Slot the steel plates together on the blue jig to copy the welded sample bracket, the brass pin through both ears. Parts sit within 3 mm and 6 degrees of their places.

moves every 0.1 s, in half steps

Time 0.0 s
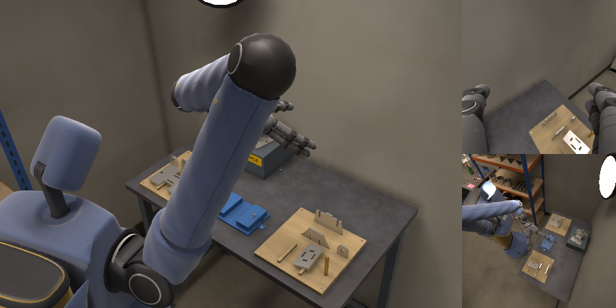C537 R537697546582550526520518404152t500408677i515590678m485590678e507596443

R496496498
B496503499
B485509496
B471517492
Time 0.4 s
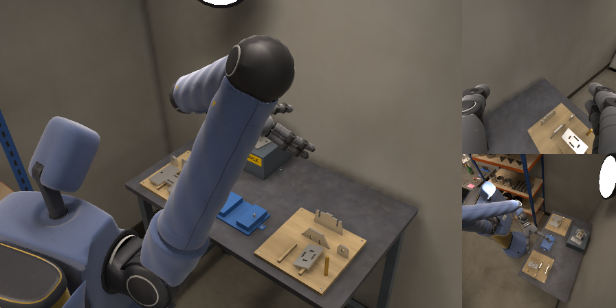C537 R535698543582551525519518403152t500408677i515590678m485590678e504596441

B461524489
B456527488
R496498501 B457527488
B465522490
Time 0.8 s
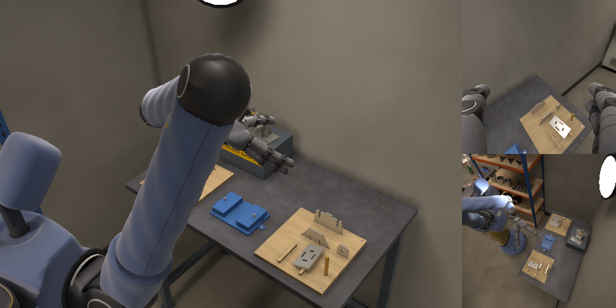C537 R519696524584550523516518403152t500408677i515590678m485590678e488596425

B477514493
hold
hold
hold
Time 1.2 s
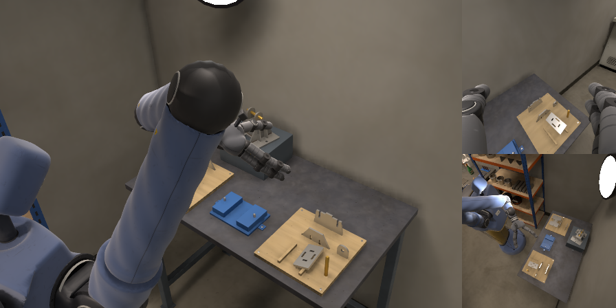C537 R518697521583550522515518403152t500408677i515590678m485590678e483597421

hold
hold
hold
hold
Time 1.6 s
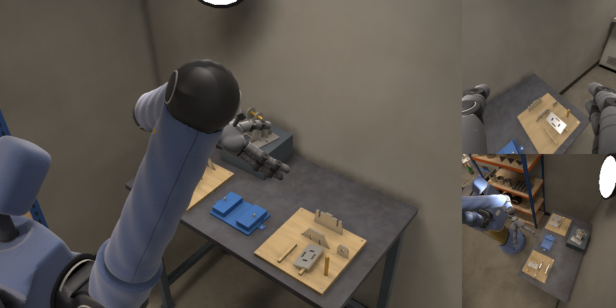C537 R517697521584550522515518403152t500408677i515590678m485590678e482596421

hold
hold
hold
hold
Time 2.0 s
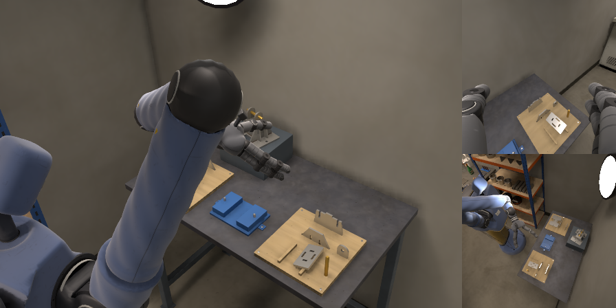C537 R517697521584550522515518403152t500408677i515590678m485590678e483596421

R496494498
R496488498e507494499
R497478500e508484500
R496468498e508474500
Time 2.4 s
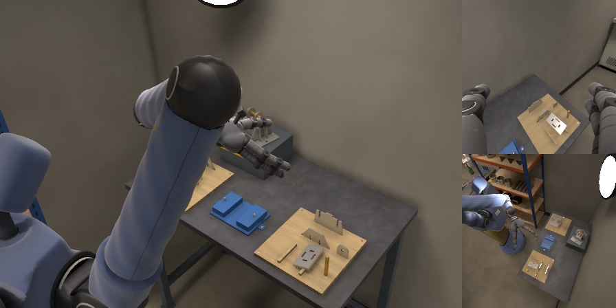C537 R517694521584550522515518403152t500408677i515590678m485590678e482594421

R496462498e508468500
R496454498e509462498
R496448498e506460495
R496444498e506460492
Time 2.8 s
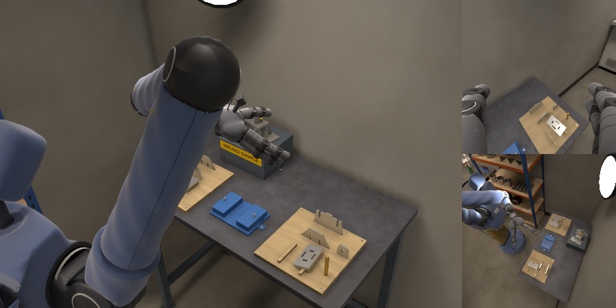C537 R517685521584550522515518403152t500408677i515590678m485590678e482586420

R497448500e507460496
R497450500e509460498
R497452500e507460499
R496454498e507462499
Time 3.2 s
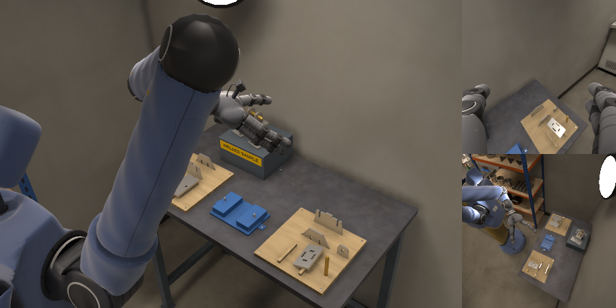C537 R517675521584550522515518403152t500408677i515590678m485590678e482577419

R496456498e507462499
R496458498e508462500
R496456498e507462499
R496454498e507462499
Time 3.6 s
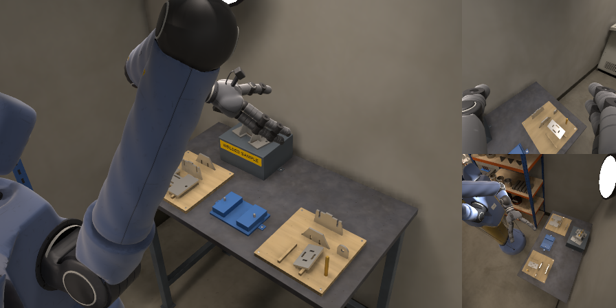C537 R517666521584550522515518403152t500408677i515590678m485590678e482568420

R496456498e507462499
R496458498e508462500
R496454498e509462498
R496454498e509462498
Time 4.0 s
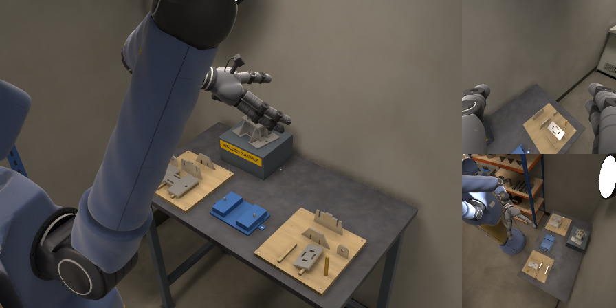C537 R517657521584550522515518403152t500408677i515590678m485590678e482560420

R496454498e508462500
R496454498e508460500
R496452498e507460499
R496454498e507460499
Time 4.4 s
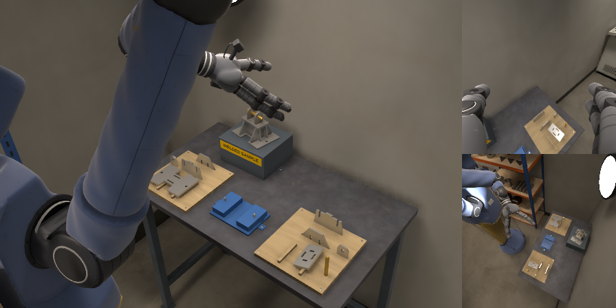C537 R517648521584550522515518403152t500408677i515590678m485590678e482551419

R496456498e508462500
R496454498e508462500
R496454498e508460500
R496452498e507460499
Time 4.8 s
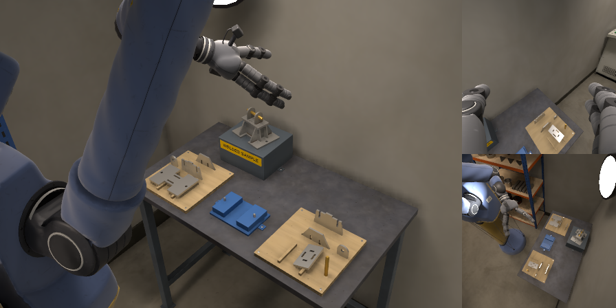C537 R517640521584550522515518403152t500408677i515590678m485590678e482542420

R494452500e507460499
R494456500e508462500
R496456498e508462500
R496454498e509460498
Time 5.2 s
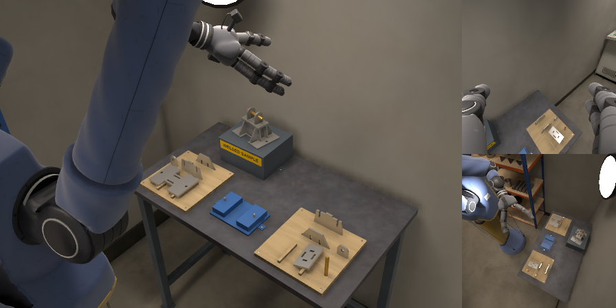C537 R517632521584550522515518403152t500408677i515590678m485590678e482533420

R496454498e510460499
R496460498e510460505
R496470498e510466508
R496480498e508480503
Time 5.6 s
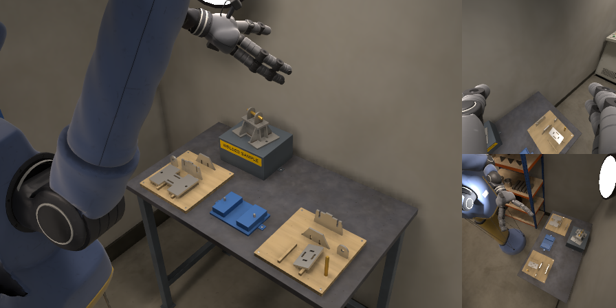C537 R517624521584550522515518403152t500408677i515590678m485590678e482524421

R497486500e508494500
R496492498
hold
hold
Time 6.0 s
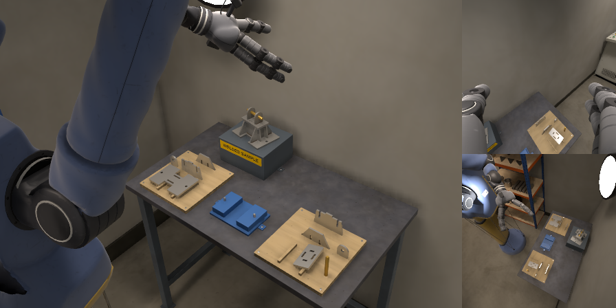C537 R517623521584550522515518403152t500408677i515590678m485590678e483522421

hold
R481520515501502504500t500505500i500495500m500495500
R467546532504504510500t500512500i500488500m500488500
R455568549505506514500t500511500i500489500m500489500
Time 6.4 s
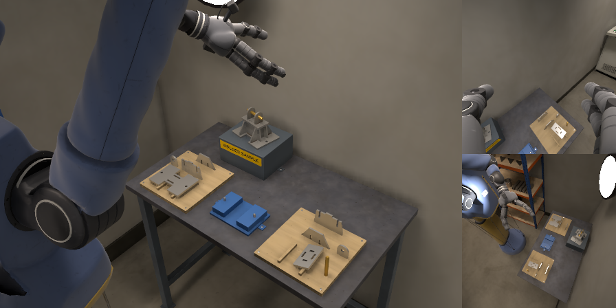C537 R514628524582553522513520403148t500414677i515584679m485584679e482522427

R447578555505506517500t500510499i500490499m500490499e504514591
R445584555503506519500t500507499i500490499m500490499e502516592
R443582554505506520500t500506500i500489500m500489500e508522590
R443582554506506519500t500506500i500488500m500488500e514528590
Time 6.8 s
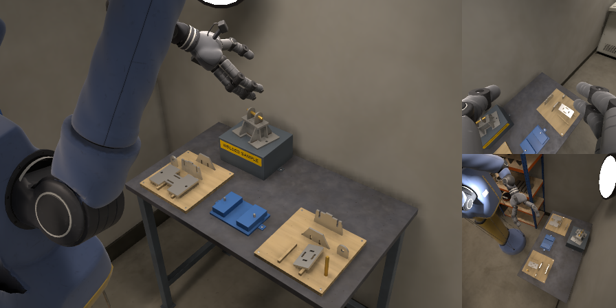C537 R503648537576563519504524403120t500426677i515569678m485569678e481525448

R446580551506506519500t500507500i500487500m500487500e514534587
R446582554505506520500t500508500i500488500m500488500e514538587
R446584557505506520500t500508500i500488500m500488500e514542587
R446584557503508519500t500508500i500488500m500488500
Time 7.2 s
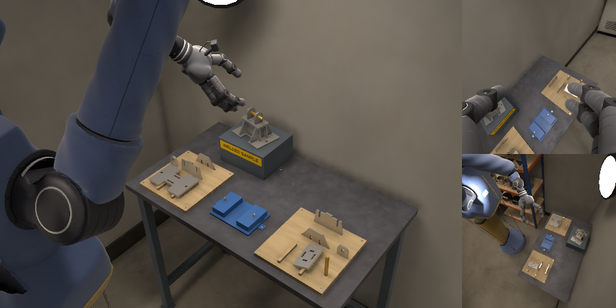C537 R492666549568571517495527404096t500436677i515554678m485554678e481532467

R445584555503508519500t500509500i500495500m500495500
R445582555503508519500t500509500i500495500m500495500
R446582554503508519500t500510500i500496500m500496500e514554576
R446582554503508519500t500509500e510556574
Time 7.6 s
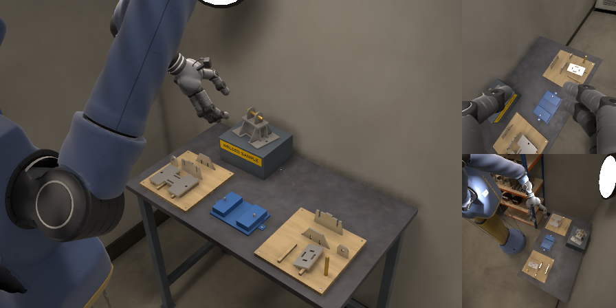C537 R482682559560578514487527405080t500445677i515548678m485548678e481542486

R446582554505508517500t500501500i500497500m500497500e512560573
R446582554505508517500t500508499i500491499m500491499e515564570
R448584552503508519500t500501500i500499500m500499500e516568569
R449584554503508519500t500509499i500495499m500495499e513570566
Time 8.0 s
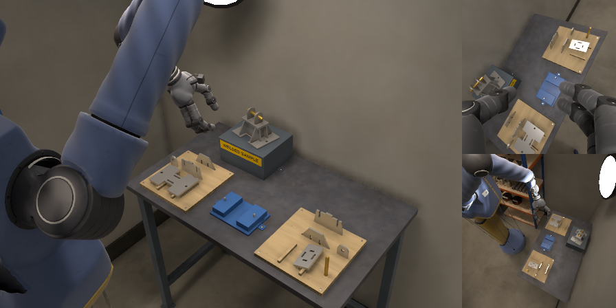C537 R470702572550586511476527407067t500452676i515542678m485542678e482555502

R447586555503508519500t500501500i500504500m500504500e511572566
R448584552503508519500
R448584552502510517500i500504501m500504501
R449584551502510517500
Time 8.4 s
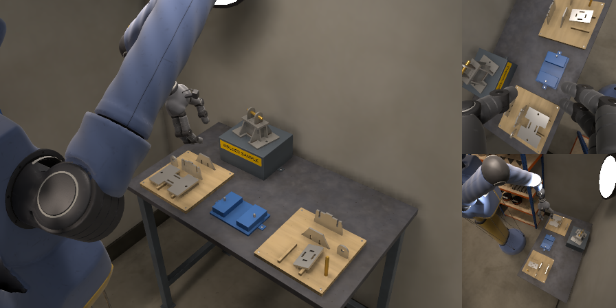C537 R459721584540591509466524409069t500454676i515545678m485545678e482570515

R449586554502510517500e504582555
R449586554502510517500e501582552
R449586551502510517500e500584551
R450586553502510517500e503588548
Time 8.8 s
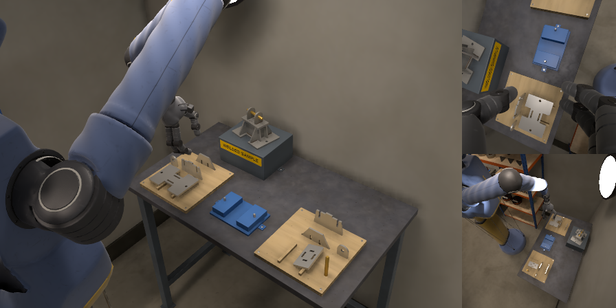C537 R450737594531595506457519412069t500454676i515546678m485546678e481586527

R450588553502510517500e500592545
R450588553502510517500e496594544
R452588551499510517500e494596541
R453588550499510517500e492598539
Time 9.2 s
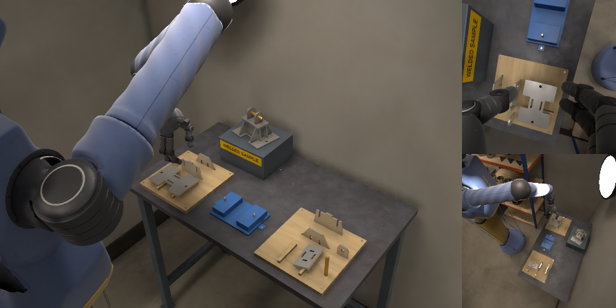C537 R440756605519598503448513416069t500454676i515545678m485545678e479604537

R453592550501510516500e490602536
R455592549501512516500e487602533
R455594546499512517500e486604529
R457594544499510517500e479604527
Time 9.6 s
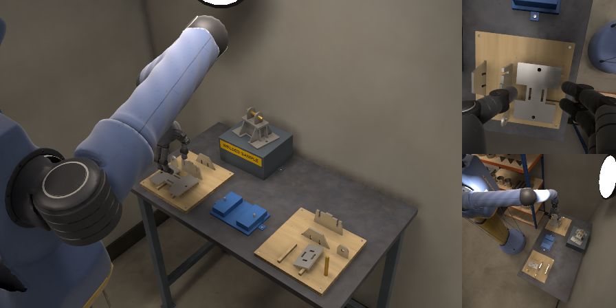C537 R430776615508600500440505420069t500454676i515545678m485545678e475625544

R463594539499510514500e483604520
R473578527499508511500e497602511
R484556515501506510500
R495530507e513556496
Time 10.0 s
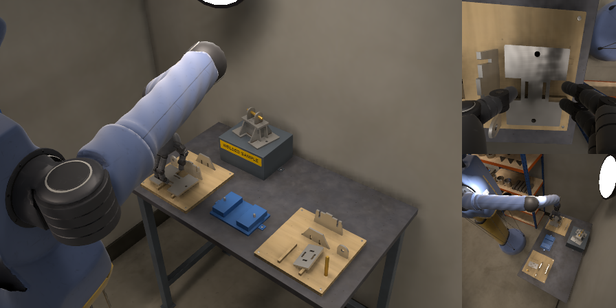C537 R424793622499600497435497424069t500454676i515545678m485545678e473644547

R499508501
hold
hold
hold
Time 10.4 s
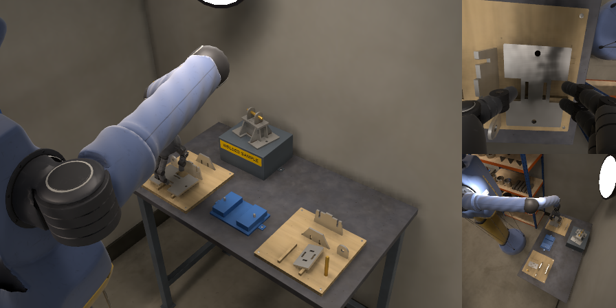C537 R424794622498600498435497424069t500454676i515545678m485545678e475646546

hold
R497496500
hold
R496496498
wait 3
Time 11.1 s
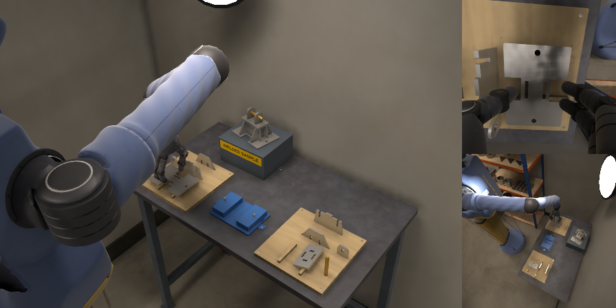C537 R423794622498600499435498424069t500454676i515545678m485545678e475646546

R497512508i500499500m500499500e494536505
R496526514497500500500e487558504
R495536510e484558503
R497530503
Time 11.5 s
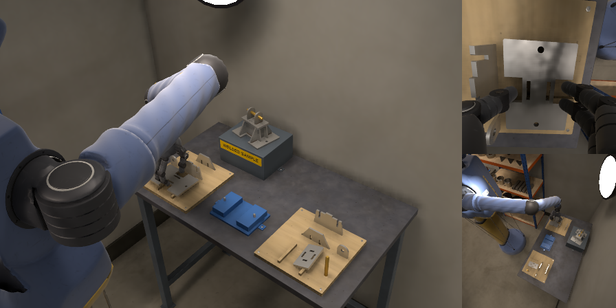C537 R423799624498600497435496424069t500454676i515545678m485545678e473654547

R496518498
hold
R499500499
Rt500504500i500496500m500496500
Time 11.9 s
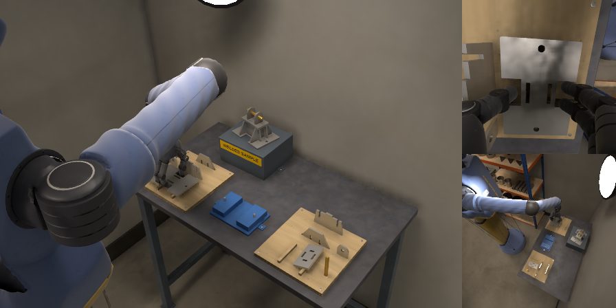C537 R423801624498600497435496424069t500454676i515545678m485545678e473656547

Rt500512500i500488500m500489500
Rt500503500i500498500m500498500
Rt500505499i500495499m500494499
R499500499t500506499i500496499m500493499
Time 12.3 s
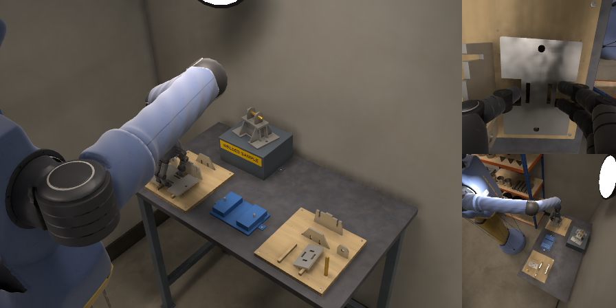C537 R423801624497600497435496424058t500460676i515539678m485541678e473656547

R503500489t500508499i500494499m500491499
R507498481i500494499
R511498474t500505499i500495499m500497500
R511498474t500503500i500498500m500499500
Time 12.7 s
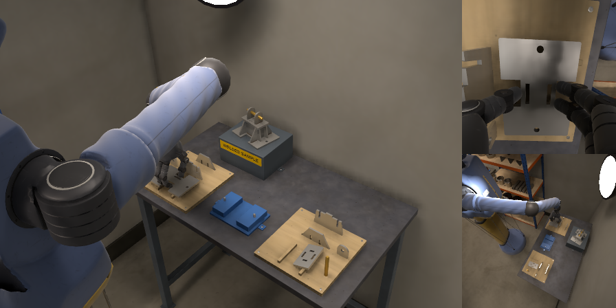C537 R424801622498600498435497424053t500461676i515536677m485536677e476655546

Rt500501500i500500501
R502500490t500499500i500502500m500501500
Rt500498500i500503500m500502500
Rt500497500i500505500m500504500
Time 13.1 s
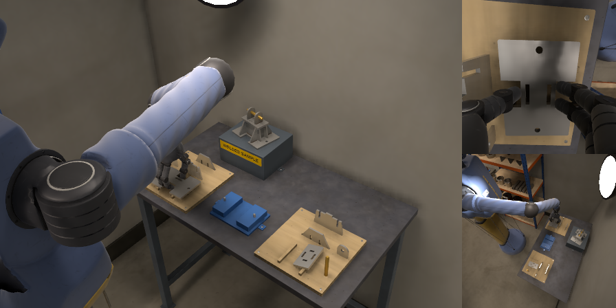C537 R426801620498600498435497424055t500459676i515536677m485538678e478655545

R497500497500500500500
hold
Ri500505501
hold
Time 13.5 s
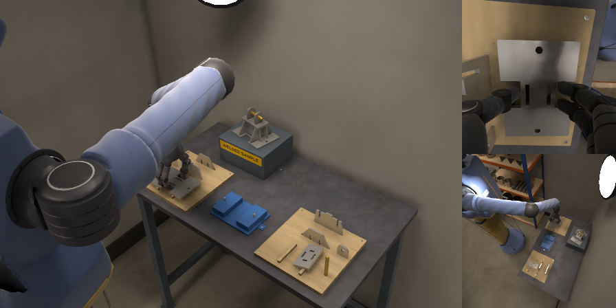C537 R426801620498600497435496424060t500458676i515539678m485540678e478655545

Ri500506501
hold
Ri500506500
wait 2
R499506499
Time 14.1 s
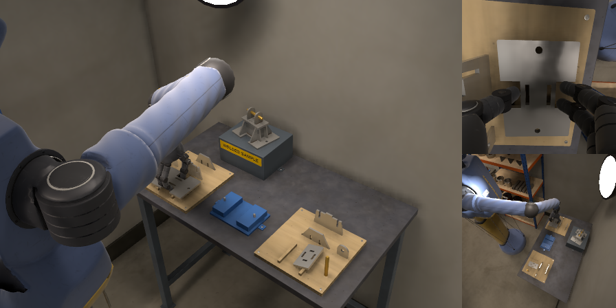C537 R426801620498600497435496424062t500458676i515543678m485540678e478655545

R499514499
R497512497
Ri500500501
hold
Rt500505500i500493500m500496500
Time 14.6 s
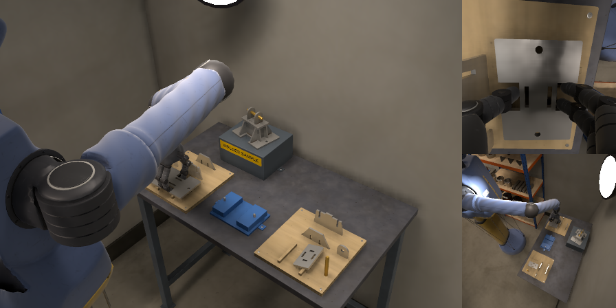C537 R426803620497600497435496424062t500458676i515544678m485540678e477656545

Ri500489500
Rt500500501m500496500
R499500499t500499500i500495500m500496500
Ri500494500m500496501
Rm500496501
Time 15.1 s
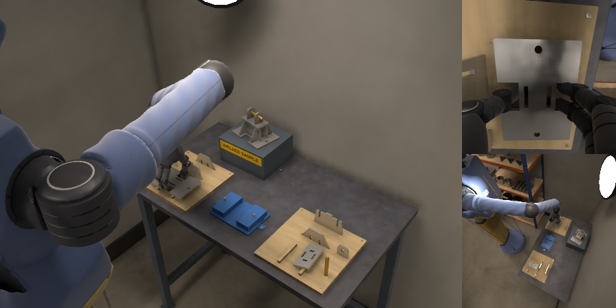C537 R425803620497600497435496424058t500457677i515538678m485537678e477657545

Rt500506499i500496499m500497500
Rt500515497i500490498m500491498
Rt500524493i500483495m500484495
Rt500525493i500481495m500481495
R497490497t500525493i500481495m500479494
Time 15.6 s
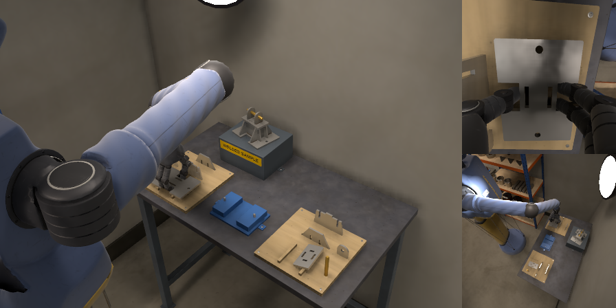C537 R426804620497600497435496424052t500461676i515535678m485536678e477657545

R497474497
R497460500
R499450501
R497454500
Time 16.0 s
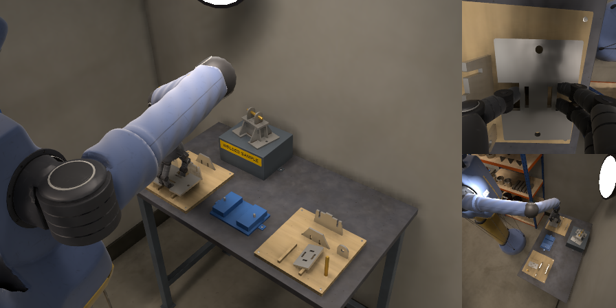C537 R426799620498600498435497424052t500461676i515535678m485536678e479653544

hold
hold
hold
hold
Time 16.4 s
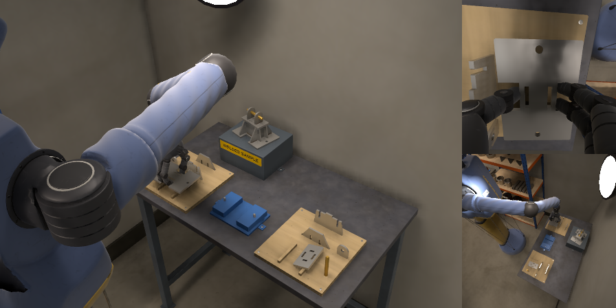C537 R426796619498600498435497424052t500461676i515535678m485536678e479652544

R519476485
R541462468500502500500e544468480
R568456453
R578464443500502500500
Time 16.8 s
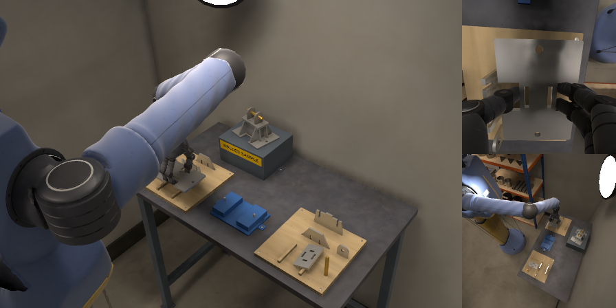C537 R433792614498600498434497425052t500461676i515535678m485536678e488646540

R587472438
R587476438500502500500e576476447
R587480438e572478446
R585482439500502500500
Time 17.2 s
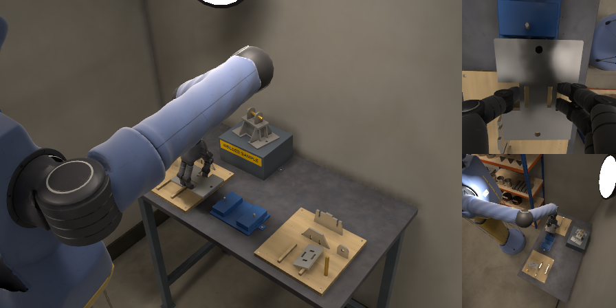C537 R452788602498600498433497425052t500461676i515535678m485536678e505640528

R586488437
R587490438500502500500
R587494438e573514429
R587498438499502499500
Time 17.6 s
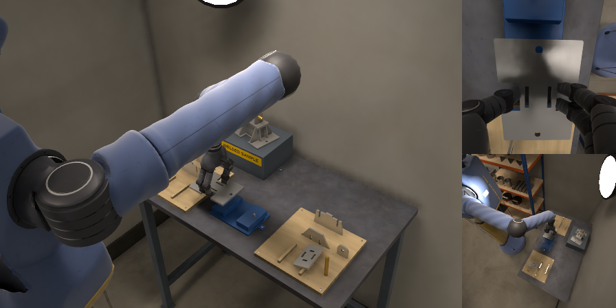C537 R471788590498600499433498426052t500461676i515535678m485536678e521640514

R585510439499502499500
R577518445
R555524456500502500500
R531522475
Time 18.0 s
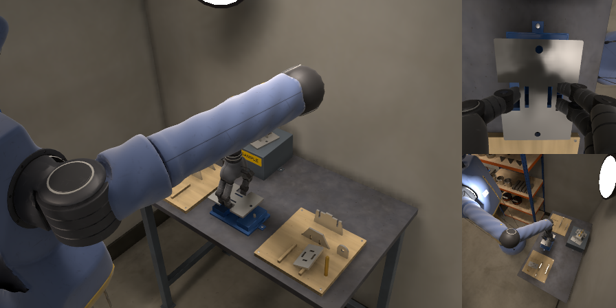C537 R487793579498600499432497427052t500461676i515535678m485536678e531643502

R512512489e511532485
hold
hold
hold
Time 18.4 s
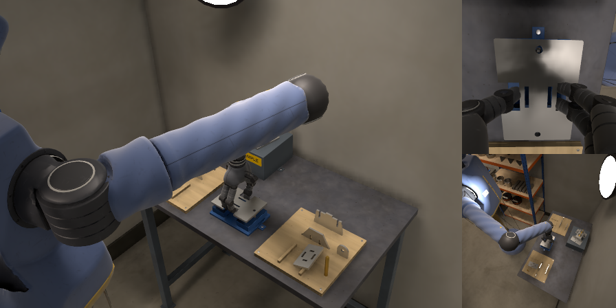C537 R489796577498600499431497427052t500461676i515535678m485536678e533647500

hold
hold
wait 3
R497496500
R497502500
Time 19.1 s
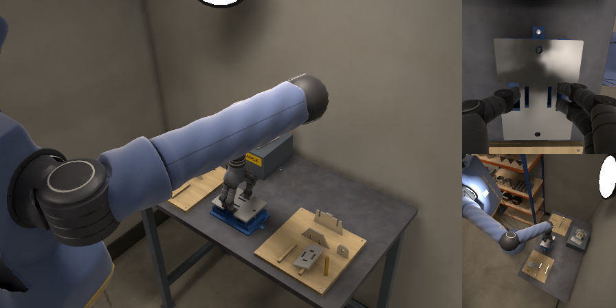C537 R489796577498600499431498427052t500461676i515535678m485536678e533647500

R497504500499500501500
R497498500
R497496500
R496498498
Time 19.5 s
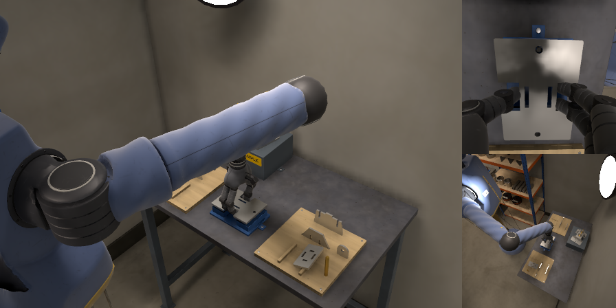C537 R489798578497600498431496427052t500461676i515535678m485536678e532648500

R496508498
R496516498
R497512497
hold
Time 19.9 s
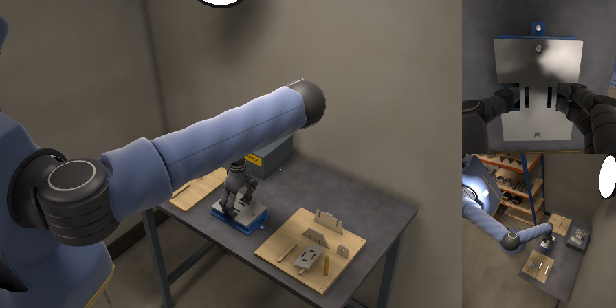C537 R489802578497600498432496427052t500461676i515535678m485536678e532651501

hold
hold
R496494501
R496494504
hold
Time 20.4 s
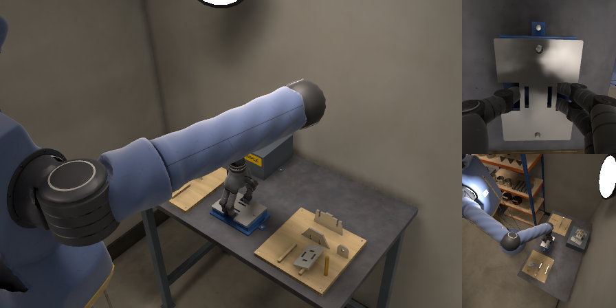C537 R489802578497600498432497427052t500461676i515535678m485536678e532651501

hold
R497496503
hold
hold
Rt500523494i500482496m500479494
R496498504
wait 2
R494498503500500500500
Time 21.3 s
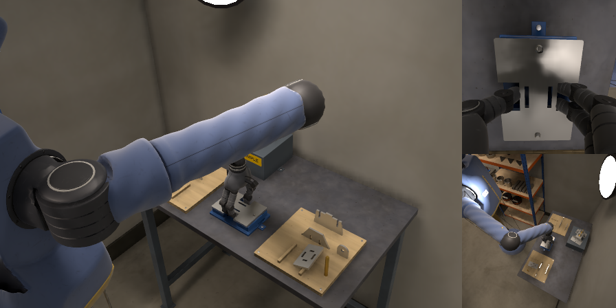C537 R489802578497600498432496427052t500461676i515535678m485536678e531651502

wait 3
R496500501
hold
hold
R494500503500500500500
hold
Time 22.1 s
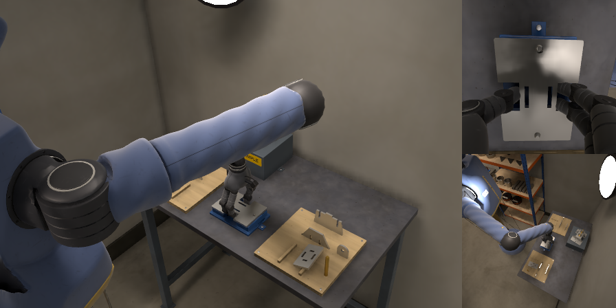C537 R489802578497600497432496427052t500461676i515535678m485536678e531651502

hold
R496506501t500512498i500491499m500489498
Rt500499500i500499500m500499500
Rt500498500i500501500m500501500
Rt500497500i500503500m500503500
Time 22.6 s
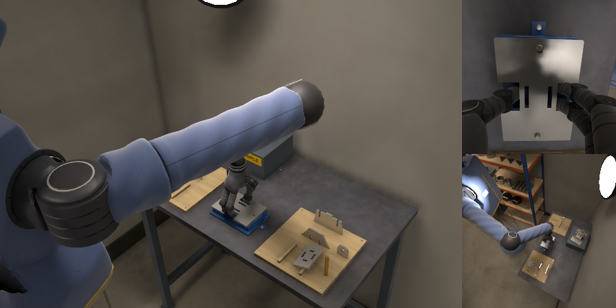C537 R489802578497600497432496427054t500460676i515536678m485537678e531652502

Rt500497500i500504500m500504500
R496504501t500494500i500509500m500508500
Rt500495500i500509500m500509501
Ri500509500m500509501
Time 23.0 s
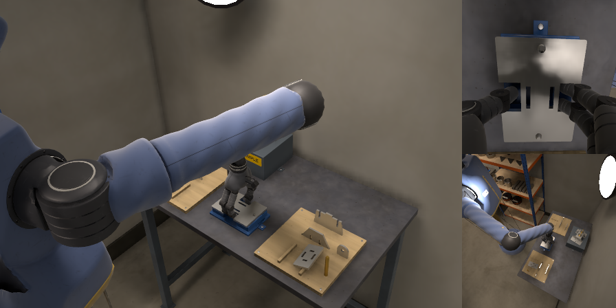C537 R489803578497600497432496426065t500454676i515543678m485541677e531652502

Ri500507500m500509501
Ri500506500m500509501
R492486497m500510501
R492460497i500503500m500510501
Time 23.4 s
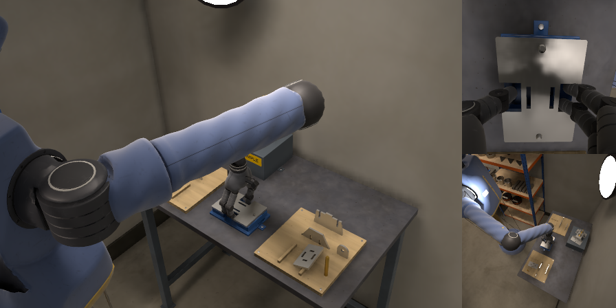C537 R489802578497600497432496426071t500453676i515549678m485544678e531651502

R490442504501514501500t500508500i500492500m500492500
R487440512505536506500t500512500i500488500
R479454519508554512500t500512500i500488500
R477464526511562515500t500511500i500488500m500487499e525512464
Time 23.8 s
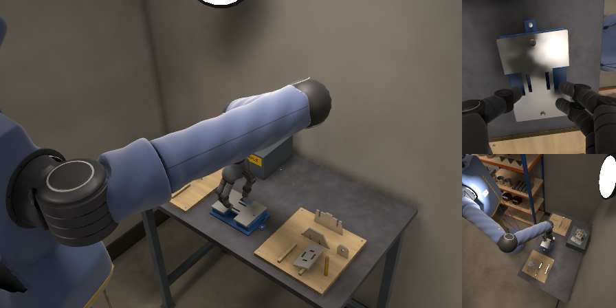C537 R487792581493600502418495443053t500463676i515540678m485538678e535649496

R473472533510564518500t500511500i500488500m500488500
R470474538507566520500t500511500i500488500m500488500
R465478536506566522500t500504500i500489500m500495500
R467478538504564523500t500504500i500495500m500495500
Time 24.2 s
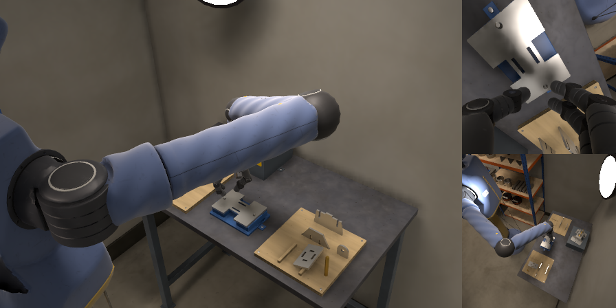C537 R481786588483598512402485485028t500475676i515526678m485525678e539654490

R467480538503564524500t500499500i500499500m500499500e511538477
R467482538501562526500t500505499i500498499m500496499e508540479
R465484539503562527500t500501500i500498500m500498500e508540479
R465486539501562528500t500504499i500496499m500496499
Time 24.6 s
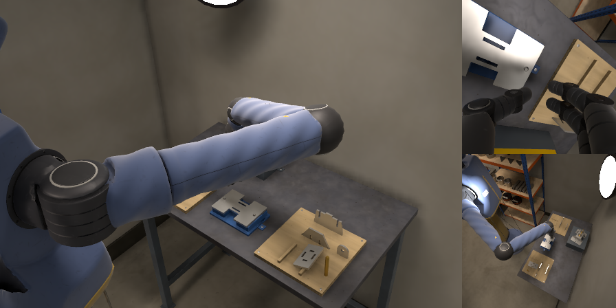C537 R474783597474594523410468529023t500478676i515523678m485522678e541661486

R465488539498560531500t500508497i500493498m500493498
R465488539497560532500t500501500i500499500m500499500
R465490539495558534500t500497502m500502501
R464490538495558537500
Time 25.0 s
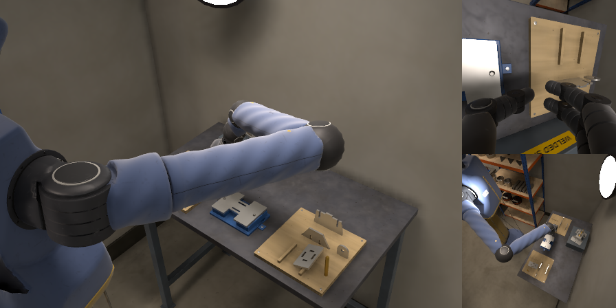C537 R467781606465588533440452564017t500480675i515520677m485520677e541671483

R464490538494556538500t500497501i500502501e497554484
R465492539492554539500e494552487
R464492541491554541500e491556490
R465498539489554542500e488562489
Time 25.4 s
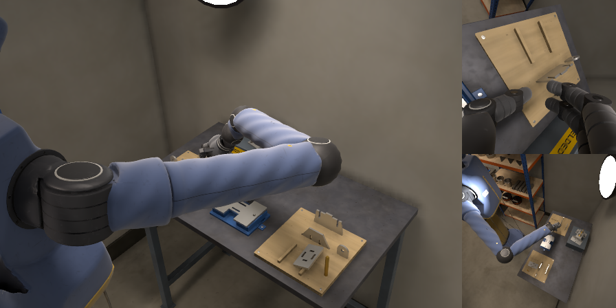C537 R460779614457580542484447584022t500477677i515521678m485521678e540682481

R464498538489552542500
R463498539489550545500
R463500539486548547500
R464504541485546549500
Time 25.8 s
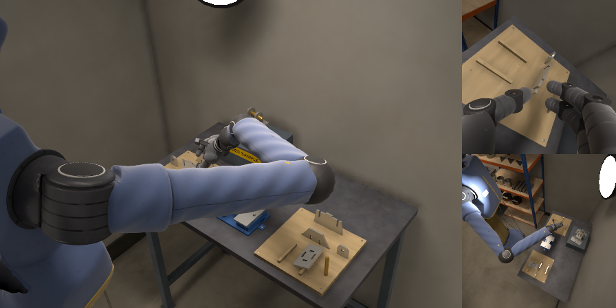C537 R453779623450570551530459586022t500477677i515521678m485521678e536695480

R463508539485544549500
R464514538483542547500e468572497
R469516531485536543500e469562496
R478520520488528535500
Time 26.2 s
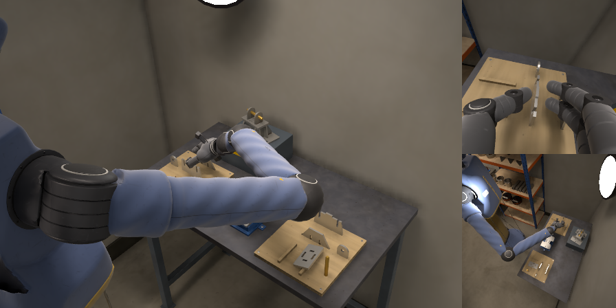C537 R446781631444559558564487576022t500477677i515521678m485521678e530708479

R488516508493518522500
hold
hold
hold
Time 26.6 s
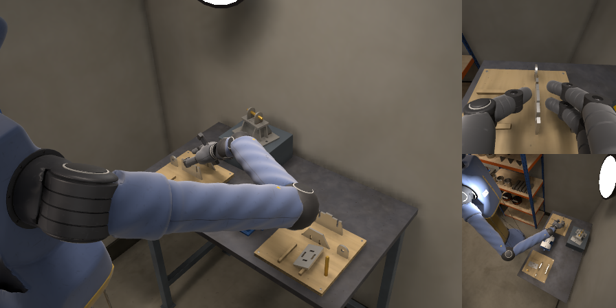C537 R445783633443556560570496571022t500477677i515521678m485521678e528713478

hold
hold
R493520504501500501500
R490540509503498503500
R488546508
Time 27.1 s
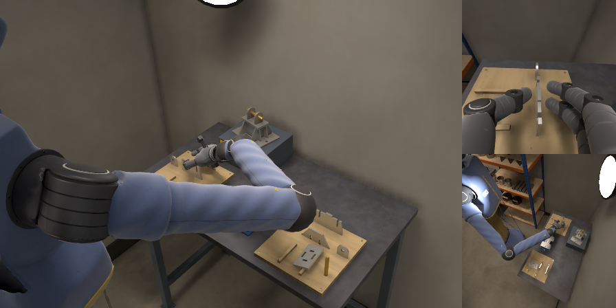C537 R443787633441555560570496572022t500477677i515521678m485521678e526716479

R493538507503500500500
R491534505
R491532502e487512512
R496518501
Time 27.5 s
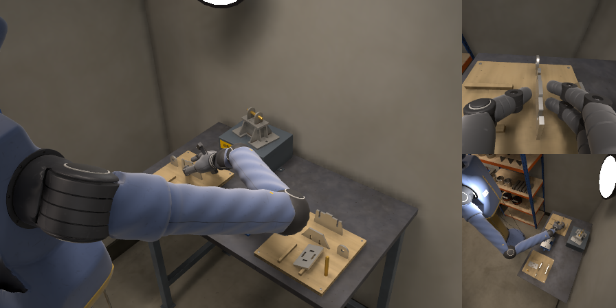C537 R442795635441554560570496572022t500477677i515521678m485521678e522720480

hold
hold
Rt500504500i500496500m500496500
Rt500505500i500495500m500495500
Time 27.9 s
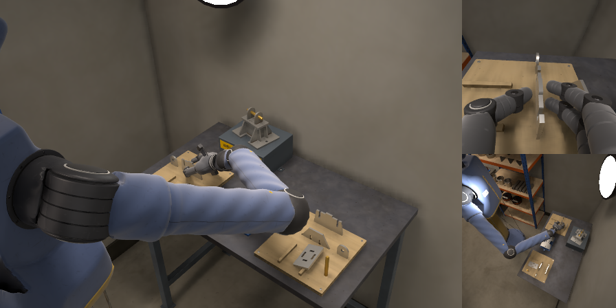C537 R442796635441554561570495571019t500479677i515520678m485520678e523720480

Rt500505500i500495500
R497498500t500505500i500495500m500495500
Rt500505500i500495500m500495500
Rt500505500i500495500m500495500
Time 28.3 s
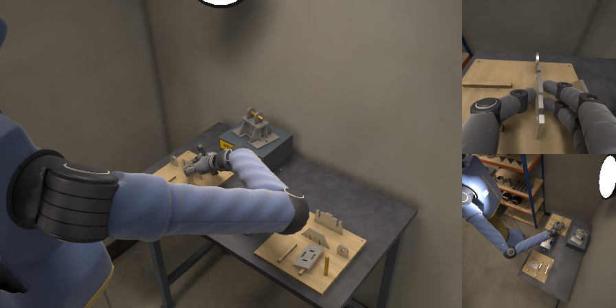C537 R442796635441554561570495571006t500485677i515514678m485514678e522720480

Rt500505500i500495500m500495500
Rt500505500i500495500m500495500
Rt500504498i500497498m500497498
Rt500511494i500491495m500491495
Rt500519490i500486493m500486493
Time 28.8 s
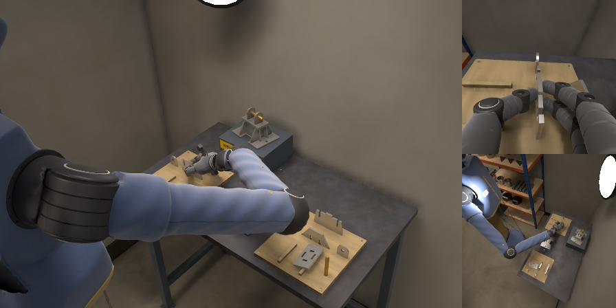C537 R442796635441554561570495571002t500488676i515512678m485512678e522720480

Rt500520490i500485493m500485493
R499494499i500485493
R499484499
R499472499
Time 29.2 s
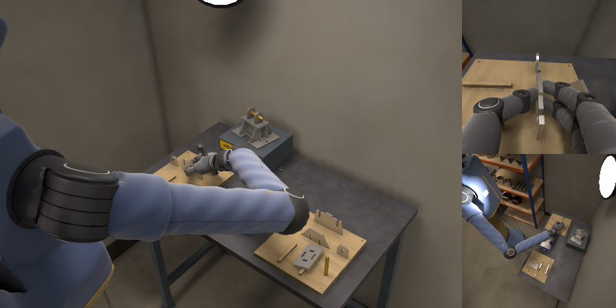C537 R442796635441554561570496571000t500489676i515511677m485511677e523720480

R497468500m500485494
R497472500
R497480500
R499488499
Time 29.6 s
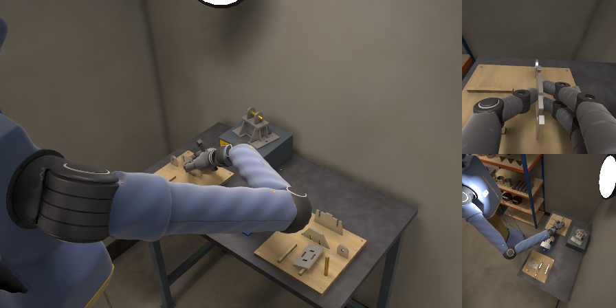C537 R442791635442554561570495571000t500489676i515511677m485511678e524718480

hold
hold
R511480479
R526466457
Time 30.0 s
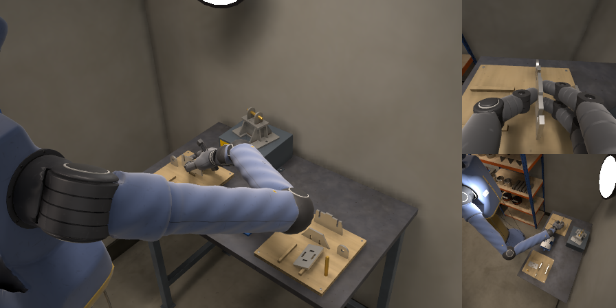C537 R444789633442554561570495571000t500489676i515511677m485511678e525717478

R546458434e548474440
R554464419e552470429
R560468414499500499500e551470419
R558474412e547472418
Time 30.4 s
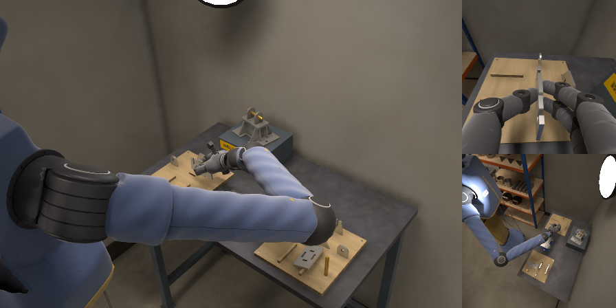C537 R454783619442554561570495571000t500489676i515511677m485511678e536712463

R558478412e543472416
R560482411e540472413
R560484411e536470414
R561488410499500501500e533468414
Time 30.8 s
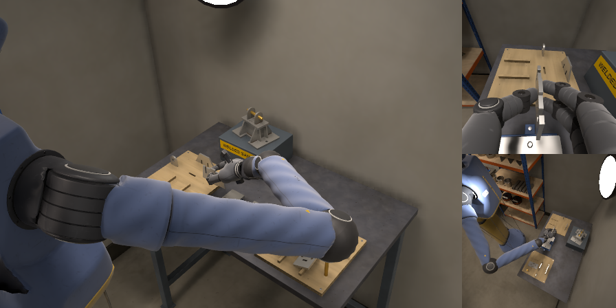C537 R469779598443555561570495571000t500489676i515511677m485511678e545706444

R560490411
R561496413
R560504414
R557514417499498499500
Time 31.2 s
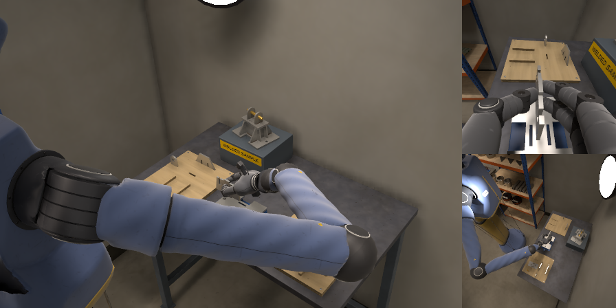C537 R481779583443555561571496571000t500489676i515511677m485511678e550699426

R540524437
R525526464e503494476
R508520485e500498494
hold
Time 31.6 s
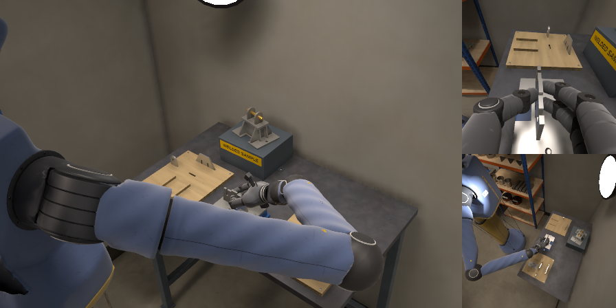C537 R487785573442555560570496571000t500489676i515511677m485511678e551697419

hold
hold
R497504497
R497514497503500500500
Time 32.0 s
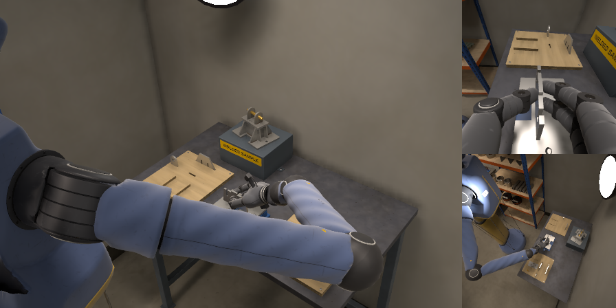C537 R487785573442556560570496571000t500489676i515511677m485511678e551697418

R499514499
R500504500
R499500499
R497504497
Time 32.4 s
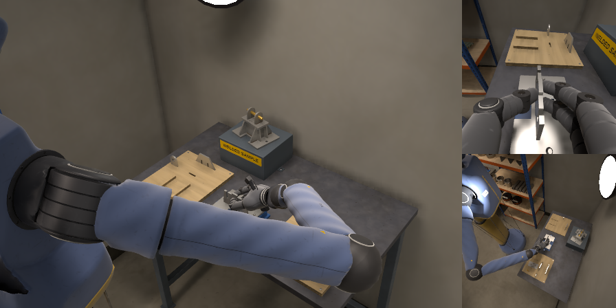C537 R487788573442555561570495571000t500489676i515511677m485511678e550699418

R496508498
R497508500
R497506500
hold
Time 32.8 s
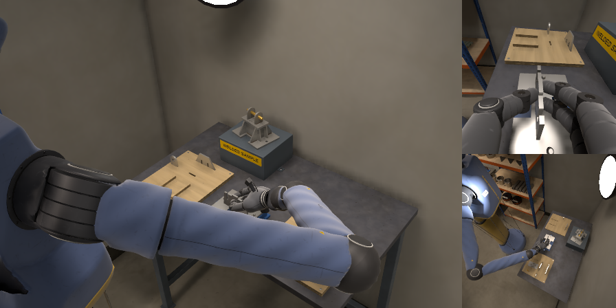C537 R487790573442555561570495571000t500489676i515511677m485511678e550700419

hold
R496498498500500500500t500510496i500492497m500492497
Rt500499500i500499500m500499500
Rt500498500i500501500m500501500
Rt500498500i500503500m500503500
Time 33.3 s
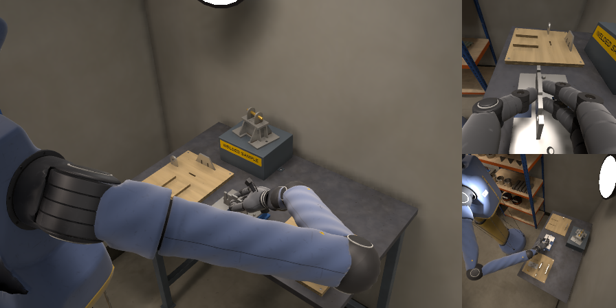C537 R487790573442554561570495571003t500486676i515512678m485512678e550700419

Rt500497500i500504500m500504500
Rt500494500i500506500m500506500
Ri500505500
Rm500503500
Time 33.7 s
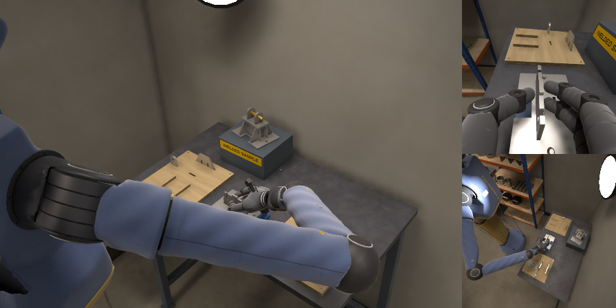C537 R487790573442554561570495571014t500481676i515517678m485518678e550700419

hold
hold
R503484495
R511460485
R531440475497500497500t500497500i500503500m500503500
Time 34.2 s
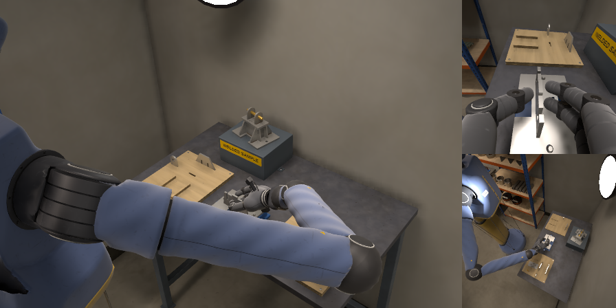C537 R488787572442554561570495571016t500480676i515519678m485519678e551698417

R557436468491500490500
R580444466487500485500e521434478
R597456467484500482500
R605466467483500481500
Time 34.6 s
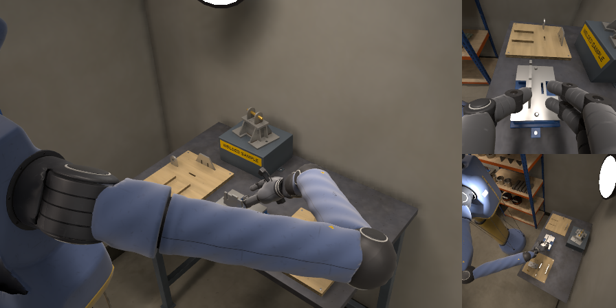C537 R504777565448564557570494571022t500477676i515522678m485522678e555686411

R608474470483498481500
R608480470483498481500
R611482471481500482500e509464513
R611486470480500481500e509462519
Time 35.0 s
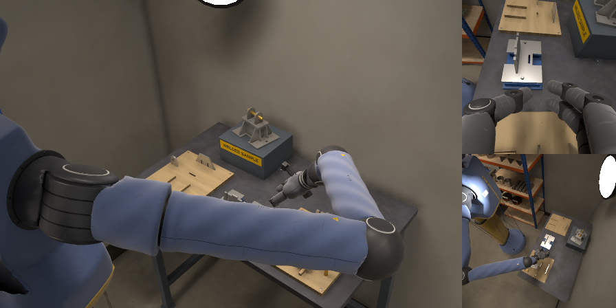C537 R527773559457576549569493572022t500477676i515522678m485522678e557678410

R612490472481500479500
R609496472481500479500
R611500470481500479500
R610508473481500479500
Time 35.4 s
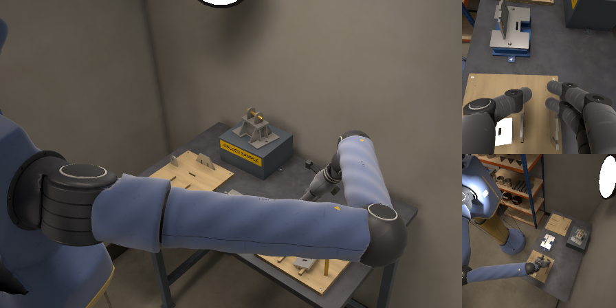C537 R551773553468586539569492572022t500477676i515522678m485522678e558673414

R608516473480500481500
R587524481481500482500e500494551
R559534488487500485500
R530528495492500488500
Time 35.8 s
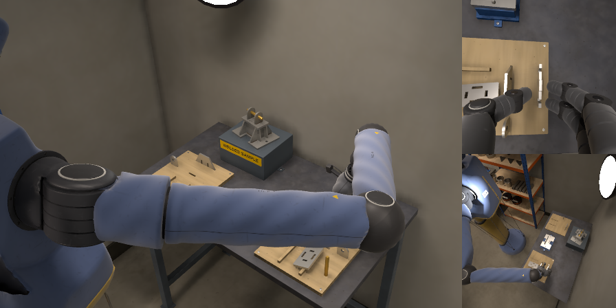C537 R570778549478593529568493573022t500477676i515522678m485522678e558671421

R510514496
hold
R496496498499500499500
hold
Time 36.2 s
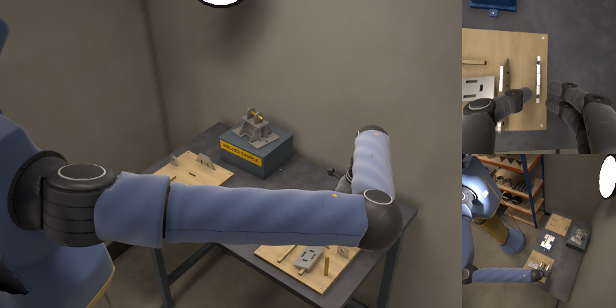C537 R572781549481594528568493573022t500477676i515522678m485522678e558672423

hold
R497518503
R497536505501498501500
R496542504
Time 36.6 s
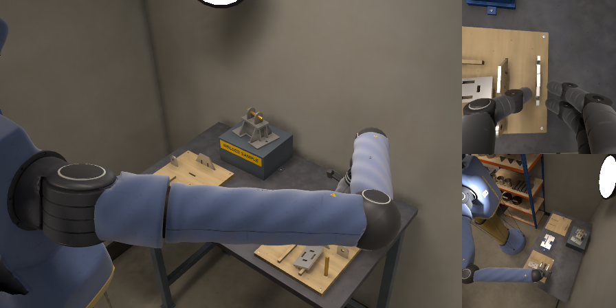C537 R571783549480594527567493573022t500477676i515522678m485522678e557674425

R496536501
R494530503503500500500
R494526500
R496516498
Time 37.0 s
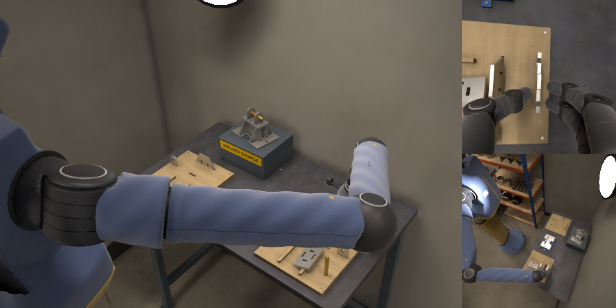C537 R571792550479594528567493574022t500477676i515522678m485522678e557677426

hold
hold
Rt500504500i500497500m500496500
Ri500496500m500495500
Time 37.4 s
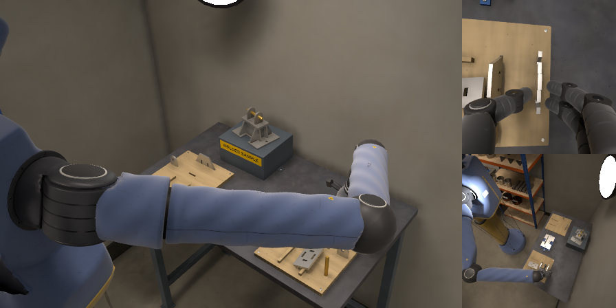C537 R571793550479594528567492574019t500479676i515521678m485520678e557678426

Rt500504500i500496500m500495500
Rt500504500i500496500m500495500
Rt500504500i500496500m500495500
Rt500504500i500496500m500495500
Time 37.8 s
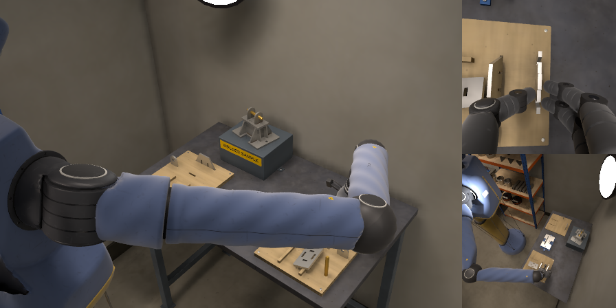C537 R571793550479594528567492574010t500483676i515516678m485515678e557678426

Rt500504500i500496500m500495500
Rt500504500i500496500m500495500
Rt500499500i500496500m500498500
Rt500499500i500496500m500500499
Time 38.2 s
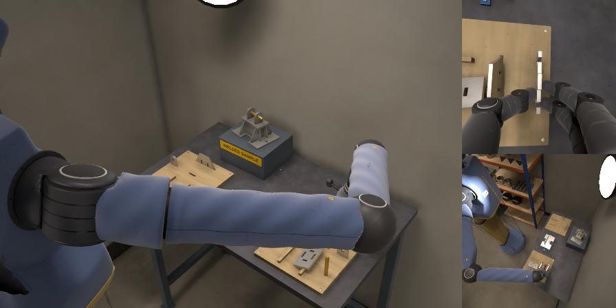C537 R571793550479594528567492574004t500485677i515512678m485511679e557678426

Rt500501500i500500499m500498499
Rt500510496i500496498m500493497
Rt500518493i500490496m500487495
Rt500522489i500485493m500482492
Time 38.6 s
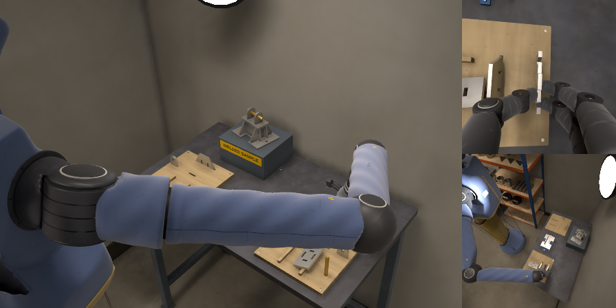C537 R571793550479594528567492574000t500488676i515511678m485511678e557678426

R496494498t500520490
R497484500
R497472500
R499466499
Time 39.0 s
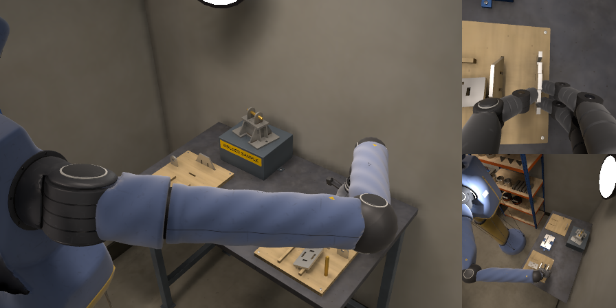C537 R571790550479594528567492574000t500488676i515511677m485510678e557677425

R497468497
R496478498
hold
R497496500
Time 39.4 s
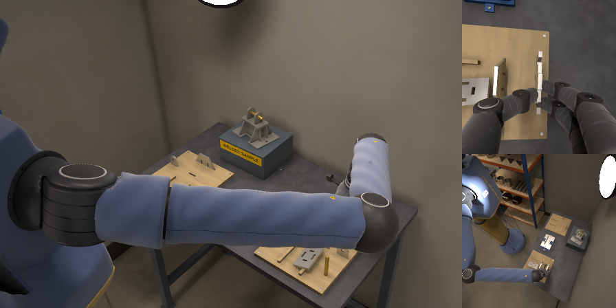C537 R571787550480594528567492574000t500488676i515511677m485510678e557675424

hold
R493492501
R473478508e501494510
R447464518e501488507
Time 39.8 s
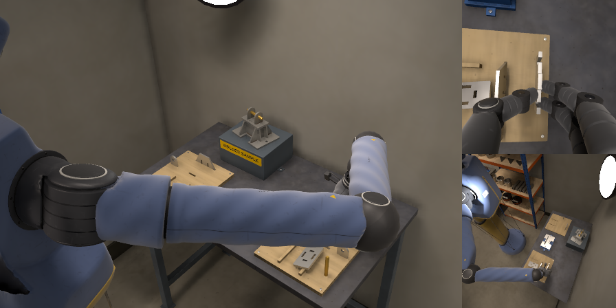C537 R568786551479594528567492574000t500488676i515511677m485510678e557675425

R421458528
R403460536
R393464540
R392470541
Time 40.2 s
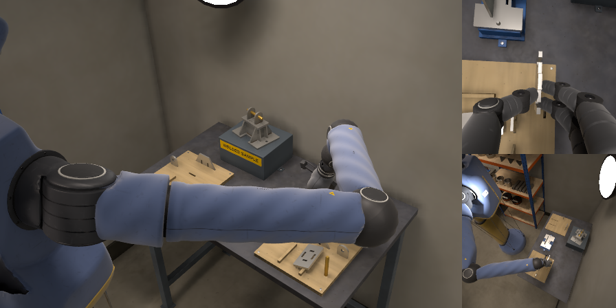C537 R548779559480594528567492574000t500488676i515511677m485510678e557674427

R393476540e495508534
R393480540e495506539
R390482539501500501500e493510544
R390486540e490516546
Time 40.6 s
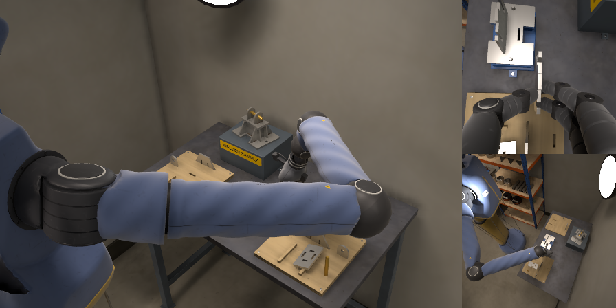C537 R526776567480594528567492574000t500488676i515511677m485510678e556676435

R390490540e489518550
R390496540e486522556
R393504540e483526559
R399512537e481526557
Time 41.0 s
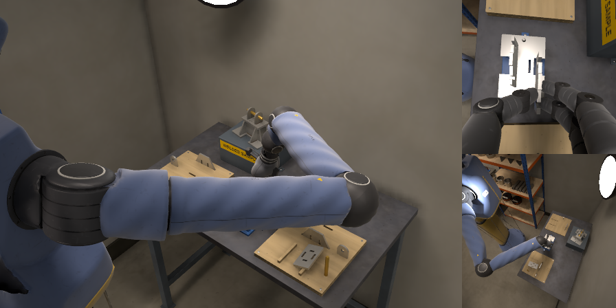C537 R507776574480594528567492574000t500488676i515511677m485510678e553680446

R424522526
R453528513
R479518503503500500500
R492504500
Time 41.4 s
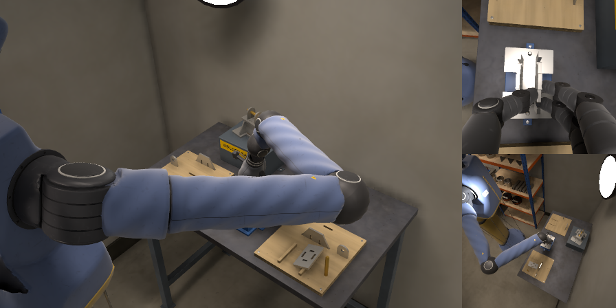C537 R496782578480594529567492574000t500488676i515511677m485510678e551684453

hold
hold
R499504499501500501500
R497512497503500503500
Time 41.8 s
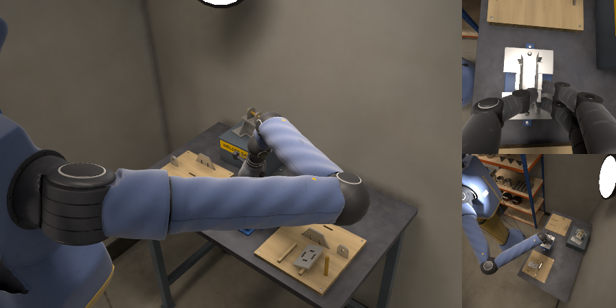C537 R496783578479593529567492574000t500488676i515511677m485510678e551684452

R499512496
R499504499
R499500499
R496502498
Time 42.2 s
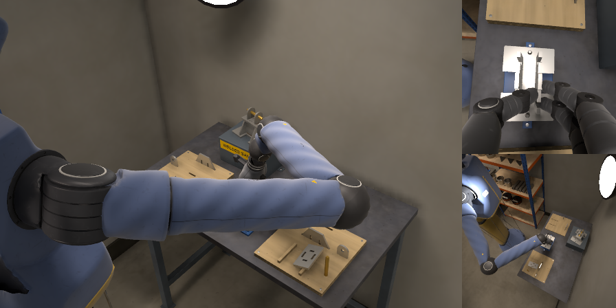C537 R496785578478593530567492574000t500488676i515511677m485510678e550686451

R496506498
R497508500
R499504499
hold
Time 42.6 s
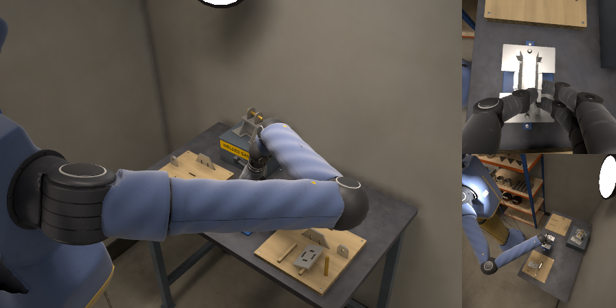C537 R496787578478593530567492574000t500488676i515511677m485510678e550687451

hold
hold
R497498500
R499498501t500514493i500489495m500486494
Rt500505498i500496499m500495498
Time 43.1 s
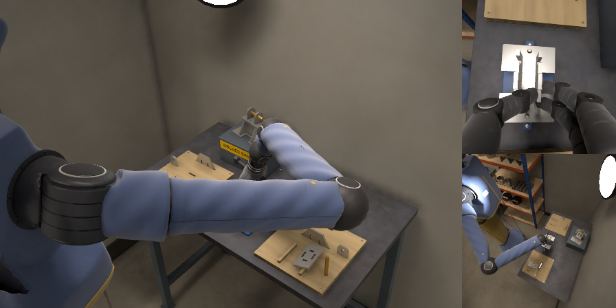C537 R496787578478593530567492574000t500488676i515511677m485510678e550687451

Rt500499500i500501500m500501500
Rt500498500i500502500m500502500
Rt500497500i500503500m500503500
Rt500497500i500503500m500503500
Rm500503500
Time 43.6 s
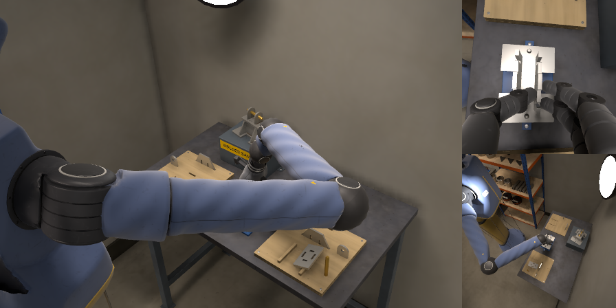C537 R496787578478593530567492574006t500485676i515514678m485513678e550687451

hold
R497494500t500499500
R497472500
R496448504t500496500i500503500m500505500
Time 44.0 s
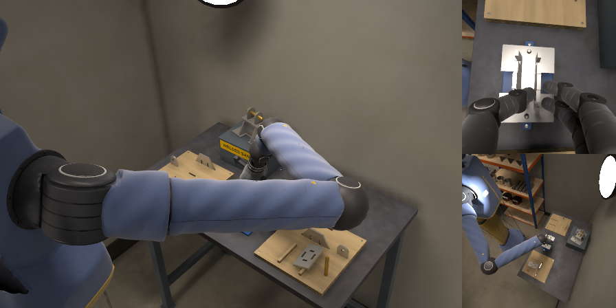C537 R496785578478593530567492574010t500483676i515515678m485515678e550686451

R488438522507500505500t500496500i500504500e506480500
R476446545511500512500i500504500
R465464569515500516500t500498500i500503500m500502500
R457482584517500519500
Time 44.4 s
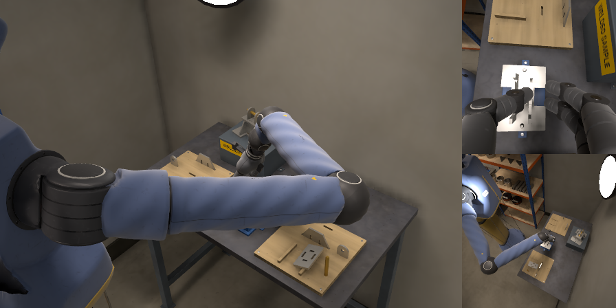C537 R492774587472589536568492573018t500479676i515519678m485520678e550685453

R454498590519500521500m500501500
R455502591519500521500e477540534
R451508592519502521500e474540537
R451510592520502519500
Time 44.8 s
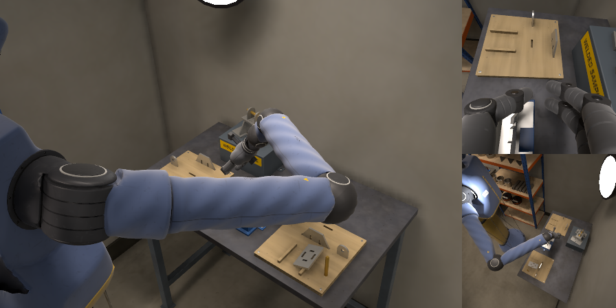C537 R482775606459579546569494572020t500478676i515520678m485520678e545692462

R453516591522502521500
R453520588522502521500
R453526588519502521500
R454528587519500521500
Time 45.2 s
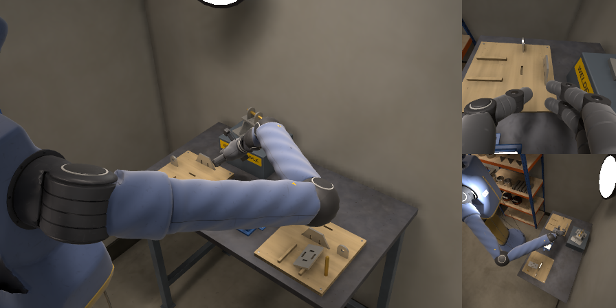C537 R473778625449566555570495571020t500478676i515520678m485521678e537703471

R453536585520500519500e445558549
R458540578520502519500e444558545
R466540558516502515500
R478536533511502512500
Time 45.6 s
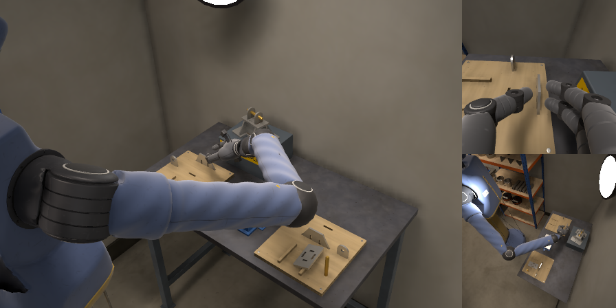C537 R465785640440553561570496571020t500478676i515520678m485521678e526714480

R491520514
hold
hold
hold
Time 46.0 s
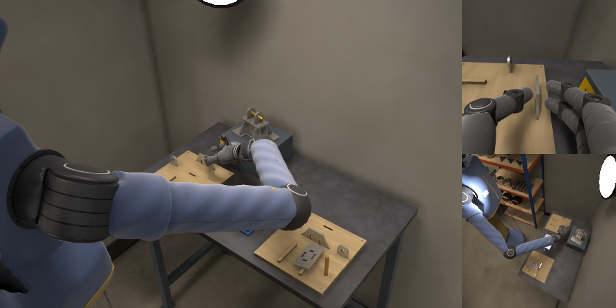C537 R463789643439548563570497571020t500478676i515520678m485521678e524717481

R494518503503500500500
R494536505506500500500
R491546505
R491538505503500500500
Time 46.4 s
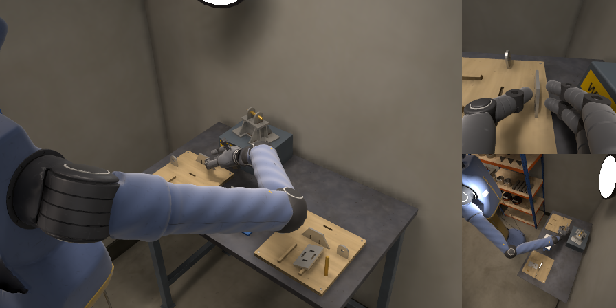C537 R463795644439546564570495571020t500478676i515520678m485521678e521720482

R490532504
R494528503500500500500
R496516501
hold
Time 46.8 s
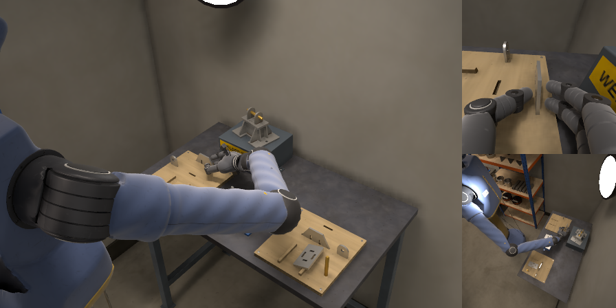C537 R462801645438546564570496571020t500478676i515520678m485521678e517723484

hold
Rt500504500i500496500m500496500
Rm500495500
Rt500504500i500496500
Rt500504500i500495500m500495500
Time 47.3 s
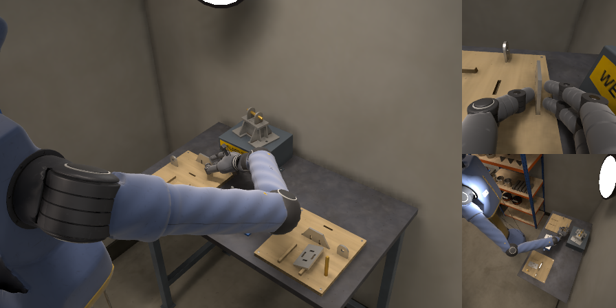C537 R462801645438546564570495571012t500482676i515517678m485516678e517723484

Rt500504500m500495500
Rt500504500i500495500m500495500
Rt500504500i500495500m500495500
Rt500502500i500495500m500495500
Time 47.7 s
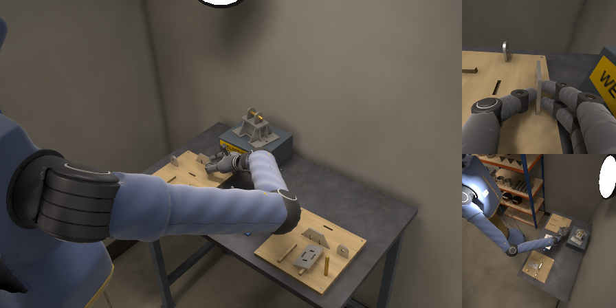C537 R462801645438546564570495571004t500486677i515512678m485512679e517723484

Rt500503499i500498499m500497499
Rt500511495i500492496m500491496
Rt500518491i500487494m500486493
Rt500514493i500490495m500489495
R499494499t500514494i500490496m500489495
R497482497e505488506
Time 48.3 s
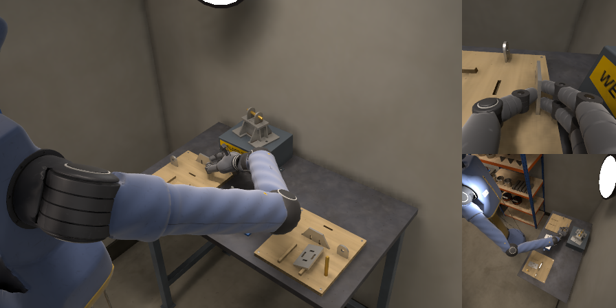C537 R462801645438546564570495571001t500487676i515510678m485510678e517723484

R497468497
R492468494t500515493i500489495m500488495
R488484487t500517492i500487494m500486494
R489500488t500514494i500489496m500489496
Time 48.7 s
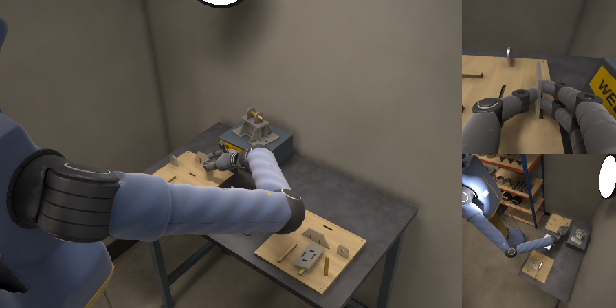C537 R460797644438546564570495571000t500487676i515511678m485510678e520721482

R495508494t500511496i500492497m500492497
R496508498t500504499i500497499m500497499
Rt500499500i500501500m500501500
Rt500498500i500502500m500502500
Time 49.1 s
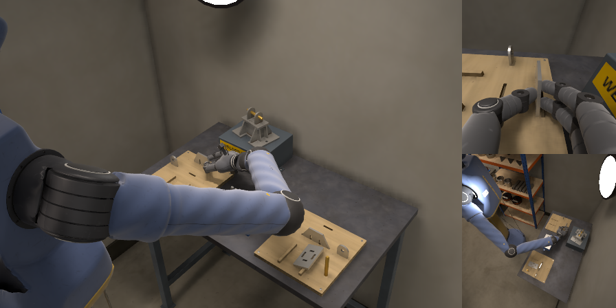C537 R460798643438546564570495571004t500486677i515512678m485512678e519722482

Rt500497500i500503500m500503500
R497498500t500496499i500504499m500504499
Ri500503500
Rt500498500i500503500m500503500
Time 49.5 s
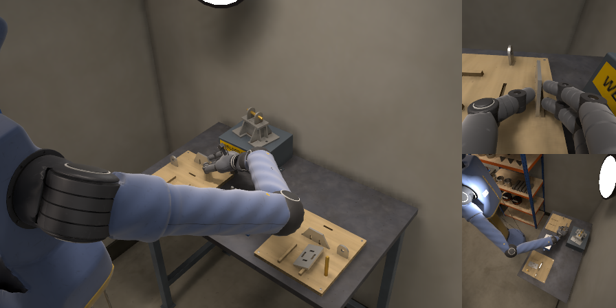C537 R460799643438546564570496571010t500482676i515515678m485515678e519722482

R499498499
R503506495499500499500
R506512492497500497500t500503500i500496500m500497500
R505508493497500497500t500505500m500495500
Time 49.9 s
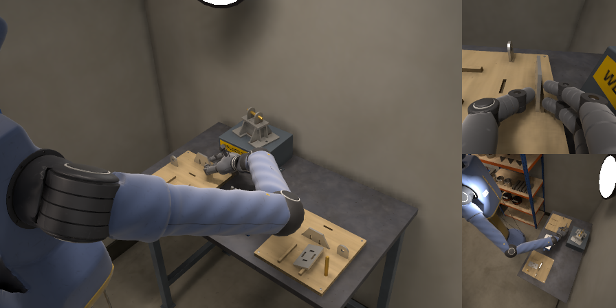C537 R461801642439547563570496571010t500483676i515515678m485515678e519722482

Ri500495500
Rt500504500i500495500m500495500
R496498498t500499500i500495500m500495500
Rt500501500i500499500m500499500
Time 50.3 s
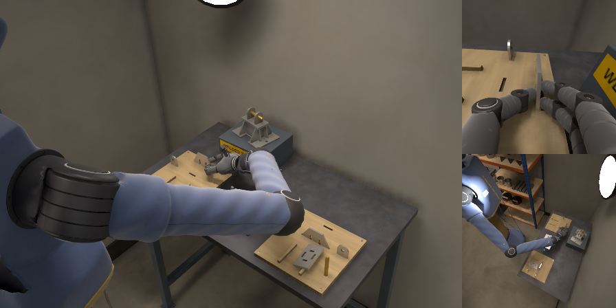C537 R461801642439548563570496571004t500485677i515511678m485511679e519722482

Rt500509496i500495497m500495497
Rt500517492i500490495m500490495
R496494498t500522489i500485493m500485493
R499482499t500520490
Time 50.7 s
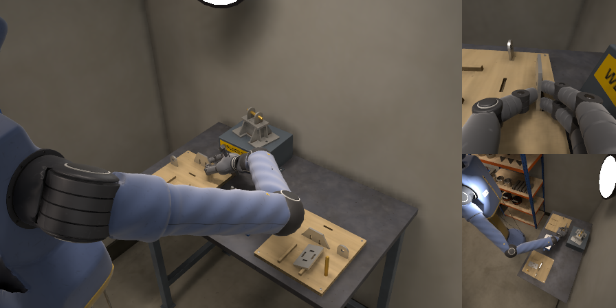C537 R461801642439548563570496571000t500488676i515510678m485510677e519722482

R499472499
R499476499t500519491
hold
R497494500
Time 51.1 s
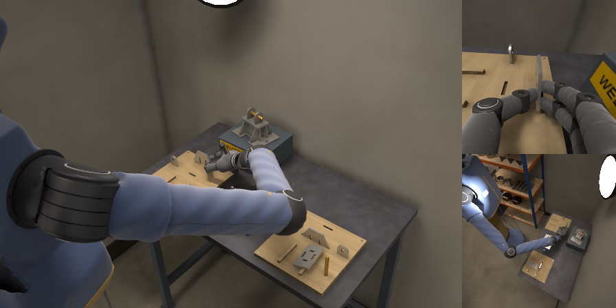C537 R461798642439548563570496571000t500488676i515511678m485510677e521721481

hold
R497492497
R498484486503510503500
R500472470504522504500
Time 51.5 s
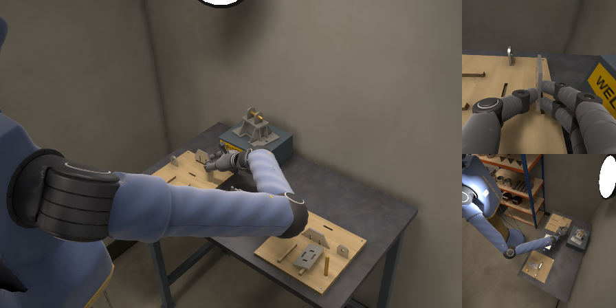C537 R462796641442547566573496568000t500488676i515511678m485510677e522722479

R503466452503532506500e527530411
R506460444504536504500
R505462439503538503500
R505466439501540501500
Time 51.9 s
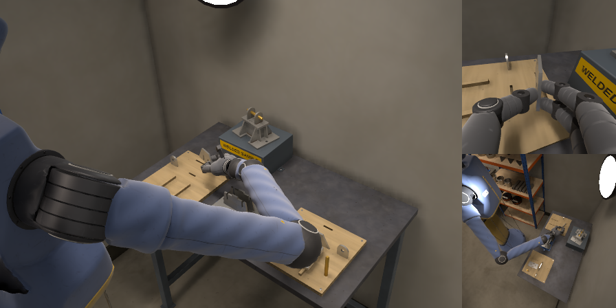C537 R463790631457546578587497550000t500488676i515511678m485510677e527728459

R503468441503540500500
R503472441503540500500e504524427
R503472441503540500500
R503472441503540497500
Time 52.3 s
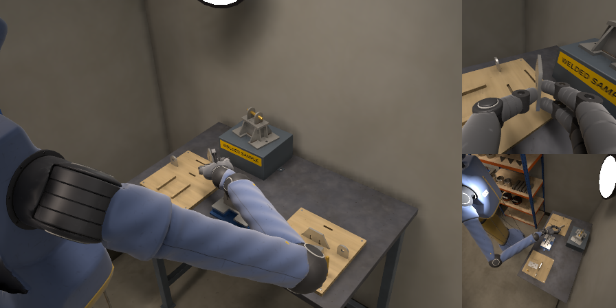C537 R466783618484545588598497520000t500488676i515511678m485510677e529732443

R502476439503540497500
R502476439504540496500
R503478441504540496500e478532466
R502478442503540495500
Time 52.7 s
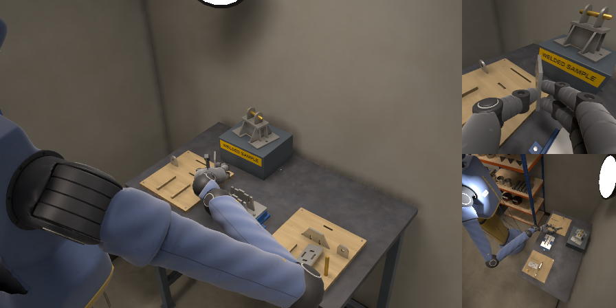C537 R468778605509544589600495492000t500488676i515511678m485510677e526738433

R502480442502540496500
R500484443503540497500e447558491
R500486449504536496500e425576497
R498488450503534495500e405588502
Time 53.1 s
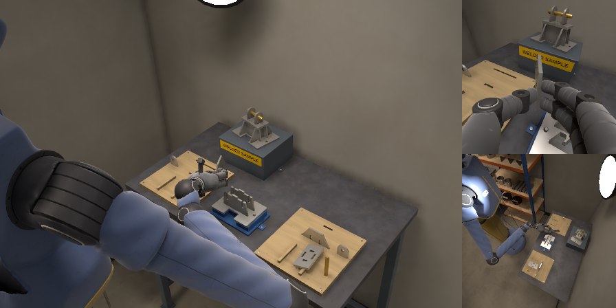C537 R470775594532543584594495467000t500488676i515511678m485510677e517749430

R500488452502534496500e386594511
R500490452503536497500e365600517
R500494452503536497500e346600517
R500498455500536497500i500484493e343590517
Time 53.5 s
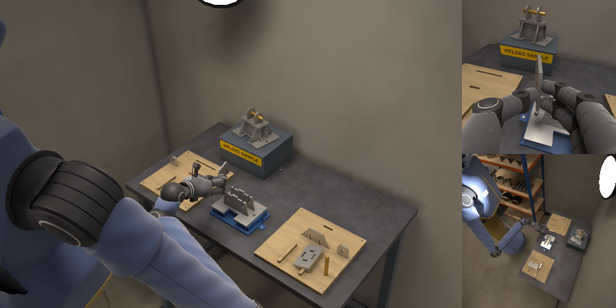C537 R472773583550543575584496446000t500488676i515511678m485510677e493767430

R501500459499534499500e354572521
R502504466497530500500e349566512
R500510476496526501500e340562504
R498516486496520501500e360548503
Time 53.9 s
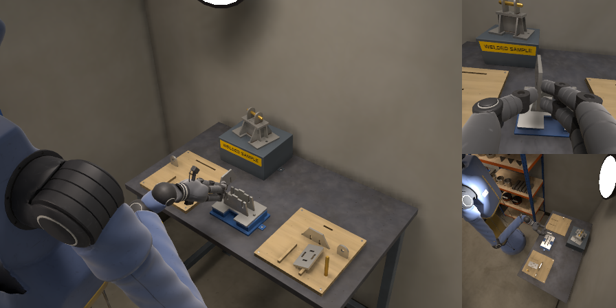C537 R474775576561547564574496432000t500488676i515511678m485510677e464781431

R497510494497514500500e415524504
Re466508504
hold
R497498500
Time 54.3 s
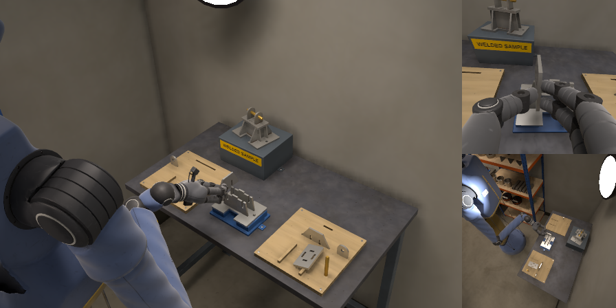C537 R474777575564547561571496429000t500488676i515511678m485510677e453783431

R497498500502502496500
R504504499503504495500e490506492
R509508498505504493500e485506486
R506506497
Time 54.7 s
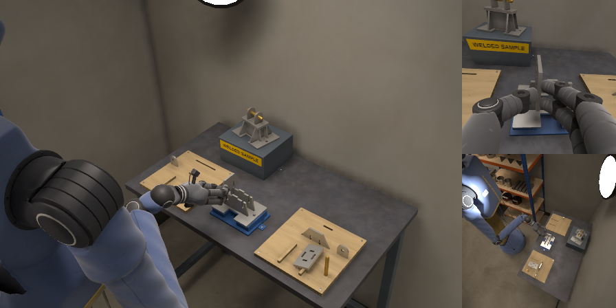C537 R475778575566545560569495428000t500488676i515511678m485510677e451785430

hold
hold
hold
hold
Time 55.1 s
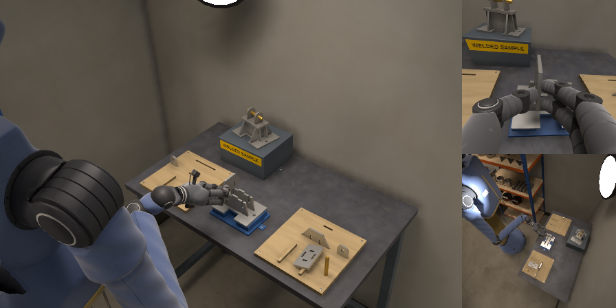C537 R476779575567544560569495428000t500488676i515511678m485510677e451785429

Re486502499
R496498498500500500500e475506496
Re464508492
R496500498e467506490
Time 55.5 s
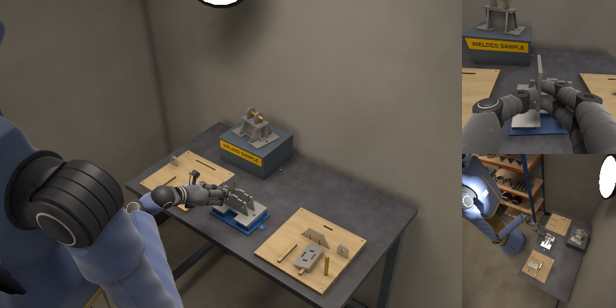C537 R476779575566545560569495428000t500488676i515511678m485510677e447786428

R499500501e465506488
R497506500e464506487
R497516497e464506481
R496526498e453506475
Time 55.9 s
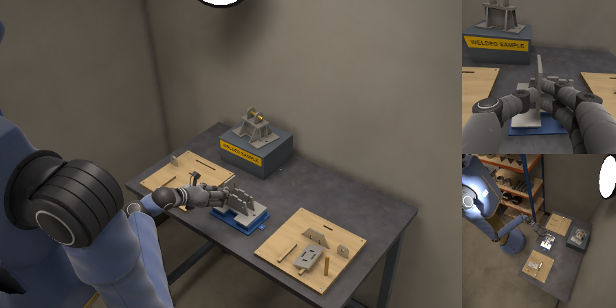C537 R476782575567545560569495428000t500488676i515511678m485510677e439787426

R496532498e451506472
R497534497e471504477
R497536497e497502481
R499534499e511500485
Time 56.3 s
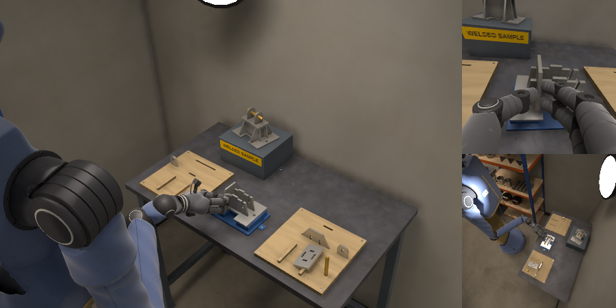C537 R476789575567545560569495427000t500488676i515511678m485510677e432788421

R499532499e511498488
R497528497e509498489
R496516498e506498495
R496504498500500500500
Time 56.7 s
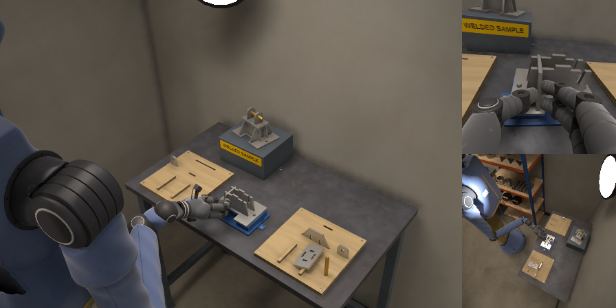C537 R476795575567544560569495428000t500488676i515510678m485510677e434788419

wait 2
R499498499t500514494i500488494m500489495
Rt500505498i500496498m500496498
Rt500499500i500501500m500501500
Rt500498500i500502500m500502500
Rt500497500i500503500m500503500
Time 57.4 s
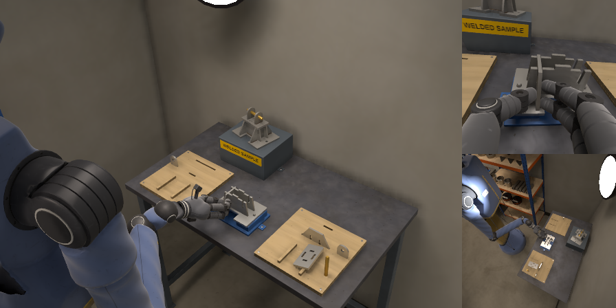C537 R476795575567544560569495428005t500485676i515512678m485512678e434788419

Rt500496500i500504500m500504500
Rt500494500i500507500m500506500
hold
Rm500504500
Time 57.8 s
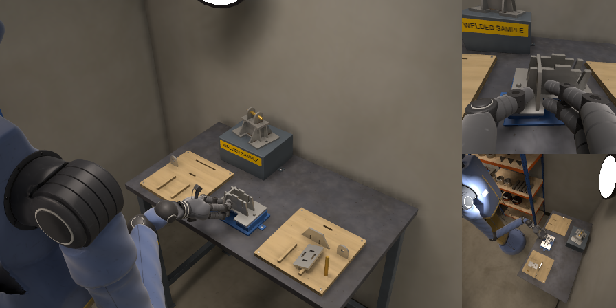C537 R476795575567544560569495428016t500479676i515519678m485518677e434788419

hold
R496492498
R486474491
R480452481499498501500t500499500i500501500m500501500
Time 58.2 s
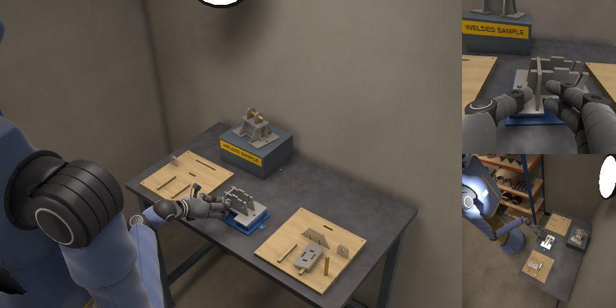C537 R475792574566545560569495428018t500479676i515520678m485519678e433788419

R495442467494486503500e526496472
R521442460490476504500
R543456458490470504500e586484422
R554468462491470505500e574480409
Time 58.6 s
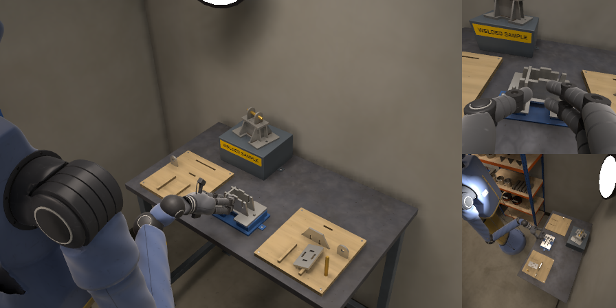C537 R479782567555550567580492440020t500478676i515520678m485520678e442787409

R553478466493472504500e573476405
R547482471494476503500e588468413
R540488475494480503500e613456420
R539488478496480501500e630444423
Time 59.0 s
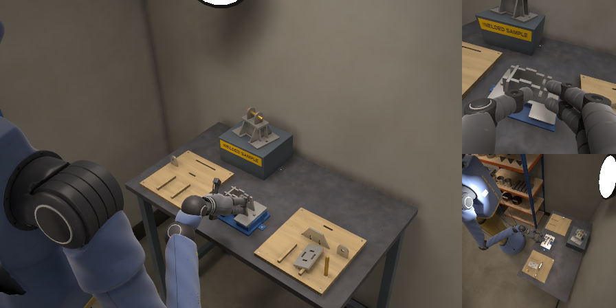C537 R489779562543555572588492454020t500478676i515520678m485520678e458781393

R541490480496480501500e629436428
R541492477497480503500e622432436
R541492477497480503500e620426446
R539492478497478503500e610428458
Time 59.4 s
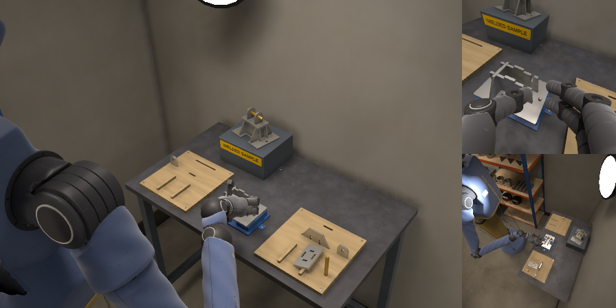C537 R497778558533557576594491466020t500478676i515520678m485520678e483768381

R545492478496476504500e600428464
R562494471496470504500e610412463
R578494465494462505500e624392458
R587494462495458507500e623382460
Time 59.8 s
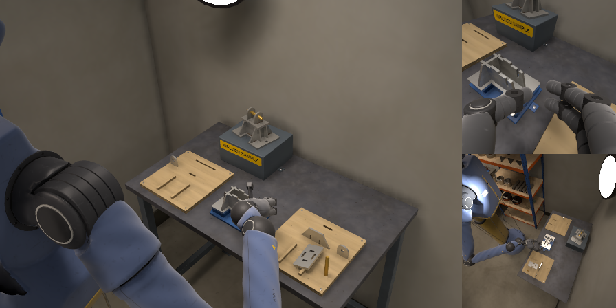C537 R510777552515559579599492488020t500478676i515520678m485520678e504752374

R588494461495458507500
R587496462497458505500
R585496463497458505500
R587498465500460506500
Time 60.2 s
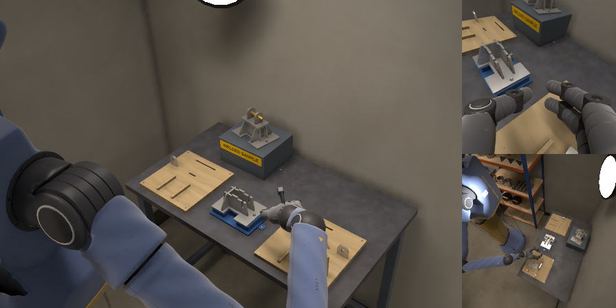C537 R527777544490561579598495517020t500478676i515520678m485520678e521732368

R588500464501460504500e562418503
R588504464503458506500e564416515
R587504465503460506500e558430531
R583508466505462506500e546452542
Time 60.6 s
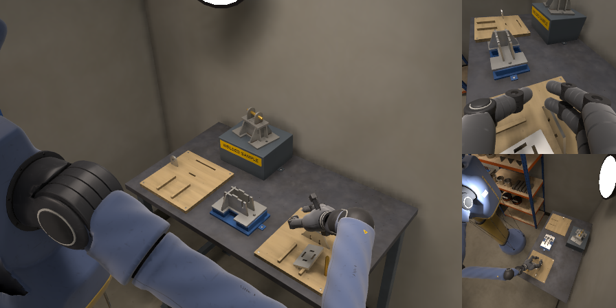C537 R542779538468558575591497541020t500478676i515520678m485520678e533716370

R575510470507466505500
R565512474505470503500
R554514479504474504500
R546518483503476503500
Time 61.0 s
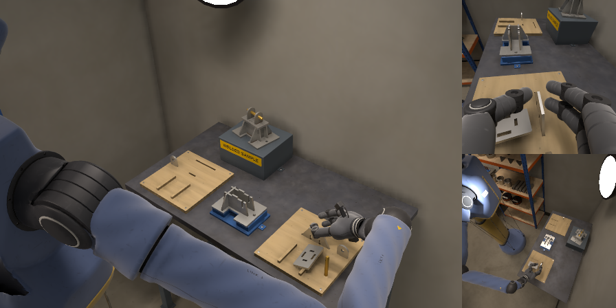C537 R557782532449553568579497561020t500478676i515520678m485520678e540711381

R538522485504478502500
R526528490504480502500
R513524494503484503500
R504510499
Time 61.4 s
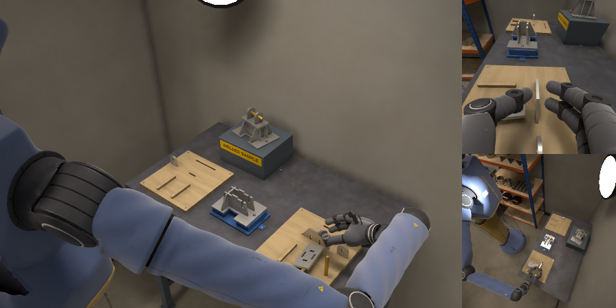C537 R563787531440549563571496570020t500478676i515520678m485520678e543710394

hold
hold
hold
hold
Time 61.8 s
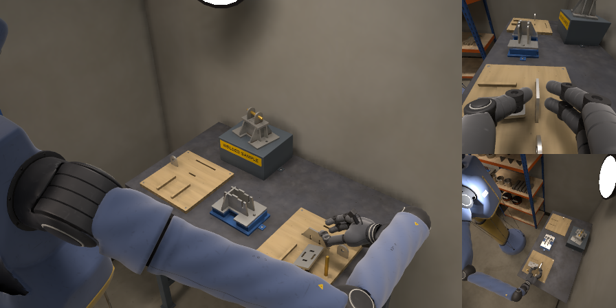C537 R563787531440550563571496571020t500478676i515520678m485520678e544710395

R496516501503500500500
R494536503506500500500
R491542505504500502500
R493534504
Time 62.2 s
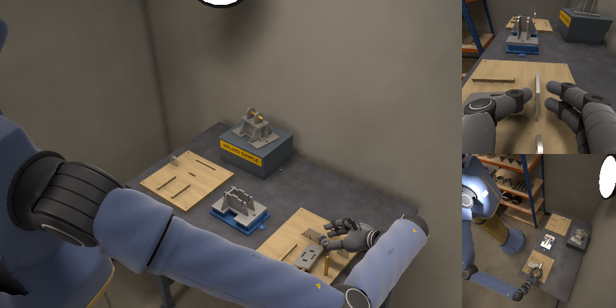C537 R562794532439547564571495571020t500478676i515520678m485520678e543713398

R493530504
R491528502
R491516502
hold
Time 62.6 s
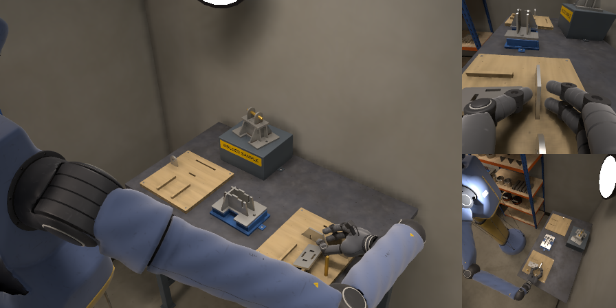C537 R561800533439547564571495571020t500478676i515520678m485520678e541716401

hold
Rt500503500i500496500m500497500
Rt500504500m500496500
Rt500504500i500495500
Rt500504500i500495500m500496500
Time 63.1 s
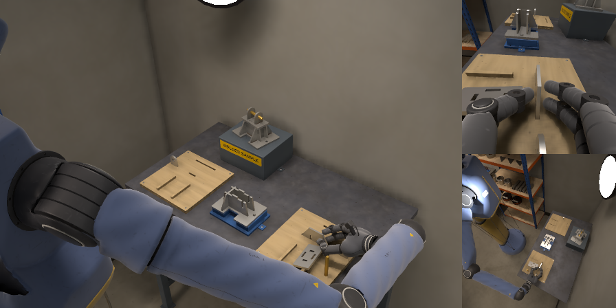C537 R561800533440548564571495571013t500481676i515517678m485517678e541716401

Rt500504500i500495500m500496500
Rt500504500i500495500m500496500
Rt500504500i500495500m500496500
Rt500504500i500495500m500496500
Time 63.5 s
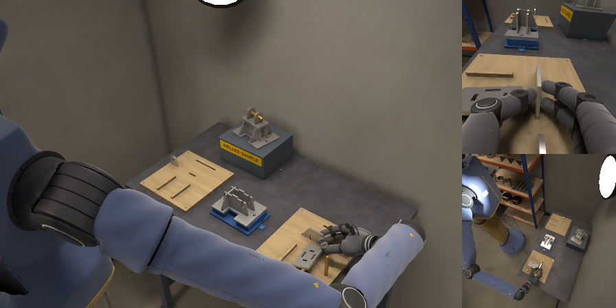C537 R561800533440548564571495571004t500485677i515512678m485513678e541716401

Rt500499500i500500499m500496500
Rt500503498i500497498m500498499
Rt500512495i500491496m500493497
Rt500520491i500485494m500488494
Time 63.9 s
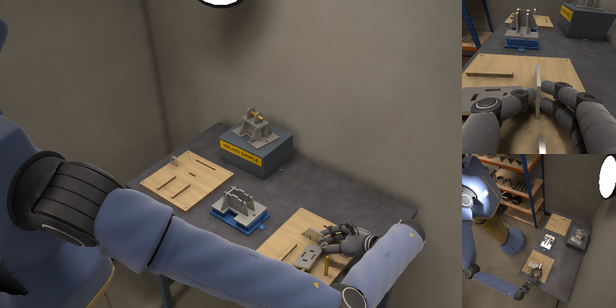C537 R561800533440548564571495571003t500485676i515511678m485511678e541716401

R497494497t500521490i500484493m500486493
R497480497i500484493
R499466499
R504470504
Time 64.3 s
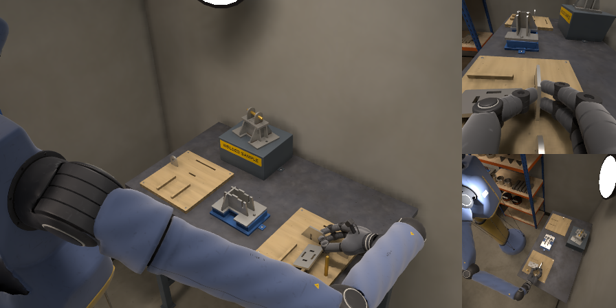C537 R561797533440548564571495571000t500488676i515510678m485510677e542715400

R507486510m500486494
R504502510
R500508506t500515493i500488495m500490496
Rt500505498i500496499m500496499
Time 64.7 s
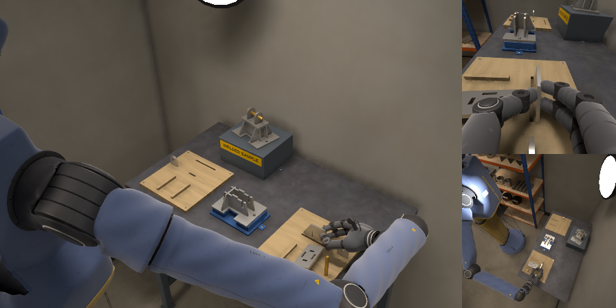C537 R563797535440548564571495571000t500488676i515510678m485511677e542715403

R496500498t500499500i500501500m500501500
Rt500498500i500502500m500502500
Rt500497500i500503500m500503500
Rt500497500i500504500m500503500
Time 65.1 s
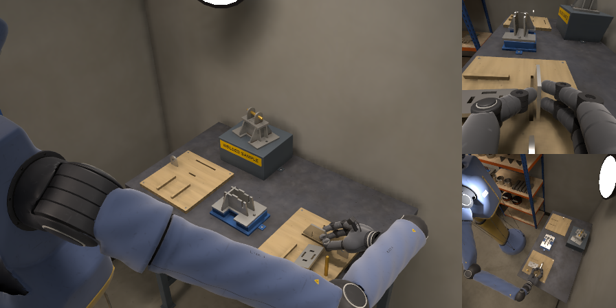C537 R563797534440548564571495571005t500485676i515512678m485513678e542715403

hold
Ri500503500
Rt500499500i500502500m500502500
Rt500499500
R497496497t500499500i500501500
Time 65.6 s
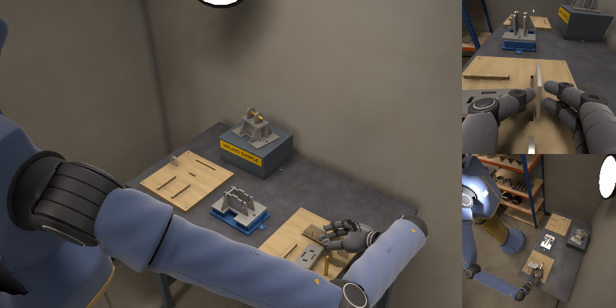C537 R563797535440548564571495571012t500482676i515517678m485516678e542715403

R500504494t500499500m500501500
R503512492
R505518490
R506516492
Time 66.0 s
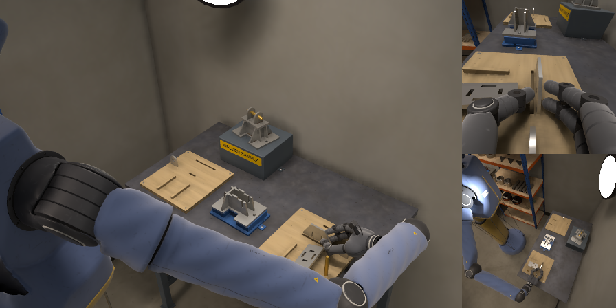C537 R564800533440548564571495571013t500482676i515517678m485517678e542716404

hold
R497500497
hold
Rt500504500i500495500m500496500
hold
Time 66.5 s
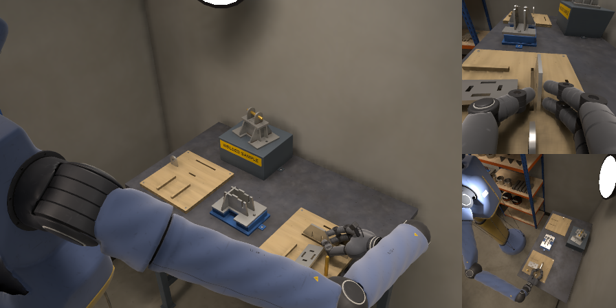C537 R565802533440548564571495571010t500483676i515515678m485516678e542716405

Rt500504500i500495500m500496500
Rt500504500i500495500m500495500
R496496498t500504500i500495500
Rt500499500i500500499m500495500
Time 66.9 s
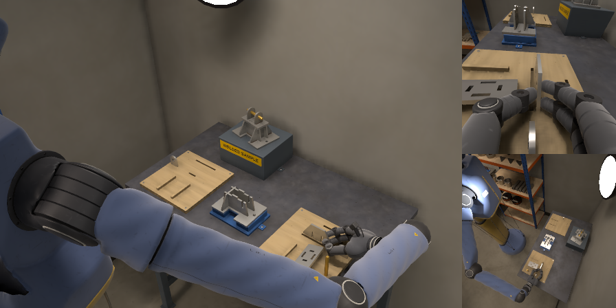C537 R565802533440548564571495571003t500486677i515511679m485512678e542716405

Rt500504498i500496498m500497499
Rt500512494i500490496m500492496
Rt500520490i500485493m500487493
Rt500521490i500484493m500485493
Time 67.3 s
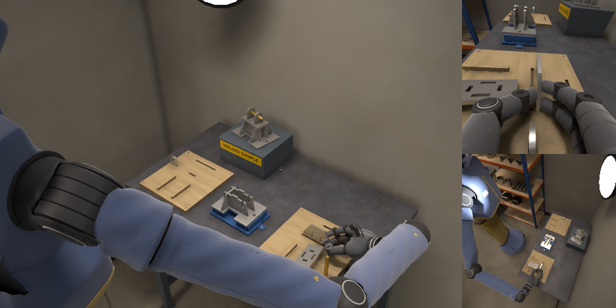C537 R565802533440548564571495571000t500487676i515510678m485511677e542716405

R496488498t500518491i500486494m500488494
R496476498t500514494i500490496m500491496
R497472497
Ri500488495m500490496
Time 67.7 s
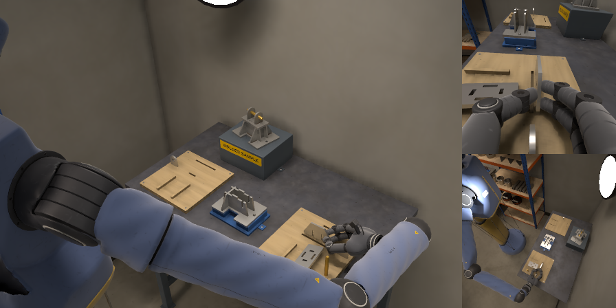C537 R565799533440548564571495571001t500487676i515510678m485511677e542715403

R496490498
R497494500t500517492i500486494m500488495
R497494500t500519491i500485493m500487494
R490490501501504501500i500484493m500486494e502498496
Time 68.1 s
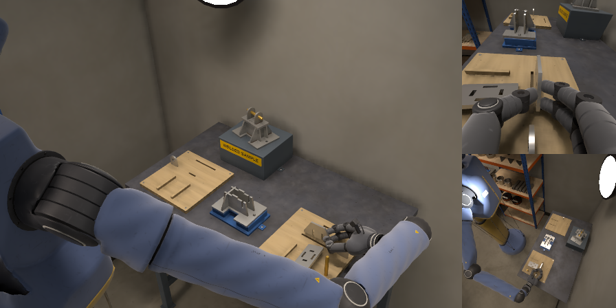C537 R565798533440548564571495570000t500488676i515510678m485511677e543715403

R478480506503512503500e492504461
R470472508504518504500e482514438
R463470509504520504500
R461472511503522503500
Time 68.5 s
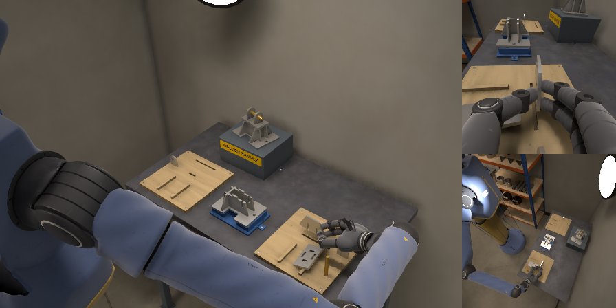C537 R559794535446546571579496562000t500488676i515510678m485511677e540716391

R463474512503524503500
R460476515503524503500
R452474516504526502500
R448472517503528500500
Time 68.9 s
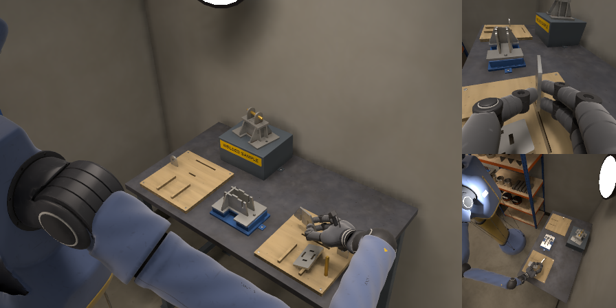C537 R551789538459545579588497547000t500488676i515510678m485511677e532722378

R444470518503532500500
R435468523503538500500
R428468524504540499500
R426468526504540499500
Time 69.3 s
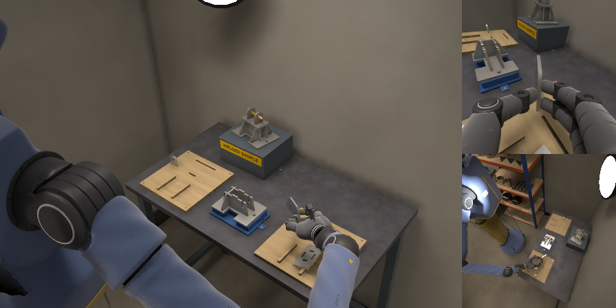C537 R539783543481545587597497523000t500488676i515510678m485511677e520732366

R425470527504540499500
R425474527504542499500
R425474527504542496500
R425476527504540496500
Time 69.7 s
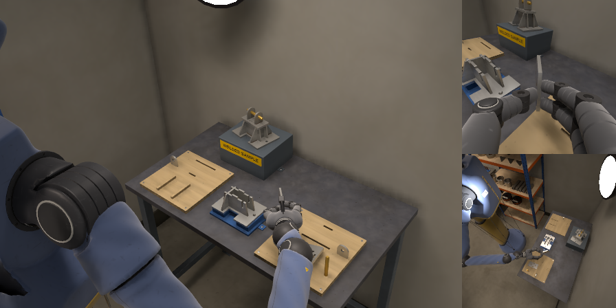C537 R525778549507543590600495494000t500488676i515510678m485511677e503747362

R424478526504540496500e394588520
R425480527503538497500e384592532
R429482526503536497500e370592544
R435484526503532497500e364588552
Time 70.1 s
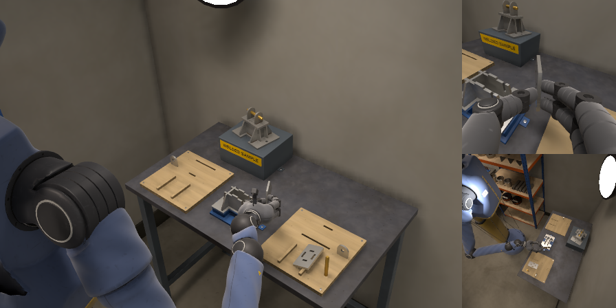C537 R512775554531542585595495469000t500488676i515510678m485511677e480765368

R436488525503530497500e360582559
R439490525503530497500e355576572
R441492524501530499500
R439492525503528500500
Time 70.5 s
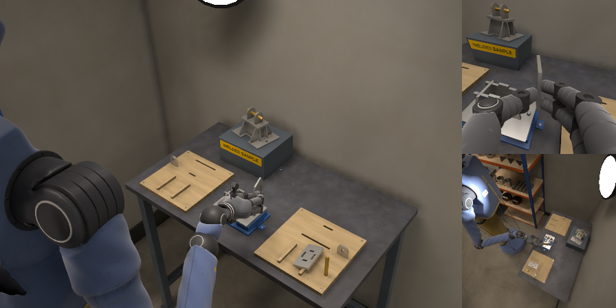C537 R503773558546541579588495452000t500488676i515510678m485511677e452780382

R441496527503528500500e372544599
R441502527500530500500e402532607
R443506527497530503500e416524610
R456514520496526504500e401516602
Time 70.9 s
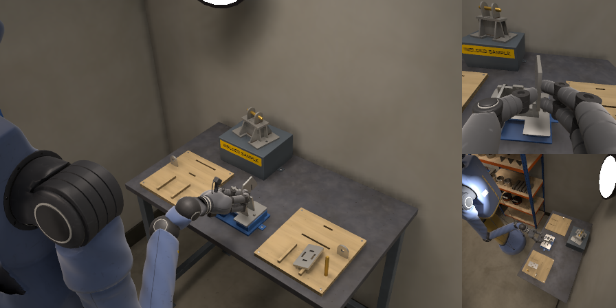C537 R493774562559542569576497436000t500488676i515510678m485511677e431787401

R471518515496520504500e405510580
R483510508
R491500502497504500500
hold
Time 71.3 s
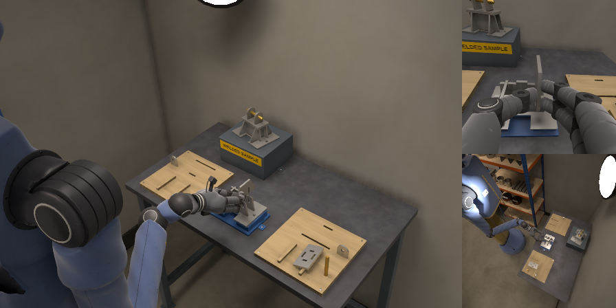C537 R489777563564546562570497429000t500488676i515510678m485511677e418789410

hold
hold
hold
R496494501501502499500
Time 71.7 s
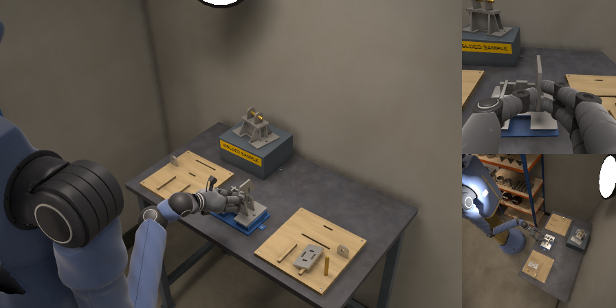C537 R489777563564546562570497429000t500488676i515510678m485511677e418789411

R496496501
hold
hold
hold
R497504497502502496500
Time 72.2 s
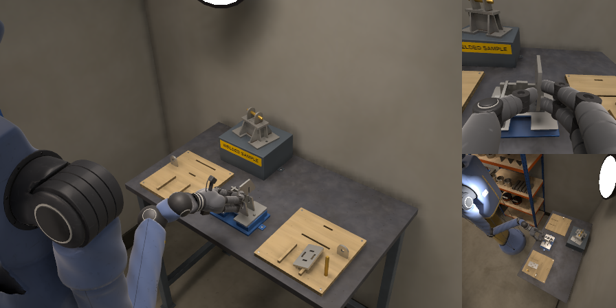C537 R489777564565545561570497428000t500488676i515510678m485511677e417789412

R496510496503504495500
R496508496
hold
R497498500501500499500i500483492m500487495
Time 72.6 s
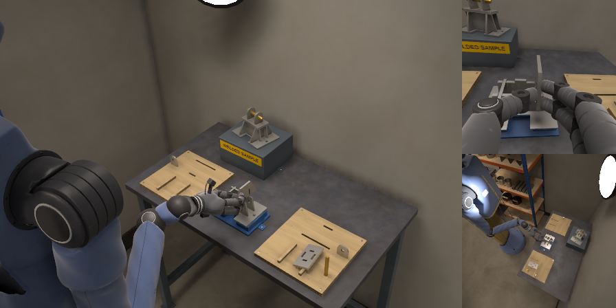C537 R489779563567543561568496427000t500488676i515510678m485511677e417788410

hold
hold
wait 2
R497496497
hold
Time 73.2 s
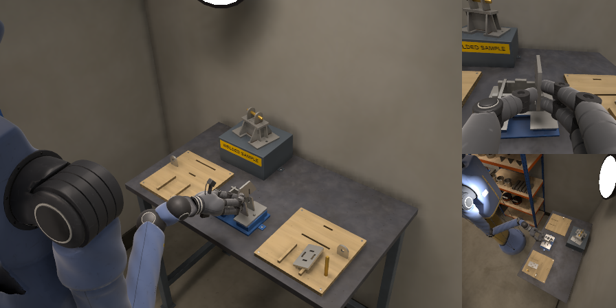C537 R489779563567543561568496427000t500488676i515510678m485511677e417788410

hold
R499496499
hold
hold
R497498500500502500500
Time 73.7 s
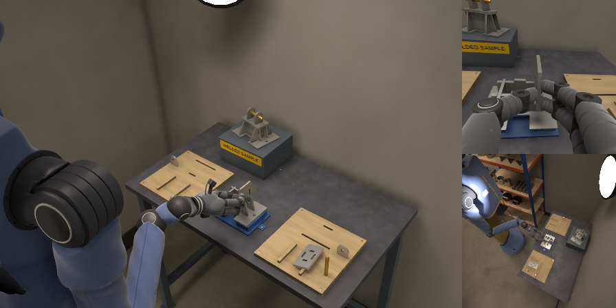C537 R490779563567543561568496427000t500488676i515510678m485511677e417788410

hold
R496498498
R496500498
R497502500
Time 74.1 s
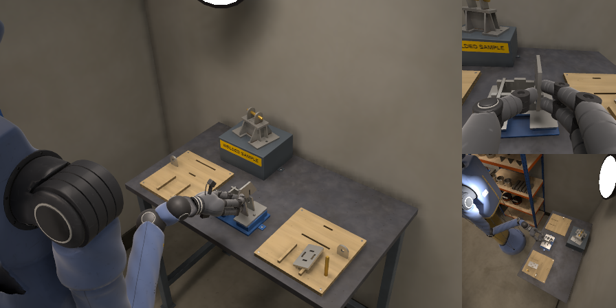C537 R489780563567543560568497427000t500488676i515510678m485511677e416788410

R497504500
R499514499
R497526497
R497534497
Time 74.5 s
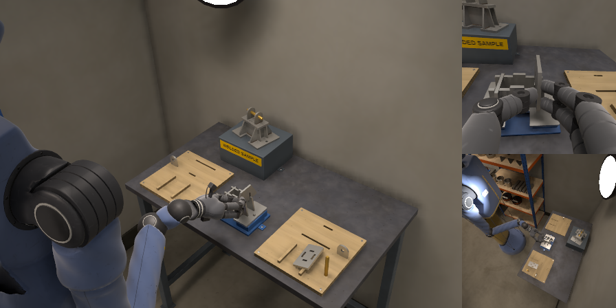C537 R490784563567543560568497427000t500488676i515510678m485511677e416788409

R496534498e514500485
R497534500e515500487
R499532499e512498486
R499530499e508498488
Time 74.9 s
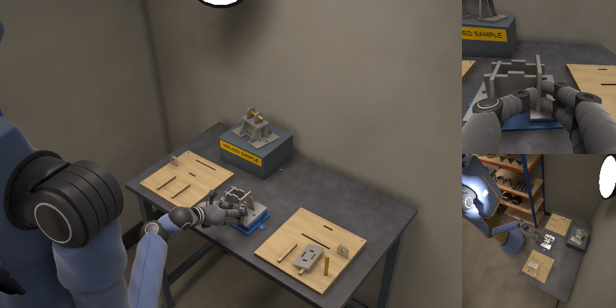C537 R490792563567543560568496427000t500488676i515510678m485511677e418788406

R499528499e508498490
R499518499e506500495
Re506500497
hold
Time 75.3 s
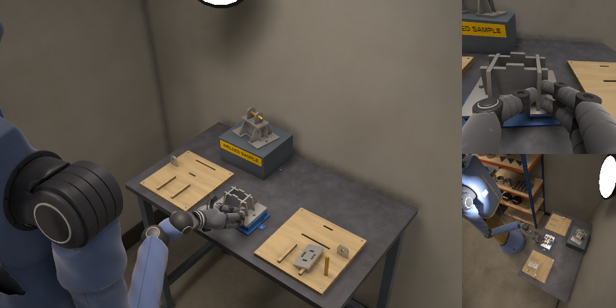C537 R490795563567543560568497427000t500488676i515510678m485511677e419788404

hold
R497500500500500503500
R496500501498502504500
R496500501498502504500
hold
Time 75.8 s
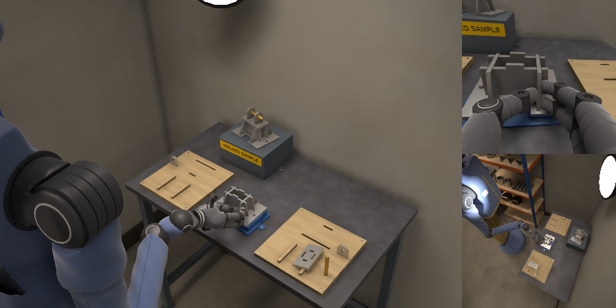C537 R490795563567544559567497426000t500488676i515510678m485511678e418788406

hold
Rt500510496i500492497m500493498
Rt500499500i500499500m500499500
Rt500499500i500501500m500501500
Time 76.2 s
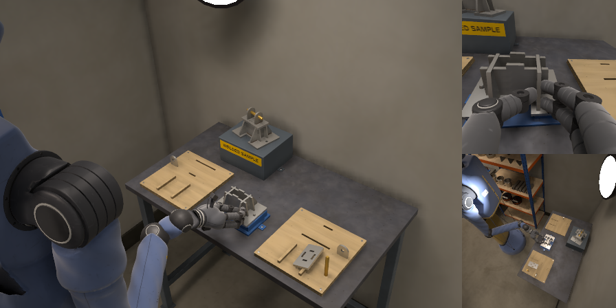C537 R489795563567545559567498426003t500486676i515510678m485511678e418788406

Rt500498500i500503500m500503500
Rt500497500i500504500m500504500
Rt500494500i500508500m500508500
Rt500494500i500509500m500509501
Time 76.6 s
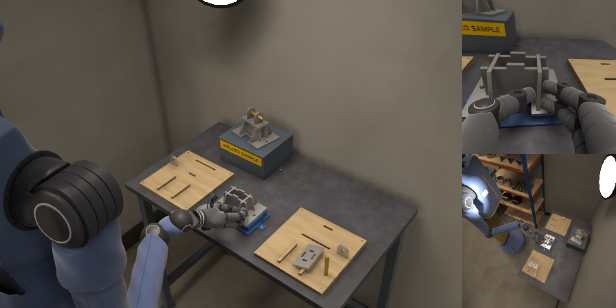C537 R489795564567545559567498426011t500481676i515516678m485514677e418788406

Rt500497500m500509501
Rt500499500i500502500m500508502
R499500499m500507502
R493486493m500506502
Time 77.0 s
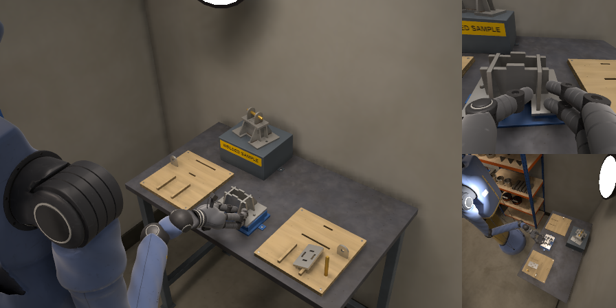C537 R489795563567545559567498426018t500479676i515520678m485520677e418788406

R482464483m500506502
R471442491506496500500t500491500i500509500m500510500e493498490
R464432511515490502500t500482500i500517500m500514499e517496480
R461428535521486503500t500476500i500524500m500520499
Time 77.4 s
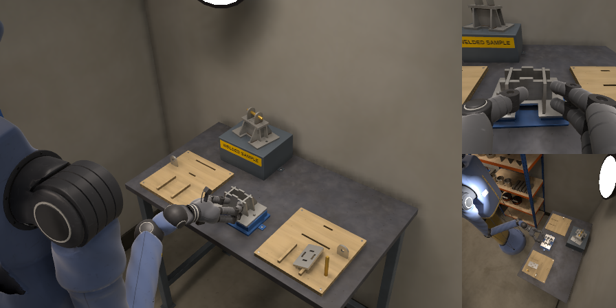C537 R484784564564541565570503429042t500467677i515531678m485533678e417788404

R456424553521486503500t500474500i500527500m500524500
R450422567518488500500t500473500i500528500m500526500
R445424571516490499500t500476500i500525500m500524500e493504558
R442428571514492501500e491504562
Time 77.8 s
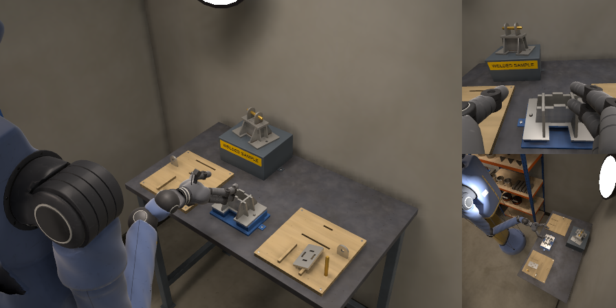C537 R475770576559534574575511435099t500439677i515560679m485560679e417789411

R438428569513490502500e488500562
R434428562514488501500e492498548
R431428554520486501500e503498530
R424434544524484503500e511500509
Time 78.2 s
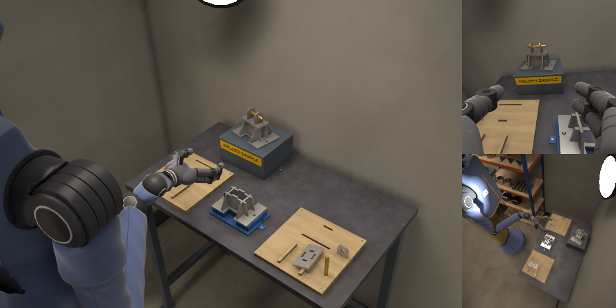C537 R460754590551525582580520444113t500432677i515567678m485567678e414788422

R413440538525480504500e520502495
R405456526527476503500e533502473
R402480510528472504500e550502447
R418506493527470503500e578498425
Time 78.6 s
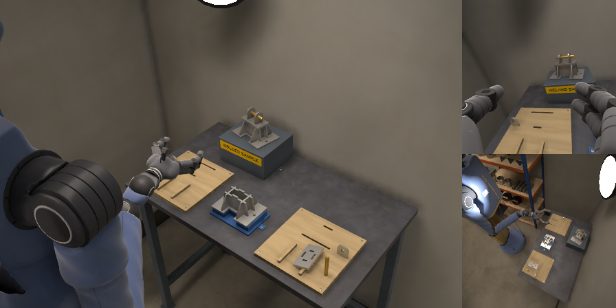C537 R440746595536511593587532462114t500431677i515567678m485567678e417789418

R446530479520468498500
R474534475511464485500
R492520483501462472500
R502508493496462463500
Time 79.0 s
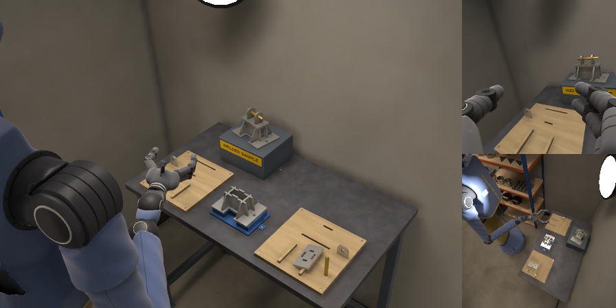C537 R435751592517502598595524483114t500431677i515568678m485567678e441786404

R504502499494462457500
R506500497494462457500e677446497
R506498497494462457500
R506498497492462459500
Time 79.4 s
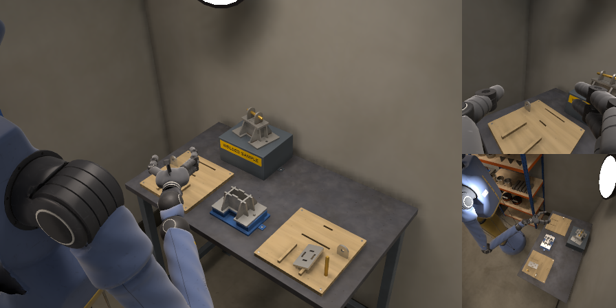C537 R435751592493505600600495507114t500431677i515568678m485567678e473777403

R506498497491462457500
R506498497492462456500
R506498497494462457500
R506496500492462459500
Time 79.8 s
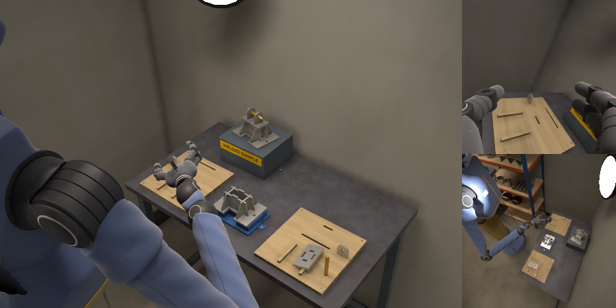C537 R435752591469516594587464534114t500431677i515568678m485567678e499764409

R506496500491462457500
R504496499491462457500
R504494499492464459500e590416561
R503494500491464457500
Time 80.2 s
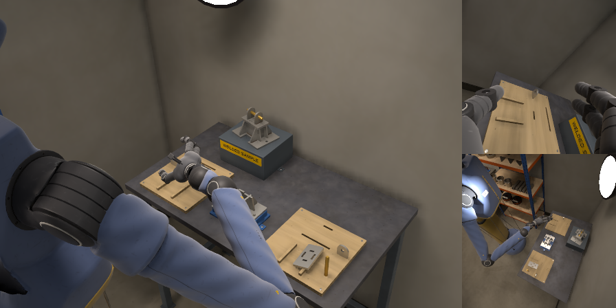C537 R435752591455532583561443555114t500431677i515568678m485567678e518749420

R504494502491462457500
R503494503491462457500
R503494500491464457500
R501494501491464457500
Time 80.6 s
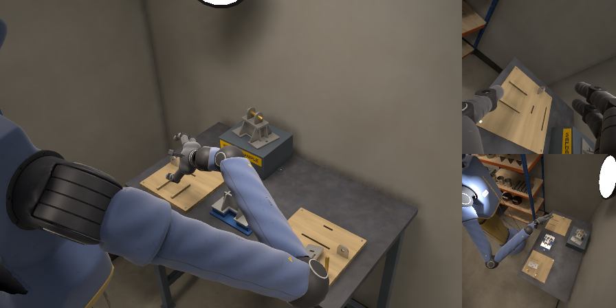C537 R435752591448550569527433569114t500431677i515568678m485567678e529735435

R501494501491464457500
R499494501491462457500
R499494501491464457500
R508510490485474460500
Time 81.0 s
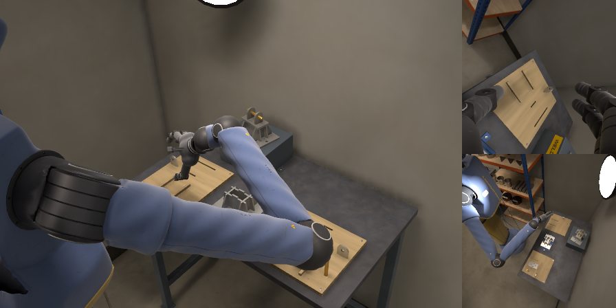C537 R436752591449566556493433574114t500431677i515568678m485567678e533722453

R521538470478490466500
R539560451472502472500
R554566443473510476500e517464509
R568562444476512476500e531440502
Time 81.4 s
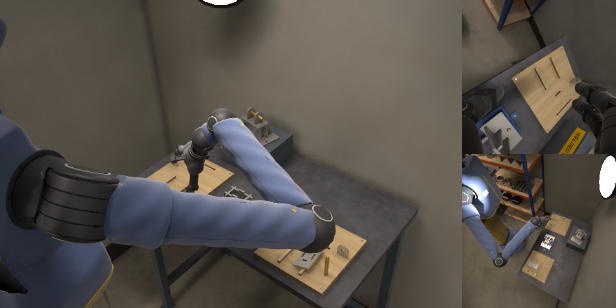C537 R445766581466584541480450584114t500431677i515568678m485567678e535715460

R578556446477512478500e536436495
R582548448478512479500e537430493
R584544446480512481500e537426491
R588532448483512481500e537420488
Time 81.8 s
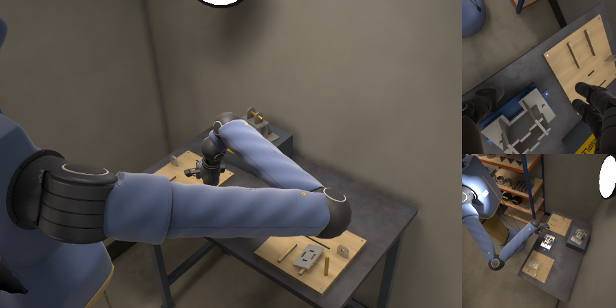C537 R461776572480592532481464591114t500431677i515568678m485567678e543701458

R591520445483512481500e535420488
R594510443484512482500e533416483
R592504444484514482500e529420485
R592504444485514484500e523422487
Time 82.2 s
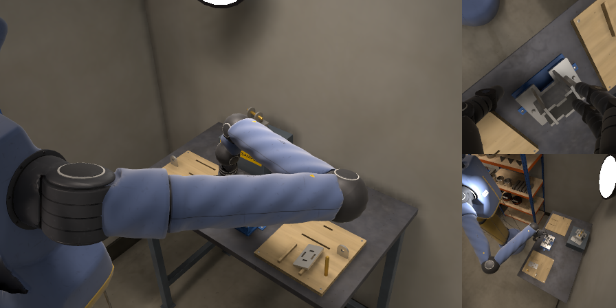C537 R484780559496597522487477597114t500431677i515568678m485567678e550684454

R595504444485514484500e521424487
R595504444485516484500e519432483
R594502443487518485500e515432484
R591504443487518485500e514446479
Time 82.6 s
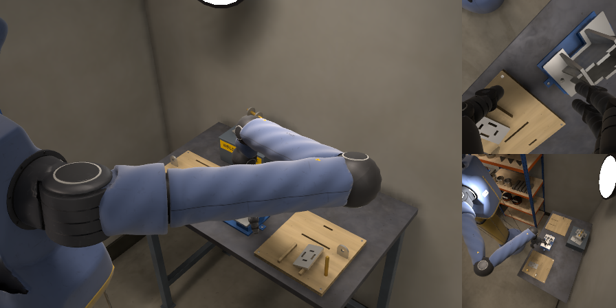C537 R504782547508599513497487599114t500431677i515568678m485567678e554669450

R592506441487520485500e511450482
R572506451489518488500e508468485
R534500475e503482495
R505498493
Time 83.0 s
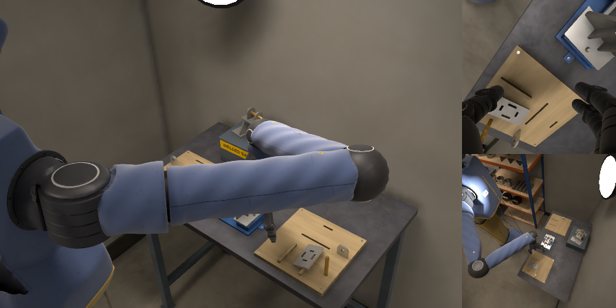C537 R517783539515599507506492600114t500431677i515568678m485567678e556661447

hold
hold
hold
R534504475496512496500e503488489
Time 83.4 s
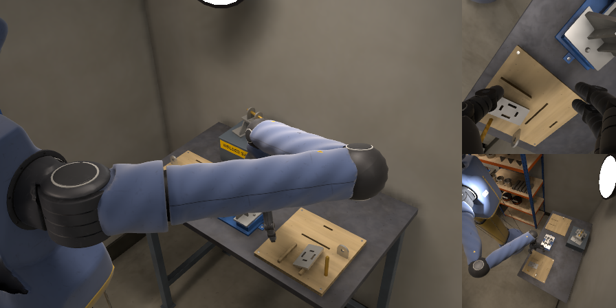C537 R517783539516599506506493600114t500431677i515568678m485567678e556661447

R572510449492526491500e507474481
R593514435491538490500e507466481
R585518437492546491500e505474485
R572524446493556493500e502494493
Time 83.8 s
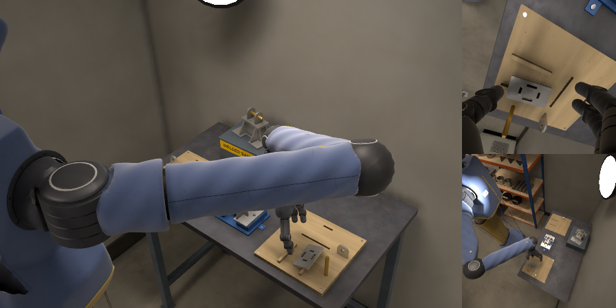C537 R536787526521598494534498594114t500431677i515568678m485567678e557655444

R556530458496562496500e499512501
R534528475497554497500
R513518488499540499500
R502508496500522500500
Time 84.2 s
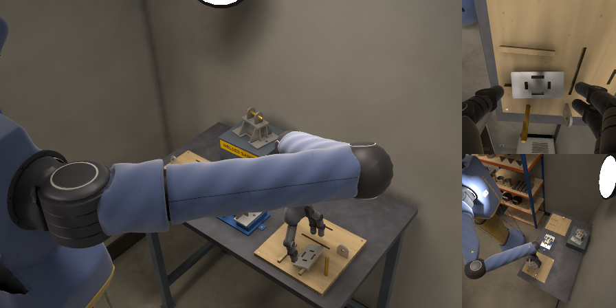C537 R543793522519597485565499576114t500431677i515568678m485567678e557657444

hold
hold
hold
R502510493504500504500
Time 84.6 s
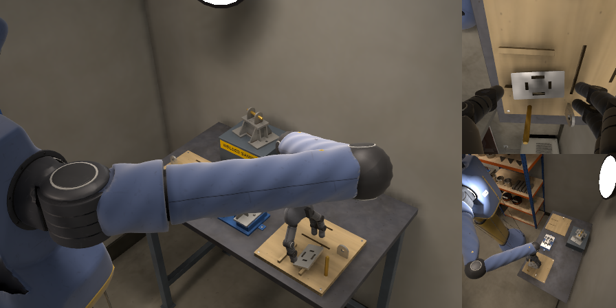C537 R543793521518597485566499575114t500431677i515568678m485567678e557658444

R506524489508502509500
R508532485508502509500
R505534488505500506500
R502532493
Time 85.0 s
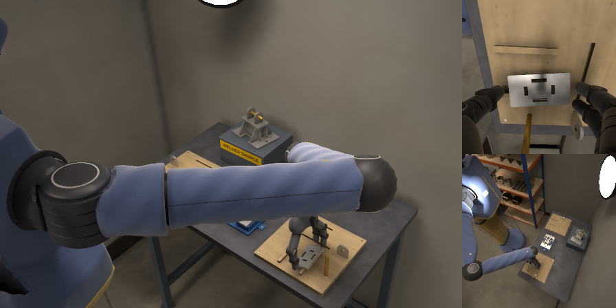C537 R545801519513599489566500575114t500431677i515568678m485567678e558661438

R502526496
R499514499
hold
R497498497t500506500i500496500m500496500
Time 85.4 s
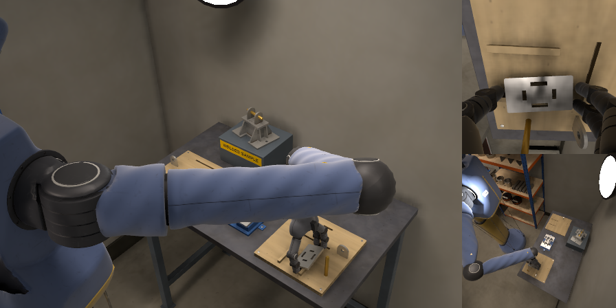C537 R545804519513599490566499575114t500431677i515568678m485567678e558663438

Rt500512500i500488500m500488500
hold
Rt500506501i500496501m500494501
Rt500517500i500491501m500487501
Rt500526499i500484501m500480501
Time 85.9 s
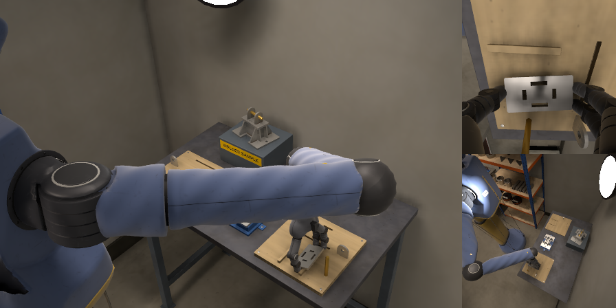C537 R545804519513599490566499575104t500437677i515562678m485565678e558663438

R497496500
R497482500t500527498i500481500m500476500
R497468500e501486499
R497458500e503478495
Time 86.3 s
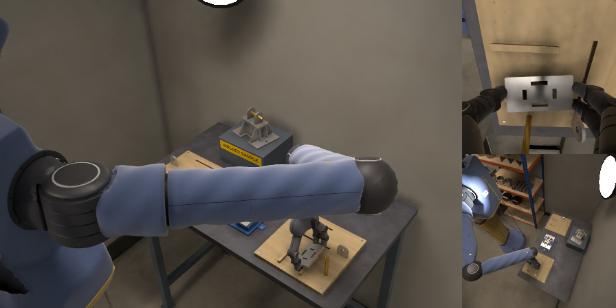C537 R545801519513599490566499575103t500438677i515562678m485564678e558662437

R497458500
R497472500
hold
hold
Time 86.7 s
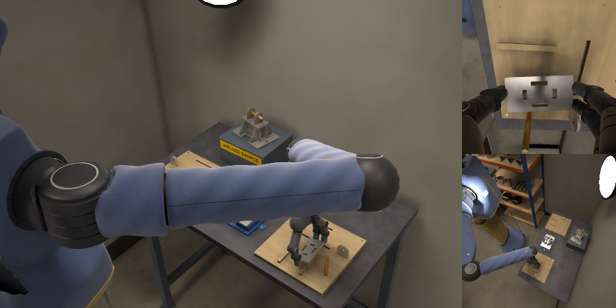C537 R545796519513599490566499575103t500438677i515562678m485564678e558659436

hold
R485482511499490501500
R475466523497480505500
R463458539497472508500
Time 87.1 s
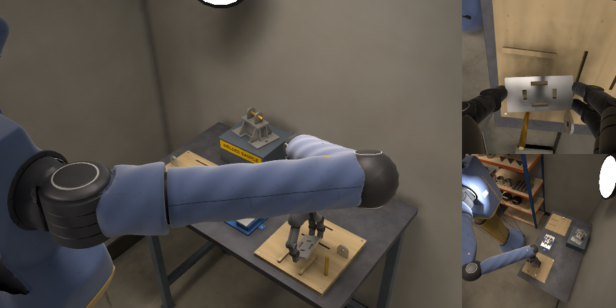C537 R543794521512599490561501579103t500438677i515562678m485564678e558658438

R456460547497466508500
R452462551497464508500
R449466551497464508500e490486552
R449468551498464510500e490484549
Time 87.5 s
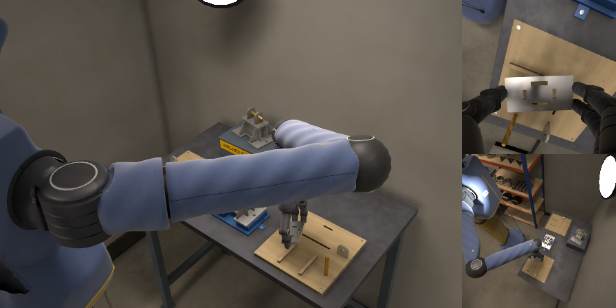C537 R532786533508599490536507593103t500438677i515562678m485564678e557655447

R450468553498464510500e489486550
R450470553498464510500e488494549
R448472552500464508500e486496550
R448474552500464508500e484492554
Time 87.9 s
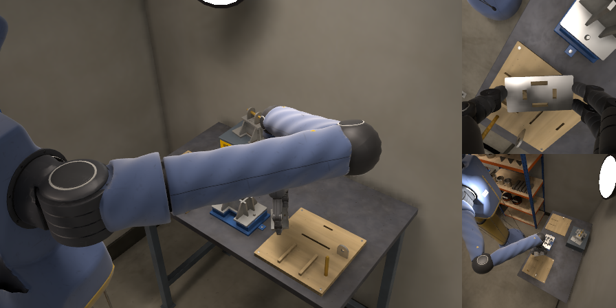C537 R522781544504600491510509599103t500438677i515562678m485564678e554653457

R448476552500464508500e483492556
R448476555501464510500e483496553
R448478552501464510500e482490551
R448482552500464508500
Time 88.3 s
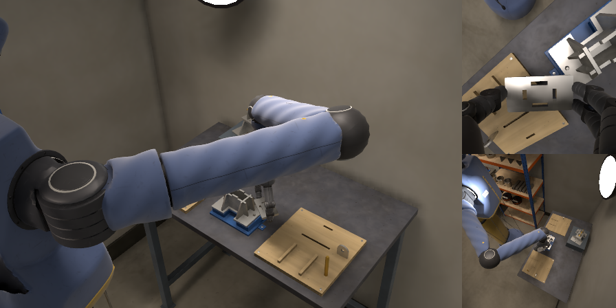C537 R511778555500600491483509598103t500438677i515562678m485564678e550651469

R448478555502464509500
R446482554502464509500
R449484554502464509500
R448488555502464509500
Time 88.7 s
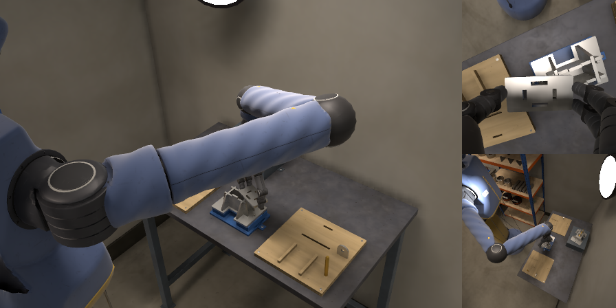C537 R502775565496600492460506592103t500438677i515562678m485564678e545649480

R445492555502464509500e464464567
R448498552504464507500
R450504553504466507500
R464516532503474506500
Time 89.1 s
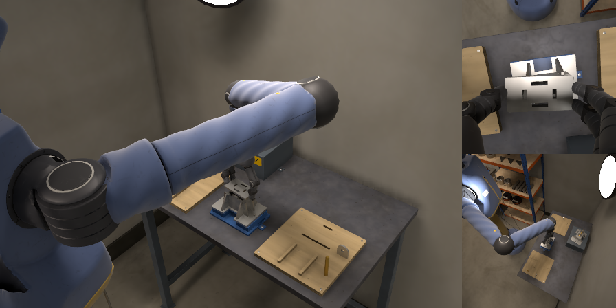C537 R490776577492599492436501577103t500438677i515562678m485564678e538645492

R479518519504480504500
R491512505
hold
hold
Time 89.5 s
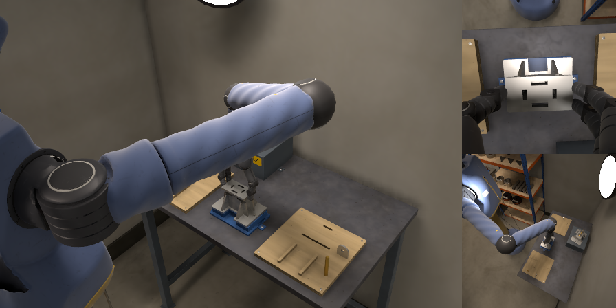C537 R489779579491599492431499572103t500438677i515562678m485564678e536647495

R497494500500500500500
hold
hold
R499502496
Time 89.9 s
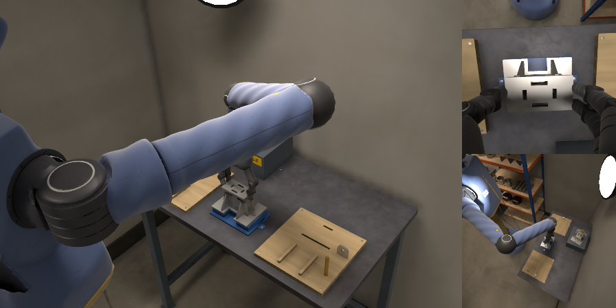C537 R489779579491599492431499572103t500438677i515562678m485564678e536647495

R500510494501500501500
R500508494
R499502499
R496500501
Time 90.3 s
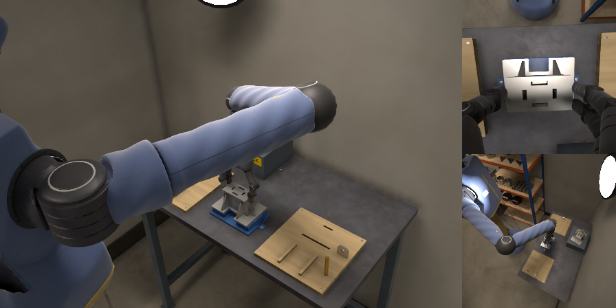C537 R490782578490599493431498572103t500438677i515562678m485564678e537649494

R494502500
R496504498
R499506499
R499506499
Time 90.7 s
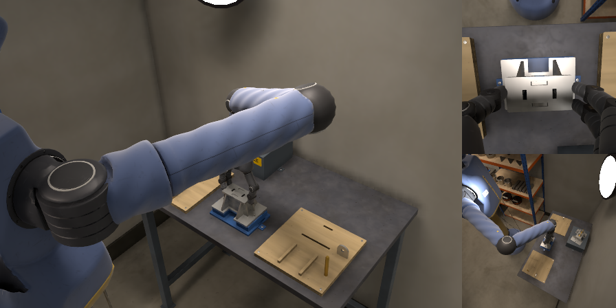C537 R489783578490599493431498572103t500438677i515562678m485564678e537650494

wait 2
R497498500t500514499i500491500m500488500
Rt500499500i500499500m500499500
Rt500499500i500502500m500502500
Rt500498500i500503500m500503500
Rt500498500i500504500m500503500
hold
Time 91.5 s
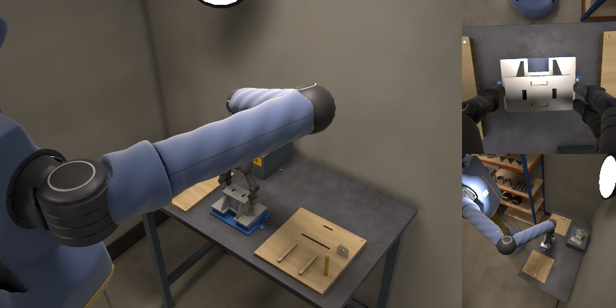C537 R489784578490599493431498572110t500434677i515566678m485568678e537650495

R496498498i500501500m500501500
Rt500497500i500501500m500499500
R496482498e500488506
R497456500
R491436508503506503500t500509500i500492500m500493500
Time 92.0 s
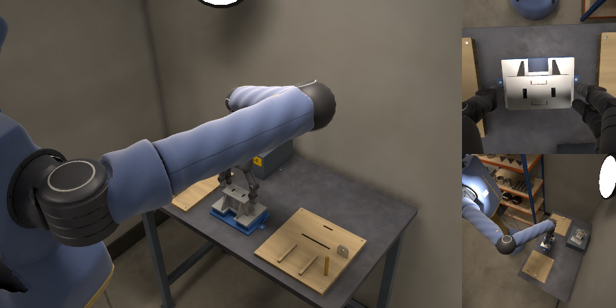C537 R489780579491599493431498572113t500432677i515566678m485567678e537647494

R479438519507518507500t500513500i500489500m500488500
R466450534509528510500i500489500m500488500
R455466549512532513500i500489500m500488500
R446480557512534516500t500503500i500488500m500488500e503524500
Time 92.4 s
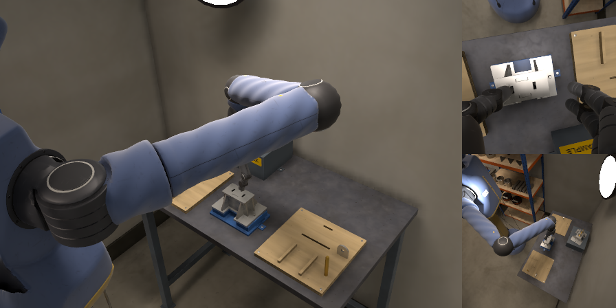C537 R484771584485599500442491581090t500443677i515556678m485556678e539647491

R443490559512536516500t500504500i500488500m500488500
R443492559510536518500t500506500i500488500m500488500
R445496558510534518500t500510500i500488500m500488500
R445500558512534519500t500511500i500488500m500488500
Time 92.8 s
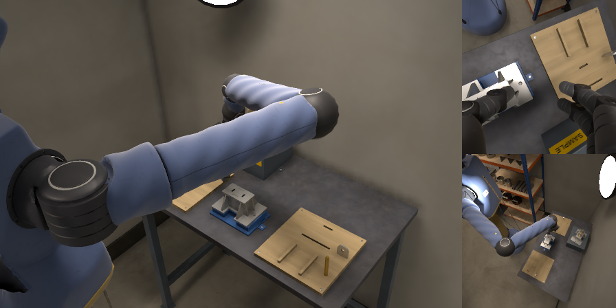C537 R472769598474596513469479593067t500450677i515540678m485540678e538653492

R445502558510534520500t500512500i500487500m500488500e496548501
R445504558509534522500t500512500i500487500m500488500e493550504
R445506558509534522500t500513500i500488500m500488500e491552505
R445508558510532523500t500513500i500494500m500494500e491556502
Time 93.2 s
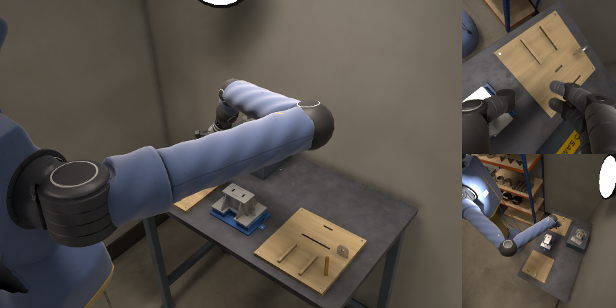C537 R460769610465590525495472596037t500465677i515525679m485526678e536662494

R445510558509532525500t500513500i500496500m500495500
R445510558507532526500t500506498i500494498m500494498
R443514556506530527500t500503500i500499500m500498500
R446516557506530527500t500502500
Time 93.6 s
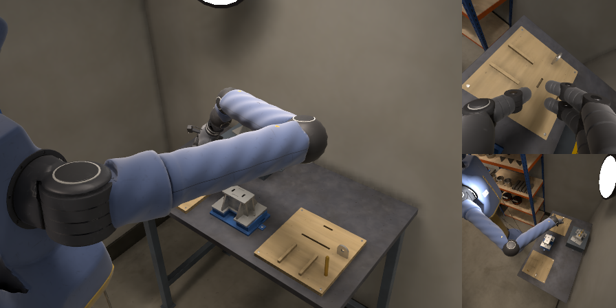C537 R449772623456582536521470593020t500476676i515519678m485519677e533675495

R445518558506530527500e476570506
R443518556506528527500e473568508
R445522555504528529500e468574507
R446526554503528530500e466580504
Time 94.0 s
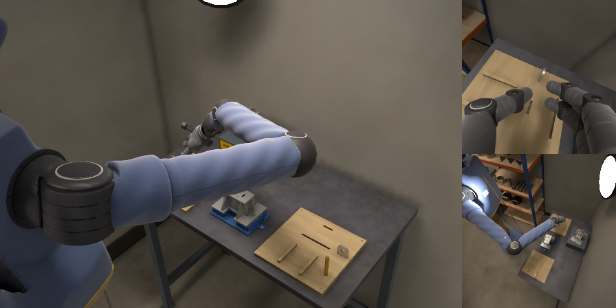C537 R439775634450573546542474587020t500478677i515521678m485520678e527688498

R448528555504528531500e460584506
R448534552503526533500e456586505
R449540551503524533500e450586504
R457542542501520528500
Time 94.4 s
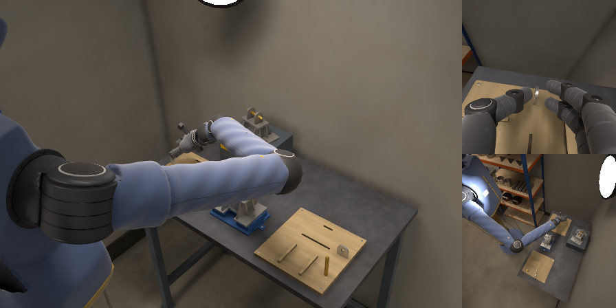C537 R427782647443560556564489576020t500478677i515521678m485520678e518704500

R470540527502516523500
R484526512502510514500
R494514503503506506500
hold
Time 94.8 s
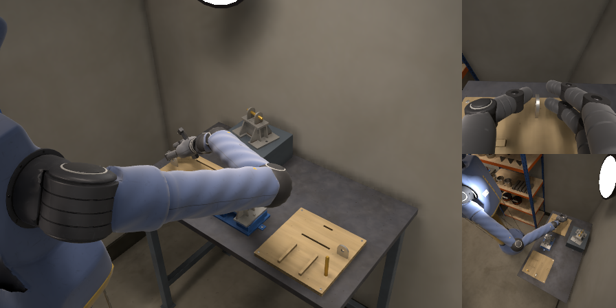C537 R423787651441553561570496571020t500478677i515521678m485520678e513713499

hold
hold
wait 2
R496498498
hold
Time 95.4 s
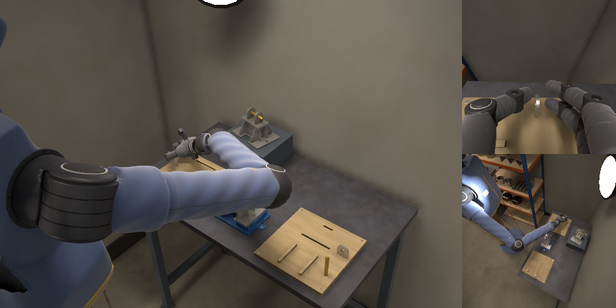C537 R423788651441553561570496571020t500478677i515521678m485520678e513714499

hold
hold
R496518501501500501500
R494538503503498503500
R491546502
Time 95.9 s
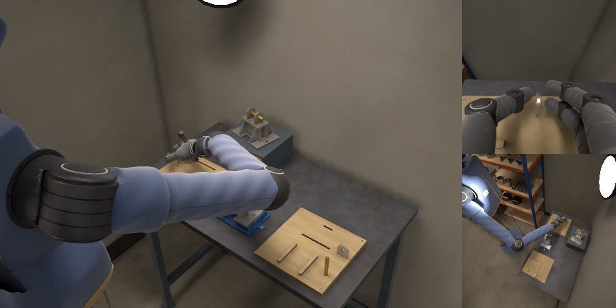C537 R423792651440552561570496571020t500478677i515521678m485520678e511716499

R491536505
R493532504e481512512
R494528503e484510509
R496516501e488506508
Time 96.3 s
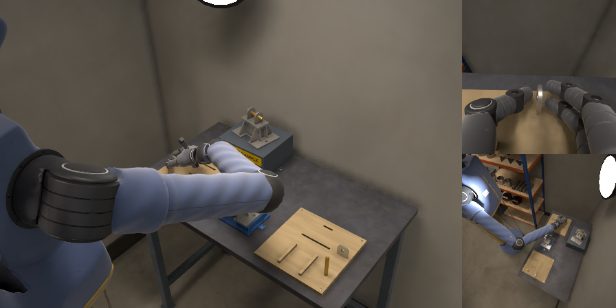C537 R422799653440551561570496572020t500478677i515521678m485520678e508719500

hold
R497496500
Rt500504500i500495500m500495500
Rt500505500i500494500
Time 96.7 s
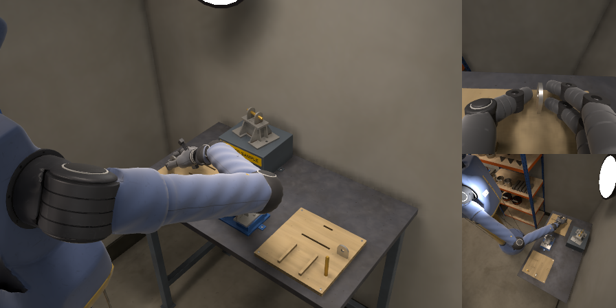C537 R422800653440551561570496571019t500479677i515520678m485520678e507719500

Rt500505500i500494500m500494500
Rt500505500i500494500m500494500
Rt500505500i500494500m500494500
Rt500505500i500494500m500494500
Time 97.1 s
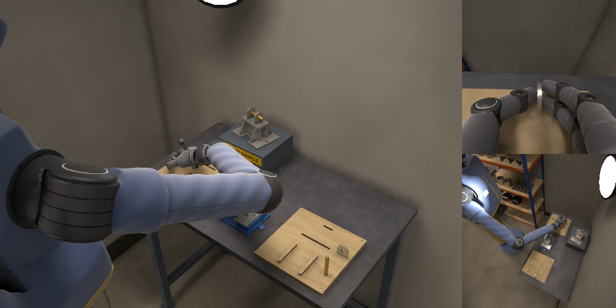C537 R422800653440551561570496571006t500485677i515513679m485514678e507719500

Rt500505500i500494500m500494500
Rt500504498i500496498m500496498
Rt500511494i500491495m500491495
Rt500519490i500486492m500485492
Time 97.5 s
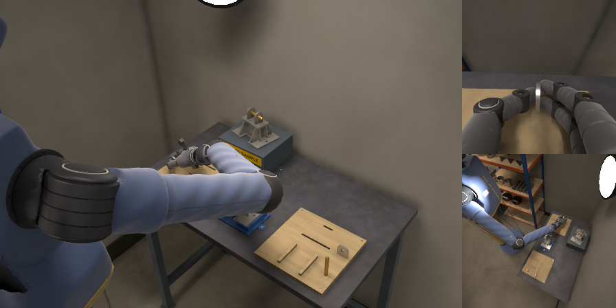C537 R422800653440551561570496571000t500487676i515509678m485511678e507719500

R497496500t500520489i500485492m500484492
R499484499t500519490i500485493
R497474497m500484493
R497470497t500518491
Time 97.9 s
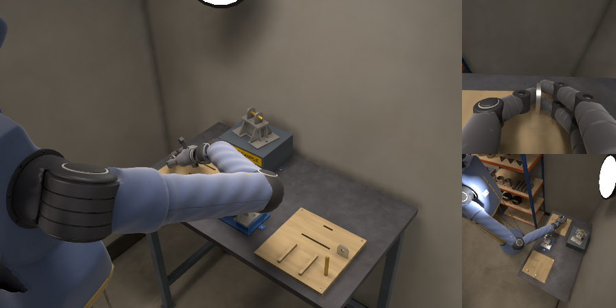C537 R422798653440551562570496571000t500489675i515509678m485510678e508719500

R499474499
R500482500
hold
hold
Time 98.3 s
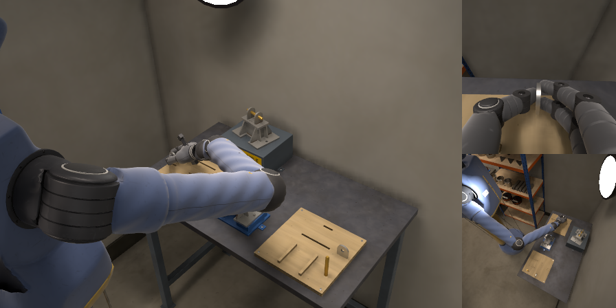C537 R422795653440551561570496571000t500489675i515509678m485510678e509718500

R506482486505508506500
R520468468509518510500
R538460447508528512500e547532409
R547452439508536512500e549530399
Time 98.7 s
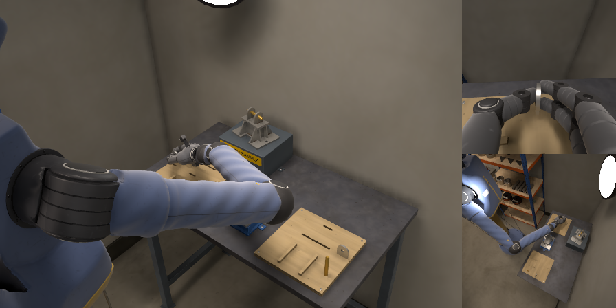C537 R426790647445546570578497563000t500489675i515509678m485510678e515722488

R550456433508540509500e544530396
R549462432505540506500e536530400
R549464432504540504500e529526407
R550466433504540502500e524522414
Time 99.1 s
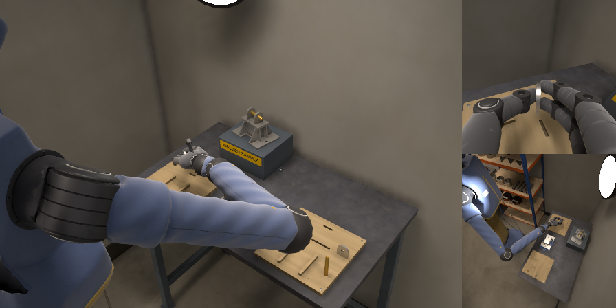C537 R438781634465541584592500539000t500489675i515509678m485510678e524727468

R552468432503540500500e520520420
R553468431503542500500e514520426
R553470431504542499500e508520434
R549474432503542497500e503520444
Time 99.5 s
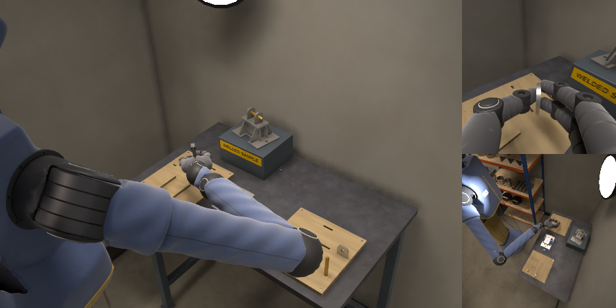C537 R449776622487540591599500515000t500489675i515509678m485509678e528730452

R550476433500542497500e497522452
R550478433500542497500e494522460
R552478435500542497500e489522470
R550482433499542496500e485524484
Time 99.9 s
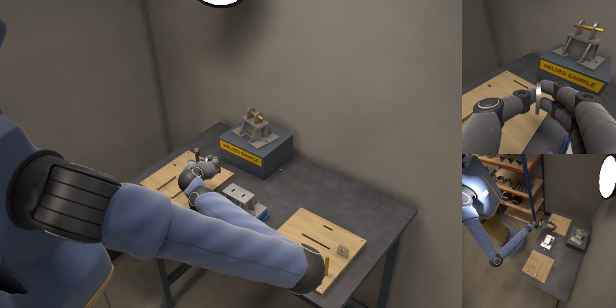C537 R461771608513540591599499486000t500489675i515509678m485509678e528734443

R552482435497542497500e479528495
R547488436497540500500e456554493
R546490440496540501500e431580492
R546496440493540501500e407596498
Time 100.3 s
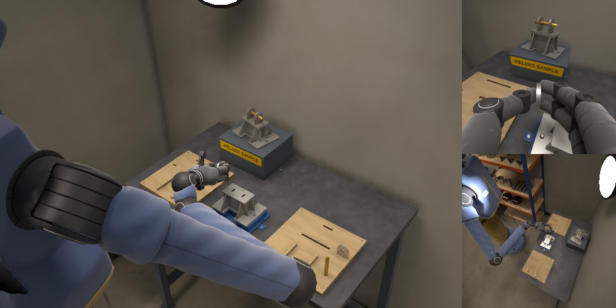C537 R475767594539542582590499457000t500489675i515509678m485509678e520743440

R546502443490538504500e393596507
R542512448488538508500e382596518
R529522463487532509500e359604517
R512524481488524508500e335610508
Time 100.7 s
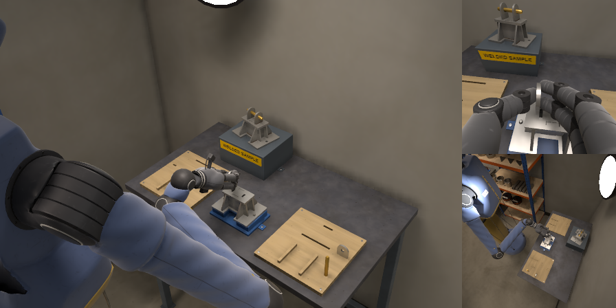C537 R484769583552550569580500439000t500489675i515509678m485509678e499762439

R505520490491516505500e360584502
Re423542504
R500502500
hold
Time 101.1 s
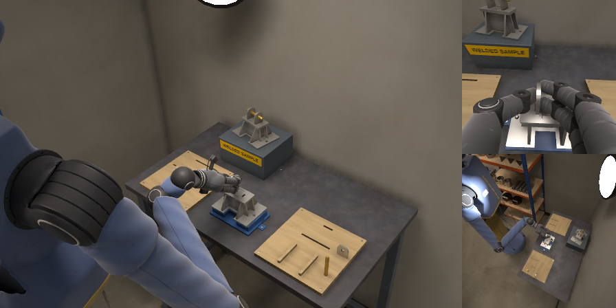C537 R486772581556556562574500433000t500489675i515509678m485509678e481772439

hold
hold
hold
R493494498e495504497
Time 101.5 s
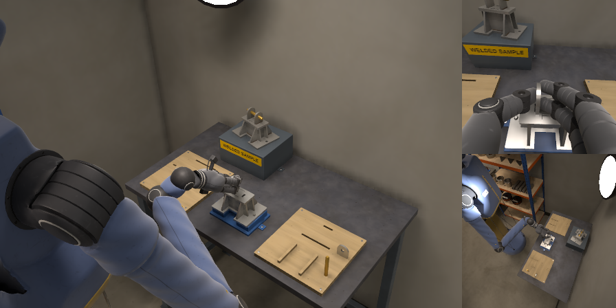C537 R486773581556555561574500432000t500489675i515509678m485509678e480773440

hold
hold
hold
R497498500
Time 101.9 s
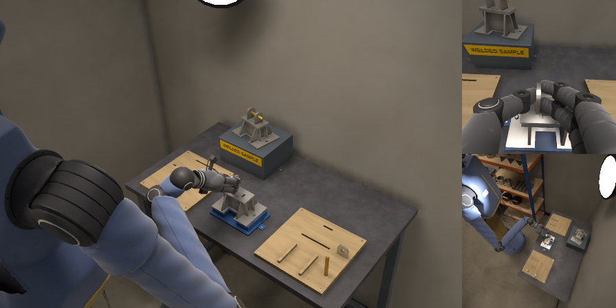C537 R486773581557555561574500432000t500489675i515509678m485509678e479773440

R496504498503500497500e495504486
R493508498505502493500e484512474
R493506498e480516475
R496502498503500497500e478512479
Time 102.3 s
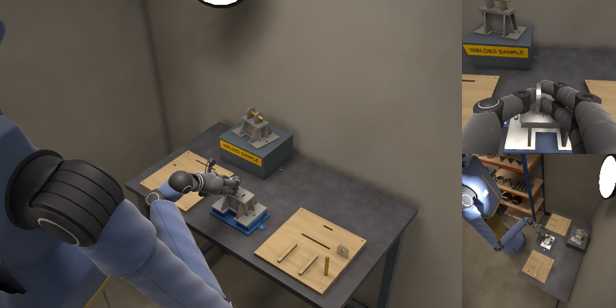C537 R485774581558552562573499432000t500489675i515509678m485509678e475775437

R496502498e480512481
R496504498e478512482
R496508498e478512482
R497510500e480510481
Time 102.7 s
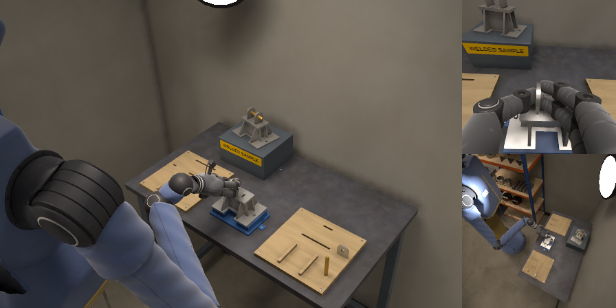C537 R485776581558552562573499432000t500489675i515509678m485509678e470778434

R497506500e488506487
hold
hold
hold
Rt500509496i500492497m500492497
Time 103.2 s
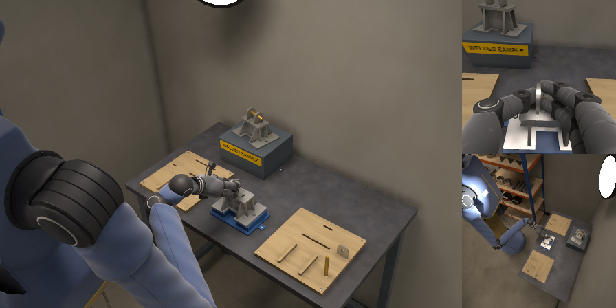C537 R485777581558552562573499432000t500489675i515509678m485510678e468779432

Rt500499500i500499500m500499500
Rt500498500i500501500m500501500
Rt500498500i500503500m500503500
Rt500497500i500504500m500504500
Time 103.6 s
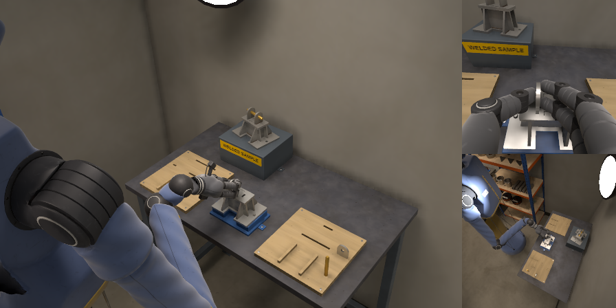C537 R485777581558552562573499432003t500486676i515511678m485512678e468779432

Rt500494500i500508500m500508500
Rt500493500
Rt500496501m500504500
hold
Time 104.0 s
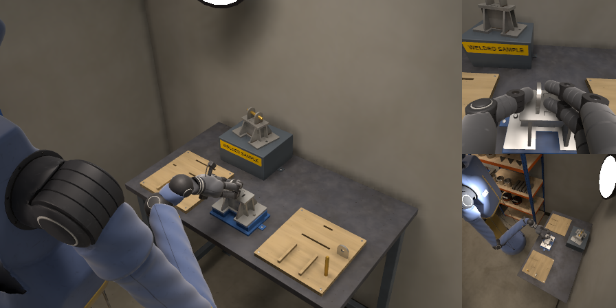C537 R485777581558552562573499432017t500480676i515518678m485519678e468779432

hold
R492484494e479508500
R482460486e430522503
R486444472499492501500t500498500i500502500m500502500e416526484
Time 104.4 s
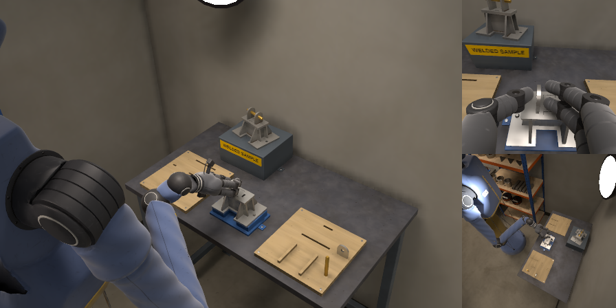C537 R484772580558552563574500433017t500480677i515519678m485519678e462781432

R508442455494482503500e460516450
R527454452491478502500e523500430
R530472462493482501500e552488432
R525488477496488501500e546488437
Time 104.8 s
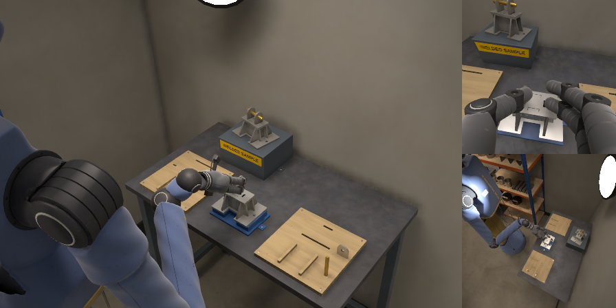C537 R489765571548557567582498443020t500478677i515521678m485520678e461782422

R519494483497490500500e529490436
R515492484497490500500e505498434
R514490482499490501500e478506434
R515488481499490501500e449514443
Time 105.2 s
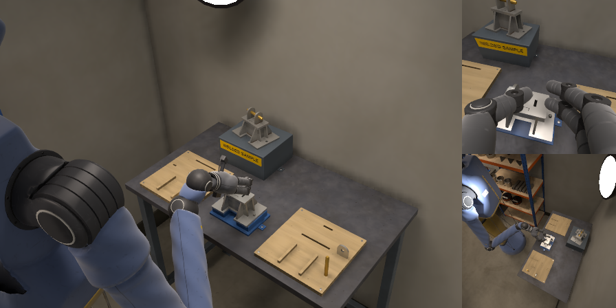C537 R493765569543559569586497449020t500478677i515521678m485520678e466781411

R518490481500490500500e420522456
R516492485500490500500e383532481
R515496484500490500500e354536508
R516496485500490500500e342534537
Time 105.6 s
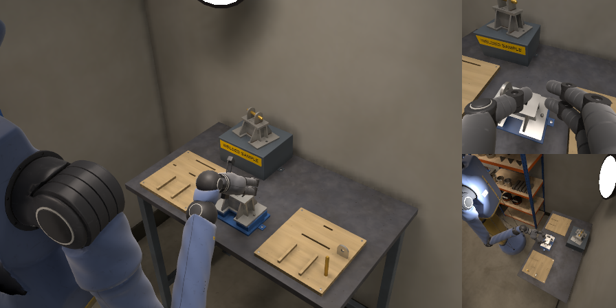C537 R498763565538559571589497455020t500478677i515521678m485521678e449785406

R518498484499490501500e347526560
R519498485497490500500e364514585
R519500483497490500500e384506599
R519500485497490500500e421500603
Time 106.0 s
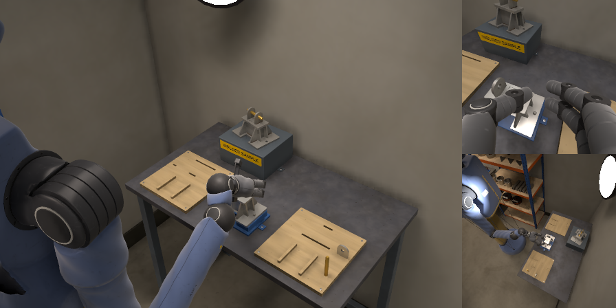C537 R502764562533560572592496461020t500478677i515521678m485521678e423789419

R519498485497490500500e464494597
R522498486497488500500e507490588
R526498484497488500500e548492565
R526498484496488501500e583492536
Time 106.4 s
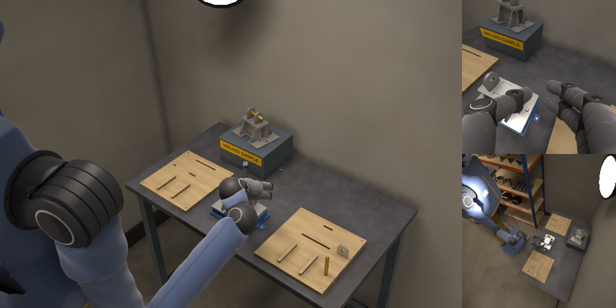C537 R507764558528561574595496468020t500478677i515521678m485521678e421788433

R528500483496488501500e600492515
R529498485497486503500e611490495
R528498486497484503500e627490464
R532496482496482501500e645482434
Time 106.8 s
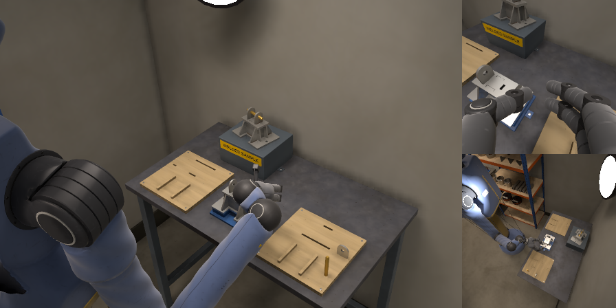C537 R513765555520563575597497477020t500478677i515521678m485521678e439786432

R538500477496480501500e650476419
R544500474499480501500e640468420
R545500473499478501500e627464423
R557502468499472501500e627452423
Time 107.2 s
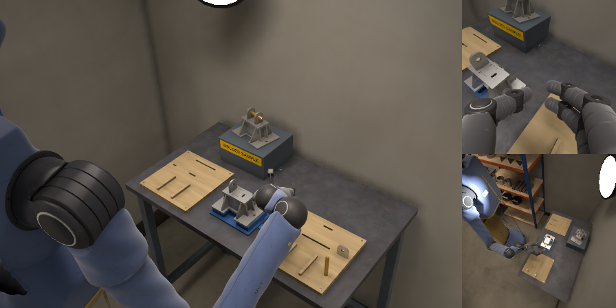C537 R522766549509564576600497491020t500478677i515521678m485521678e465781416

R570504461499466501500e630440421
R583508452500462503500e632432419
R586512449500462503500e626426425
R589514450503460503500e620418433
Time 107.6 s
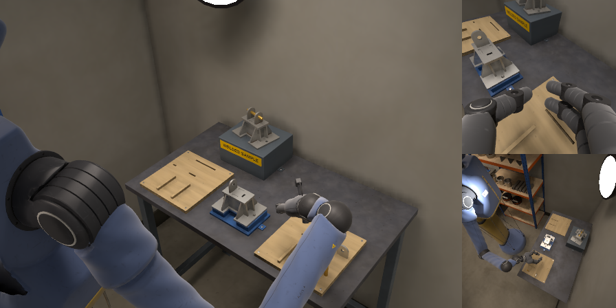C537 R539769539488565575599499516020t500478677i515521678m485521678e490768401

R589516450504460502500e613412444
R589518450504460502500e610406452
R588520451505462503500e610398463
R586526452508462503500e610390476
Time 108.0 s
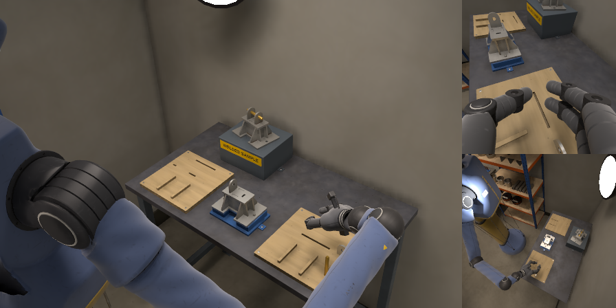C537 R554773531469562572592499540020t500478677i515521678m485521678e513750391

R585530451508462503500e611382492
R575530457507468502500e599388508
R558526466507474502500e581402521
R544528474506478500500e568414533
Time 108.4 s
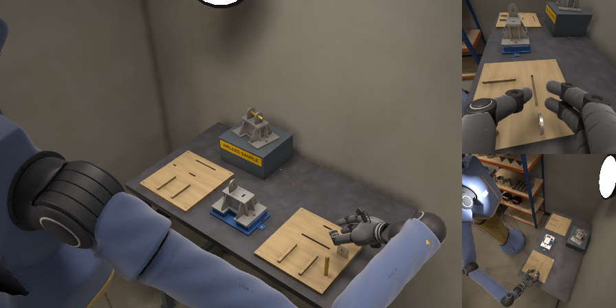C537 R571781522449555566578498562020t500478677i515521678m485521678e532728391

R535530476504480502500e561418544
R525534483504482502500e552428555
R516532488504486502500e538448557
R507516493e520470541
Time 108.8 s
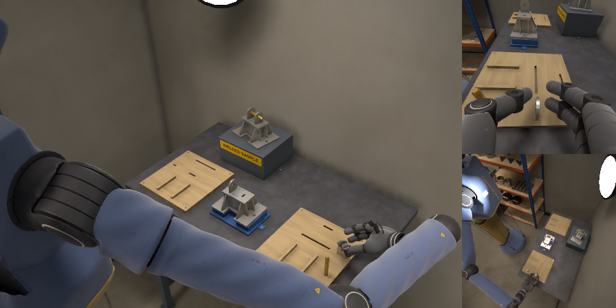C537 R577788519441552562571496571020t500478677i515521678m485521678e542714399

hold
hold
hold
hold
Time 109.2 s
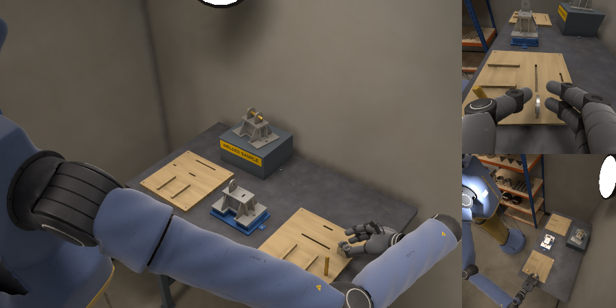C537 R577788519441553561571496571020t500478677i515521678m485521678e543713400

hold
R497498503
hold
hold
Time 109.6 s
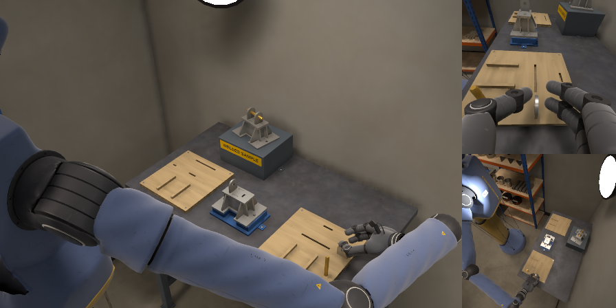C537 R577788519441553561571496571020t500478677i515521678m485521678e543713401

hold
R493516498503500500500e505498517
R490536501506500500500e506498522
R491544502e504498526
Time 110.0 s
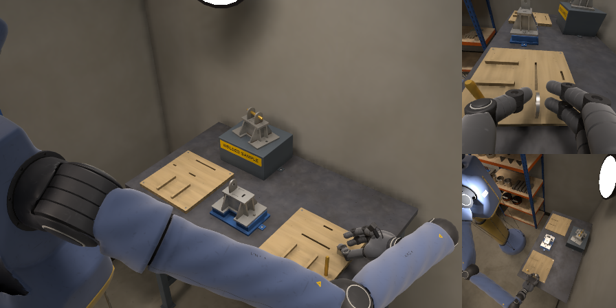C537 R576793520441551562570495571020t500478677i515521678m485521678e543712401

R493538504e506494524
R490532504e507492523
R490526501e506494522
R492516500e503498519
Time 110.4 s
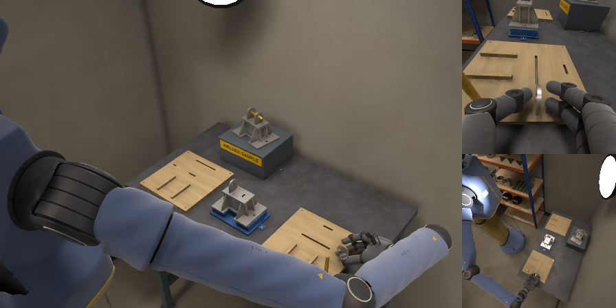C537 R575800521441551562570495571020t500478677i515521678m485521678e544711403

hold
hold
Rt500505500i500496500m500495500
Ri500495500
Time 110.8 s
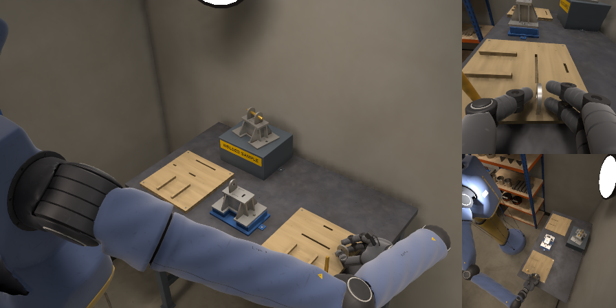C537 R575801521441551563571495571016t500480677i515519678m485519678e544711403

Rt500506500i500495500m500495500
Rt500506500i500495500m500495500
Rt500505500i500495500m500495500
Rt500505500i500495500m500495500
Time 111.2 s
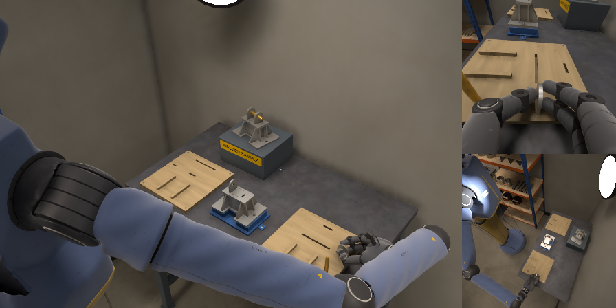C537 R575801521441551563571495571004t500487677i515513678m485513678e544711403

Rt500506500i500495500m500494500
Rt500501499i500499499m500499499
Rt500508496i500494497m500494497
Rt500516491i500488494m500488494
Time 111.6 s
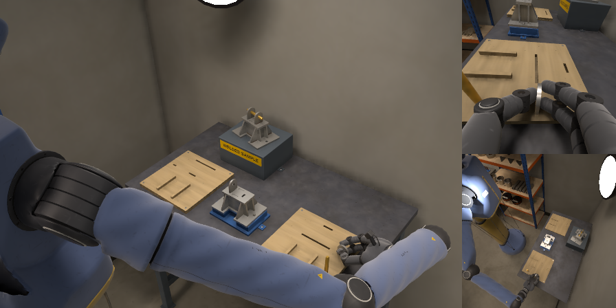C537 R575801521441551563571495571000t500488677i515512678m485510678e544711403

R496494498t500521489i500484493m500485493
R496482498e507486507
R496472498e511476498
R497468497e513472496
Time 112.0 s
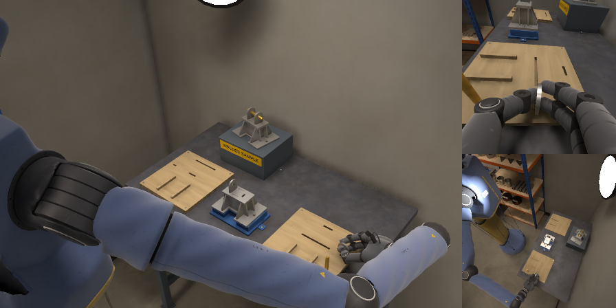C537 R575798521441551563571495571000t500490676i515511677m485510677e545708401

R497474497e508480500
R496480498
hold
hold
hold
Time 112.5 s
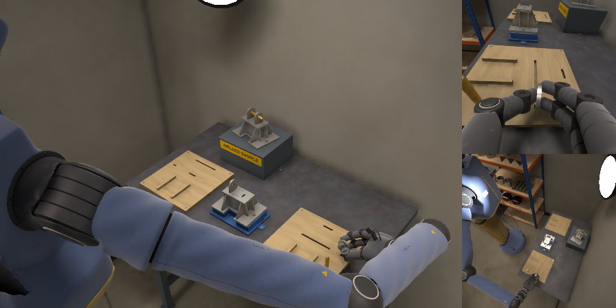C537 R575795521441551563570495571000t500490676i515511677m485510677e547705399

hold
hold
R495494494
hold
hold
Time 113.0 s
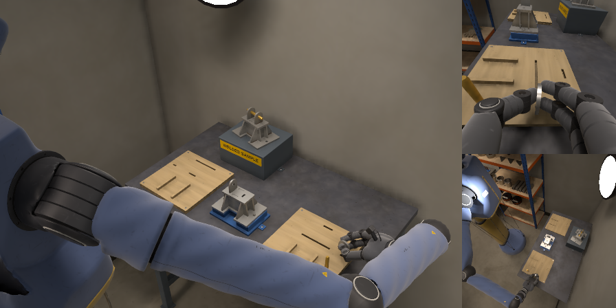C537 R575795520441551563570495571000t500490676i515511677m485510677e547705398

hold
R484486506504508504500e497504484
R472474514507514507500
R464470517508518509500
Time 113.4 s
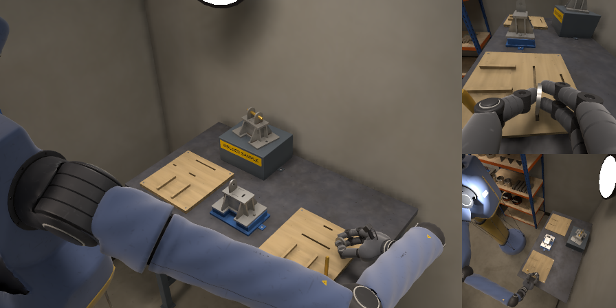C537 R572792522443547567575496566000t500490676i515511677m485510677e545706393

R465470518507518507500
R464474519505518506500
R466476519505518506500
R462478521507518505500
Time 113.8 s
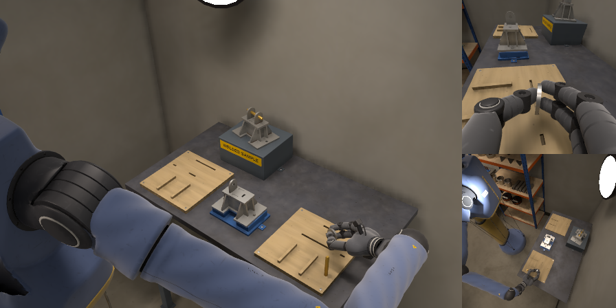C537 R566788527450543575582497557000t500490676i515511677m485510677e540711381

R458476522505520503500
R452474524505522503500
R450472529505524503500
R442470534504528502500
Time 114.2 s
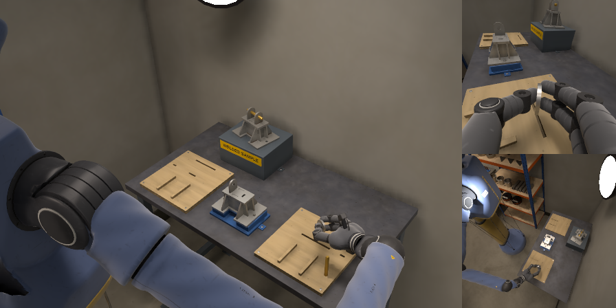C537 R557783532461540583590498543000t500490676i515511677m485510677e532718370

R431468540504534502500
R421466544506538500500
R418466547504540499500
R417468548504540499500e420578480
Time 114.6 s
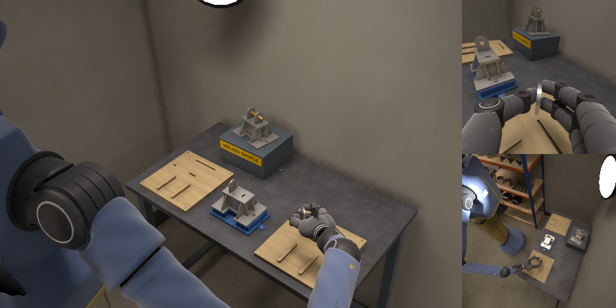C537 R542776542484539591598498518000t500490676i515511677m485510677e518732361

R418470549504540499500e420580494
R417472548503540497500e416586508
R415474549502540496500e409592525
R415476549500540497500e403598542
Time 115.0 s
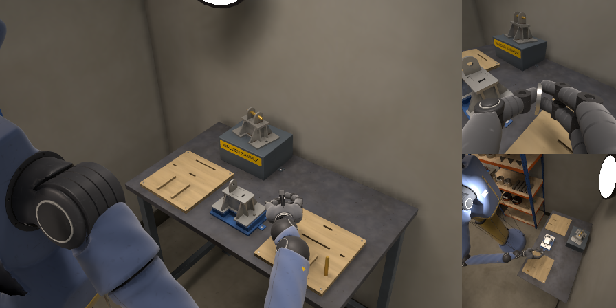C537 R527771552511537592599496490000t500490676i515511677m485510677e501749363

R414478551500540497500e394602558
R420482548499536499500e387598566
R425484546499532499500e383592576
R431488543497530500500e378586583
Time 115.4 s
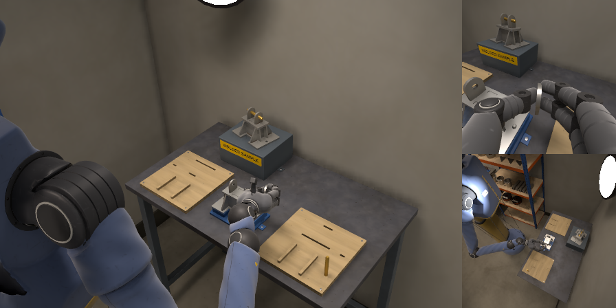C537 R513768561533539586594496466000t500490676i515511677m485510677e479768375

R434492540496528501500e378578591
R437494541496528501500e382564599
R438496539493526501500e384554607
R441502537490524504500e392546619
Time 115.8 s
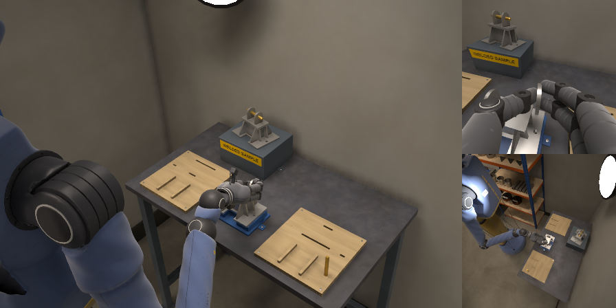C537 R502767568548543577586496449000t500490676i515511677m485510677e455782394

R446508535488524508500e403536628
R453514531487522509500e415524627
R468516524488518508500
R479516513490514507500
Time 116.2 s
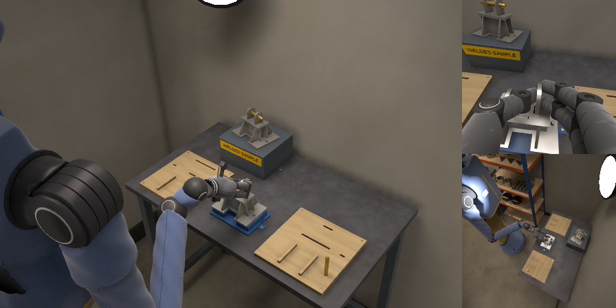C537 R495771573554552566578498438000t500490676i515511677m485510677e438787416

R490508507493508504500
hold
hold
hold
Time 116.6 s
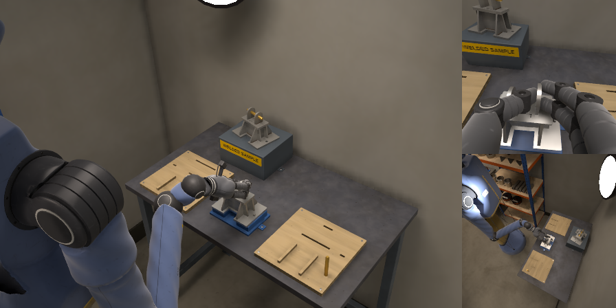C537 R494772573555554564577497436000t500490676i515511677m485510677e435788422

hold
hold
R499496501
hold
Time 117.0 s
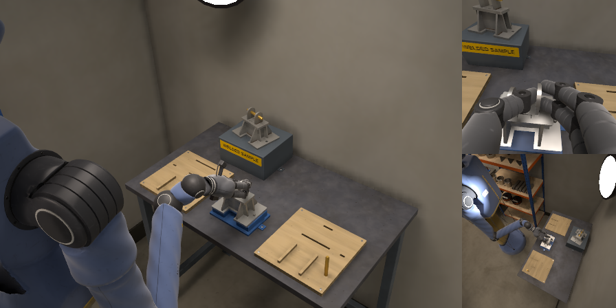C537 R494772574555554564577497436000t500490676i515511677m485510677e435788423

hold
hold
R497504497504502496500t500518491i500484493
R499512496507502493500
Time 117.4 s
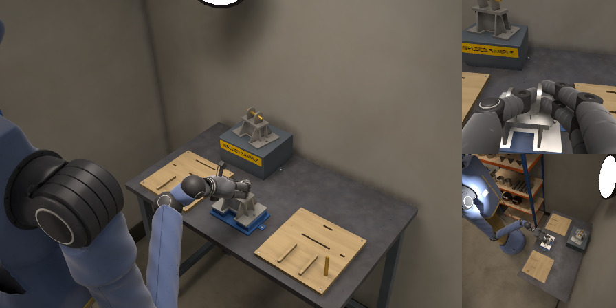C537 R494773574556553564576497436000t500490676i515511677m485510677e435788422

hold
R497502497
hold
hold
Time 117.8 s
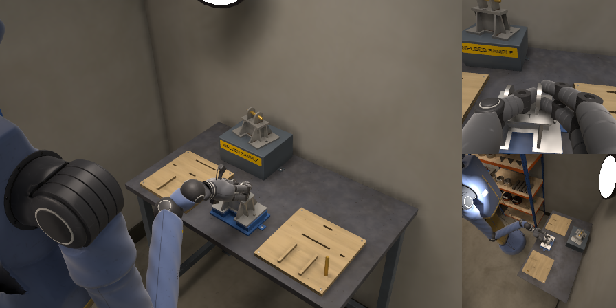C537 R495774573557550565576497435000t500490676i515511677m485510677e435788418

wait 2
R496498498
R496500498
R496502498
R497504500
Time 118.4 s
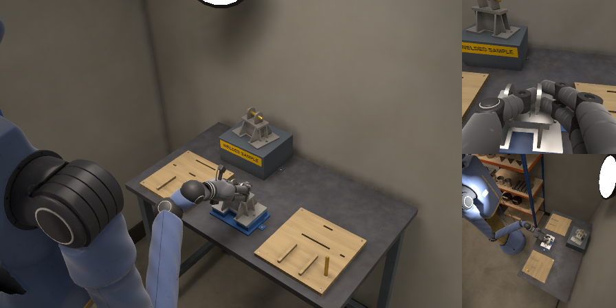C537 R494775573557550565576497435000t500490676i515511677m485510677e434788418

R497508500
R497510500
R499508499
hold
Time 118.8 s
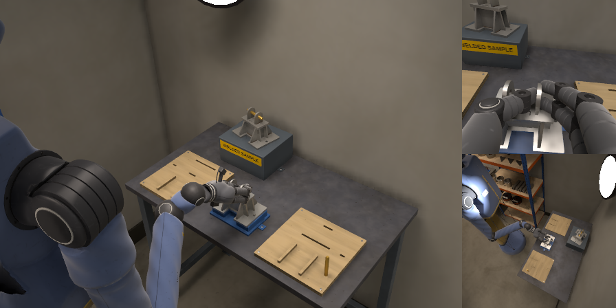C537 R495777573557550565576497435000t500490676i515511677m485510677e434788417

hold
hold
R497498500499500501500t500509496i500492497m500493497
Rt500499500i500499500m500499500
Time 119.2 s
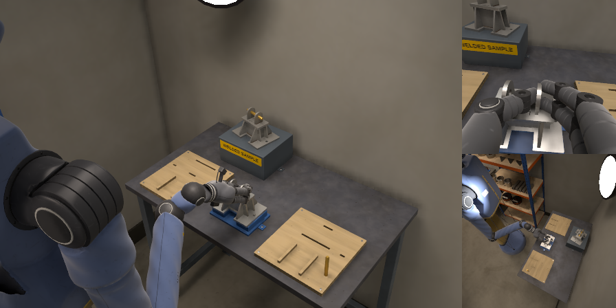C537 R495777573557551565576497435000t500489676i515511678m485510677e434788417

Rt500498500i500501500m500501500
Rt500498500i500503500m500503500
Rt500497500i500504500m500504500
Rt500494500i500507500m500507500
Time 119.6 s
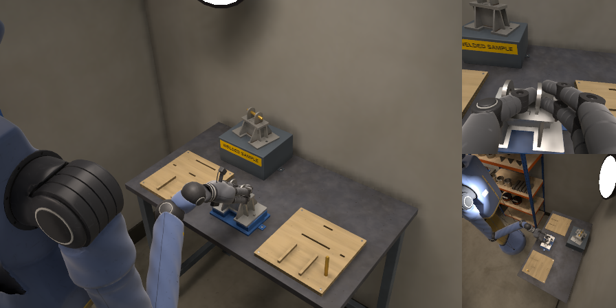C537 R495777573557551565576497435006t500485676i515514678m485513678e434788417

Rt500492500
Rt500495500
R496496498
hold
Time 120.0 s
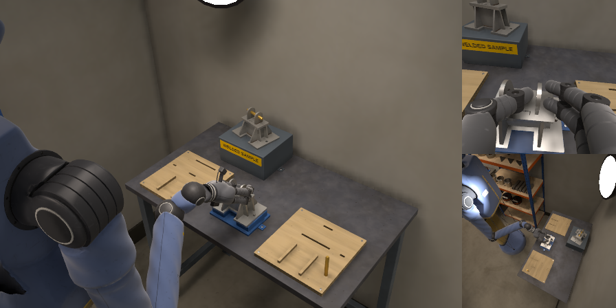C537 R495777573557551565576497435017t500479676i515519678m485518678e434788417

R492484494m500501500
R484462485e500500503
R485450465504498499500t500495500i500505500m500506500e505500482
R499452439507496496500e521496433
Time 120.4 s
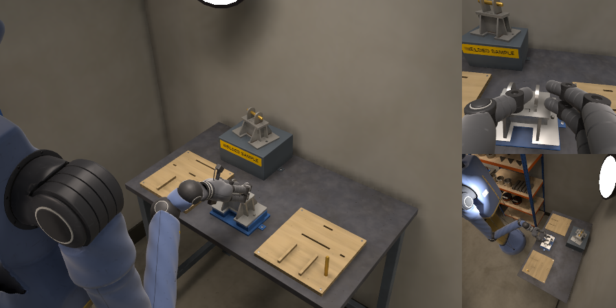C537 R493771570557550565577497436019t500478676i515520678m485520678e434788416

R519468416510496493500e545488379
R536488403513496491500e575470338
R548506398513494491500e593452317
R552516399515494489500e602434314
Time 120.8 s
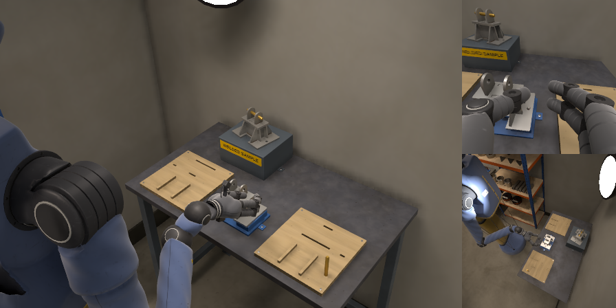C537 R500768551557542571578498438027t500475676i515524678m485524678e446783387

R553520404515494489500e597420324
R553522407516492491500
R554524408515492492500
R557526408513494491500
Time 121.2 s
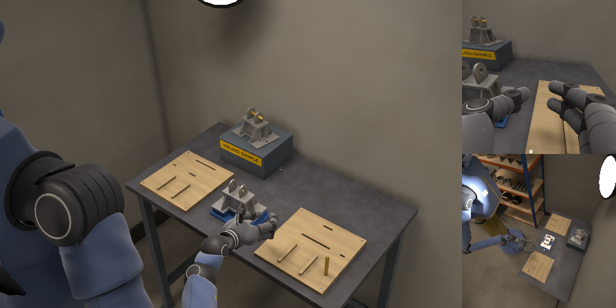C537 R513774530555530578582500442027t500475676i515524678m485524678e463766355

R559528410515494489500e556406385
R560528411516494491500
R563530411515494492500
R563530414513494491500
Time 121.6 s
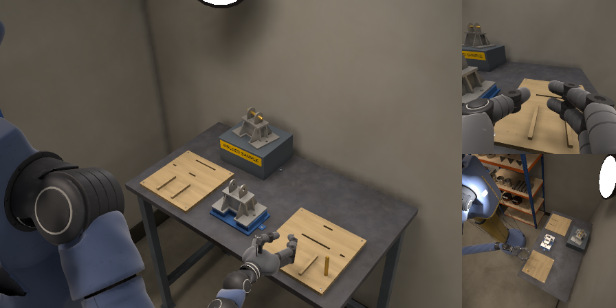C537 R526780512553519583584501446027t500475676i515524678m485524678e473748333

R564530418513494491500e523434442
R568532420515496489500e518444454
R572534425515496489500
R576534432513496491500
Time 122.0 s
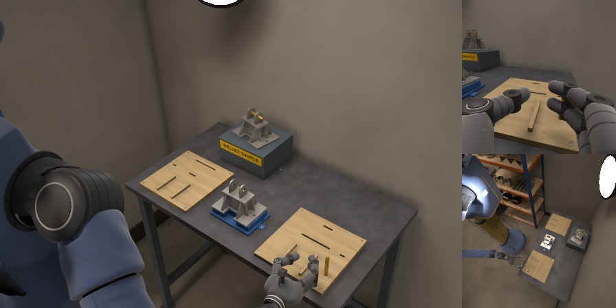C537 R538786497550508586586500450027t500475676i515524678m485524678e477736323

R572528451512496492500
R558520480509498495500
R537510502506500497500e512514519
R515504508
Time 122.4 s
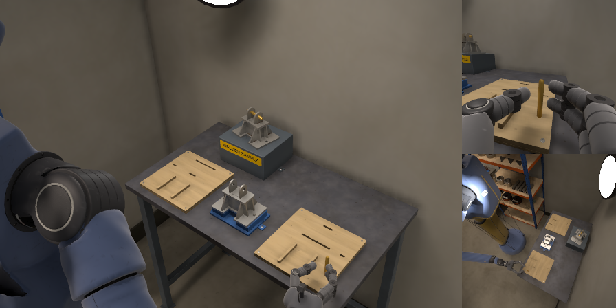C537 R551791492548500588588500452027t500475676i515524678m485524678e479736324

hold
R497496500
hold
hold
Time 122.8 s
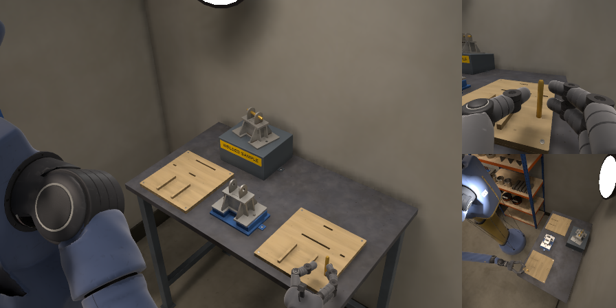C537 R551791492549500587587500451027t500475676i515524678m485524678e479736325

hold
R499500501
hold
hold
hold
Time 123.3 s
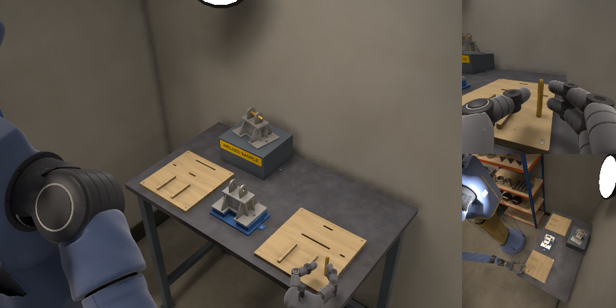C537 R551791492549500587587500451027t500475676i515524678m485524678e479736325

R508498512503500497500
R517500522
R520500528
R515498529501500499500
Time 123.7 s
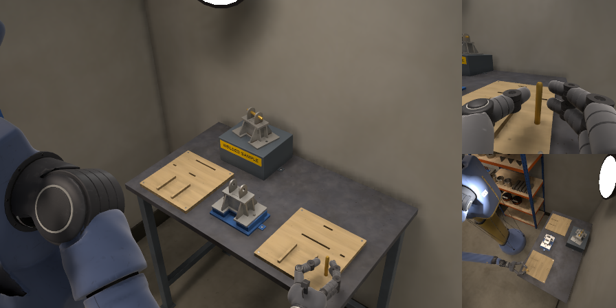C537 R555791496549498587587500451027t500475676i515524678m485524678e480739328

R513498526
R510496523
hold
hold
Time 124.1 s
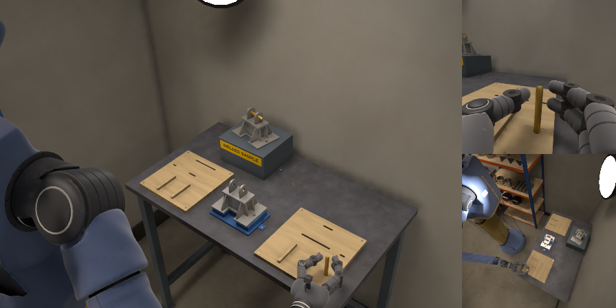C537 R557791500549498587587500451027t500475676i515524678m485524678e481742332

R497498500
Rt500503500i500496500m500497500
Rt500504500m500496500
Ri500496500m500496500
Rt500504500i500496500m500496500
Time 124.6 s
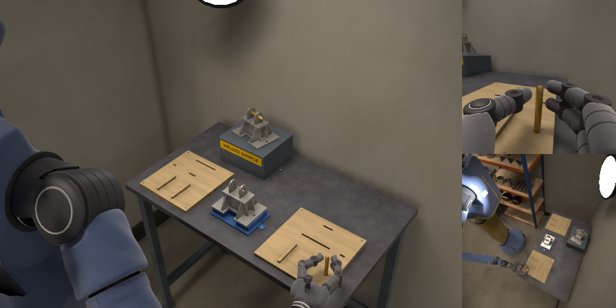C537 R557791500549498587587500451021t500478676i515521678m485521678e481742332

Rt500504500i500496500m500496500
Rt500504500i500496500m500496500
Rt500504500i500496500m500496500
Rt500504500i500496500m500496500
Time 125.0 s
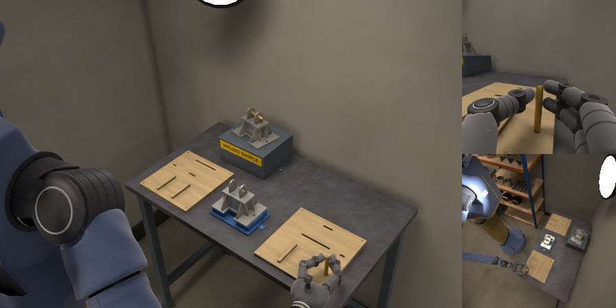C537 R557791500549498587587500451011t500483676i515516678m485517678e481742332

Rt500504500i500495500m500496500
Rt500499500i500495500m500501500
Rt500501499i500499499m500499499
Rt500505498i500498498m500496498
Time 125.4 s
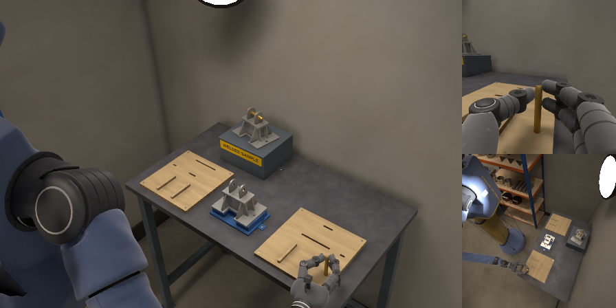C537 R557791500549498587587500451010t500483677i515513678m485516678e481742332

R497494500m500496499e510492499
R497482500e512486495
R497468500i500497499
R497462500
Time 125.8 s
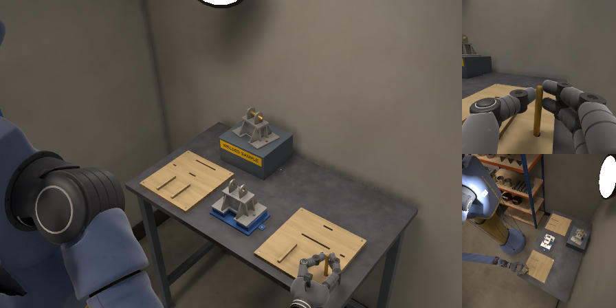C537 R557789500549498587587500451008t500485676i515514678m485515678e482740331

R497466500
R497478500
hold
hold
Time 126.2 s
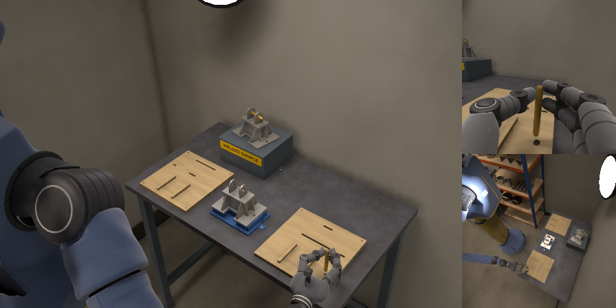C537 R556784500549498587587500451008t500484676i515514678m485515678e483738330

R490488509501502510500
R482476522502502523500
R471470534504504531500
R467472541505506536500e501510510
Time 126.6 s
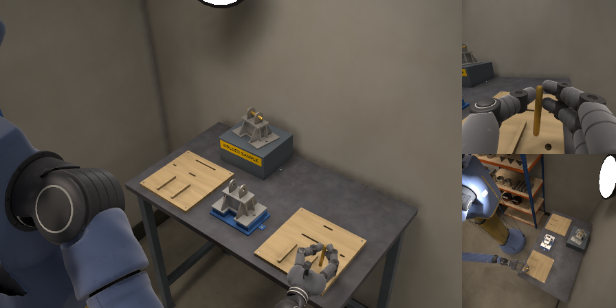C537 R554781504550504587586513450008t500485676i515514678m485515678e483739330

R462476545505506539500
R462478548506506540500
R464482546505508539500
R461484546505510539500
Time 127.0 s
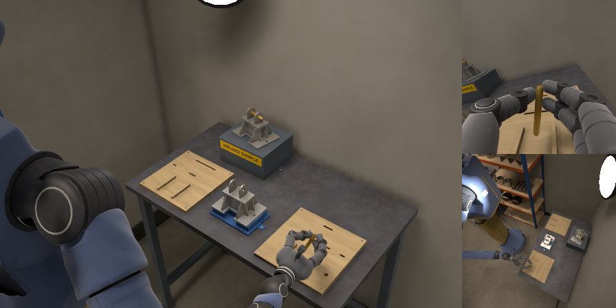C537 R546778513551514585576538447008t500485676i515514678m485515678e481744334

R461486546505510539500e493532534
R461488546505512539500e495532537
R461488546507512537500e495534542
R461488546507514537500
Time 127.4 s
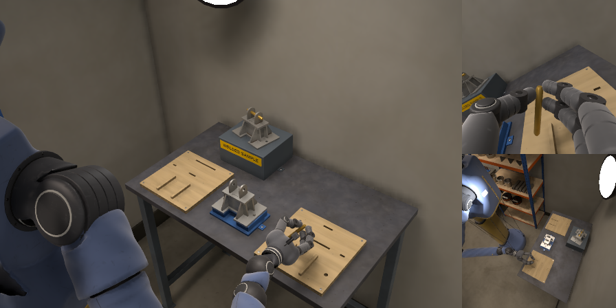C537 R539776523553525581558559444008t500485676i515514678m485515678e478752343

R461490546507514537500
R461490546505514536500
R465492539504512529500
R471492531503512524500e459546550
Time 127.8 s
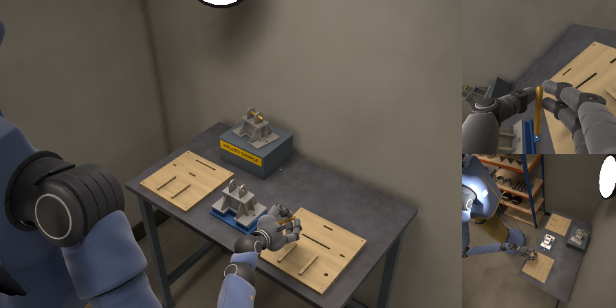C537 R532775532553534578538572442008t500485676i515514678m485515678e473762354

R476494527503510521500e422560557
R474494528503510521500e394572571
R473494530503512521500e387570583
R471494531504514523500e390562591
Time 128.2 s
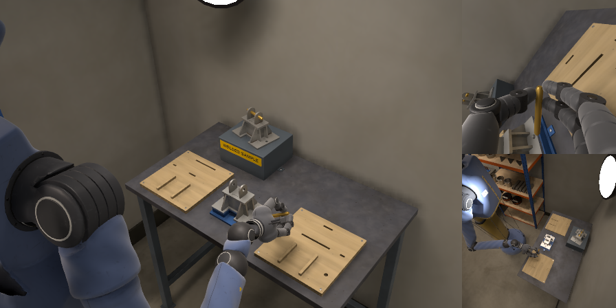C537 R528775538552541575522578442008t500485676i515514678m485515678e453776368

R468496537504516526500e397554601
R464498541505518530500e406546608
R461498546505522533500e419536610
R461500546505524533500t500503499i500498500m500495498
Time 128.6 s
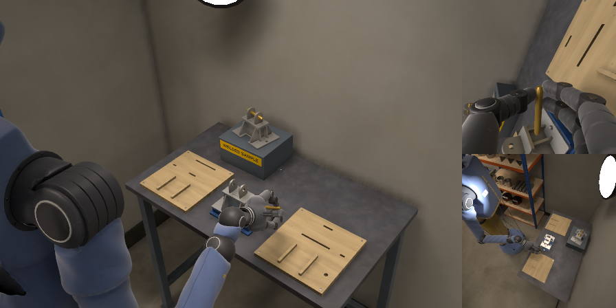C537 R521775545552549570499582443008t500485676i515514678m485516678e433786390

R458502546505524533500
R458504543505524530500
R463504539504522526500e464508589
R470506530502518520500e453504582
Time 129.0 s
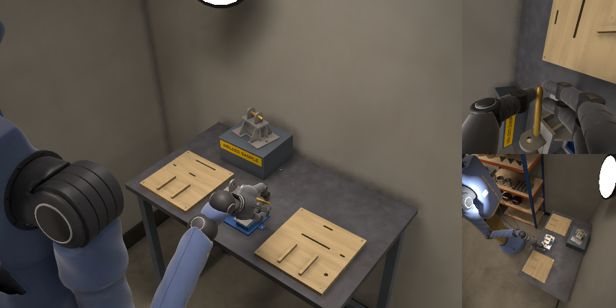C537 R513777556551559563468581450008t500484676i515514678m485515678e422788409

R479506516501512513500e459502562
Re479500530
hold
hold
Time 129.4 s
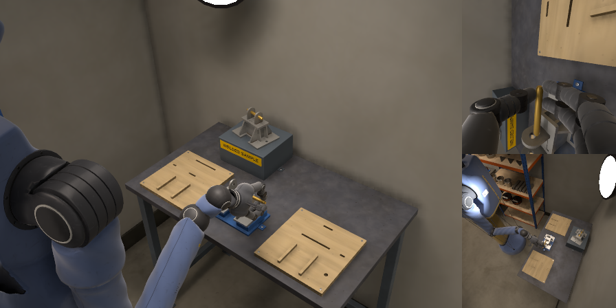C537 R510778558550562561461579452008t500484676i515514678m485515678e416789417

hold
hold
hold
R497494500
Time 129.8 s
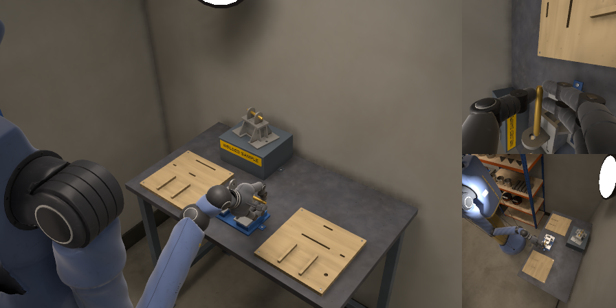C537 R511778558550562561461579452008t500484676i515514678m485515678e416789417

hold
hold
hold
R497492503503502500500e481500515
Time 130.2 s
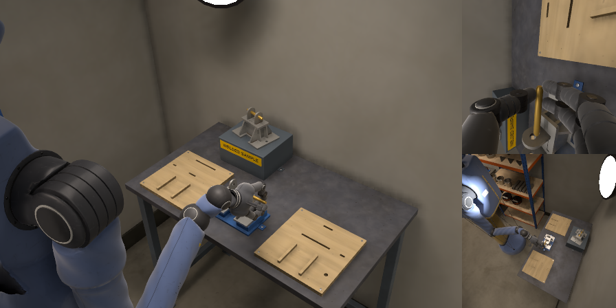C537 R511778558550562561461579452008t500484676i515514678m485515678e417789417

R497490508506504500500e465498526
R489492512e460498533
R482496513e466496531
R474496518e477498526
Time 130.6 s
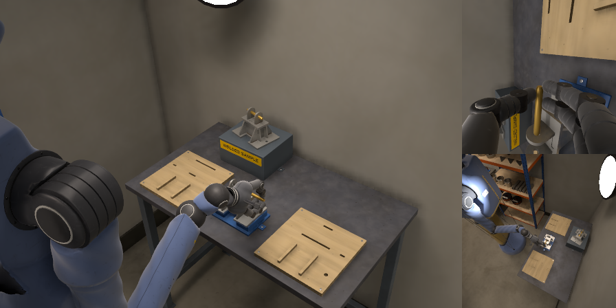C537 R509777560551560561460580455008t500484676i515514678m485515678e409788422

R469496525
R466498528
R467498527
R471496521
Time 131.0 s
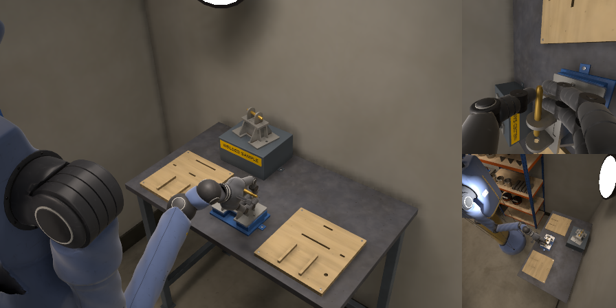C537 R503777566551560561460580455008t500484676i515514678m485515678e407788427

R478494514
R484496512
R485496511
R488496508e504500504
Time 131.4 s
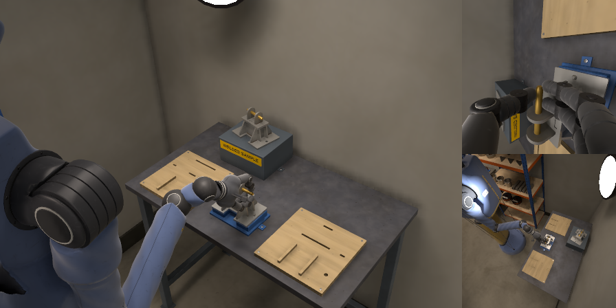C537 R500777568551560561460580455008t500484676i515514678m485515678e406787430

hold
hold
hold
Rt500501499i500499499m500498499
Rt500501500i500499500m500500501
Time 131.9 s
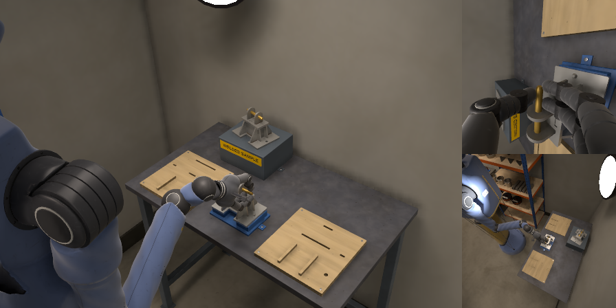C537 R500777569551560561460580455008t500484676i515514678m485515678e406787430

Rt500499500i500502500m500502500
Rt500497500i500503500m500503500
Rt500496500i500504500m500503499
hold
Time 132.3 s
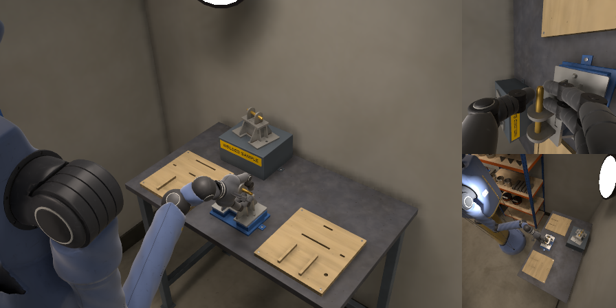C537 R500777569551560561460580455014t500482676i515517678m485518678e406787430

hold
Rm500501500
R506498492
R522498477m500502501
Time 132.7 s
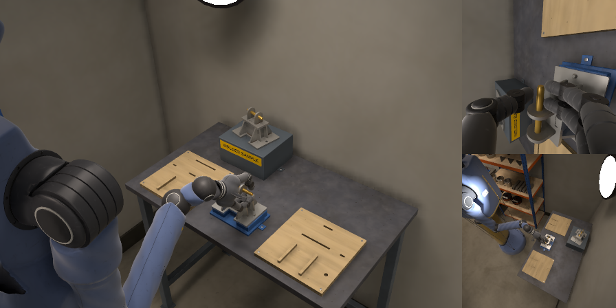C537 R500777568551560561460580455017t500480676i515519678m485519678e406787429

R536496465e516504473
R540492464e518504473
R537484475i500501500m500501500e519502485
R526476493m500499500
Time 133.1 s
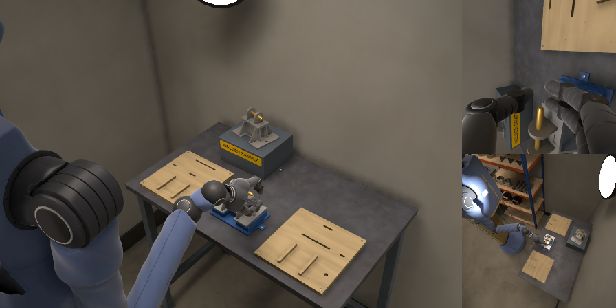C537 R508776562551561561460580455017t500480676i515519678m485521678e410788425

R512476505t500499500
R504484504
hold
hold
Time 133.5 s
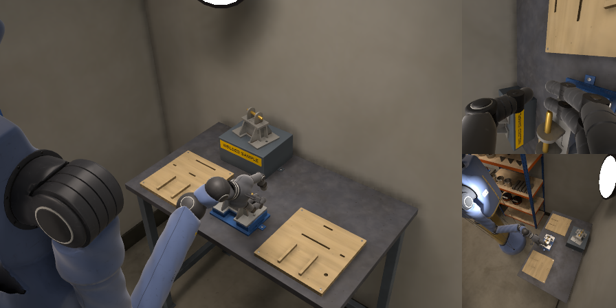C537 R510773563551560561460580455018t500479676i515520678m485520678e412788427

hold
hold
R490498507
R484498515
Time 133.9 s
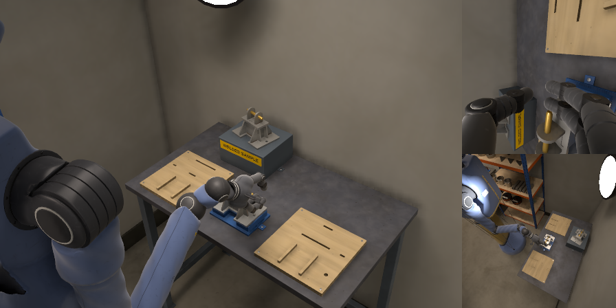C537 R510773563551560561460580455018t500479676i515520678m485520678e412788427

R479496519
R478496517
R481496515
R485496511e507500510
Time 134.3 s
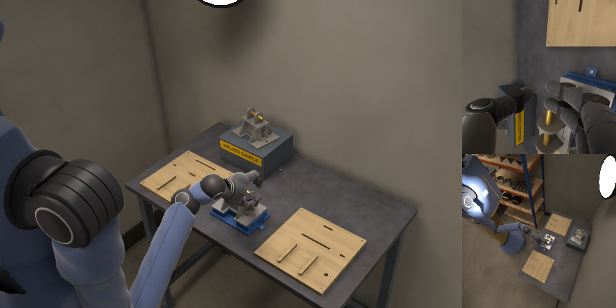C537 R507773566551560561460580455018t500479676i515520678m485519678e411788430

hold
R496496501
hold
hold
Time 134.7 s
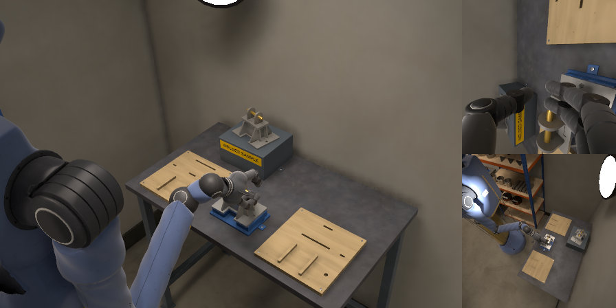C537 R506773567551560561460580455018t500479676i515520678m485519678e412788430

R514492479t500496501i500504500m500504500
R529486460t500487501i500512500m500513500e508502476
R531470445t500480500i500520500m500520500e498502480
R523456439e470498503
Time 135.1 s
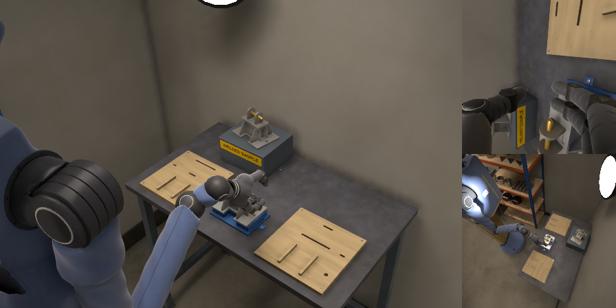C537 R511769559551560561460580455047t500464677i515534679m485534679e413788427

R516448437e471498507
R513446440e500500494
R511454450
R509466462t500499500
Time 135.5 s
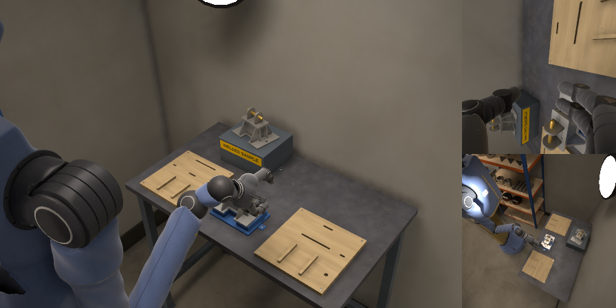C537 R514760547551560561460580455059t500459677i515540678m485540678e411788426

R503482479
R499492493
hold
hold
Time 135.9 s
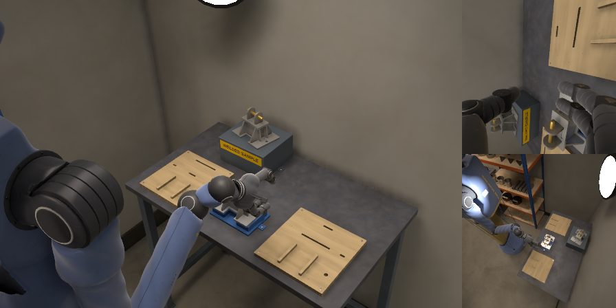C537 R515759546551560561460580455060t500458677i515540678m485540678e412788425

hold
hold
hold
hold
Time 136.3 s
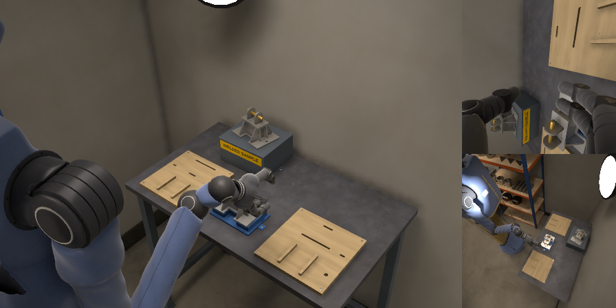C537 R515759546551560561460580455060t500458677i515540678m485540678e413788425

hold
hold
hold
hold
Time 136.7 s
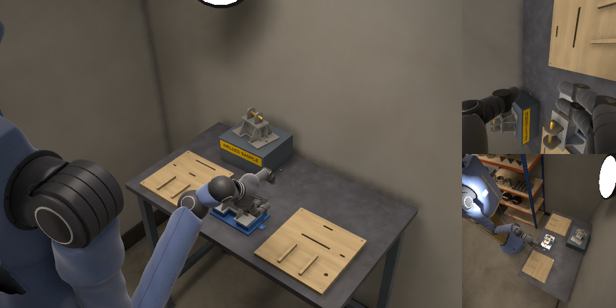C537 R515759546551560561460580455060t500458677i515540678m485540678e413788425

done
